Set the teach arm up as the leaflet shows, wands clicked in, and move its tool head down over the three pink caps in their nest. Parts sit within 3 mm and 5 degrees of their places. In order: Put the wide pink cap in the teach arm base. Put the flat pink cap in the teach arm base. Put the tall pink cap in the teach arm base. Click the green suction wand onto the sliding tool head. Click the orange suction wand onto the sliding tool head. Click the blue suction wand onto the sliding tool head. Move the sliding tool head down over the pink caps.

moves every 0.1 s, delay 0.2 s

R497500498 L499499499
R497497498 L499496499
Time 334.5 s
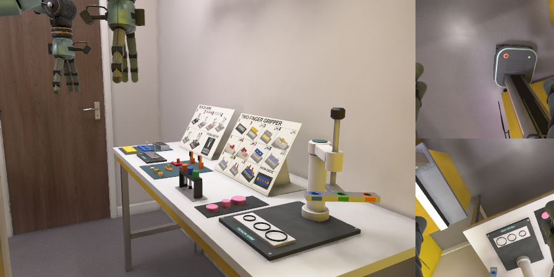C511 R456500429500600500492500600126t500425646i512574647m488574647e390468393 L391509509500600500508500400126t500575645i512426647m488426647e315427520

R497490498e500491500 L499489499e502490499
R498481497e501483500 L498481498e502481499
R498475497e500477499 L498475498e502476499
R497474498e499475499 L498473498e502476498
R497474498e499476500 L499473499e502477497
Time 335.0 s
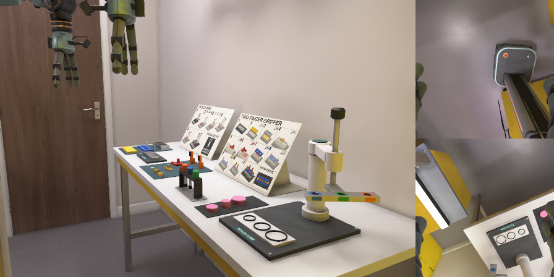C511 R456494429500600500492500600126t500425646i512574647m488574647e390464393 L391503509500600500508500400126t500575645i512426647m488426647e315423519

R498477498e500479500 L499477499e503478499
R498485498e502484500 L499485499e504481502
R498494498 L499493499
L499498499
hold
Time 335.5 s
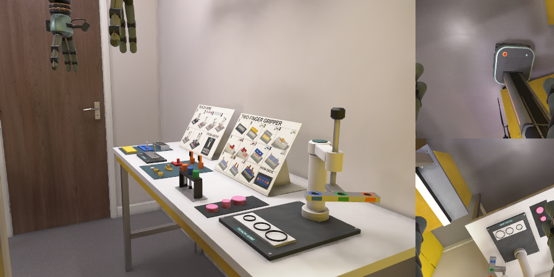C511 R456483429500600500492500600126t500425646i512574647m488574647e390452393 L391492509500600500508500400126t500575645i512426647m488426647e315411520

R497498498
hold
hold
B503499505
B507498514
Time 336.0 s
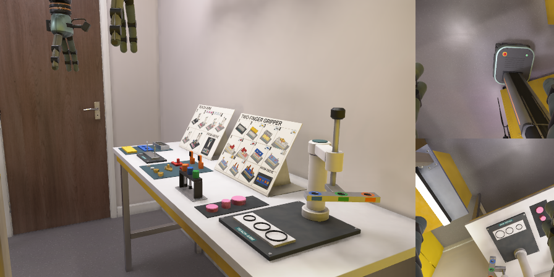C511 R456483429500600500492500600126t500425646i512574647m488574647e390451393 L391492509500600500508500400126t500575645i512426647m488426647e315411520

B512496525
B517494534
B523493543
B527492552
B530491560
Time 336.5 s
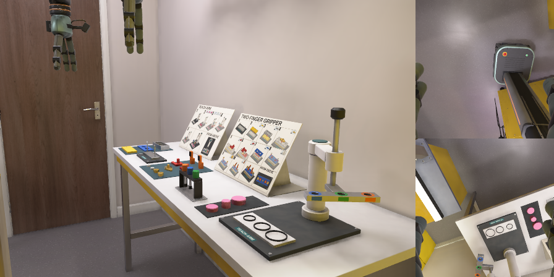C511 R460483441500600500484500599126t500425646i512574647m488574647e396451398 L389492514500600500516500401126t500575645i512426647m488426647e313411519

B533490566
B537489572
B539489577
B540489579
B541489579
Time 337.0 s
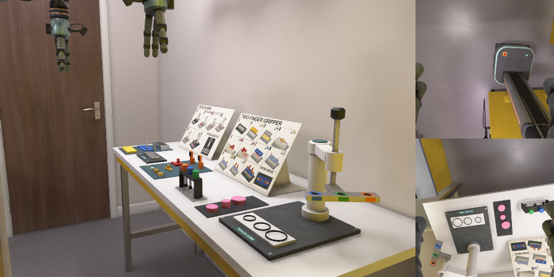C511 R468483475500600500461500592126t500425646i512574647m488574647e415451417 L380492530500600500539500408126t500575645i512426647m488426647e306411516

B541488580
B540488580
B539489578
B537490573
B534490566
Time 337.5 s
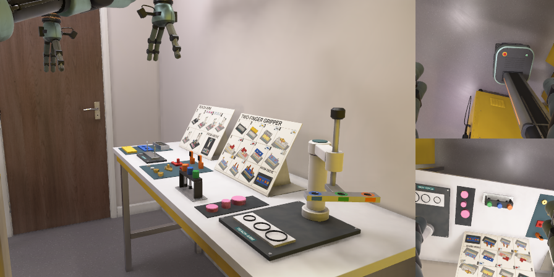C511 R466483515500600500437500578126t500425646i512574647m488574647e432451448 L368492544500600500563500422126t500575645i512426647m488426647e298411510

B532491562
B528492554
B522493545
B518494536
B513495527
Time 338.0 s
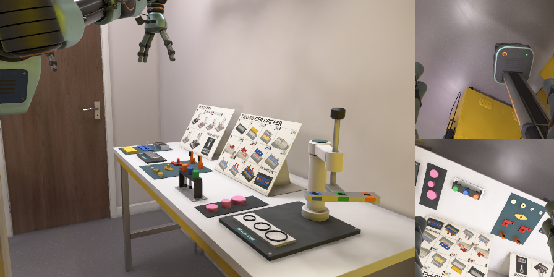C511 R455483550500600500420500560126t500425646i512574647m488574647e438451477 L352492554500600500580500440126t500575645i512426647m488426647e293411504

B508497517
hold
hold
hold
R504499502504500501500t500508500i500492500m500492500e504507501 B500500500
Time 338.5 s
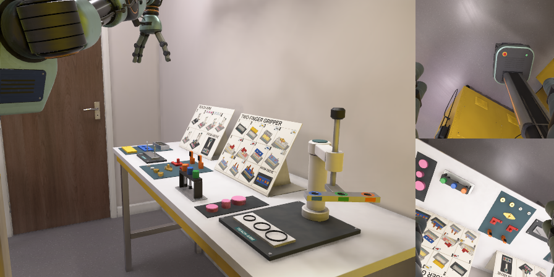C511 R449483562500600500415500553126t500425646i512574647m488574647e438451487 L346492556500600500585500447126t500575645i512426647m488426647e292411501

R511500509508500501500t500512500i500488500m500488500
R524508513512502503500t500511500i500489500m500489500
R536517514513503504500t500508499i500490499m500490499
R543527509511503503500t500507500i500489500m500489500
R543531502508503502500t500506500i500489500m500489500
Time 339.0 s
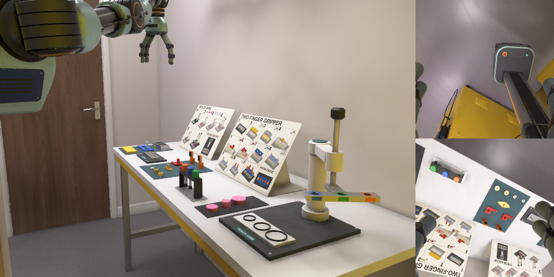C511 R455485567497599513416491554107t500437646i512561647m488561647e442459488 L346492556500600500585500447126t500575645i512426647m488426647e292411502

R540535496505503502500t500506500i500488500m500488500
R537536494503503501500t500507500i500489500m500489500
R536538491501503500500t500508500i500489500m500489500
R536540488500504500500t500508500i500495500m500495500
R535541485500503500500t500509500i500495500m500495500
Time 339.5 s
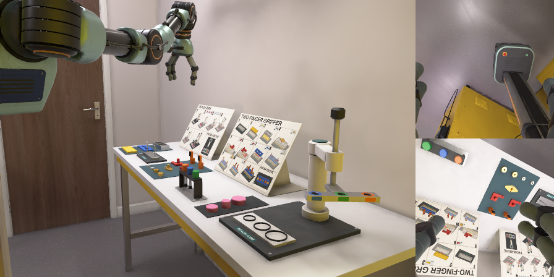C511 R477503568495597524420482557080t500447646i512544647m488544647e454480487 L346492556500600500585500447126t500575645i512426647m488426647e292411502

R533541484500503499500t500509500
R532540481499503499500t500499500i500499500m500499500
R530539479498503499500t500505499i500492499m500492499
R528539478498502499500t500503500i500499500m500499500
R526539477498502498500t500505500
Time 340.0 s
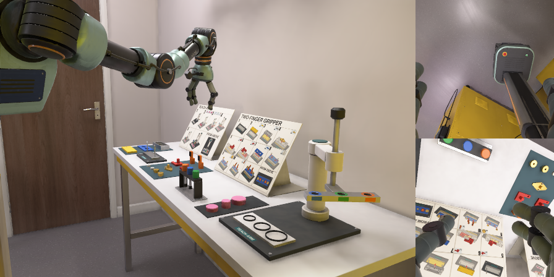C511 R494524562496597523423483561064t500457646i512538647m488538647e462496482 L346492556500600500585500447126t500575645i512426647m488426647e292411502

R526540475498502498500i500502500m500502500
R526541473497502498500
R524540472497502498500
R523540471497501498500
R521539472497501497500
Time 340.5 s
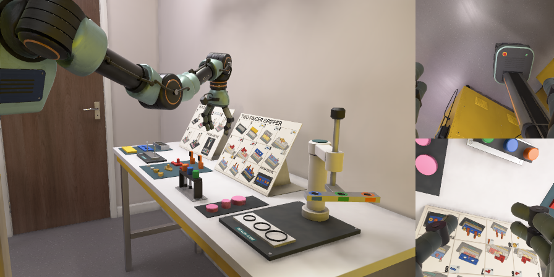C511 R511548548500598518425488565058t500461646i512537647m488537647e468510473 L346492556500600500585500447126t500575645i512426647m488426647e292411502

R520541470496501497500
R518542470496501498500
R516543471496501498500
R513545473497501498500
R510544478498500498500
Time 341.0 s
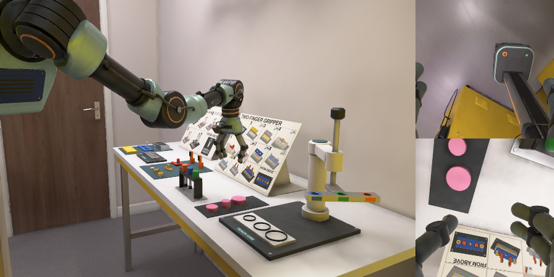C511 R522571533504599511426496567058t500461646i512537646m488537646e471521464 L346492556500600500585500447126t500575645i512426647m488426647e292411502

R506536484
R501527491499500499500
R499514496
hold
hold
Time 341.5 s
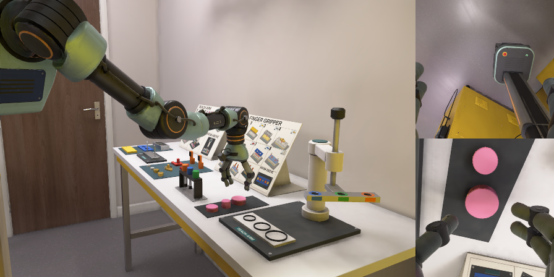C511 R526591524507599508426500568058t500461646i512537646m488537646e472527458 L346492556500600500585500447126t500575645i512426647m488426647e292411502

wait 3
R499498499
hold
hold
R499498498
hold
hold
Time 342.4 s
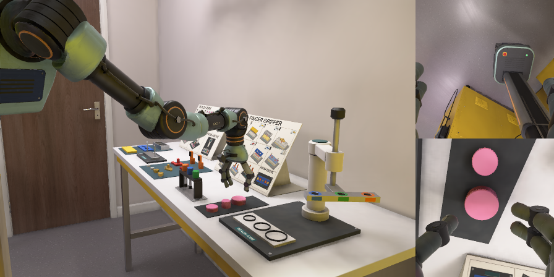C511 R526591524507599508426500568058t500461646i512537646m488537646e472527458 L346492556500600500585500447126t500575645i512426647m488426647e292411502

R502507498
R504516497501500499500
R503520497
R502521498501501499500t500504500i500496500m500496500
R501517499t500505500i500495500m500495500
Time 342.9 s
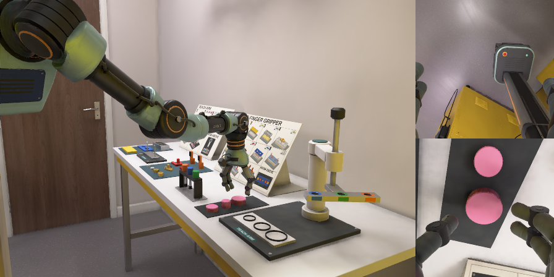C511 R527596524508599508426500568058t500461646i512537646m488537646e472527458 L346492556500600500585500447126t500575645i512426647m488426647e292411502

R499513499t500505500i500495500m500495500
R499506499t500505500i500495500m500495500
Rt500502499i500499500m500499500
Rt500507498i500495499m500495499
Rt500511497i500492498m500492498
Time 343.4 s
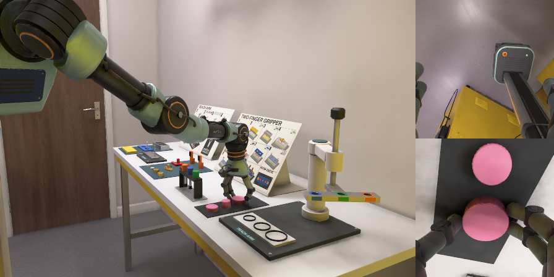C511 R527603524508599509427500568048t500467646i512532647m488532647e473524460 L346492556500600500585500447126t500575645i512426647m488426647e292411502

Rt500513497i500489498m500489498
hold
Rt500512497m500489498
Rm500490498
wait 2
R499496498
R500491496
R502480491
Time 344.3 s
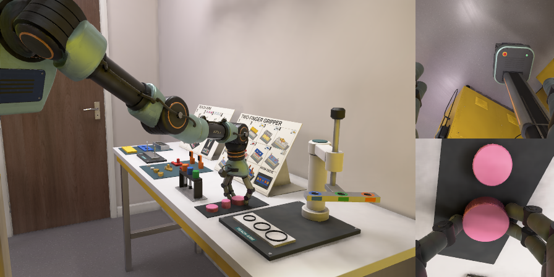C511 R527603524508599509427500568043t500470645i512530646m488530646e473524460 L346492556500600500585500447126t500575645i512426647m488426647e292411502

R504470483
R507468469
R509471458
R511477452
R513480449
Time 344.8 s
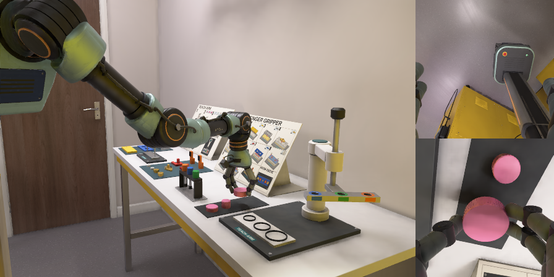C511 R529592517509599509427500568043t500470645i512530646m488530646e473533450 L346492556500600500585500447126t500575645i512426647m488426647e292411502

R513486449
R513490448
R513494446
R512499447
R513505447
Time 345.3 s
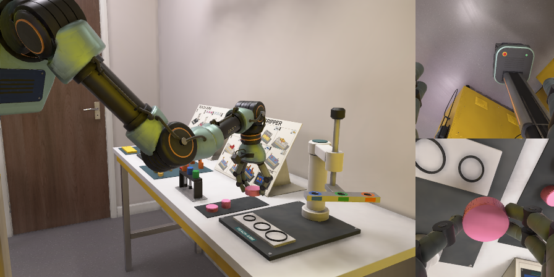C511 R536583490509599509427500568043t500470645i512530646m488530646e480538425 L346492556500600500585500447126t500575645i512426647m488426647e292411502

R512509449
R512516450t500511498m500491498
R511522456
R507523471
R503521484
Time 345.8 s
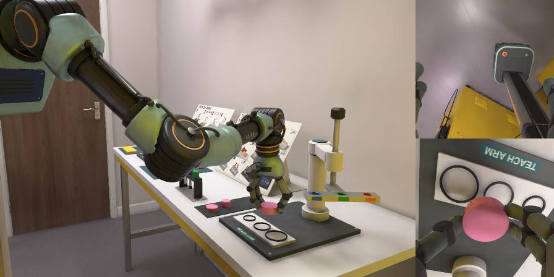C511 R543587462509599509427500568043t500470645i512529646m488530646e486532397 L346492556500600500585500447126t500575645i512426647m488426647e292411502

R500512494i500492498
Rt500511498
hold
R499499499
R499500499t500510498i500493499m500492499
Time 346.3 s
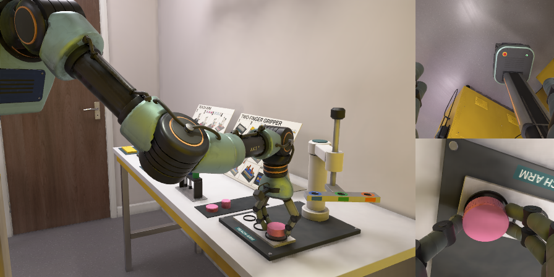C511 R545596454508599509427500568043t500469645i512529646m488530646e485531392 L347492556500600500585500447126t500575645i512426647m488426647e292411502

R499503500
R499507501500499501500t500507498i500495499m500494499
R499507500t500502500i500498500m500498500
R500504500t500499500i500501500m500501500
Rt500498500i500502500m500502500
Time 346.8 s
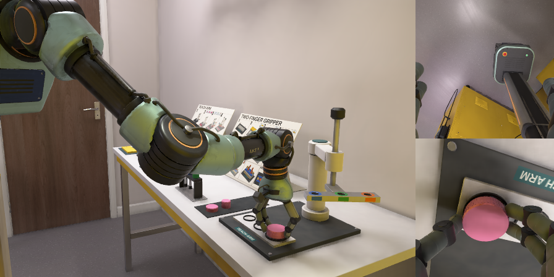C511 R545597454508599509427500568043t500469645i512530646m488530646e485532393 L346492556500600500585500447126t500575645i512426647m488426647e292411502

Rt500497500i500503500m500503500
Rt500496500i500504500m500504500
R499500499t500496500i500505500
Ri500505500m500503500
Rt500502500i500500501m500499500
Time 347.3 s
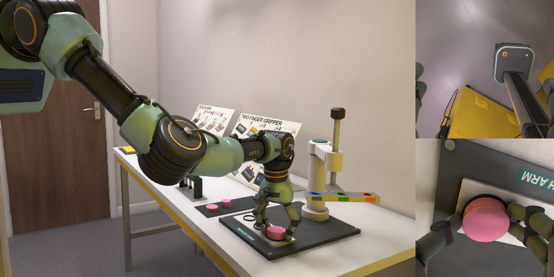C511 R546599454507599509426499568050t500466646i512532646m488533647e485532394 L346492556500600500585500447126t500575645i512426647m488426647e292411502

Rt500506499i500496500m500495499
Rt500509499i500493500m500493499
Rt500509498i500492499m500493499
Rt500508498i500493499m500493499
Ri500493499m500492499
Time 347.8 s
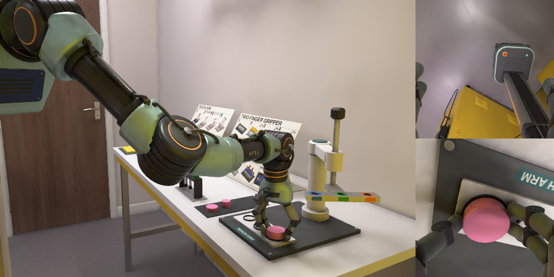C511 R545599454507599509426499568046t500468645i512532646m488531646e484532394 L346492556500600500585500447126t500575645i512426647m488426647e292411502

Rt500507499
R500499500i500493499
hold
R500499501
Rt500504500i500497500m500497500
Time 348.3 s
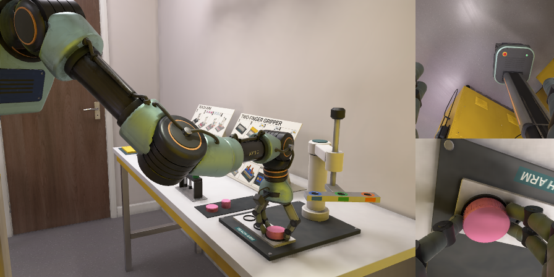C511 R545599454507599509426499568044t500470645i512530646m488530646e484532394 L346492556500600500585500447126t500575645i512426647m488426647e292411502

Rt500501500i500501500m500501500
Rt500499500i500502500m500502500
Rt500497500i500503500m500503500
Rt500496500i500504500m500503500
Rm500503500
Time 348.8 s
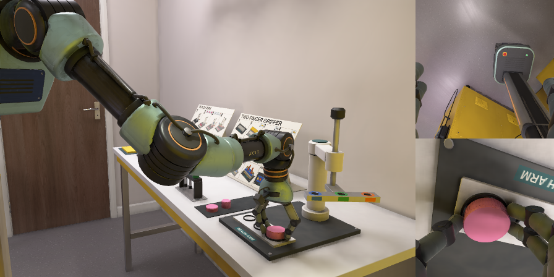C511 R546599454507599509426499568047t500468645i512532646m488532647e484532394 L346492556500600500585500447126t500575645i512426647m488426647e292411502

Ri500503500m500502500
hold
Ri500502500
Ri500501500
hold
Rm500502500
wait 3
R499500500m500502500
hold
R499499501m500503500
hold
Ri500499500
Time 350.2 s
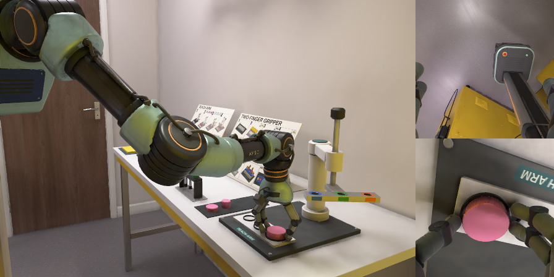C511 R546599455507599509426499568053t500465645i512536646m488534646e484533394 L346492556500600500585500447126t500575645i512426647m488426647e292411502

R499498500
R499490500
R497481502m500503501
R491472510500498500500t500499500m500500501
R483468521499495500500t500502500i500497500m500496500
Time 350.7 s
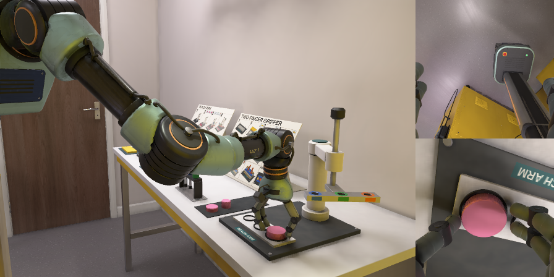C511 R545596455507599509426499568054t500465645i512535646m488537646e485532394 L346492556500600500585500447126t500575645i512426647m488426647e292411502

R475471533498492501500m500495500
R470478540498491501500i500499500m500499500
R469484543497490501500t500506499i500496500m500497499
R469490544497490501500t500501500i500499500m500499500
R468496544497489502500t500499500m500498500
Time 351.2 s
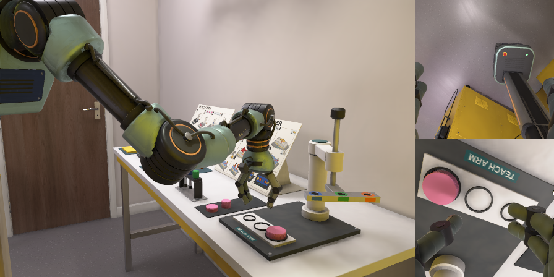C511 R535584469506600508420500560050t500466645i512533646m488534647e484535401 L346492556500600500585500447126t500575645i512426647m488426647e292411502

R467500544497489502500
R465505543498490501500
R465509541498490501500
R465515539498491501500
R468519535498492501500
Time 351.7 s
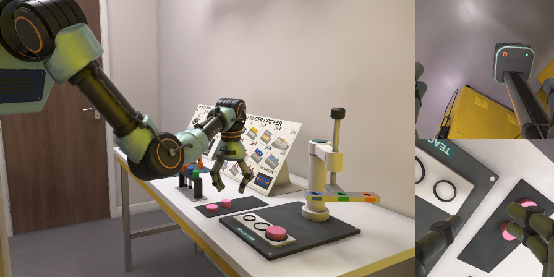C511 R516583495502600503409500541048t500467645i512532646m488532646e472543428 L346492556500600500585500447126t500575645i512426647m488426647e292411502

R478522523499494500500
R488521513500497500500
R495513503
hold
hold
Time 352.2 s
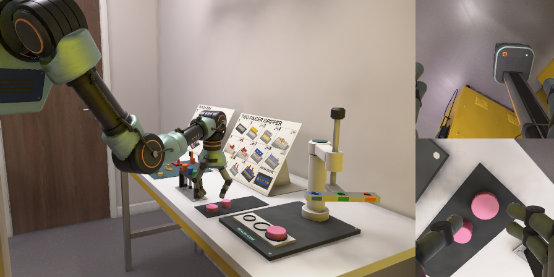C511 R504594509500600500405500531048t500467645i512532646m488532646e459545443 L346492556500600500585500447126t500575645i512426647m488426647e292411502

R500499499
R500500499
R501506499
R501512499
R501516499
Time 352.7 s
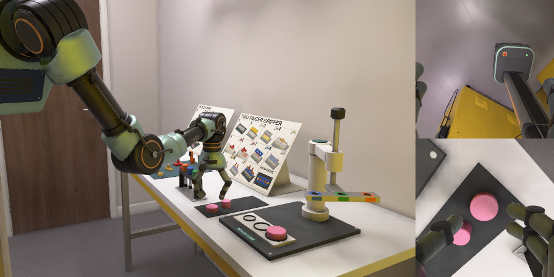C511 R504594509500600501405500531048t500467645i512532646m488532646e459545443 L346492556500600500585500447126t500575645i512426647m488426647e292411502

R501516499t500504500i500496500m500496500
R500514499m500495500
R499510499t500504500i500496500m500495500
R499505498t500504500i500496500m500495500
Rt500504500i500496500m500496500
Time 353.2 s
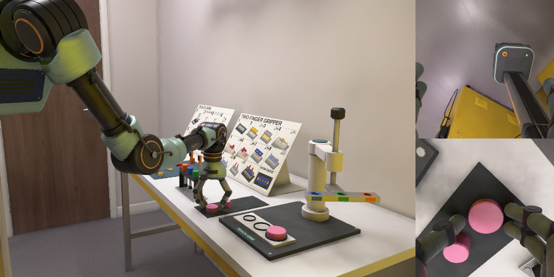C511 R504602509500600500405500531043t500470645i512530646m488529646e459545443 L346492556500600500585500447126t500575645i512426647m488426647e292411502

Rt500501500i500499500m500501500
Rt500503499i500498499m500497499
Rt500508498i500494499m500493498
Rt500513496i500491498m500489497
R501499499m500491498
Ri500491498m500490498
Rt500511497
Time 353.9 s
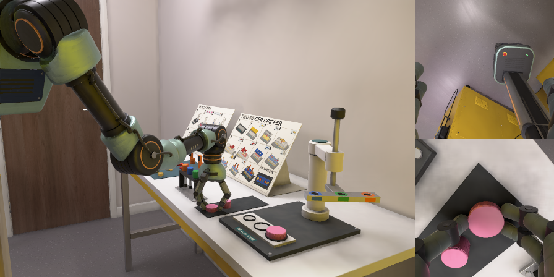C511 R504604508500600501405500531033t500475645i512525646m488524646e458545442 L346492556500600500585500447126t500575645i512426647m488426647e292411502

hold
hold
R500496499
R501491497
R504480491
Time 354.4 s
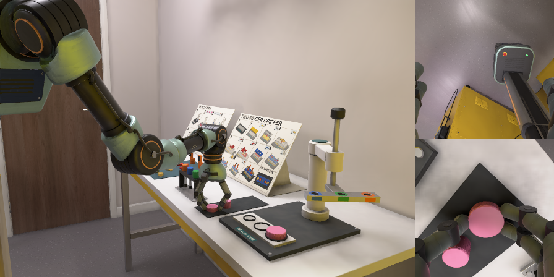C511 R504604508500600501405500531032t500475645i512525646m488524646e459545443 L346492556500600500585500447126t500575645i512426647m488426647e292411502

R508471482
R515468471
R522472462
R528478458
R532484457
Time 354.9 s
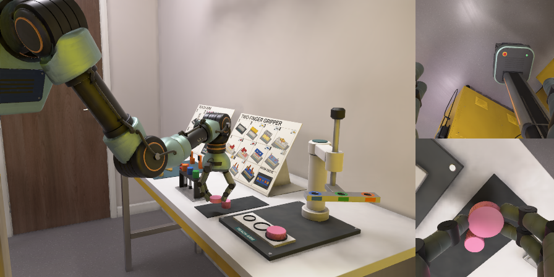C511 R508592501501600501405500531032t500475645i512524646m488524646e463546436 L346492556500600500585500447126t500575645i512426647m488426647e292411502

R535493459
R537504461500499500500
R537514463
R534520468
R527521475
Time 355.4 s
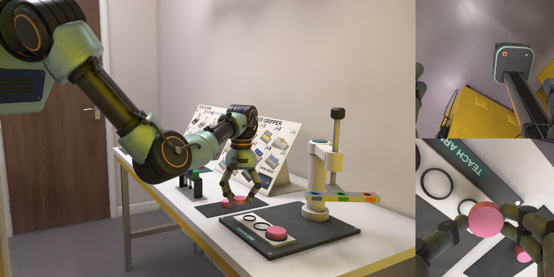C511 R524586481500600501405500531032t500475645i512524646m488524646e478541417 L346492556500600500585500447126t500575645i512426647m488426647e292411502

R518516484
R508509492
hold
R499499499
hold
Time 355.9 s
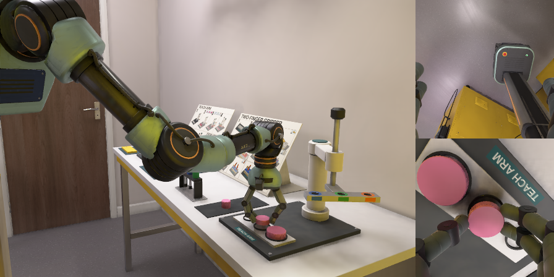C511 R539596468500600501405500530032t500475645i512524646m488524646e482537412 L347492556500600500585500447126t500575645i512426647m488426647e292411502

hold
hold
R499499500
hold
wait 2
R499502500501500501500
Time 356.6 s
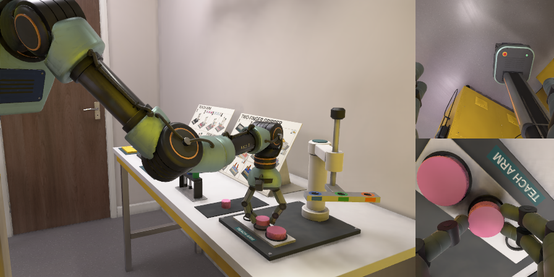C511 R539596468500600501405500530032t500475645i512524646m488524646e482537412 L346492556500600500585500447126t500575645i512426647m488426647e292411502

R499506500t500509498i500494499m500493499
R499506500501500501500t500503499i500498499m500498499
R499504499t500499500i500501500m500501500
Rt500498500i500502500m500502500
R499500499t500497500i500503500m500503500
Rt500496500i500504500m500504500
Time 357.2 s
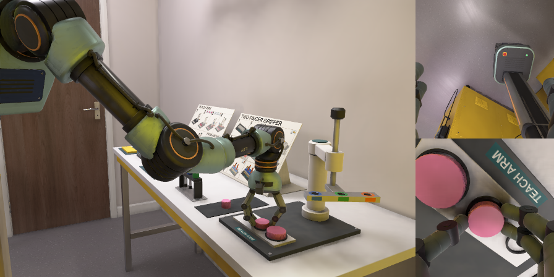C511 R539599469499600502405498530034t500474645i512526646m488525646e482537412 L346492556500600500585500447126t500575645i512426647m488426647e292411502

Rt500497500i500503500m500504500
R499498499t500498500
R499491500t500498500i500501500m500502500
R498482502
R494474511i500501500
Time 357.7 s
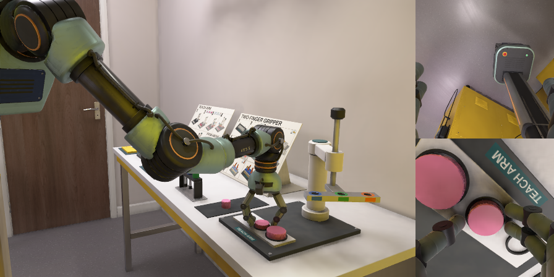C511 R539598469499600502405498530043t500469645i512530646m488530647e482537412 L346492556500600500585500447126t500575645i512426647m488426647e292411502

R489470522t500503500i500497500m500497500
R483473533t500503500i500498500
R479477541499500500500
R477484545t500502500i500498500m500498500
R476491546t500507499i500494499m500494499
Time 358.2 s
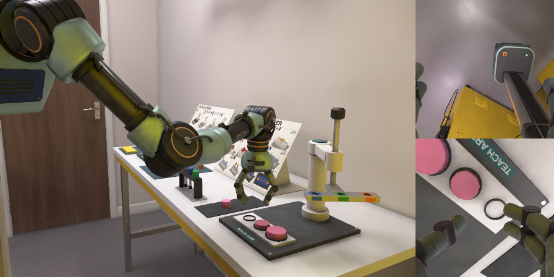C511 R535587477499600502405498530041t500470645i512528646m488529647e482537418 L346492556500600500585500447126t500575645i512426647m488426647e292411502

R476499545499500499500t500501500i500499500m500498500
R477506544t500499501i500501501m500501501
R479514542i500502501m500502501
R481520537
R486522526
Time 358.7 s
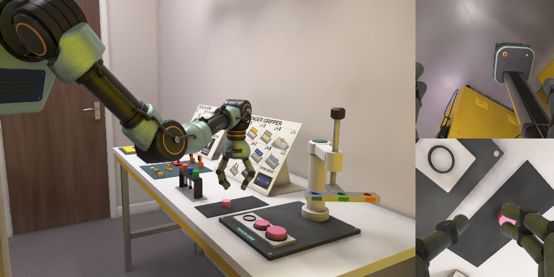C511 R522584502500600500405500530035t500473645i512526646m488525647e473538441 L346492556500600500585500447126t500575645i512426647m488426647e292411502

R493519513
R498511504
R499503499
hold
hold
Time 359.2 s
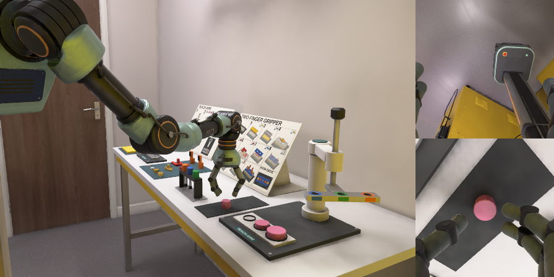C511 R516594515500600500405500530038t500472646i512527647m488526647e468535451 L346492556500600500585500447126t500575645i512426647m488426647e292411502

R500508499500501500500
R500517498t500505500i500496500m500495500
R500519498i500495500m500494500
R500515499t500506500i500495500m500494500
R500509499t500505500i500495500m500495500
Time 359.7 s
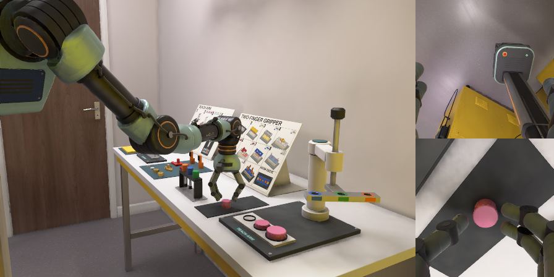C511 R516599515500600500405500531033t500474646i512525647m488524647e467535451 L346492556500600500585500447126t500575645i512426647m488426647e292411502

Rt500503499i500498499m500497499
Rt500506498i500495499m500494498
Rt500510496i500493498m500491497
Rt500511496i500492498m500491497
Rt500511496m500491497
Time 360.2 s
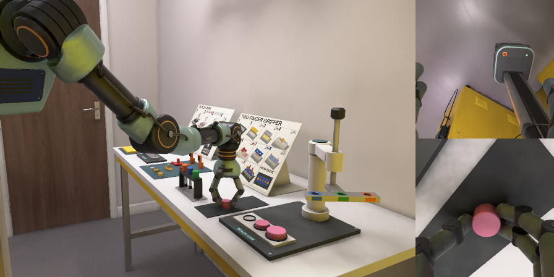C511 R516602515500600500405500531023t500479645i512520646m488519647e467535452 L346492556500600500585500447126t500575645i512426647m488426647e292411502

R499497499t500510497
R499495499
R501488496
R504479490
R509473481t500509497i500494498m500492498
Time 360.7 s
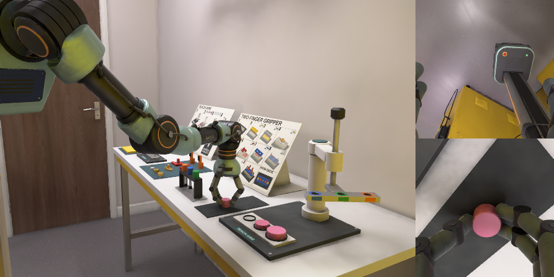C511 R516602515500600500405500531022t500480645i512519646m488519646e467535452 L346492556500600500585500447126t500575645i512426647m488426647e292411502

R514472470
R518476462
R520485457t500508497
R520498457
R519510458m500493498
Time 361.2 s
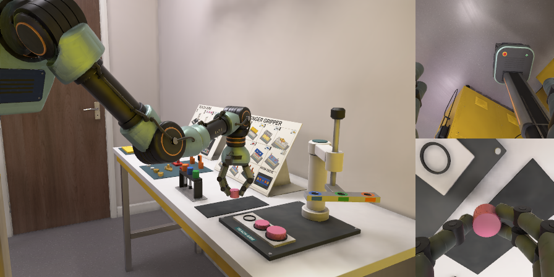C511 R523588501500600500405500531022t500480645i512519646m488519647e472538441 L346492556500600500585500447126t500575645i512426647m488426647e292411502

R514515465t500508498i500495499
R510515474
R505510486
R502505493t500507498
R500500498i500495499m500494498
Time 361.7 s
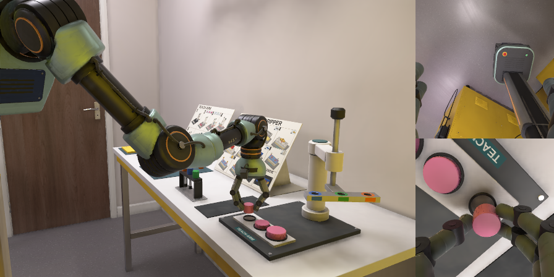C511 R531593484500600500405500531022t500480645i512520646m488519647e478540424 L346492556500600500585500447126t500575645i512426647m488426647e292411502

Rt500506498i500496499
Rt500505498i500497499m500495498
R499501500
R499506500500500501500t500504499m500496499
R500508500t500502499i500499499m500498499
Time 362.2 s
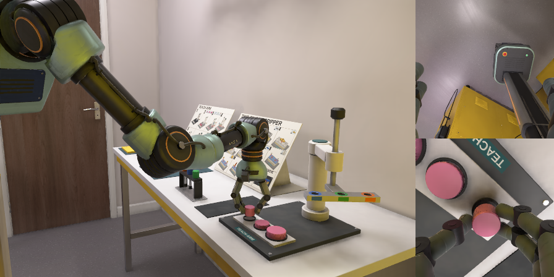C511 R532595482500600500405500531022t500480645i512520647m488519647e478540423 L346492556500600500585500447126t500575645i512426647m488426647e292411502

R500506500501500501500t500501500i500500501m500500501
R499503499t500499500i500502500m500501500
Rt500497500i500503500m500503500
Rt500496500i500504500m500504500
R500499499t500495500i500505500m500506500
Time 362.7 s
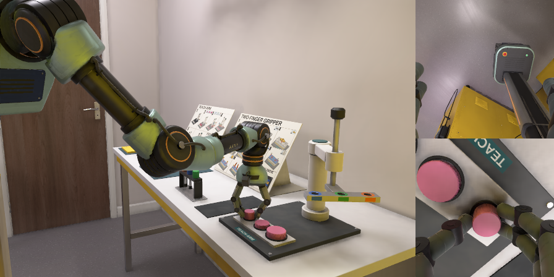C511 R532598482498600501405498531025t500478646i512521647m488520647e478540424 L346492556500600500585500447126t500575645i512426647m488426647e292411502

Ri500503500m500504500
hold
R499493499
R499484500
R496474506501499500500
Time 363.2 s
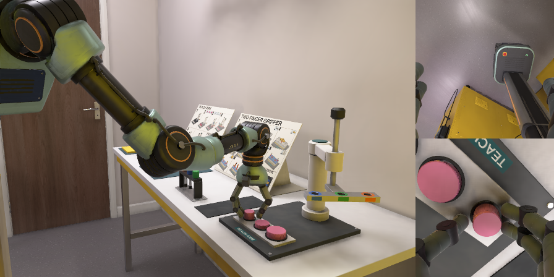C511 R532598482498600501405498531036t500473646i512526647m488526647e478540424 L346492556500600500585500447126t500575645i512426647m488426647e292411502

R490467515502497499500t500502500i500498500m500498500
R484466525503496499500t500503499m500497499
R480468533504496499500t500501500i500499500m500498500
R478471538505495499500
R477475538505495499500
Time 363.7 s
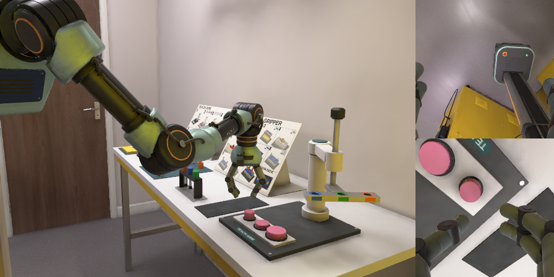C511 R527583491499600505404498527032t500475645i512524647m488524647e478539426 L346492556500600500585500447126t500575645i512426647m488426647e292411502

R475476539505495499500
R474478539505494499500t500501500
R472482538505494499500
R469484538506494498500
R466489538506495498500
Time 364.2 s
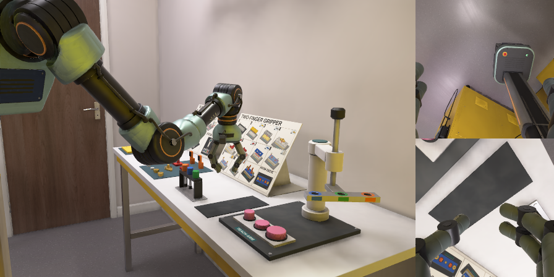C511 R515572510501599513402498518032t500474645i512524647m488524647e471539441 L346492556500600500585500447126t500575645i512426647m488426647e292411502

R465495536505495499500
R464503536505495499500
R467511533505496499500
R475517523503497499500
R486519512
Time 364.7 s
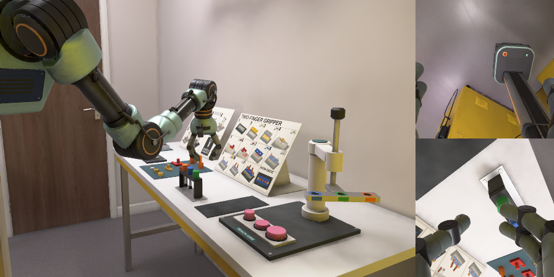C511 R497568531502597523400500508032t500475645i512524647m488524647e457539455 L346492556500600500585500447126t500575645i512426647m488426647e292411502

R495514504501499500500
hold
R501500498501500500500
hold
hold
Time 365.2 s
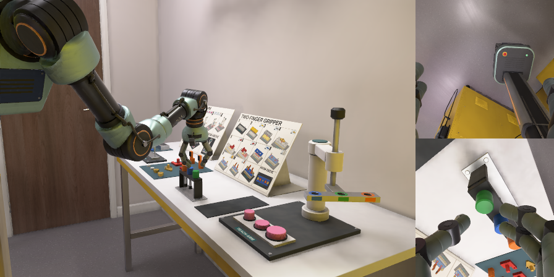C511 R490575539501597525400500504032t500475645i512524647m488524647e450540458 L346492556500600500585500447126t500575645i512426647m488426647e292411502

hold
R500505498
R501511498
R501514498
R500513498t500504500i500496500m500495500
R500512499t500512500i500488500m500488500
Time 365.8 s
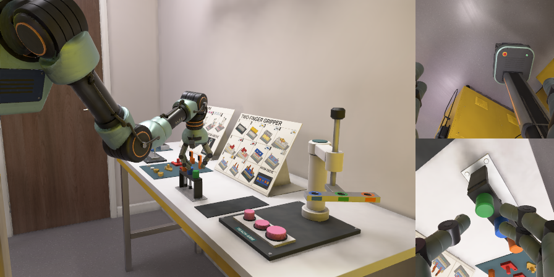C511 R490578539502597526400500505032t500475645i512524647m488524647e450541457 L346492556500600500585500447126t500575645i512426647m488426647e292411502

R500509499t500506499i500495499m500495499
R500505499t500502500i500498500m500497500
Rt500505498i500496498m500495498
Rt500516494i500488496m500487496
Rt500524489i500481493m500481492
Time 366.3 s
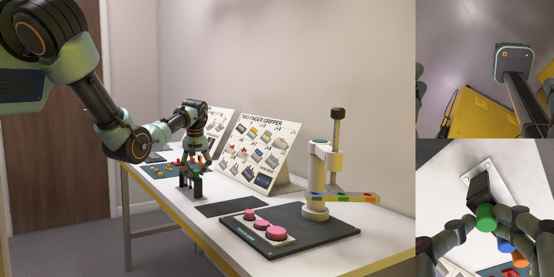C511 R490583539502597526400500505018t500482645i512518646m488517647e449541456 L346492556500600500585500447126t500575645i512426647m488426647e292411502

Rt500525487i500480492m500479491
hold
R500497498
R500494499
R500486499
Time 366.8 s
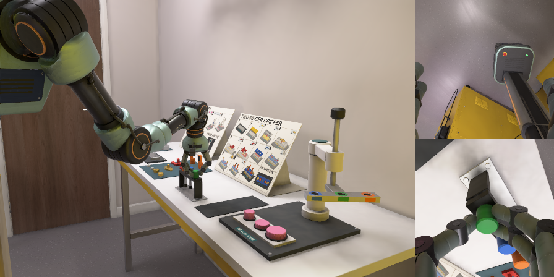C511 R490584539501597526400500505013t500485644i512515646m488515646e449541456 L346492556500600500585500447126t500575645i512426647m488426647e292411502

R499474499
R500466499
R500463499
R504460497500501500500
R511459494
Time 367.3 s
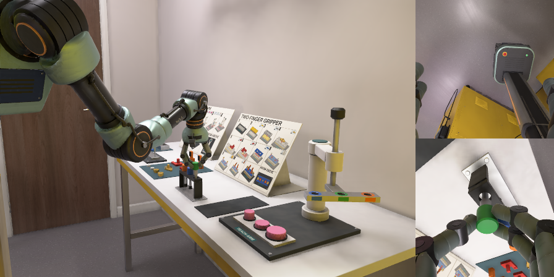C511 R490574538502597526400500505013t500485644i512516646m488515646e450540457 L346492556500600500585500447126t500575645i512426647m488426647e292411502

R524464488500502500500
R538478481500504501500
R547489475500505501500
R549496471500504500500
R546499467500504500500
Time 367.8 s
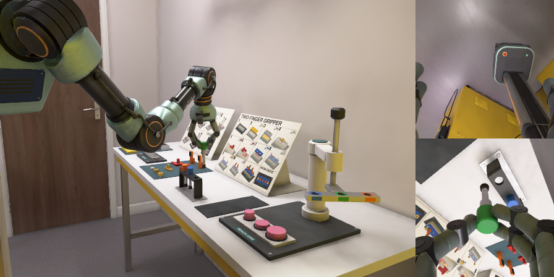C511 R500556534502597526400500508013t500485644i512516646m488515646e460535458 L346492556500600500585500447126t500575645i512426647m488426647e292411502

R542498463500505500500
R536495458500506500500
R530492454500506499500
R527489452500505499500
R526487451500505500500
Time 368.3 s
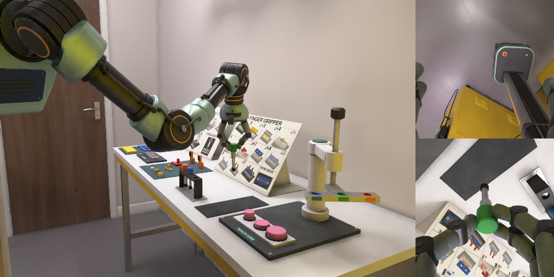C511 R524555516504597525402500517013t500485644i512516646m488515646e478532444 L346492556500600500585500447126t500575645i512426647m488426647e292411502

R525486451500506501500
R525485451500506500500
R524482452500506500500
R520479453500506500500
R519477452500506500500
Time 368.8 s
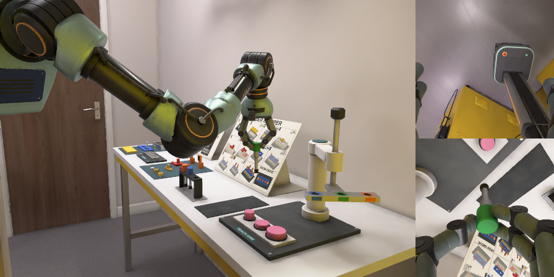C511 R537549493507597525404500527013t500485644i512516646m488515646e491527419 L346492556500600500585500447126t500575645i512426647m488426647e292411502

R519477452500505500500
R522482454500505500500
R529487454500505500500
R534494458500505501500
R539501462500505500500
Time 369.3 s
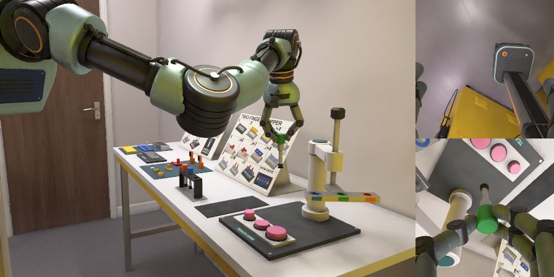C511 R551537465510597524407501538013t500485644i512516646m488515646e500508392 L346492556500600500585500447126t500575645i512426647m488426647e292411502

R541508467500504500500
R543512469500504499500
R537514475500503499500
R526514482t500523489
R514511490
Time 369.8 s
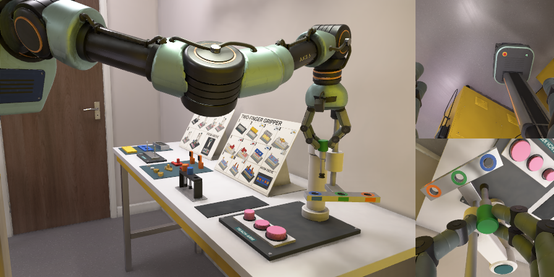C511 R573539445511597523411499546013t500485644i512516646m488515646e501502389 L347492556500600500585500447126t500575645i512426647m488426647e292411502

hold
hold
hold
hold
hold
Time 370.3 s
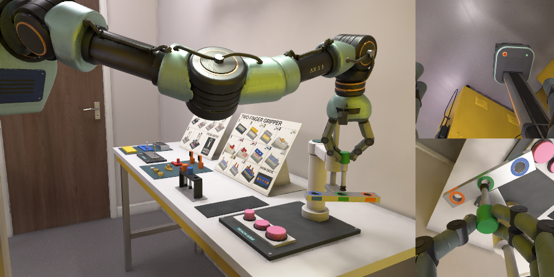C511 R581544440512597523411500547013t500485644i512516646m488515646e502503394 L347492556500600500585500447126t500575645i512426647m488426647e292411502

hold
R498499500
hold
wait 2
R499501499499500502500
R499504500499500504500
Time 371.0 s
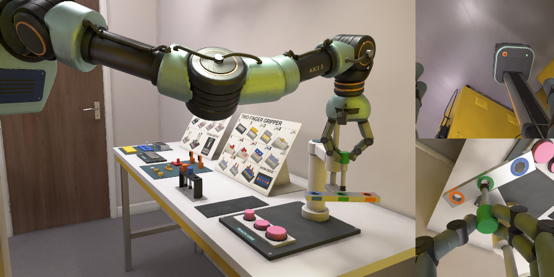C511 R581544441512597523412500547013t500485644i512516646m488515646e502503394 L347492556500600500585500447126t500575645i512426647m488426647e292411502

R498505502
R498506501
R498508499
R498510499
R498517499
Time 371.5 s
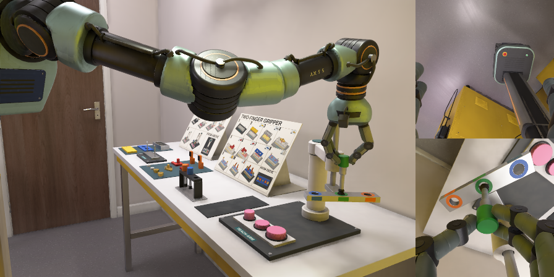C511 R581547441509597522412497547013t500485644i512516646m488515646e503504398 L347492556500600500585500447126t500575645i512426647m488426647e292411502

R499524499
R499526500
R499524500
R498521499
R498516499
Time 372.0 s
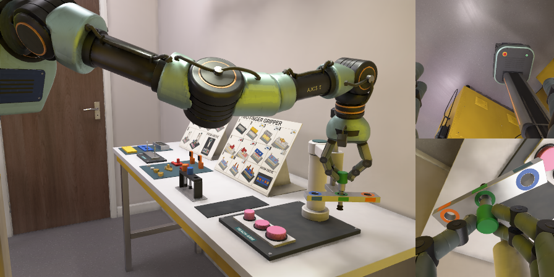C511 R581558441509597522412497547013t500485644i512516646m488515646e502508399 L347492556500600500585500447126t500575645i512426647m488426647e292411502

R498515499
R498523499i500480491
R499529500
R500531500
R499530499499500501500
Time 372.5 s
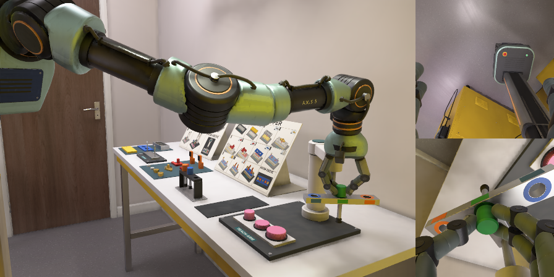C511 R580565441510597523411498547013t500485644i512515646m488515646e501511401 L345492556500600500585500447126t500575645i512426647m488426647e292411502

R499528499
R499525499
R498521499
R498515499
R498512499t500523488i500481493
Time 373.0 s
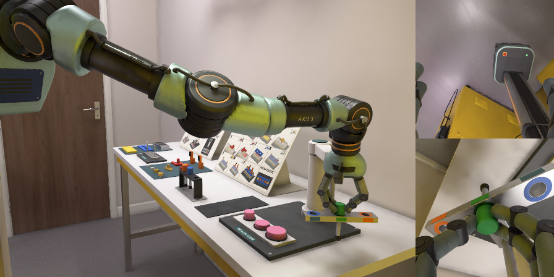C511 R581577441510597522412498547013t500485644i512515645m488515646e500514405 L346492556500600500585500447126t500575645i512426647m488426647e293411502

R499504499
R499496499
R499495499
hold
hold
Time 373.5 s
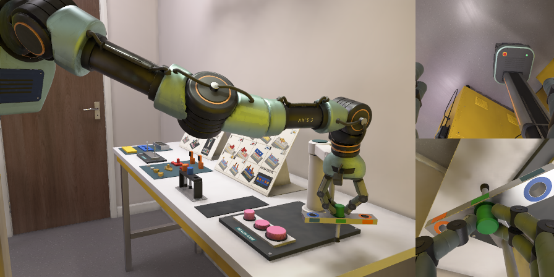C511 R580577441509597522412498547013t500485644i512516646m488515646e500514404 L346492556500600500585500447126t500575645i512426647m488426647e293411502

hold
R498497499t500518492i500485494m500485494
R498498499t500506497i500495498m500495498
Rt500499500i500501500m500501500
Rt500498500i500502500m500502500
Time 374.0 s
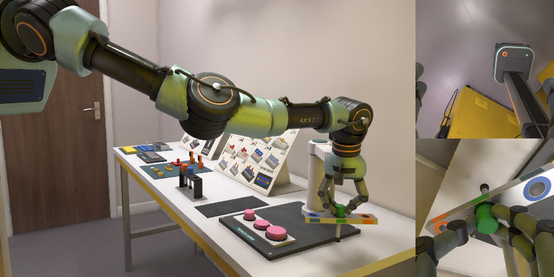C511 R581577441509597522412498547014t500485644i512516646m488515646e500514404 L347492556500600500585500447126t500575645i512426647m488426647e292411502

Rt500498500i500503500m500503500
Rt500497500i500504500m500504500
Rt500494500i500507500m500507499
Ri500505501m500506500
Ri500503500m500503500
R498493500
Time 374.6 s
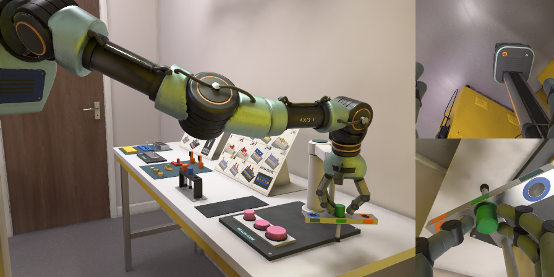C511 R581577441509597522412498547024t500479645i512521646m488521646e500514404 L347492556500600500585500447126t500575645i512426647m488426647e292411502

R498484500t500499501
R494473501501499500500
R487462504501497500500
R474463509501494500500
R461471516502493500500
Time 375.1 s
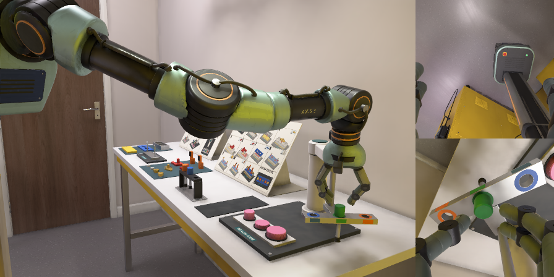C511 R579569441509597522411498546031t500475646i512524646m488524646e500512400 L347492556500600500585500447126t500575645i512426647m488426647e292411502

R453482522502492500500
R452491526502491501500
R453496531503490501500
R457498535503489501500
R462498539503489501500
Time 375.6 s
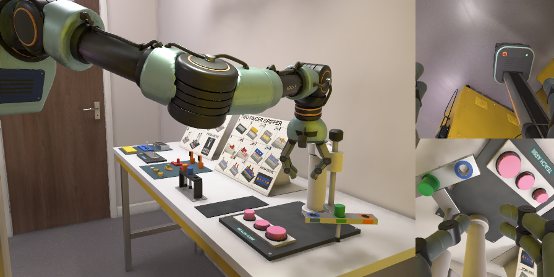C511 R560558451507597525406498534031t500475646i512524646m488524646e498506382 L346492556500600500585500447126t500575645i512426647m488426647e292411502

R466497543503489500500
R469497545503489500500
R470498546502489500500
R469499547502488500500
R469500545503488500500
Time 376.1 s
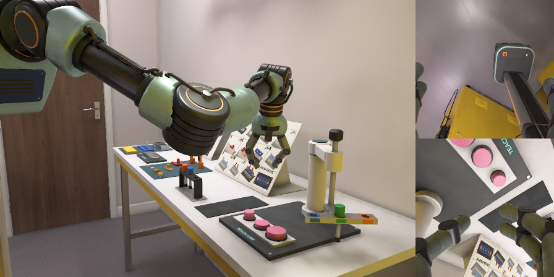C511 R540558472501595530401496514031t500475646i512524646m488524646e495518391 L347492556500600500585500447126t500575645i512426647m488426647e292411502

R469500544503489500500
R468500543502489500500
R467500543502489499500
R467499544503488499500
R467498544503488500500
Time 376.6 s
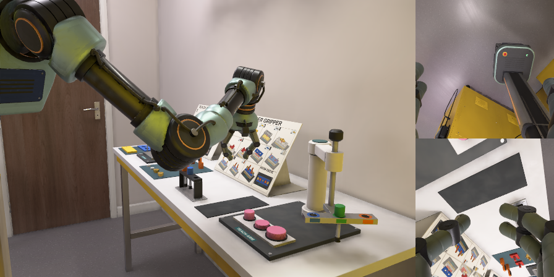C511 R522558500493594534401496490031t500475646i512524646m488524646e486533417 L346492556500600500585500447126t500575645i512426647m488426647e292411502

R469497543502489500500
R469498544502489500500
R469500544503490499500
R470505544503490499500
R471509543502490500500
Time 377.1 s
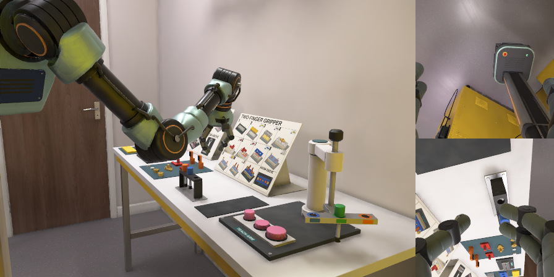C511 R504558524485592535405497469031t500475646i512524646m488524646e473537442 L346492556500600500585500447126t500575645i512426647m488426647e292411502

R471514542502491500500
R471517541503492500500
R471521540502492499500
R473523539502493499500
R478522531502495500500
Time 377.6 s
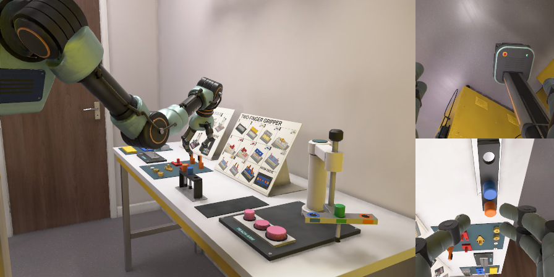C511 R488565548479591536412499452032t500475646i512524646m488524646e460533460 L346492556500600500585500447126t500575645i512426647m488426647e292411502

R484519521
R492513510
hold
hold
hold
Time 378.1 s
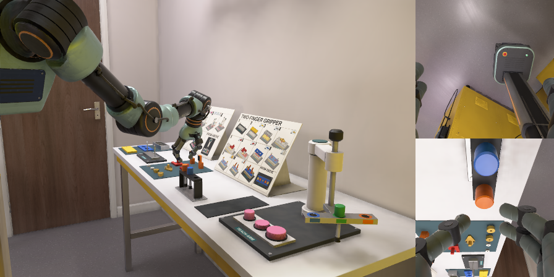C511 R478575561477591536415499447032t500475646i512524646m488524646e455527469 L346492556500600500585500447126t500575645i512426647m488426647e292411502

hold
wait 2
R501499498
R502499498
R501499498
hold
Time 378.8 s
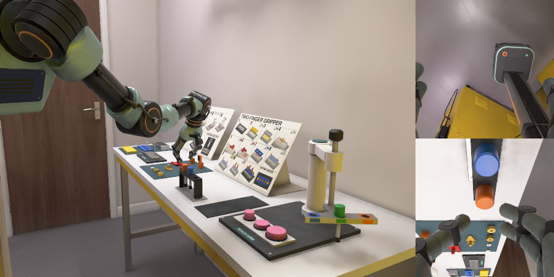C511 R479575561477591536415500447032t500475646i512524646m488524646e455527469 L346492556500600500585500447126t500575645i512426647m488426647e292411502

hold
R499505498
R500512498500499500500
R500515498
R500512499t500505500i500497500m500496500
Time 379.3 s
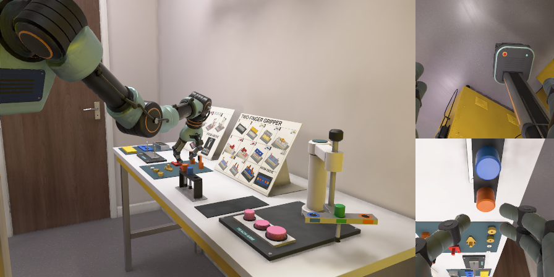C511 R479576561477591536415500447032t500475646i512524646m488524646e455527469 L346492556500600500585500447126t500575645i512426647m488426647e292411502

R500511498t500512500i500489500m500488500
R500509498i500489500
R500505499t500506500i500496500m500495500
Rt500505498i500498499m500496499
R500502498t500515493i500490496m500489495
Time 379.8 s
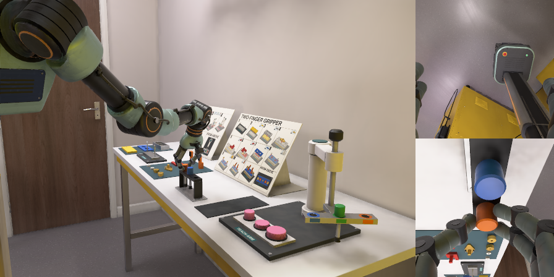C511 R479583561477591536416500446017t500483646i512517647m488517647e455527469 L346492556500600500585500447126t500575645i512426647m488426647e292411502

Rt500522489i500484494m500483493
R500501498i500484494m500483493
R500498498t500522488i500483493m500482492
R499493498t500523488i500482493m500481492
R499481498i500481492
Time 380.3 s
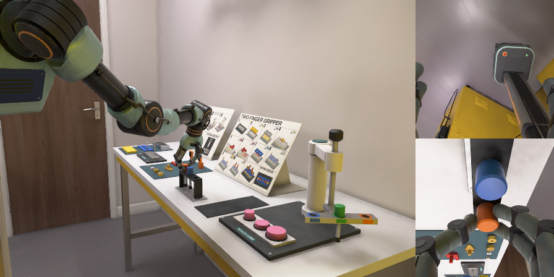C511 R479583561477591536416500446014t500485645i512517646m488516647e455527469 L346492556500600500585500447126t500575645i512426647m488426647e292411502

R500470498t500524488i500480492m500480491
R500465499
R500463499
R504459496500502500500
R510456493500504500500
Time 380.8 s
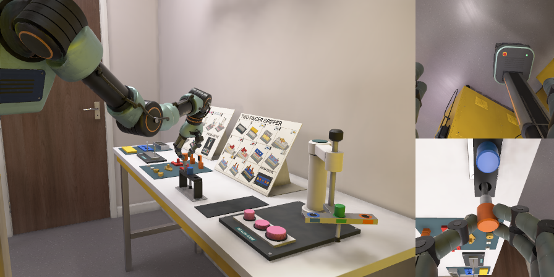C511 R479571561477591536415500447014t500486645i512517646m488516647e455527469 L346492556500600500585500447126t500575645i512426647m488426647e292411502

R520456488500506500500
R529462482500508500500
R537469478500510500500
R542474475500510500500
R543480474500511500500
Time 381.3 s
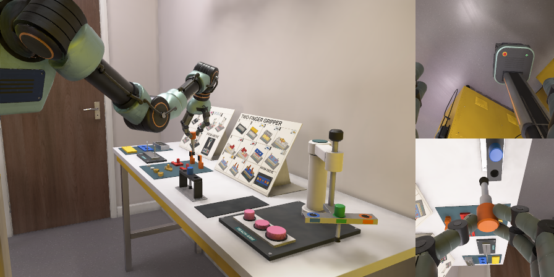C511 R487551556481591538411500455014t500486645i512517646m488516646e460524469 L346492556500600500585500447126t500575645i512426647m488426647e292411502

R545483472500512500500
R544485471500512500500
R542486470500512500500
R543486469500513500500
R543485468500513500500
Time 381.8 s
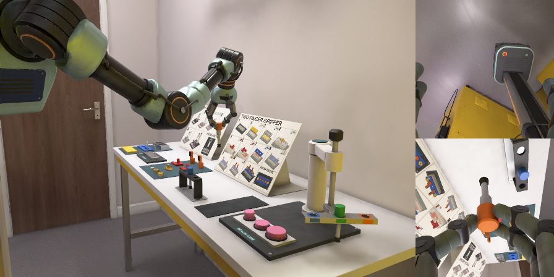C511 R513540541490591541403500477014t500486645i512517646m488516646e474521461 L346492556500600500585500447126t500575645i512426647m488426647e292411502

R540484469500513500500
R540483468500514500500
R540481469500514500500
R540479471500514500500
R539477472500515500500
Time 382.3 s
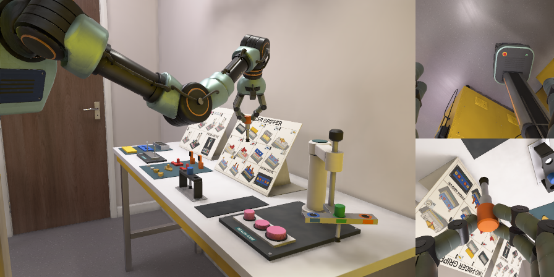C511 R534532527500591542400500499014t500486645i512517646m488516646e487517450 L346492556500600500585500447126t500575645i512426647m488426647e292411502

R539476473500515499500
R540476472500515499500
R538478472500515500500
R538480468500515500500
R537485465500514499500
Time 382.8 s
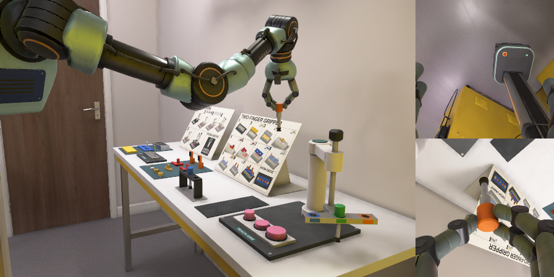C511 R557521512511591541404500526014t500486645i512517646m488516646e496506443 L346492556500600500585500447126t500575645i512426647m488426647e292411502

R535490462500514499500
R532494459500515499500
R530498457500515499500
R528502456500514500500
R525506454500514500500
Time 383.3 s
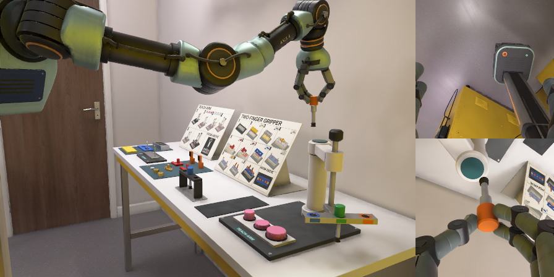C511 R579514490523591536416500554014t500486645i512517646m488516646e502496436 L346492556500600500585500447126t500575645i512426647m488426647e292411502

R523509454500513499500
R522512453500513499500t500523489m500479491
R521514452500513500500
R518516453500513500500
R516519454500513499500
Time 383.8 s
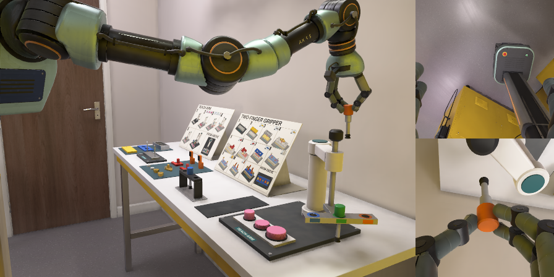C511 R594519465531590529432500574014t500485645i512517646m488516646e506495423 L347492556500600500585500447126t500575645i512426647m488426647e292411502

R514524456500512499500
R510529458500511500500
R501536468500510500500
R493543477500510500500
R486546491500509500500
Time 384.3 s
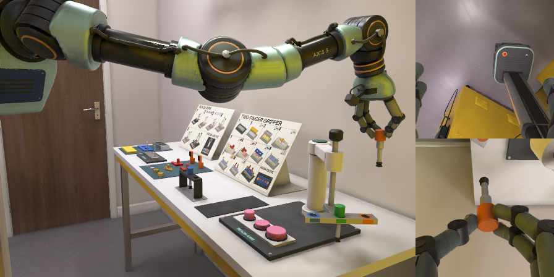C511 R602533442537590521451500587014t500485645i512517646m488516646e506498410 L347492556500600500585500447126t500575645i512426647m488426647e292411502

R482544502500508500500
R485537506
R491526504
R495512502
R497503500
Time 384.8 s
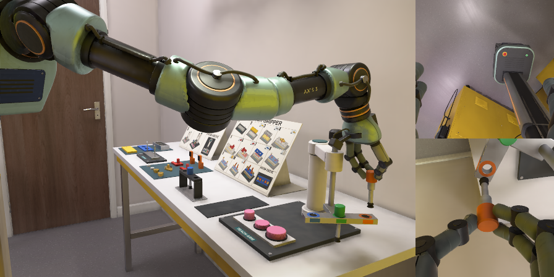C511 R596555439539591516462500593014t500485645i512517646m488516646e501509398 L347492556500600500585500447126t500575645i512426647m488426647e292411502

hold
hold
Rt500522489m500480491
R498498500
R497497501
hold
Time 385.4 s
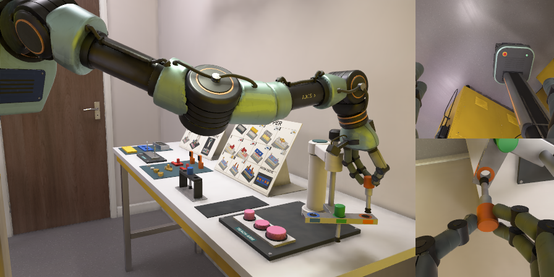C511 R596559440539591516462500593014t500485645i512517646m488516646e500511397 L347492556500600500585500447126t500575645i512426647m488426647e292411502

R498498500
hold
hold
R500501499501500502500
R500504498501500504500
R499506499501500504500
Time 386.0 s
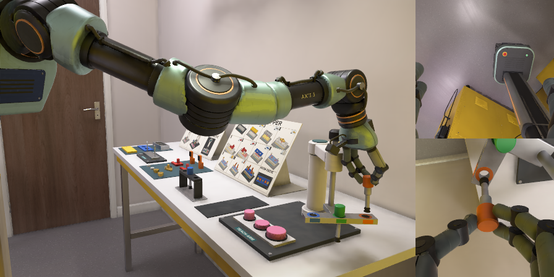C511 R595558440539591516462500592014t500485645i512517646m488516646e500511397 L347492556500600500585500447126t500575645i512426647m488426647e292411502

R498506500
R498506500
R498508498
R498518498
R499529499
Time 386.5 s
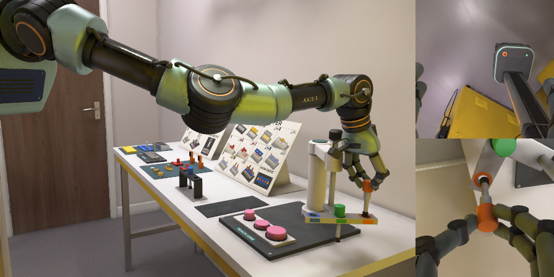C511 R596561440535592518462497592014t500485645i512517646m488516646e501511401 L346492556500600500585500447126t500575645i512426647m488426647e292411502

R499540501t500525487
R500547502
R503538502m500488495
R502526499t500510496i500476490m500496499
R500516498t500509496i500483493
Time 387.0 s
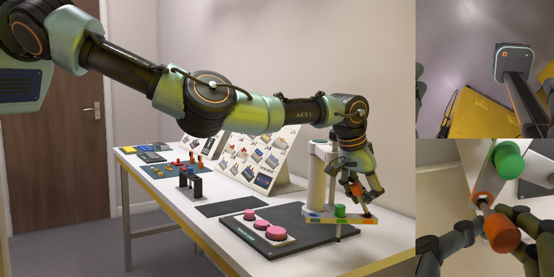C511 R595574440535592518462497592000t500497640i512515645m488502640e500514404 L346492556500600500585500447126t500575645i512426647m488426647e292411502

R499515498t500509497i500485495m500497500
R500510499t500506498i500495499m500497500
R498508498t500502500i500499501m500500501
R499501498t500498502i500502502m500503502
R499493498t500494503i500505502m500506502
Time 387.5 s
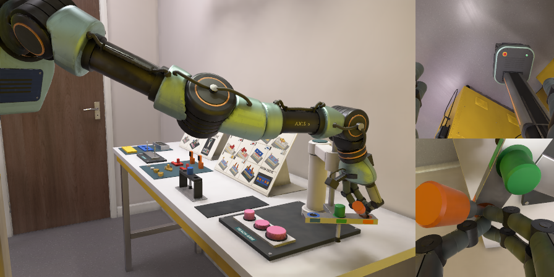C511 R595578440536592518462497592000t500498640i512507643m488504643e500514408 L345492556500600500585500447126t500575645i512426647m488426647e292411502

R500491498t500496503i500502502m500503502
Rt500491504i500503503m500506503
Ri500502502m500504502
hold
hold
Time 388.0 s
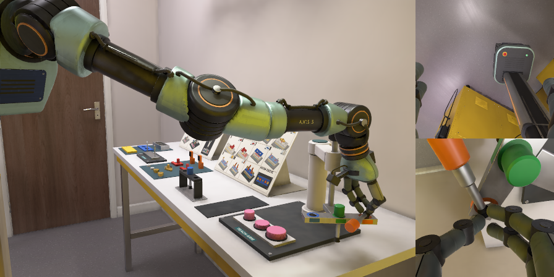C511 R596576440535592517462497593003t500490645i512511646m488510646e499514405 L347492556500600500585500447126t500575645i512426647m488426647e292411502

Rt500499500
Rt500499500
hold
hold
hold
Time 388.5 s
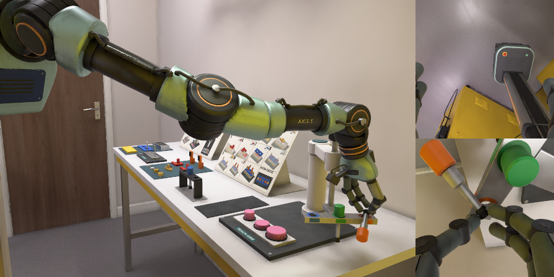C511 R596576440535592517462497592008t500487646i512512647m488512646e499514405 L347492556500600500585500447126t500575645i512426647m488426647e292411502

hold
hold
hold
R499499499500499500500t500501499
R498499499499498499500
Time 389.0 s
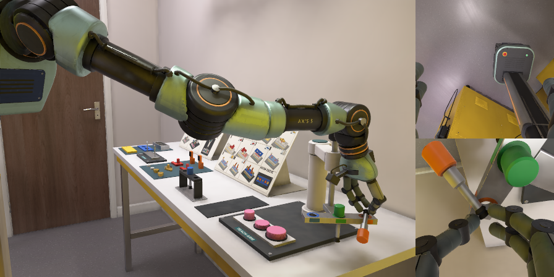C511 R595576440535592517462497592009t500486646i512512647m488512646e499514405 L346492556500600500585500447126t500575645i512426647m488426647e292411502

R498499500498497499500
R498499500498496499500
R499499500498495498500
R499499499498495498500
R498499499499497499500
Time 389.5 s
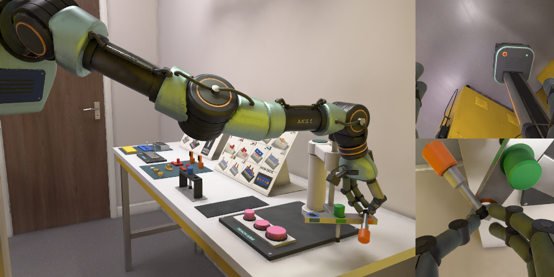C511 R595576440535592517458499591008t500487645i512512647m488512646e499515405 L346492556500600500585500447126t500575645i512426647m488426647e292411502

R498499499499497499500t500501501
hold
R499498500
hold
hold
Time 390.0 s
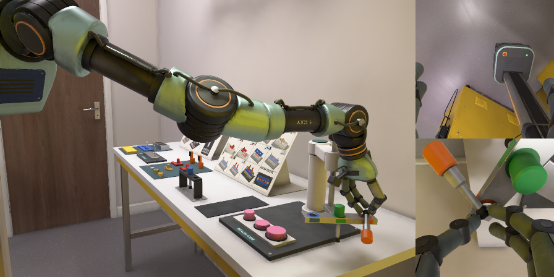C511 R595576440536592517452503588008t500487646i512512647m488512646e499515404 L346492556500600500585500447126t500575645i512426647m488426647e292411502

hold
Rt500500499
R499499499
hold
R498499499
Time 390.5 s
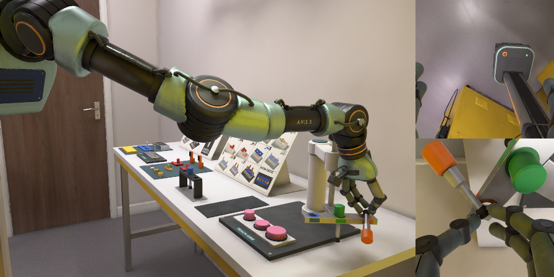C511 R595576440536592517452503588008t500487646i512512647m488512646e499515404 L347492556500600500585500447126t500575645i512426647m488426647e292411502

hold
hold
R499499499
Rm500496500
Rt500499500
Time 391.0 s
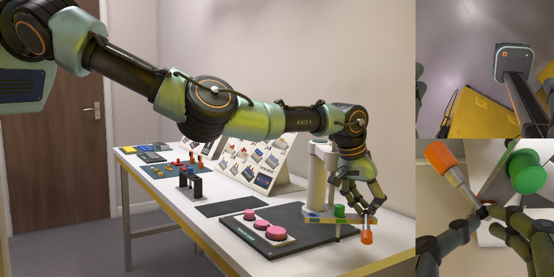C511 R595576439536592517452503588008t500487645i512512647m488512646e499515404 L346492556500600500585500447126t500575645i512426647m488426647e292411502

Rm500495500
Rm500495500
Rt500501500i500499500m500500499
Rt500506498i500495498m500498498
Rt500510496i500492497m500495497
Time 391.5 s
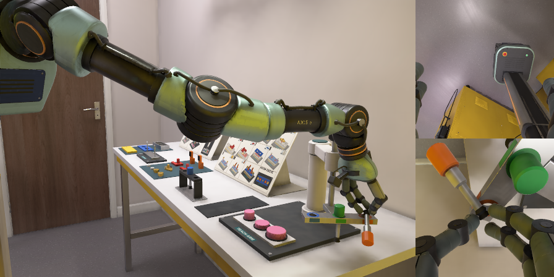C511 R595577439536592517452503588007t500486645i512512647m488506647e499515404 L346492556500600500585500447126t500575645i512426647m488426647e292411502

Rt500511495i500491496m500494497
Rt500509496i500491496m500495498
Ri500490496
hold
hold
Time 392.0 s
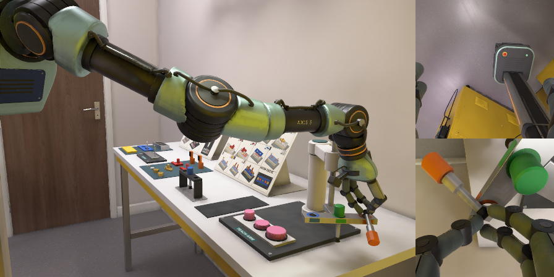C511 R595577439536592517452503588000t500490644i512511646m488501643e499515404 L347492556500600500585500447126t500575645i512426647m488426647e292411502

hold
R499498499
R499497499
hold
R498497500
hold
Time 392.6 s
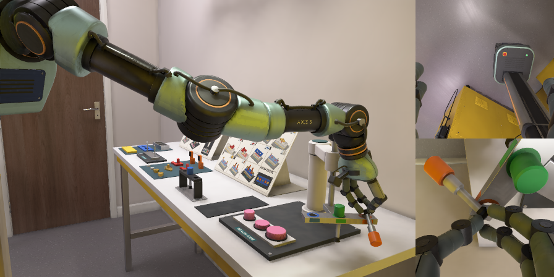C511 R595576439536592517452503588000t500490644i512511646m488501643e499515404 L347492556500600500585500447126t500575645i512426647m488426647e292411502

Rt500506498i500489496
hold
Rt500504499i500491497m500500501
Rt500501500i500499500m500503502
hold
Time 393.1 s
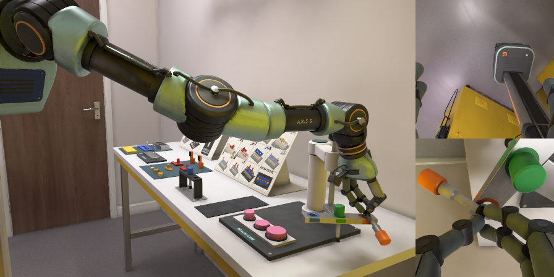C511 R595576439536592517452503588000t500491644i512507645m488501643e499515404 L346492556500600500585500447126t500575645i512426647m488426647e292411502

Rt500503499i500499500m500501501
hold
Ri500498499
Ri500497499m500499500
R499499500500502499500
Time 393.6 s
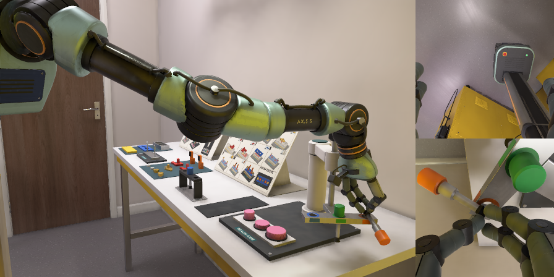C511 R595576439536592517452503588000t500491644i512507646m488503645e499515404 L346492556500600500585500447126t500575645i512426647m488426647e292411502

R499500500499505498500
R500500501499507497500
R500500502499507496500
R500501501499508496500
R500501501499508497500
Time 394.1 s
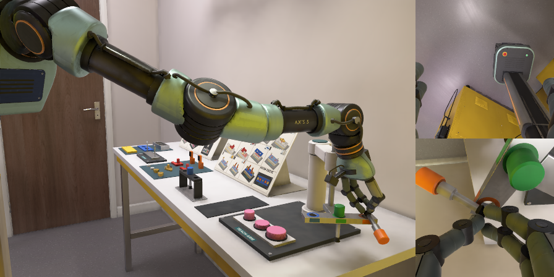C511 R596576440540591513459505591000t500491644i512507646m488503645e498516403 L346492556500600500585500447126t500575645i512426647m488426647e292411502

R500501500499507498500
R499501500499505498500
R499501500499503498500
hold
R499500499
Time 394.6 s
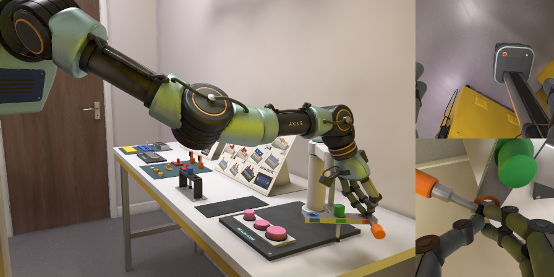C511 R596577440546589506471509595000t500491644i512507646m488503645e497519404 L346492556500600500585500447126t500575645i512426647m488426647e292411502

L499499499
hold
R499501498502498500500
R499501498505496499500
R499501497507494498500
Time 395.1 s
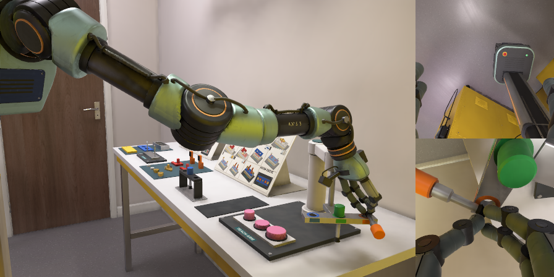C511 R596577440547588506471509595000t500491644i512507646m488503645e497519404 L346492556500600500585500447126t500575645i512426647m488426647e292411502

R500501496507493498500
R500502496508493498500
R500503496509493497500t500503499
R500503496508492497500t500504499i500496499m500498499
R501503496508493498500
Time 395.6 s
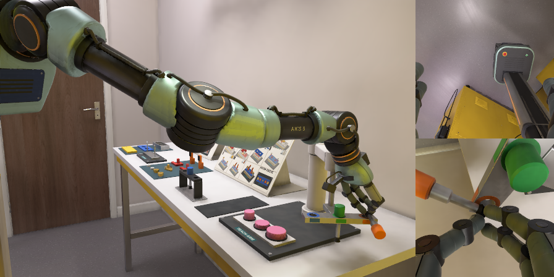C511 R596577440548585522461498592000t500491644i512507646m488503645e496518396 L346492556500600500585500447126t500575645i512426647m488426647e292411502

R501503496507494498500t500505498i500495498m500497499
R501503497505495498500
R500503497503497499500t500506497i500493497m500496498
R500503498
Rt500508497i500491497m500495498
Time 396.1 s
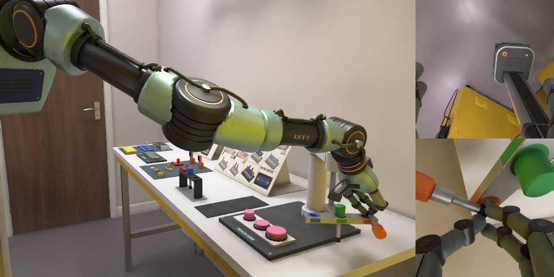C511 R596577439549579537451489587000t500493644i512509646m488502645e495516389 L346492556500600500585500447126t500575645i512426647m488426647e292411502

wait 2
R500502499
hold
R501501500
R501500500
hold
R502500499
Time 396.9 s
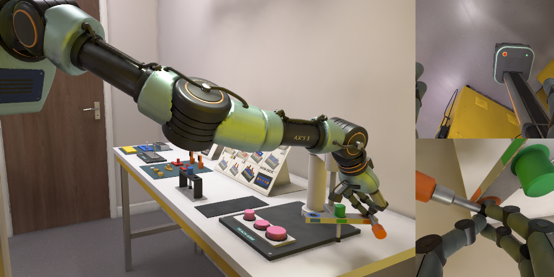C511 R597577439548579538451489586000t500493644i512509647m488501645e495516389 L346492556500600500585500447126t500575645i512426647m488426647e292411502

R503500499
R503500499
hold
R502500499
hold
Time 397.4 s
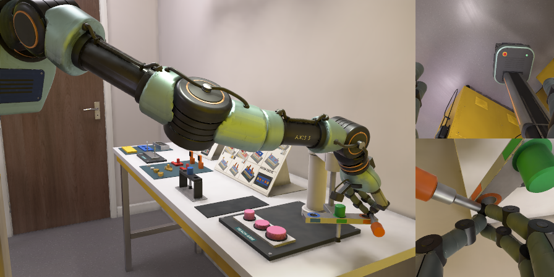C511 R598576439548579538451489586000t500494644i512509647m488501645e496516390 L346492556500600500585500447126t500575645i512426647m488426647e292411502

hold
hold
R499500500498498500500
R499500500495496501500
R499500501493496501500
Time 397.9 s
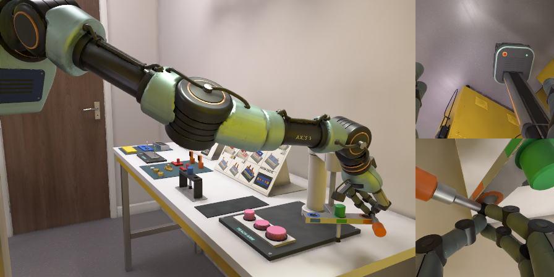C511 R598576439548579538451489586000t500494644i512509647m488501645e496516391 L346492556500600500585500447126t500575645i512426647m488426647e292411502

R499500501492495501500
R498500501492494501500
R498501502492494501500
R498501501493495501500
R498501501494496501500
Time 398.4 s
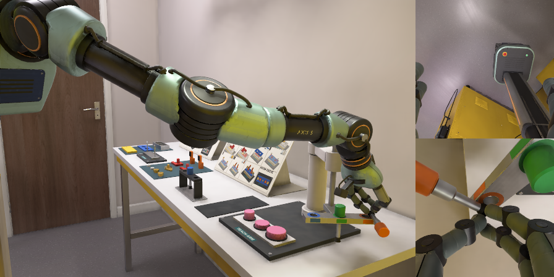C511 R598576439544584532444498583000t500493644i512508647m488501645e497516396 L346492556500600500585500447126t500575645i512426647m488426647e292411502

R498501501496498501500
hold
hold
R499501499502503501500
R499501499504507503500
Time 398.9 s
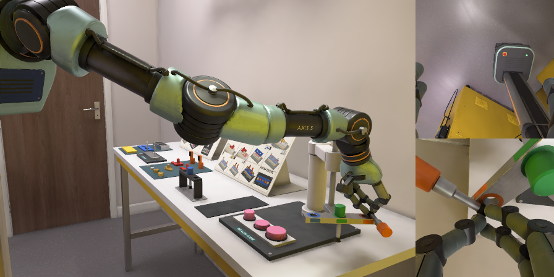C511 R598576440542587527439505579000t500493644i512508647m488501645e498515400 L346492556500600500585500447126t500575645i512426647m488426647e292411502

R500502500505510504500
R500502500506512504500
R500502500505511503500
R500502500504509503500
R499502500503506502500
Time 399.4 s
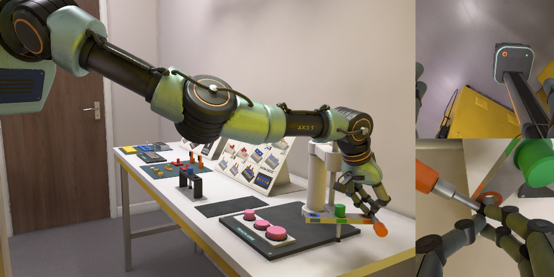C511 R598576440541587527449498586000t500493644i512508646m488501645e498515401 L346492556500600500585500447126t500575645i512426647m488426647e292411502

hold
hold
R499502500502504502500
R499502500505509503500
R500502500507512504500
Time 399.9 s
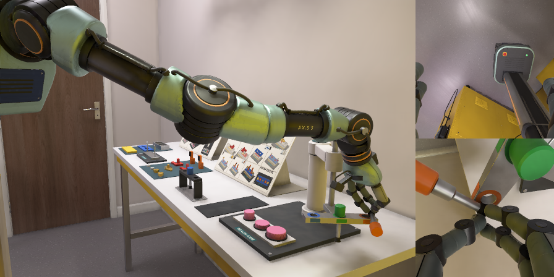C511 R598576440542587527459492591000t500493644i512508646m488501645e498515401 L346492556500600500585500447126t500575645i512426647m488426647e292411502

R500502499507514505500
R499502499506513505500
R499502499505511504500
R499502500504506502500
hold
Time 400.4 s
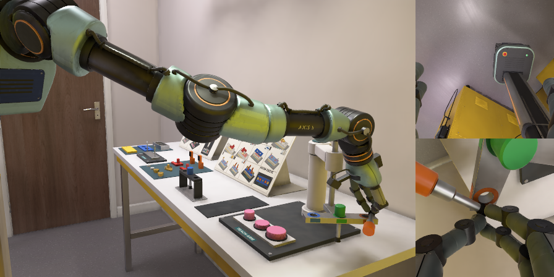C511 R599576439542587527478481596000t500493644i512508646m488501645e499515402 L346492556500600500585500447126t500575645i512426647m488426647e292411502

hold
R499502500502504502500
R499502499504508503500
R499502499505511503500
R499503499505511504500
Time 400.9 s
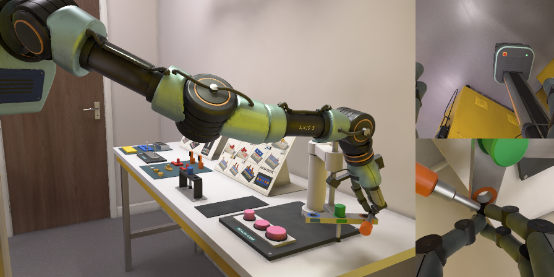C511 R599576439542587527486477596000t500493644i512508646m488501645e499515402 L346492556500600500585500447126t500575645i512426647m488426647e292411502

R499503499506511504500
R498503499505509503500
R498502500503505502500
R499502500501502501500
hold
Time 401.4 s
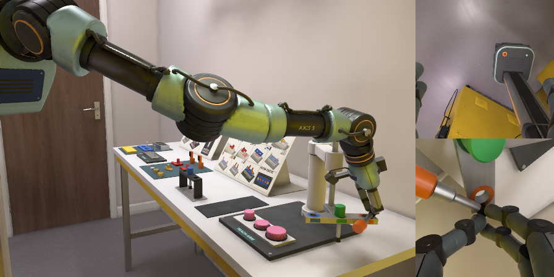C511 R599576438542587527506467594000t500493644i512508647m488501645e499515401 L346492556500600500585500447126t500575645i512426647m488426647e292411502

hold
R498503500
R498504500
R497504499500501501500
R495504499500502501500
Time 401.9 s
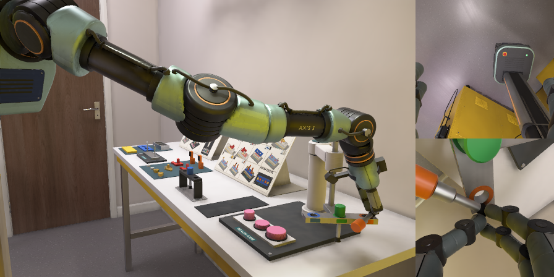C511 R599576438542587527509466594000t500493644i512508647m488501645e499515401 L346492556500600500585500447126t500575645i512426647m488426647e292411502

R494504499500502500500
R493504499500502500500
R493504498500502501500
R494504499500502501500
hold
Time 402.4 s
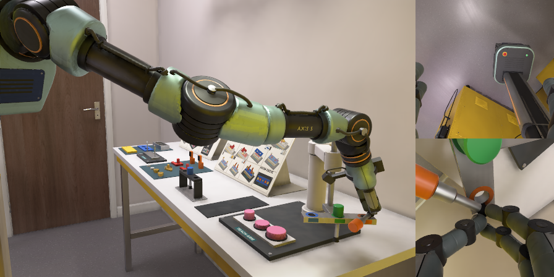C511 R598576438543586526512466593000t500494644i512509647m488501645e498516398 L346492556500600500585500447126t500575645i512426647m488426647e292411502

R497504500
hold
hold
R494504499500502501500
R491504498500504501500
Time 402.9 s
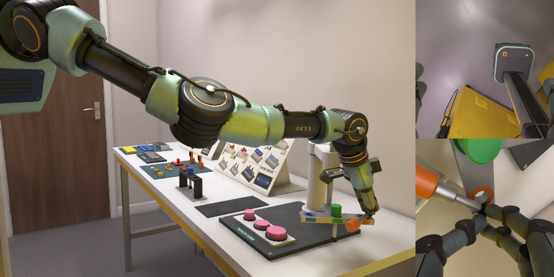C511 R597576438544586525514466593000t500494644i512509647m488501645e497516396 L346492556500600500585500447126t500575645i512426647m488426647e292411502

R488504497501506501500
R485504497501507501500
R484504498500507501500
R484504499500507501500
R486504499500506501500
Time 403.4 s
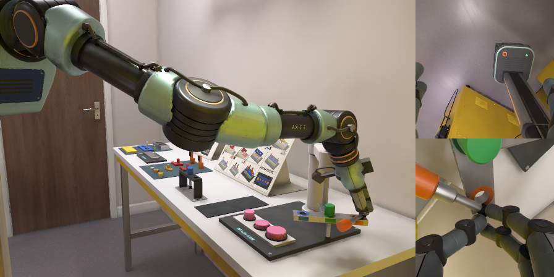C511 R592576437546586521522466591000t500494644i512509647m488501645e495516389 L346492556500600500585500447126t500575645i512426647m488426647e292411502

R489504499500504501500
R493504500500503501500
hold
hold
R495504500500501501500
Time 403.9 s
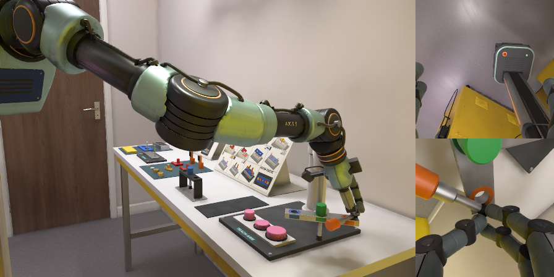C511 R587576436547586517530466589000t500494644i512509647m488501645e494515383 L346492556500600500585500447126t500575645i512426647m488426647e293411502

R491504500500503501500
R488504500501505501500
R486504500501506501500
R485504501500507501500
R484504501500508501500
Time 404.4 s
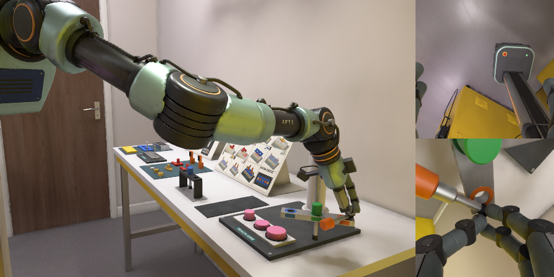C511 R584576436548586515535466587000t500494644i512509647m488501645e493514381 L346492556500600500585500447126t500575645i512426647m488426647e293411502

R483504501500508501500
R484504502500507501500
R485504502500507501500
R486504502501507500500
R488504502501506500500
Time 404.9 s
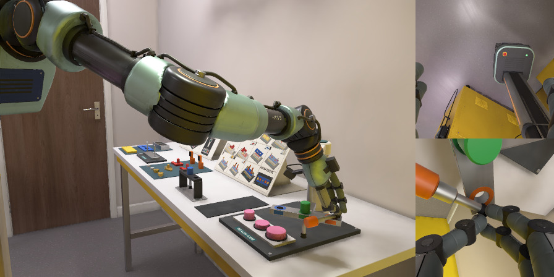C511 R577576436549587508546466582000t500494644i512509647m488501645e492511377 L346492556500600500585500447126t500575645i512426647m488426647e293411502

R490504502500504501500
hold
R497504501500501501500
hold
hold
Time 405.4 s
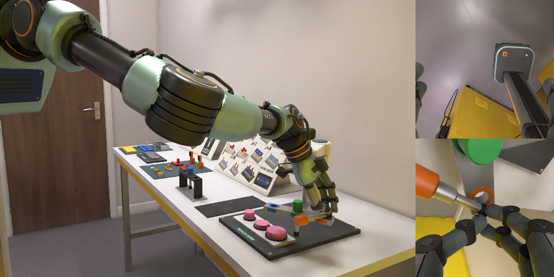C511 R572576437550586504552466578000t500494644i512509647m488501645e492512376 L346492556500600500585500447126t500575645i512426647m488426647e293411502

R499504500500496501500i500491496
R500505500500492501500t500504498i500493497m500499499
R501505500499490501500t500499500i500498498m500505500
R501505500499488501500t500495502i500501500m500508502
R501505500499488501500t500495502m500508502
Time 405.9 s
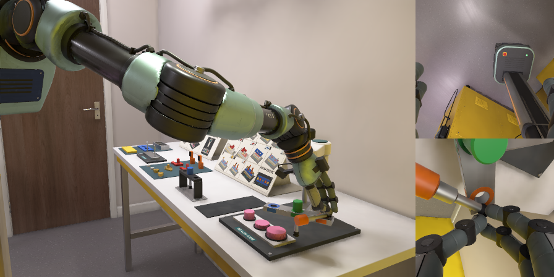C511 R572576437550586506549466581000t500494644i512509647m488501645e492510375 L346492556500600500585500447126t500575645i512426647m488426647e293411502

R502504499499490500500t500494502
hold
Rt500494502i500501500
Rt500496502
hold
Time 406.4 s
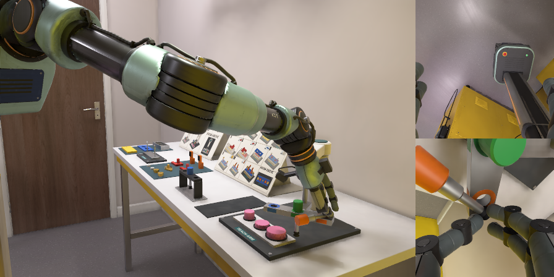C511 R572578438548587513534468588004t500489645i512510647m488510647e493507373 L346492556500600500585500447126t500575645i512426647m488426647e292411502

hold
R500502498498499502500
R501502499497498506500i500499500
R501503500496498508500t500498501
R501504500495498510500i500498500
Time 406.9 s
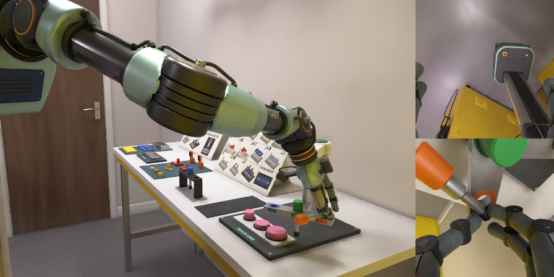C511 R573578438546588512534470589006t500488645i512512647m488510647e493508374 L346492556500600500585500447126t500575645i512426647m488426647e292411502

R501505499495498510500
R501505500495498509500t500498501
R500505500496498506500i500497500
R499505499i500496500
hold
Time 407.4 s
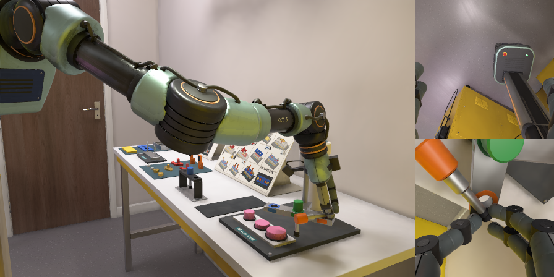C511 R573578438531595505534484592006t500488645i512512647m488510647e493516384 L346492556500600500585500447126t500575645i512426647m488426647e292411502

R498505498500500501500t500499502i500496499
Ri500495499
Rt500499501m500499500
Rt500499500i500496499m500495500
Ri500497499
Rt500502499i500496498m500499499
Rt500510496i500490496m500495497
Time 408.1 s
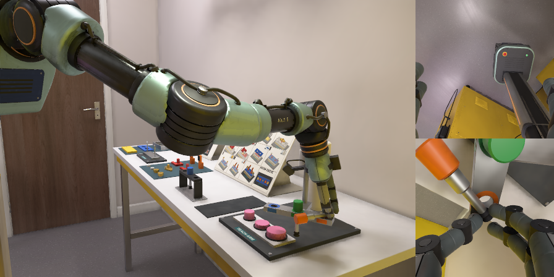C511 R573578438530595504534485593005t500489646i512512648m488509647e493517386 L346492556500600500585500447126t500575645i512426647m488426647e292411502

R499505499t500517492i500484493m500490494
Rt500521489i500480491m500487493
R499504499t500518490i500479491
R499503499t500517491
R499501499i500480492m500494497
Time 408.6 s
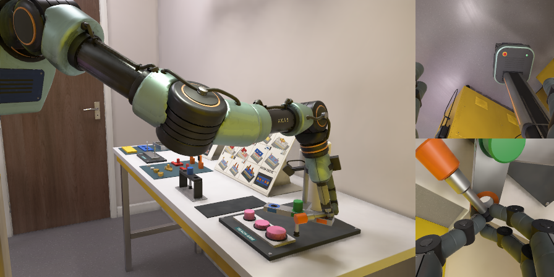C511 R573578438530595505534485593000t500493644i512513647m488500643e493517386 L346492556500600500585500447126t500575645i512426647m488426647e292411502

R499500499t500516492i500479491
R499499500
R499497500i500478490
hold
hold
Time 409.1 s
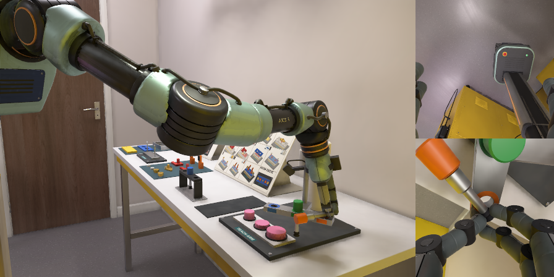C511 R573578438530595504534485593000t500493644i512513647m488500643e494517386 L346492556500600500585500447126t500575645i512426647m488426647e292411502

R499498499
R499497499
R499496499
R499495499
R499495499
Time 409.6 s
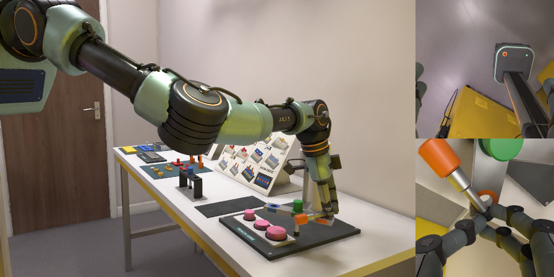C511 R573578438529595505534485593000t500493644i512513647m488500643e494517386 L346492556500600500585500447126t500575645i512426647m488426647e292411502

hold
hold
hold
R499492500
R499485500
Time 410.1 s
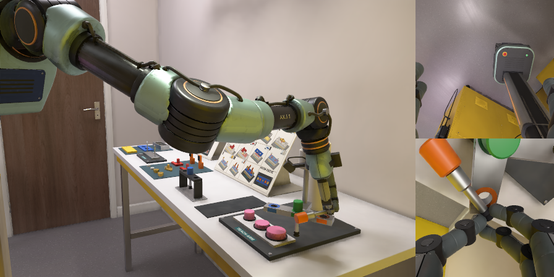C511 R573576438529595505534485593000t500493644i512513647m488500643e494516385 L346492556500600500585500447126t500575645i512426647m488426647e292411502

R498480499
R496479499
R489477501
R479479504500501500500
R466488508
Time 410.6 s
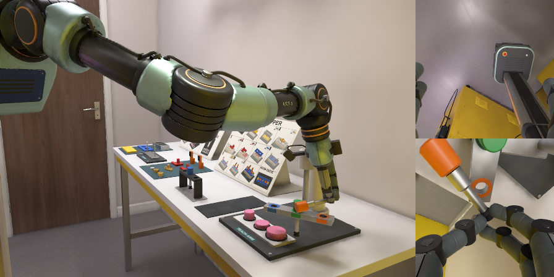C511 R572568438530595504534485593000t500493644i512513647m488500643e495511383 L347492556500600500585500447126t500575645i512426647m488426647e292411502

R455498512t500515492i500477489
R450506517501501501500
R451509521
R459508525500501501500
R466505531
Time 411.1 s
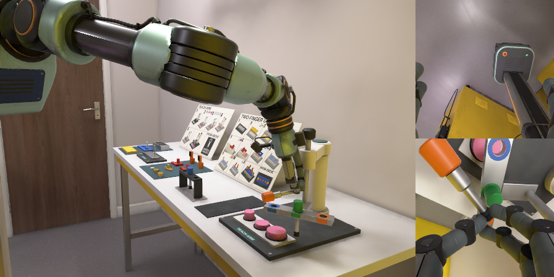C511 R552566445530595504536485592000t500493644i512513647m488500643e497497374 L346492556500600500585500447126t500575645i512426647m488426647e292411502

R476502537500501500500
R485499541500502500500
R490497545
R493498549500501500500
R494502551500501499500
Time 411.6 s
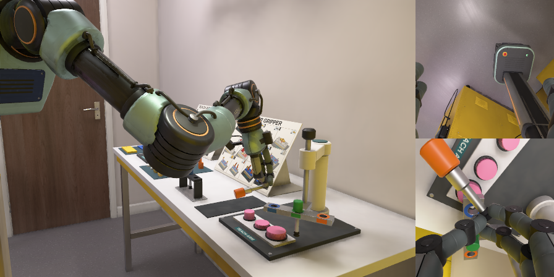C511 R538568464529596504538485591000t500493644i512511647m488500643e488527389 L347492556500600500585500447126t500575645i512426647m488426647e292411502

R493507551500501499500
R491511549500501499500
R491515548500501500500
R493519546500502500500
R495523544
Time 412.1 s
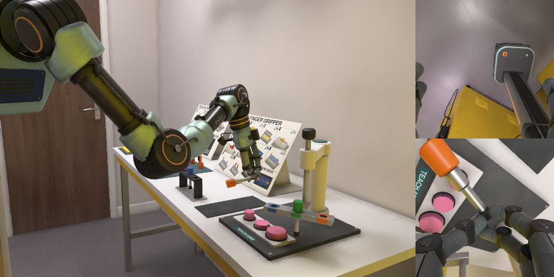C511 R534572492529596503540485591000t500493644i512511647m488500643e475541425 L346492556500600500585500447126t500575645i512426647m488426647e292411502

R496526541
R496528536501501499500
R496528528
R498524516
R499519507
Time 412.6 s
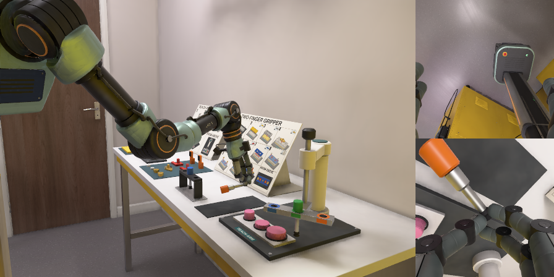C511 R532584513529596502541486590000t500493644i512511647m488500643e467537448 L346492556500600500585500447126t500575645i512426647m488426647e292411502

R500516502
R500512499
hold
Rt500513494i500479490m500495498
R500499499t500510496i500482492m500497499
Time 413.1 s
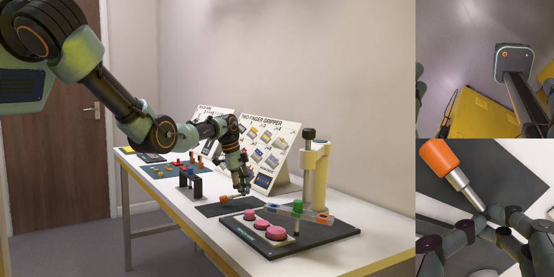C511 R531595518530596502542485590000t500493644i512511647m488500643e466535453 L346492556500600500585500447126t500575645i512426647m488426647e292411502

Rt500509496i500483492m500498499
Ri500483492
Rt500511495
hold
R501499498t500509496i500484493m500498499
Rt500505498i500487494m500501500
hold
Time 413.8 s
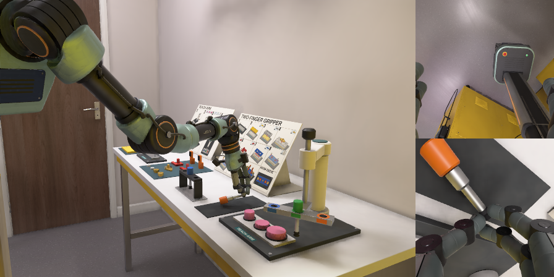C511 R531595518530595502542485590000t500492645i512511647m488500643e466535453 L346492556500600500585500447126t500575645i512426647m488426647e292411502

Rt500506498
Ri500488495
hold
R501502499
R502505499500500501500
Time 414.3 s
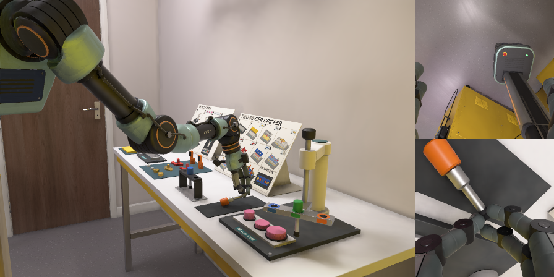C511 R531595518530595502542485590000t500491646i512510647m488502643e466535453 L346492556500600500585500447126t500575645i512426647m488426647e292411502

R503507498500500502500
R503507499500500502500
R502507499500500502500
R502507499
R501506499500500501500t500508496
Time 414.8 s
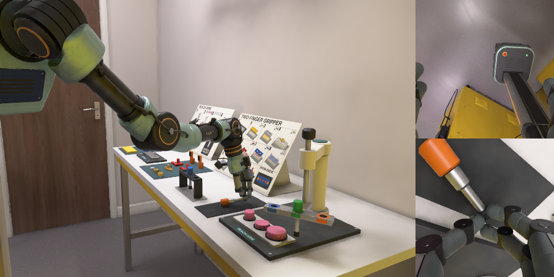C511 R533598518527596502542486590000t500491646i512510647m488502643e468533454 L346492556500600500585500447126t500575645i512426647m488426647e292411502

R500505499500500501500t500510496i500487495m500498500
R500503499500500501500
R500501499t500507497i500489496
R500500498t500502499i500496498m500499499
Rt500499500i500501500m500501500
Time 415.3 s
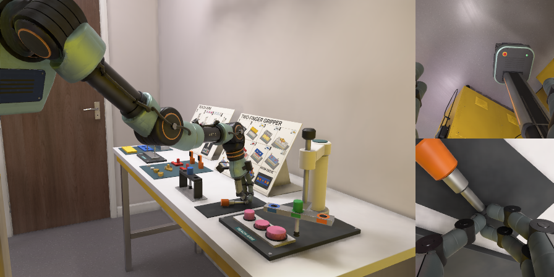C511 R533602518525597502542487590000t500492645i512510647m488502644e469530456 L346492556500600500585500447126t500575645i512426647m488426647e292411502

Rt500497500i500502500m500503500
Rt500496500i500503500m500504500
Rt500495500i500504500m500505500
Rt500493500i500506500m500508502
Rt500495500i500506500m500509502
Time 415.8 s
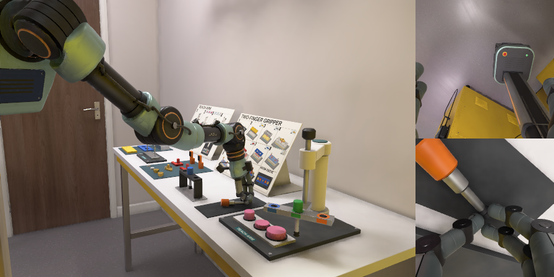C511 R533602518525597502542487590001t500490645i512512647m488504644e470530456 L346492556500600500585500447126t500575645i512426647m488426647e292411502

Ri500501500m500507502
Rm500505501
Rm500503501
hold
hold
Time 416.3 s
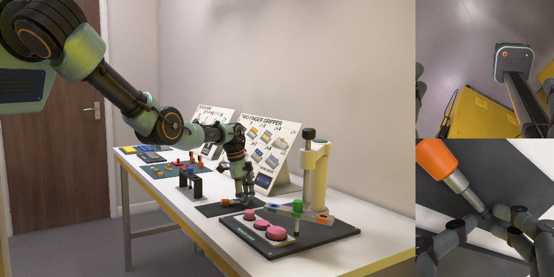C511 R533602518525597502542487590015t500483645i512517647m488514646e470530456 L346492556500600500585500447126t500575645i512426647m488426647e292411502

hold
R500492499
R499486499
R498483499500498501500
R497483499499496502500t500496500i500504500m500505500
R493482499499492505500t500490500i500510500m500511500
R489482499499488507500
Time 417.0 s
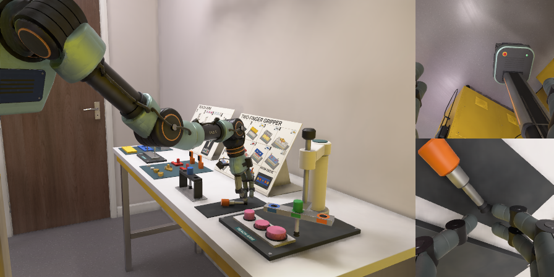C511 R533598518524597502541488590015t500483645i512516647m488515646e469531455 L346492556500600500585500447126t500575645i512426647m488426647e292411502

R487485498498486508500
R485488498498484509500
R483492499498484509500
R482496499497484509500
R482502499497485509500
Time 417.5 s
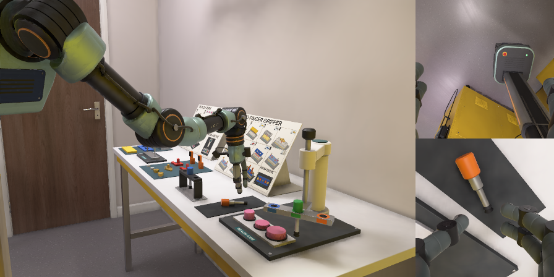C511 R528590518514599503524494597035t500474645i512525647m488525646e471531454 L346492556500600500585500447126t500575645i512426647m488426647e292411502

R482506498498486509500
R485508498499489507500
R488508498499492505500
R493505499
R497501499
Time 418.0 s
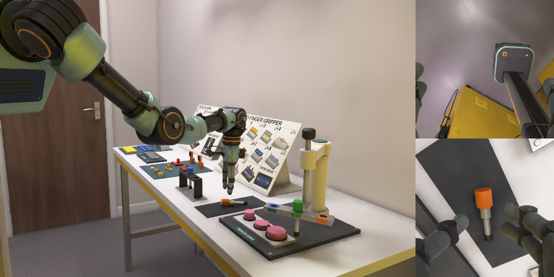C511 R518592518496600500495500600036t500473645i512526647m488526646e471530455 L346492556500600500585500447126t500575645i512426647m488426647e292411502

hold
hold
R499505498
R498510498500499500500
R498513499
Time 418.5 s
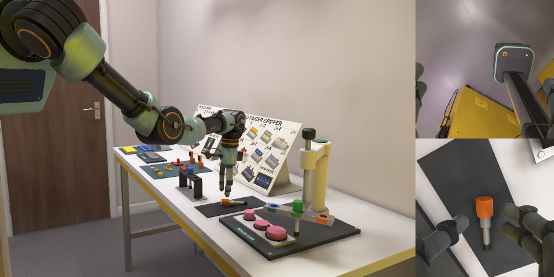C511 R516593518494600499492500600036t500473645i512526647m488526646e470530456 L346492556500600500585500447126t500575645i512426647m488426647e292411502

R499513499
R499511499
R499509499t500504500i500495500m500496500
R499508499t500512500i500487500m500488500
R499507498t500512500
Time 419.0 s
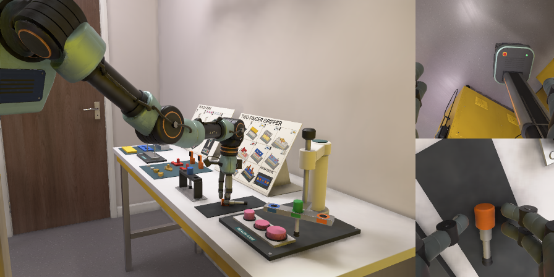C511 R515600518494600499491500600035t500473645i512526647m488526646e470530456 L346492556500600500585500447126t500575645i512426647m488426647e292411502

Rt500503499i500497499m500498499
Rt500510495i500492496m500493497
Rt500520490i500485493m500486494
R500500499t500525488i500480492m500481493
Ri500480492
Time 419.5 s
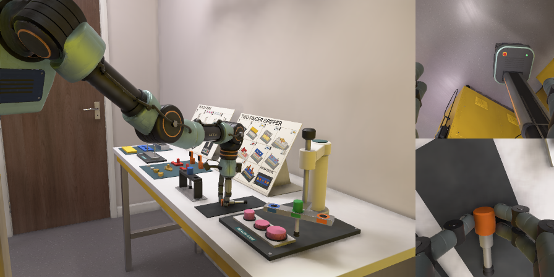C511 R515603518494600499491500600020t500481645i512518647m488518646e470529457 L346492556500600500585500447126t500575645i512426647m488426647e292411502

hold
R500498499
R500492499
R501486498500499499500
R504482492499496496500
R507481485498492493500
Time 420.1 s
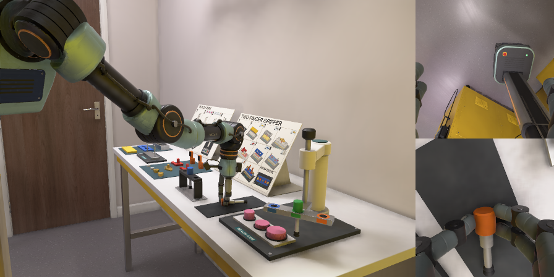C511 R515602518494600499491500600018t500483644i512517646m488518646e470530457 L346492556500600500585500447126t500575645i512426647m488426647e292411502

R510482479497489490500
R510485475495488488500
R510486472494488487500
R509487470493488486500
R508486468492489487500
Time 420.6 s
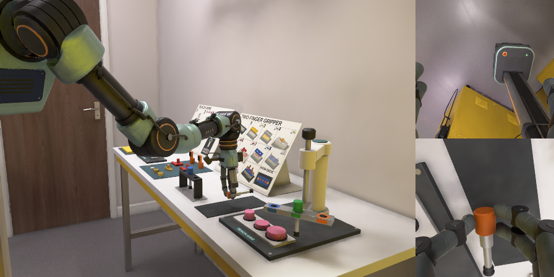C511 R520593510509599495476507597018t500483644i512517646m488518646e467538449 L346492556500600500585500447126t500575645i512426647m488426647e292411502

R507485465491489487500
R506485464491490487500
R505484461490491486500
R505484461490491487500
R504484460489491487500
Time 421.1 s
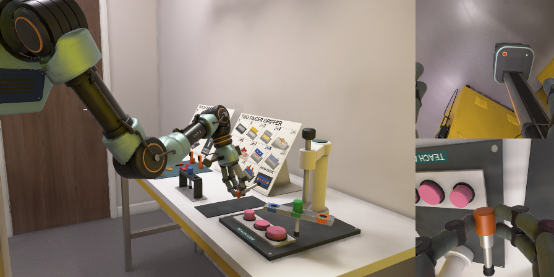C511 R525585492535592486461528588017t500483644i512517646m488518646e461547435 L346492556500600500585500447126t500575645i512426647m488426647e292411502

R504485460488492487500
R504486461488493488500
R505487462487493488500
R507488464487493488500
R508489465486493489500
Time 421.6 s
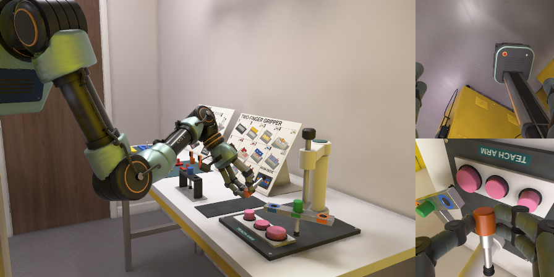C511 R528577470559577476458555572017t500483644i512517646m488518646e455553418 L346492556500600500585500447126t500575645i512426647m488426647e292411502

R509490468486493489500
R510492471486492489500
R511494474486493490500
R513494475485493490500
R513494478486492490500t500523489m500481492
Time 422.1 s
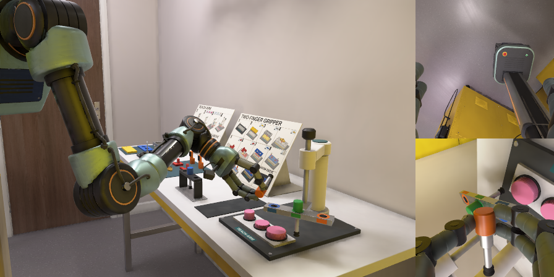C511 R533571453577556469463579549017t500483644i512517646m488518646e452554401 L346492556500600500585500447126t500575645i512426647m488426647e292411502

R514495481486492491500
R516496483485492491500
R517496485485491491500
R517496487486491491500
R518495488486491491500
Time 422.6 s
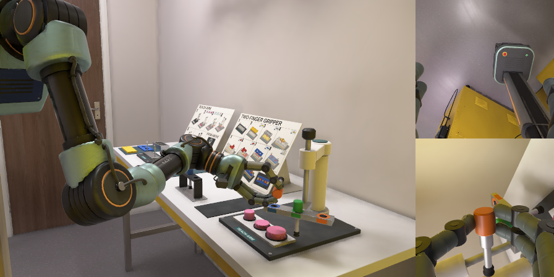C511 R541568443589534469472593524017t500483644i512517646m488518646e454550388 L346492556500600500585500447126t500575645i512426647m488426647e292411502

R518494490486492491500
R518494492486492491500
R518493493486491491500
R518492494486491491500
R518492495485492491500
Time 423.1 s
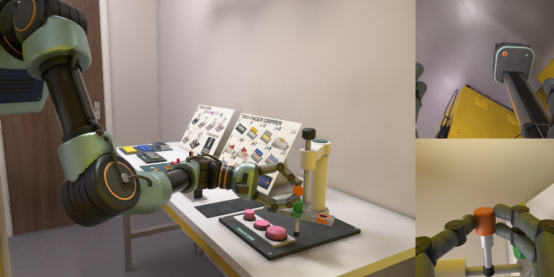C511 R552565437597509480489599491017t500483644i512517646m488518646e458546380 L346492556500600500585500447126t500575645i512426647m488426647e292411502

R518492495485492492500
R517492495485492492500
R515491496485492492500
R515491496485492493500
R513491496485492493500
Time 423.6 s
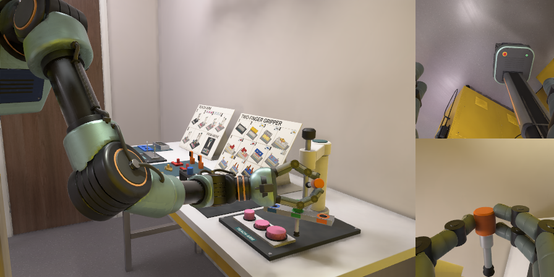C511 R562561435599491494506594466017t500483644i512517646m488518646e463540374 L346492556500600500585500447126t500575645i512426647m488426647e292411502

R512491496484492493500
R511492497484492494500
R510492497484492494500
R507493497484492494500
R505493498484492494500
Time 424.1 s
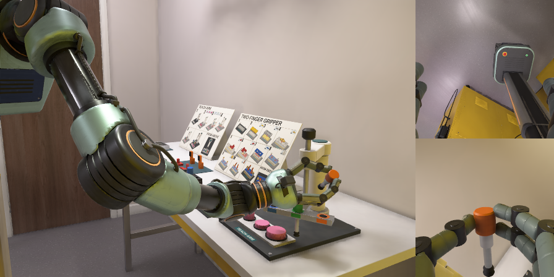C511 R570556434596478516527576441017t500483644i512517646m488518646e470532369 L346492556500600500585500447126t500575645i512426647m488426647e292411502

R504493498484492494500
R503494499484492494500
R501496501484492495500
R500497502484492495500
R498498503484492495500
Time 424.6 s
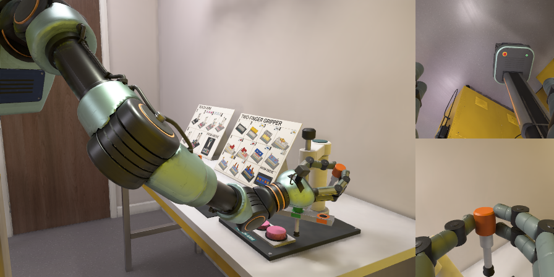C511 R573553433590476537544552427017t500483644i512517646m488518646e475523364 L346492556500600500585500447126t500575645i512426647m488426647e292411502

R497499503484491495500
R496501504484491495500
R495503505484491495500
R493507505484491496500
R492510505485490496500
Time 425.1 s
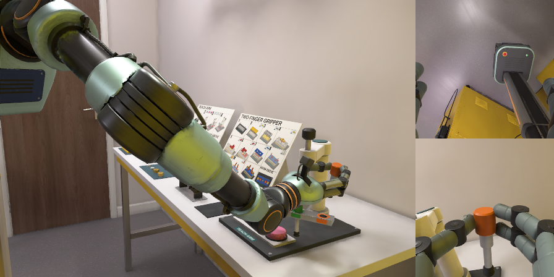C511 R573553435581481555559527423017t500483644i512517646m488517646e480513361 L346492556500600500585500447126t500575645i512426647m488426647e292411502

R493513504489492497500
R495515503492496499500
R497510501
R498502500499499500500
hold
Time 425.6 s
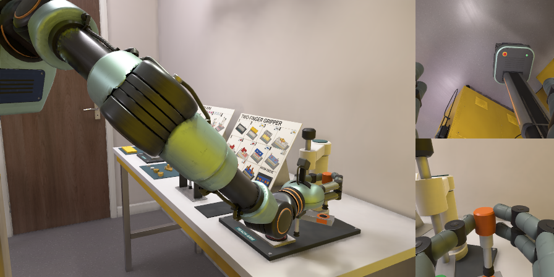C511 R569560439570493571571502430017t500483644i512517646m488517646e481512361 L346492556500600500585500447126t500575645i512426647m488426647e292411502

hold
R499498499
hold
R499500500
R498502500499500500500
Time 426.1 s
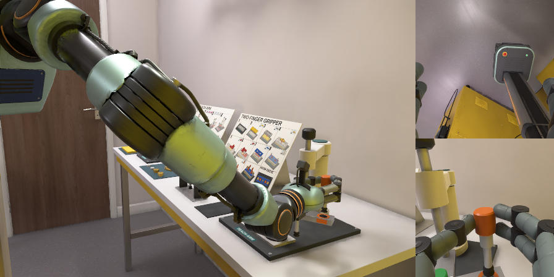C511 R569561439569494572572502431017t500483644i512517646m488517646e480512361 L346492556500600500585500447126t500575645i512426647m488426647e292411502

R498503500
R499504500t500522490
R499504500
R499504500
R499504500
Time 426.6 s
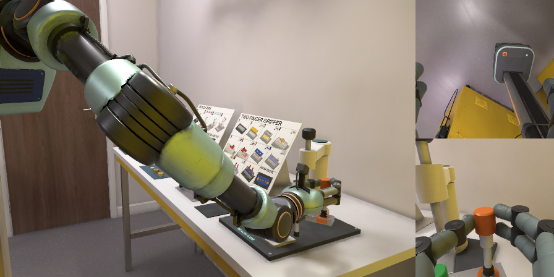C511 R569563439569494572572501431017t500483644i512517646m488517646e479514361 L346492556500600500585500447126t500575645i512426647m488426647e292411502

R498504499
hold
hold
hold
hold
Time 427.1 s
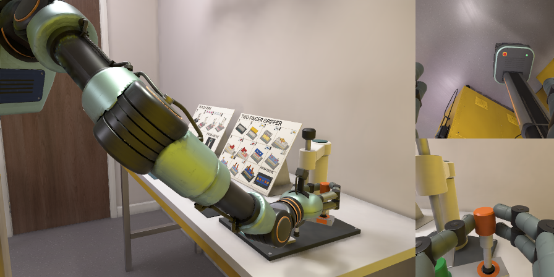C511 R569565439569495572572501430017t500483644i512517646m488517646e478518362 L346492556500600500585500447126t500575645i512426647m488426647e292411502

R499499500
R499498500
hold
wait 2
R499506499
R499514500
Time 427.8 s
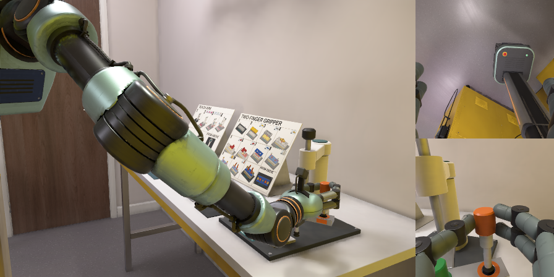C511 R569565439569495572572501431017t500483644i512517646m488517646e478517362 L346492556500600500585500447126t500575645i512426647m488426647e292411502

R499519500
R499519499t500517493i500484494m500485494
R498518499t500506498i500495498m500495498
R498515500t500499500i500501500m500501500
R499509500t500498500i500502500m500502500
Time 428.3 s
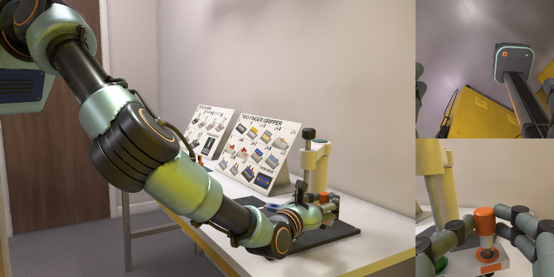C511 R569573439569494572572501431018t500483644i512517646m488517646e474526367 L346492556500600500585500447126t500575645i512426647m488426647e292411502

Rt500497500i500503500m500503500
R499499499t500496500i500504500m500504500
Rt500494500i500506500m500506500
hold
hold
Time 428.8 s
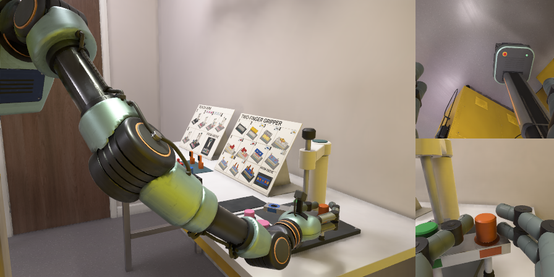C511 R569577439569494572572501431024t500479645i512520646m488521646e473531370 L346492556500600500585500447126t500575645i512426647m488426647e292411502

R498499499
R496497497
R494494494
R491492491t500499500
R488490489t500499501
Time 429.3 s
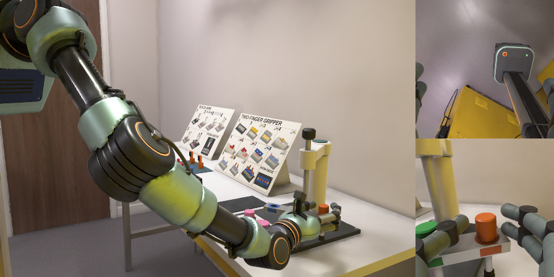C511 R568577439569495572572501430035t500474645i512526647m488526646e473530369 L346492556500600500585500447126t500575645i512426647m488426647e292411502

R490492491
hold
hold
hold
hold
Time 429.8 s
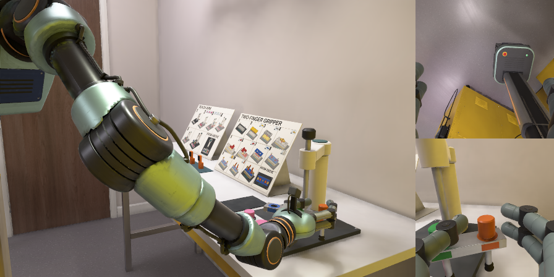C511 R564574435569495572572501431036t500473646i512526647m488526646e473524363 L346492556500600500585500447126t500575645i512426647m488426647e292411502

R501493498502503501500
R504488496504506502500
R507487495507509504500
R510490494509511507500t500502500i500498500m500498501
R511494494511513508500t500504499m500498500
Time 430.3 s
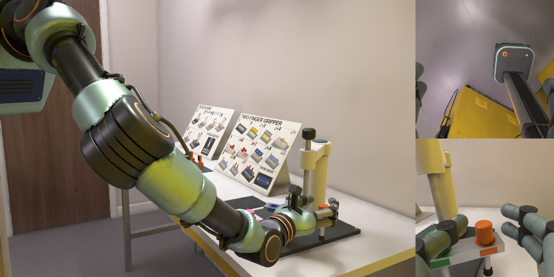C511 R565573435572494570570503428036t500473646i512526647m488526646e473522362 L347492556500600500585500447126t500575645i512426647m488426647e292411502

R510496494511513508500t500502500m500498500
R509497495511513509500
R509498495511513509500
R508500495511513509500
R507500496512513509500
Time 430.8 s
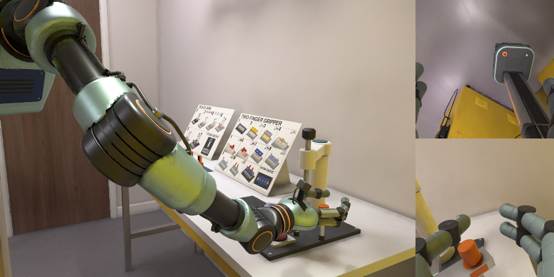C511 R572569431587495549548528417032t500475646i512524646m488524646e474522362 L346492556500600500585500447126t500575645i512426647m488426647e292411502

R507500498511512509500
R507500499512512510500
R506499499512512510500
R505499500511512510500
R506497501511512510500
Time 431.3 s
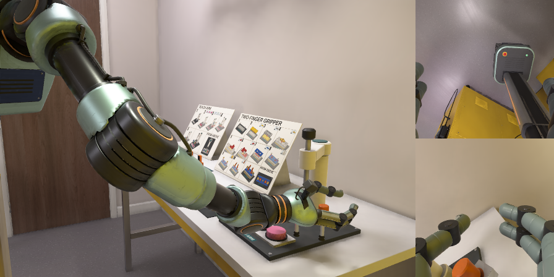C511 R577570429596503527522553418032t500475646i512524646m488524646e474525365 L346492556500600500585500447126t500575645i512426647m488426647e292411502

R506496502511512510500
R505495503510512510500
R505493503510512510500
R505492503510512511500
R503493503509512512500
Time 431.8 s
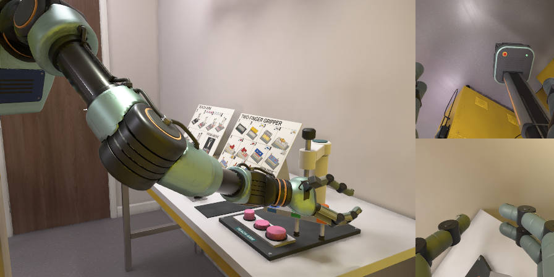C511 R580569430598518507492570429032t500475646i512524646m488524646e477525369 L346492556500600500585500447126t500575645i512426647m488426647e292411502

R502493503508512513500
R501493502508512513500
R500492503508512513500
R499493502507512513500
R498493501508512514500
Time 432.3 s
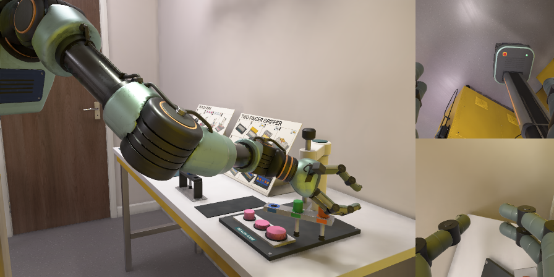C511 R583566431591540490461575447032t500475646i512524646m488524646e483523375 L346492556500600500585500447126t500575645i512426647m488426647e292411502

R497493501508511514500
R497493501507511513500
R497494500508511513500
R496495500509511513500
R496496499509512513500
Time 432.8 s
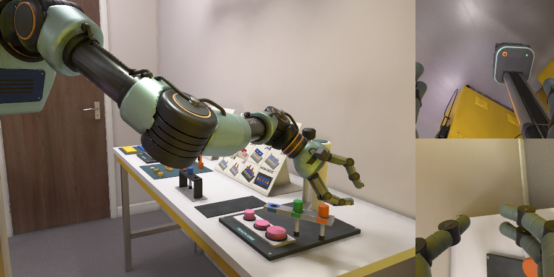C511 R582564432575563479434568468032t500475646i512524646m488524646e489521381 L346492556500600500585500447126t500575645i512426647m488426647e292411502

R496497499509512513500
R496498500509512512500
R495498501509512511500
R495499501509512511500
R495500502509513511500
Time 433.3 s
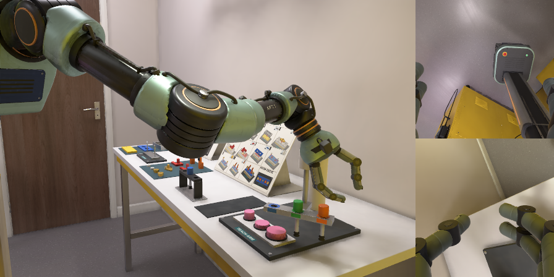C511 R580563432554581478416554492032t500475646i512524646m488524646e494518388 L346492556500600500585500447126t500575645i512426647m488426647e292411502

R494501503510512511500
R494501504510512511500
R494500504509513510500
R493501506509513510500
R492503507509513511500
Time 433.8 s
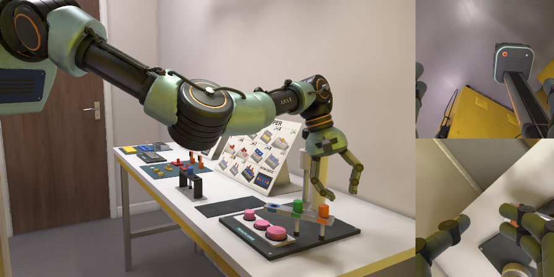C511 R576564434529595484408532523032t500475646i512524646m488524646e497517395 L346492556500600500585500447126t500575645i512426647m488426647e292411502

R491504509509513511500
R491504509508512510500
R492505507507509508500
R494506505505507506500
R496504502502504503500
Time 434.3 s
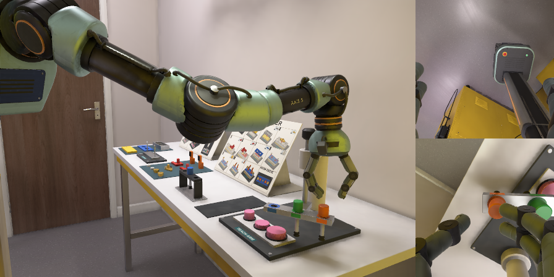C511 R572567439506600496413507548032t500475646i512524646m488524646e499515403 L346492556500600500585500447126t500575645i512426647m488426647e292411502

R498500501
R499498500500500500500
hold
R499500499
R498505499
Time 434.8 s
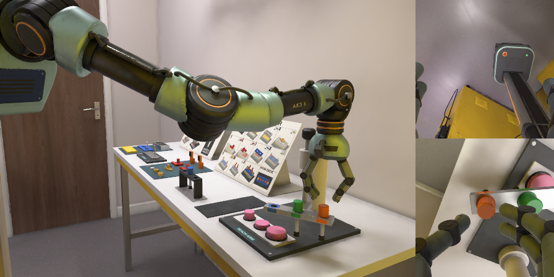C511 R571569441500600500416500554032t500475646i512524646m488524646e499515405 L346492556500600500585500447126t500575645i512426647m488426647e292411502

R498510499
R498513499
R499512499t500505500i500496500m500496500
R499510499t500512500i500488500m500488500
R499508499t500504500i500498500m500498500
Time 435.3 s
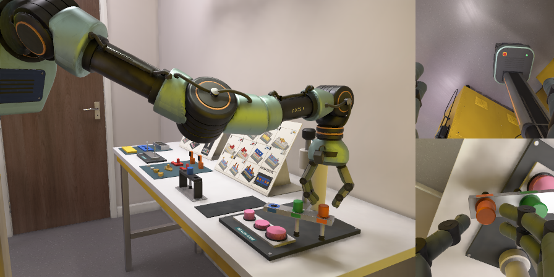C511 R570572440500600500416500554032t500475646i512524646m488524646e499516406 L346492556500600500585500447126t500575645i512426647m488426647e292411502

Rt500508497i500494498m500494498
R498501500t500516493i500488496m500488496
Rt500524488i500481493m500481493
Rt500523488i500481492m500481492
Rt500524488m500481492
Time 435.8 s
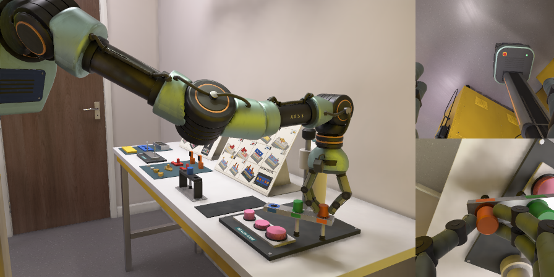C511 R571577440500600500416500554017t500484645i512517646m488517646e498517407 L346492556500600500585500447126t500575645i512426647m488426647e292411502

R499503500
R499508500
R498512500
R498515500
R499515500
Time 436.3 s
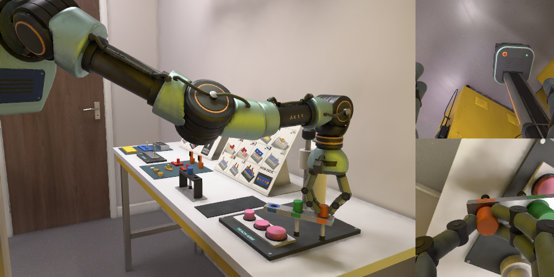C511 R571577440501600500416500554013t500485644i512515645m488516645e498517407 L346492556500600500585500447126t500575645i512426647m488426647e292411502

R499513500
R499505500
R500497499
R500495499
hold
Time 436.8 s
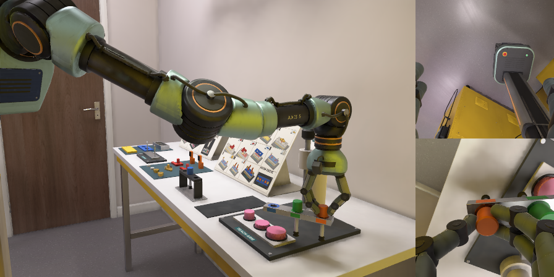C511 R570578440501600500416501554013t500485644i512514645m488515645e498517407 L345492556500600500585500447126t500575645i512426647m488426647e292411502

hold
hold
hold
hold
R498495500
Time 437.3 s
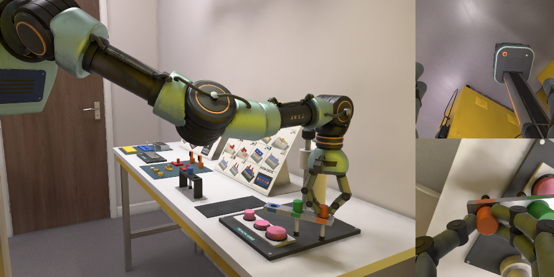C511 R571577440500600500416500554013t500485644i512515645m488516645e498517406 L347492556500600500585500447126t500575645i512426647m488426647e292411502

R498494501
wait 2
R498495500t500520490i500484494m500484494
Rt500509497i500493498m500493498
R498496500t500499500i500501500m500501500
Rt500498500i500502500m500502500
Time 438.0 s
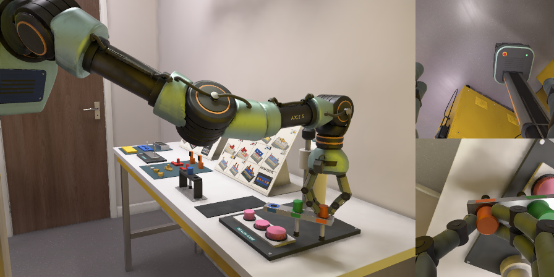C511 R571577440500600500416500554014t500485645i512515646m488516646e498517406 L347492556500600500585500447126t500575645i512426647m488426647e292411502

Rt500498499i500503499m500503499
Rt500497499i500503499m500504499
Rt500494500i500506500m500505500
Rt500494501i500505501m500504501
R499500499m500503501
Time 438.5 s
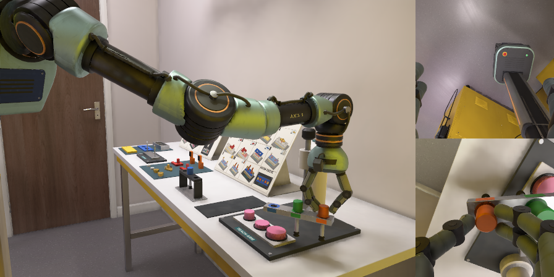C511 R571576440500600500416500554022t500480644i512519645m488520645e498517406 L346492556500600500585500447126t500575645i512426647m488426647e292411502

R498502498i500502501
R498502499
hold
hold
R498497499
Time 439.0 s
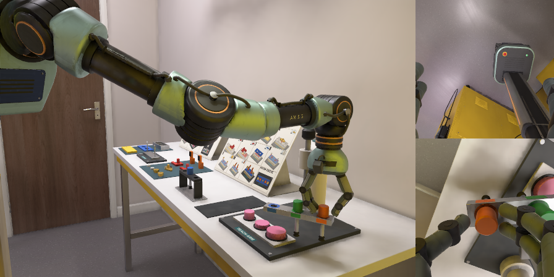C511 R570577440500600500416500554031t500475646i512523647m488523646e498517406 L346492556500600500585500447126t500575645i512426647m488426647e292411502

R498489499
R497479499
R490468500501497500500
R480462502501494500500
R467466506501493500500
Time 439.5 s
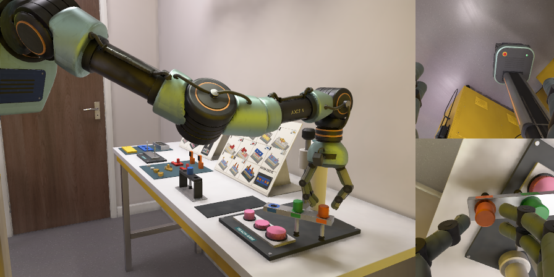C511 R570571440500600500416500554031t500475646i512524647m488523646e498516405 L347492556500600500585500447126t500575645i512426647m488426647e292411502

R455477512501491500500
R450493520501489501500
R451504528501489501500
R461513535501489501500
R470519541501488501500
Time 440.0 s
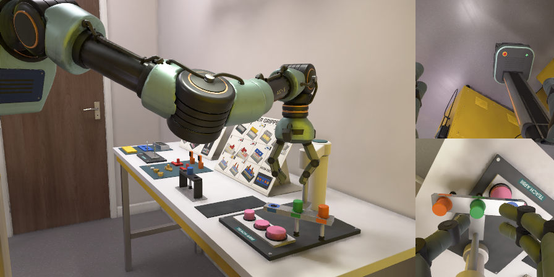C511 R552560446501600501409501541031t500475646i512524647m488523646e497512388 L346492555500600500585500447126t500575645i512426647m488426647e292411502

R477521546501487501500
R481521547501487501500
R483518549501487500500
R484514549501487499500
R482511550502487499500
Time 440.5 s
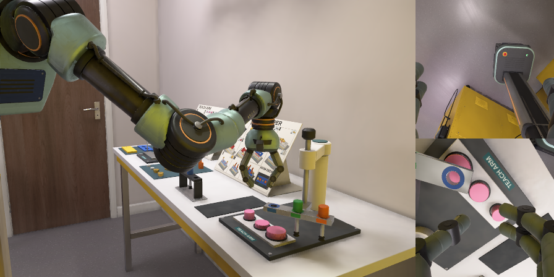C511 R536570469499600503402498519031t500475646i512524647m488523646e489530406 L347492556500600500585500447126t500575645i512426647m488426647e292411502

R480507551502486500500
R479501551501486500500
R478495550501486499500
R476490549501487499500
R475487548502487500500
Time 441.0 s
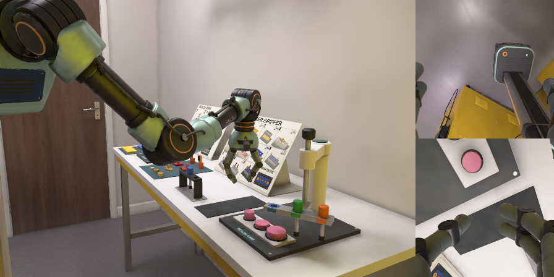C511 R525575499498600505400498491031t500475646i512524647m488523646e479536433 L346492556500600500585500447126t500575645i512426647m488426647e292411502

R472485546502487500500
R470485543501488499500
R467486542501488499500
R465489539501489500500
R462494539502489500500
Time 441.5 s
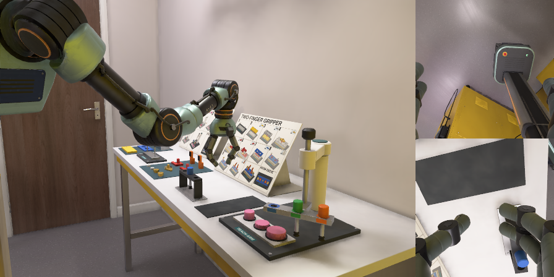C511 R510569524497600506406499467031t500475646i512524647m488523646e469531456 L346492556500600500585500447126t500575645i512426647m488426647e292411502

R462499537502490500500
R461505535501491500500
R463512531501492500500
R474518521501495500500
R486519511
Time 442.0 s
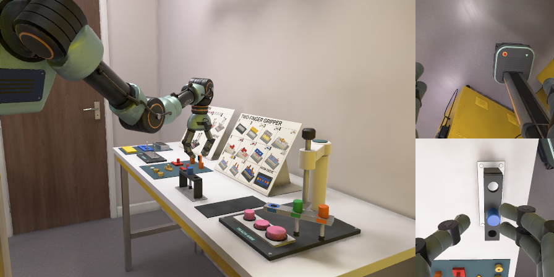C511 R491568544496600507413500451031t500475646i512524647m488523646e456524471 L346492556500600500585500447126t500575645i512426647m488426647e292411502

R495512503
hold
hold
R500499498500499500500
R500499498
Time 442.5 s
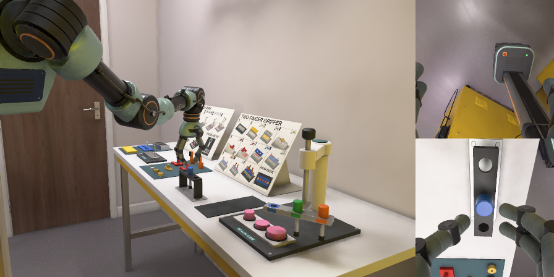C511 R484575550496600507415500447031t500475646i512524647m488523646e452522474 L346492556500600500585500447126t500575645i512426647m488426647e292411502

hold
hold
hold
R501498498
R502498498
R502498498
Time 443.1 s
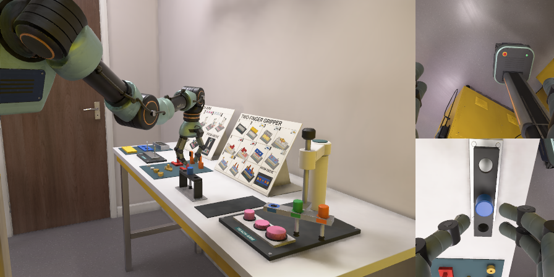C511 R484575550495600507416500446031t500475646i512524647m488523646e452522474 L346492556500600500585500447126t500575645i512426647m488426647e292411502

hold
hold
R500506498
R500512498
R500514498
R500513499t500504500i500496500m500496500
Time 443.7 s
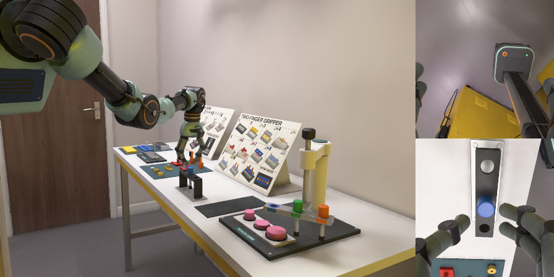C511 R484576550496600507416500446031t500475646i512524647m488523646e453522474 L346492556500600500585500447126t500575645i512426647m488426647e292411502

R500512498t500512500i500488500m500489500
R500510498t500506498i500495499m500496499
R500505498t500502500i500498500m500498500
Rt500505498i500496498m500497499
Rt500515495i500488496m500489497
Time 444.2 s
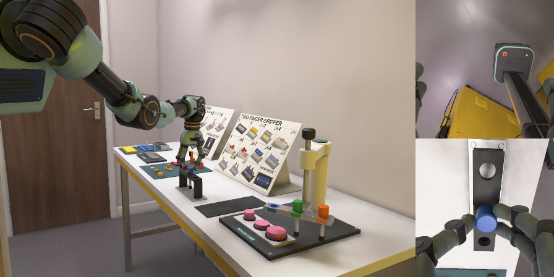C511 R484583550495600507416500446018t500482645i512517647m488517646e453522473 L346492556500600500585500447126t500575645i512426647m488426647e292411502

Rt500524489i500481493m500482493
Rt500525488i500480492m500481492
R500496498
R500492498t500523488m500481492
R500481499i500480492
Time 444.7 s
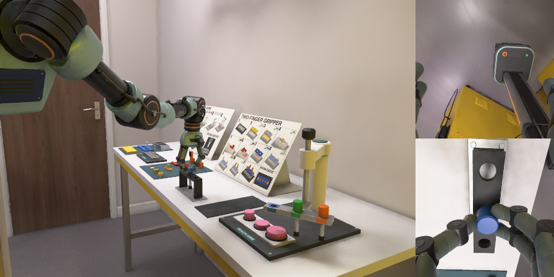C511 R484584550495600507416500446013t500485645i512515646m488516646e453522473 L346492556500600500585500447126t500575645i512426647m488426647e292411502

R500472499
R500466499
R501464497
R510464491500501500500
R521466484500502500500
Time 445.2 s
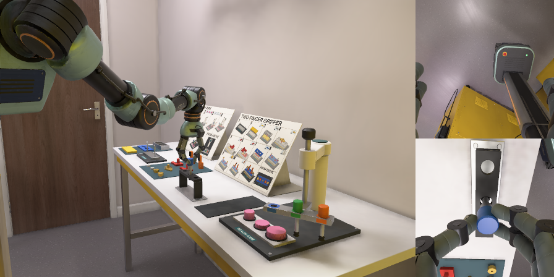C511 R485573550496600507416500446013t500485644i512515646m488516646e453522474 L346492556500600500585500447126t500575645i512426647m488426647e292411502

R533477477500502500500
R541488471500503501500
R543498468500503501500
R543503467500503500500
R541506466500503500500
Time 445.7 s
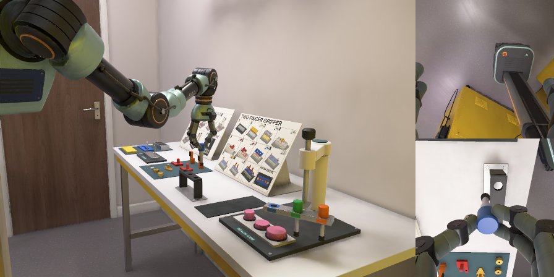C511 R497559541496600508414500449013t500485644i512515646m488516646e461522470 L346492556500600500585500447126t500575645i512426647m488426647e292411502

R539507463500503500500
R535509460500504500500
R531510459500504500500
R527511456500504500500
R524511454500504500500
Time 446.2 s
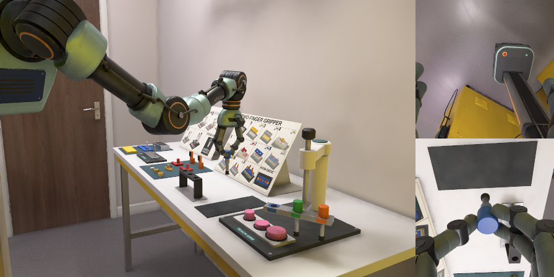C511 R519563523496600508411500455013t500485644i512515646m488516646e474525457 L346492556500600500585500447126t500575645i512426647m488426647e292411502

R522510451500504500500
R520508450500504500500
R516505449500503500500
R511501449500503500500
R505492449500504500500
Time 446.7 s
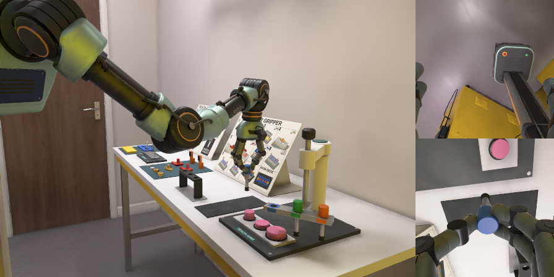C511 R533569498496600508408500462013t500485644i512515646m488516646e483531436 L346492556500600500585500447126t500575645i512426647m488426647e292411502

R499484449500504500500
R496476452500503500500
R497472456499502501500
R509477460499502501500
R522486465500503501500
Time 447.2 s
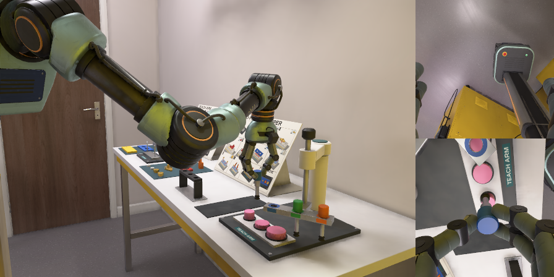C511 R535563471498600509405501468013t500485644i512515646m488516646e491528405 L346492556500600500585500447126t500575645i512426647m488426647e292411502

R523500476
R515511488
R506509495
hold
hold
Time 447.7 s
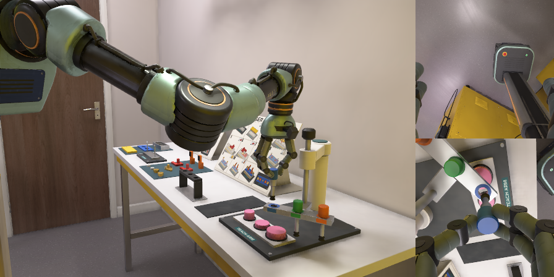C511 R544560456497600509404499471013t500485644i512515646m488516646e496516391 L347492556500600500585500447126t500575645i512426647m488426647e292411502

hold
Rt500522489m500480491
hold
R499499500
R498499501
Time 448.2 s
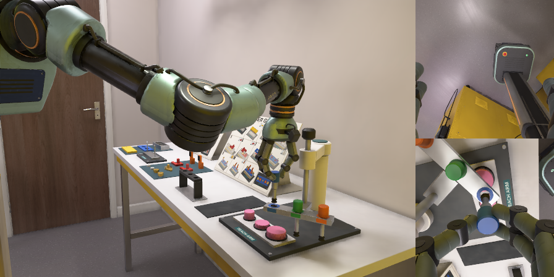C511 R544560456497600508404500471013t500485644i512515646m488516646e496516391 L346492556500600500585500447126t500575645i512426647m488426647e292411502

hold
hold
hold
R500502499499500500500
R500506500498500501500
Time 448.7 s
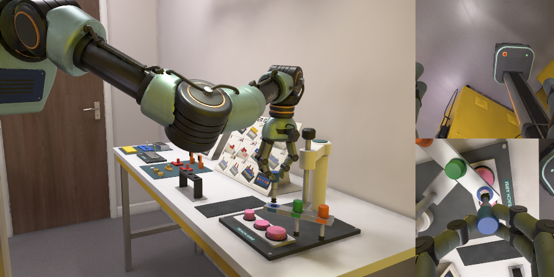C511 R544561456497600508404500471013t500485644i512515646m488516646e496517391 L346492556500600500585500447126t500575645i512426647m488426647e292411502

R500507501
R499507500499500500500
R499511499
R499517499
R499523499
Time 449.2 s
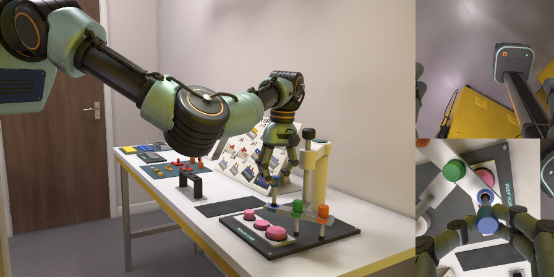C511 R544564457496600506404498471013t500485644i512515646m488516646e495520394 L347492556500600500585500447126t500575645i512426647m488426647e292411502

R499526499
R499523499
R499519500
R499514499
R498515499
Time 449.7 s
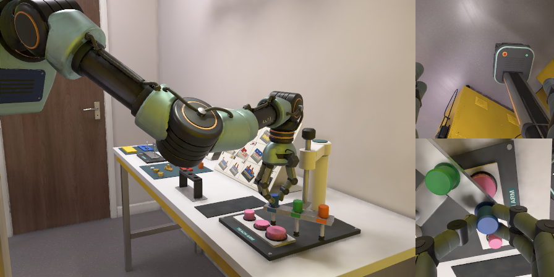C511 R544577457496600506404498471013t500485644i512515646m488516646e492525396 L346492556500600500585500447126t500575645i512426647m488426647e292411502

R499515499t500523488i500481492m500482493
R500513499
R500504498
R500496498
R500495498
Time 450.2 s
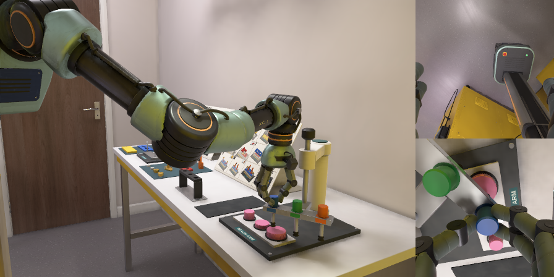C511 R544578457497600506404499471013t500485644i512515646m488515645e491526397 L345492556500600500585500447126t500575645i512426647m488426647e292411502

hold
hold
hold
R499497499t500518492i500485494m500486494
R499498499t500506498i500495499m500495499
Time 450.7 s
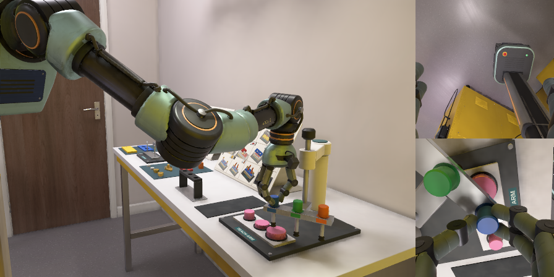C511 R544577457496600506404498471013t500485644i512515646m488516646e491525396 L347492556500600500585500447126t500575645i512426647m488426647e292411502

Rt500499500i500501500m500501500
R499499499t500498500i500502500m500502500
Rt500497500i500503500m500503500
Rt500497500i500504500m500504500
Rt500494500i500507500m500506500
Ri500505500
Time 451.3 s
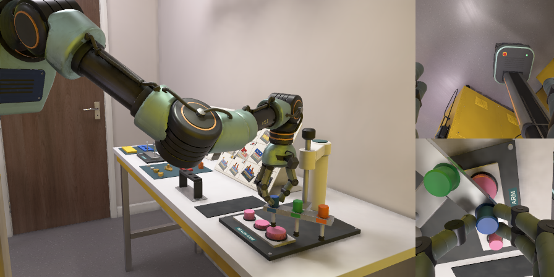C511 R544577457496600506404498471019t500482645i512518647m488518646e491525396 L346492556500600500585500447126t500575645i512426647m488426647e292411502

hold
R498492500t500498501
R497483499
R495472494502502500500
R490462488503504500500t500498500i500502500m500501500
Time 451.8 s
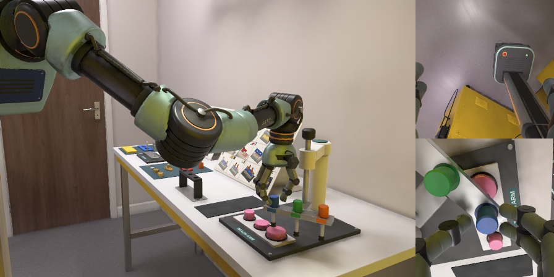C511 R544576457496600506404498471031t500476645i512524647m488524646e492525396 L346492556500600500585500447126t500575645i512426647m488426647e292411502

R499458483505505500500t500491500i500509500m500509501
R518460480506506501500t500491500
R533461481507508501500m500507500
R540464486507509501500
R540465489507509501500
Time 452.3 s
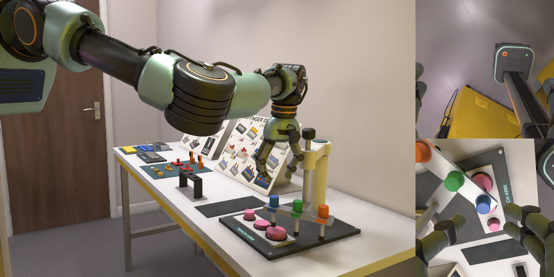C511 R544560452497599511403500476041t500470646i512528647m488528647e497507382 L346492556500600500585500447126t500575645i512426647m488426647e292411502

R540463492507509500500
R532459497507508500500
R523454503506508500500
R507454513505508499500
R491459524505507499500
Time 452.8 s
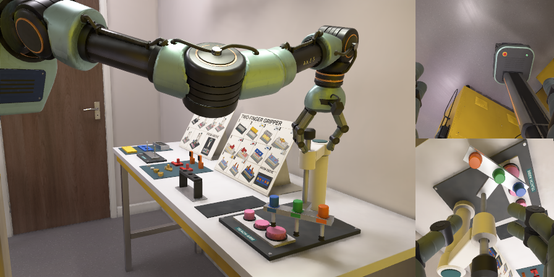C511 R566540446498597525400500493050t500466646i512533647m488533647e502501390 L347492556500600500585500447126t500575645i512426647m488426647e292411502

R486478525504505500500
R488498521
R493508512501501500500
R497504504
hold
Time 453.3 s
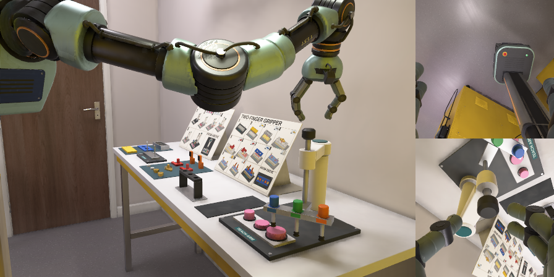C511 R566523457501594534400500504050t500466646i512533647m488533647e504501398 L346492556500600500585500447126t500575645i512426647m488426647e292411502

hold
hold
R498499500
R498501501
R499508503
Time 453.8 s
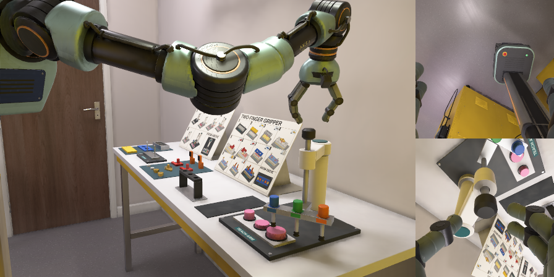C511 R565524458502594534400500505050t500466646i512533647m488533647e504501398 L346492556500600500585500447126t500575645i512426647m488426647e292411502

R499515506
R499517506
R499516506t500506500i500494500m500494500
R499514505t500512500i500488500m500488500
R499511503t500512500i500488500m500488500
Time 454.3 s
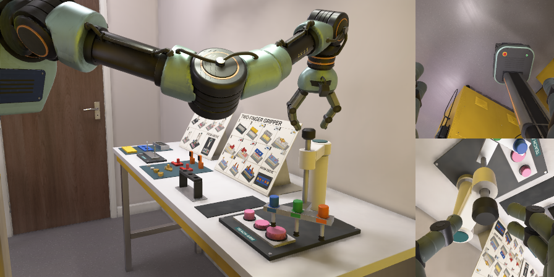C511 R565529460501594534400500505050t500466646i512533647m488533647e503504399 L346492556500600500585500447126t500575645i512426647m488426647e292411502

R499505501
Rt500509497i500493498m500494498
Rt500519492i500486495m500487495
Rt500528486i500479491m500479492
R498497500t500527487i500479492
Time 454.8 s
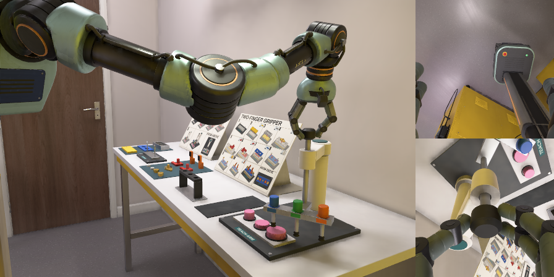C511 R566535462501594534400500505028t500477646i512522647m488522647e502506400 L346492556500600500585500447126t500575645i512426647m488426647e292411502

R498493499t500527487i500478491m500479492
R497488500500501499500i500478492
R496483500
R495479501501502499500
R493478502501504499500
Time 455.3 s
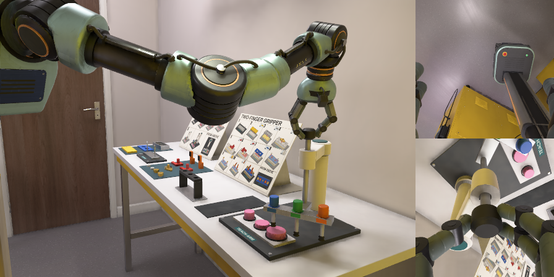C511 R566535462501594534400499505025t500479645i512521646m488521646e502506400 L347492556500600500585500447126t500575645i512426647m488426647e292411502

R490479504501506499500
R487476506501509499500
R484478508500513499500
R482483512500516500500
R480488515501518500500
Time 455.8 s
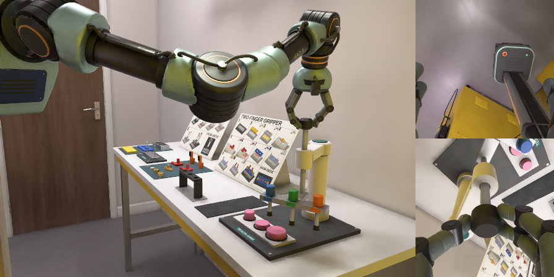C511 R563527464505594534401500514025t500479645i512521646m488520646e503505399 L347492556500600500585500447126t500575645i512426647m488426647e292411502

R480491517501519499500
R482493518501519499500
R485495517501517500500
R488497514501514500500
R492503509500509499500
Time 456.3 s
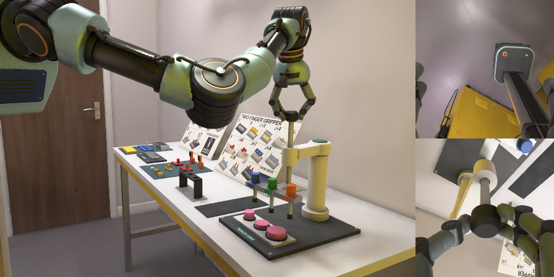C511 R555524471515594530411500545024t500479645i512521646m488520646e502508400 L347492556500600500585500447126t500575645i512426647m488426647e292411502

R495509504500504499500
R496515501500502500500
R497521501i500480492m500482493
R498524501499500502500
R498524501
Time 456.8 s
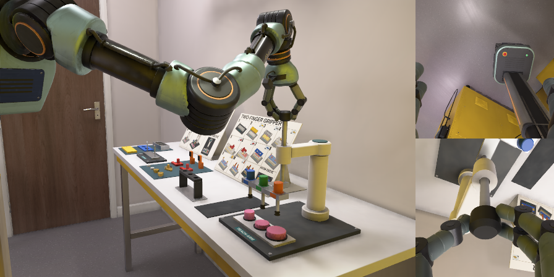C511 R553525475522593529418501558024t500478645i512520646m488520645e500512403 L346492555500600500585500447126t500575645i512426647m488426647e292411502

R497522501
R497521501
R498521501
R498519501
R497514501
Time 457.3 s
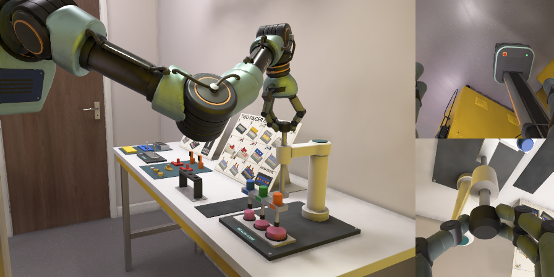C511 R553533476521593528419501558024t500478645i512519645m488519645e499515402 L346492556500600500585500447126t500575645i512426647m488426647e293411502

hold
R498512501
hold
R498514501t500519493i500487496m500488496
R498507501t500505499i500497500m500497500
R499502500t500499500i500501500m500501500
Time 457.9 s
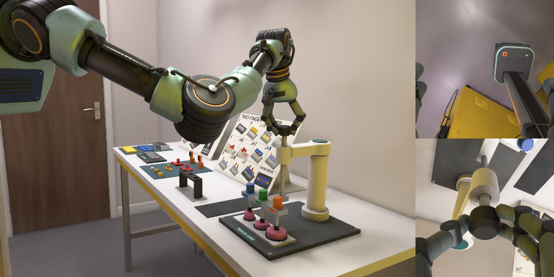C511 R553535476522593529419501558024t500478645i512519645m488519645e498515401 L346492555500600500585500447126t500575645i512426647m488426647e293411502

R499501500t500498500i500503500m500503500
Rt500498500i500504500m500504500
Rt500496500i500505500m500506500
Rt500496500i500506501m500506501
Rt500496500m500505501
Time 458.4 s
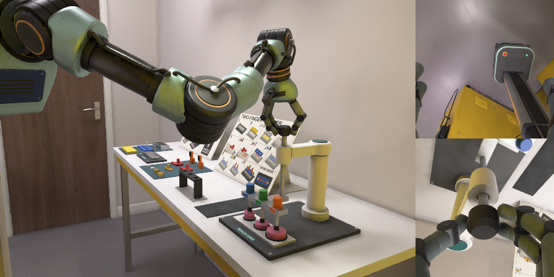C511 R553536476520594528419500558031t500474645i512522645m488521645e499515402 L347492556500600500585500447126t500575645i512426647m488426647e292411502

R498497497t500495500i500507501m500507501
R497489495t500490500i500512500m500512500
R495480492i500511500m500511500
R491470487
R487465482
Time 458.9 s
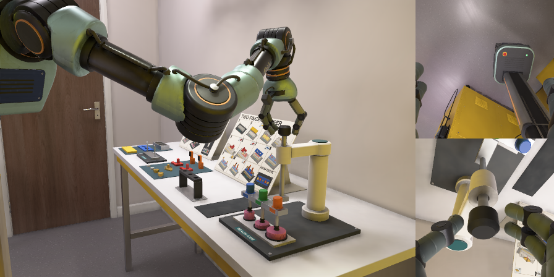C511 R552534475520594528419500558049t500466645i512532646m488532646e499514400 L346492556500600500585500447126t500575645i512426647m488426647e292411502

R485463479
R485467478
R486474480
R489483485
R493491492
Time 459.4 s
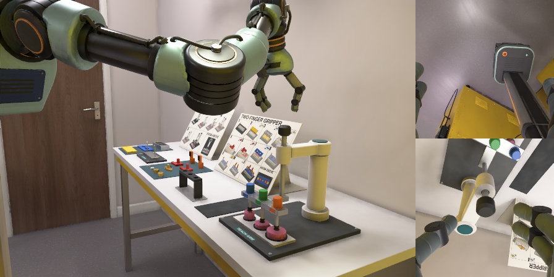C511 R547518467521594528419500558061t500460645i512539646m488539646e502498387 L346492556500600500585500447126t500575645i512426647m488426647e292411502

hold
hold
hold
hold
hold
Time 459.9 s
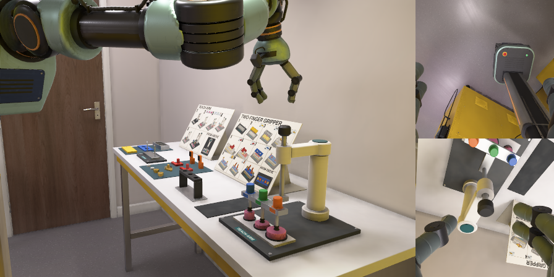C511 R543512463520594528419500558061t500460645i512539646m488539646e501484378 L346492556500600500585500447126t500575645i512426647m488426647e292411502

hold
hold
hold
hold
hold
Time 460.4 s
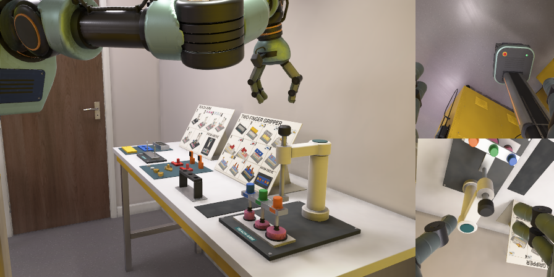C511 R544512462520594528419500558061t500460645i512539646m488539646e501484378 L346492556500600500585500447126t500575645i512426647m488426647e292411502

hold
hold
hold
hold
hold
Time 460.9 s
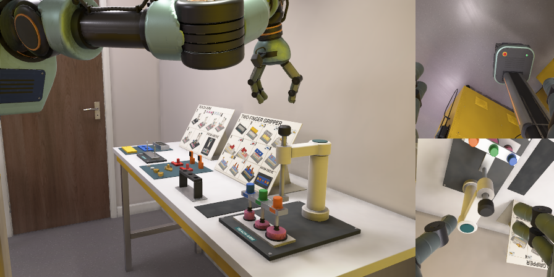C511 R544512463520594528419500558061t500460645i512539646m488539646e501484378 L346492556500600500585500447126t500575645i512426647m488426647e292411502

hold
hold
hold
hold
hold
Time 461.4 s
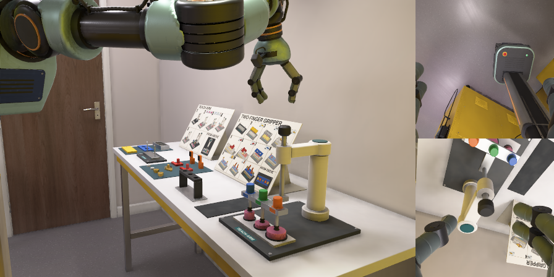C511 R544512463520594528419500558061t500460645i512539646m488539646e501484378 L346492556500600500585500447126t500575645i512426647m488426647e292411502

done
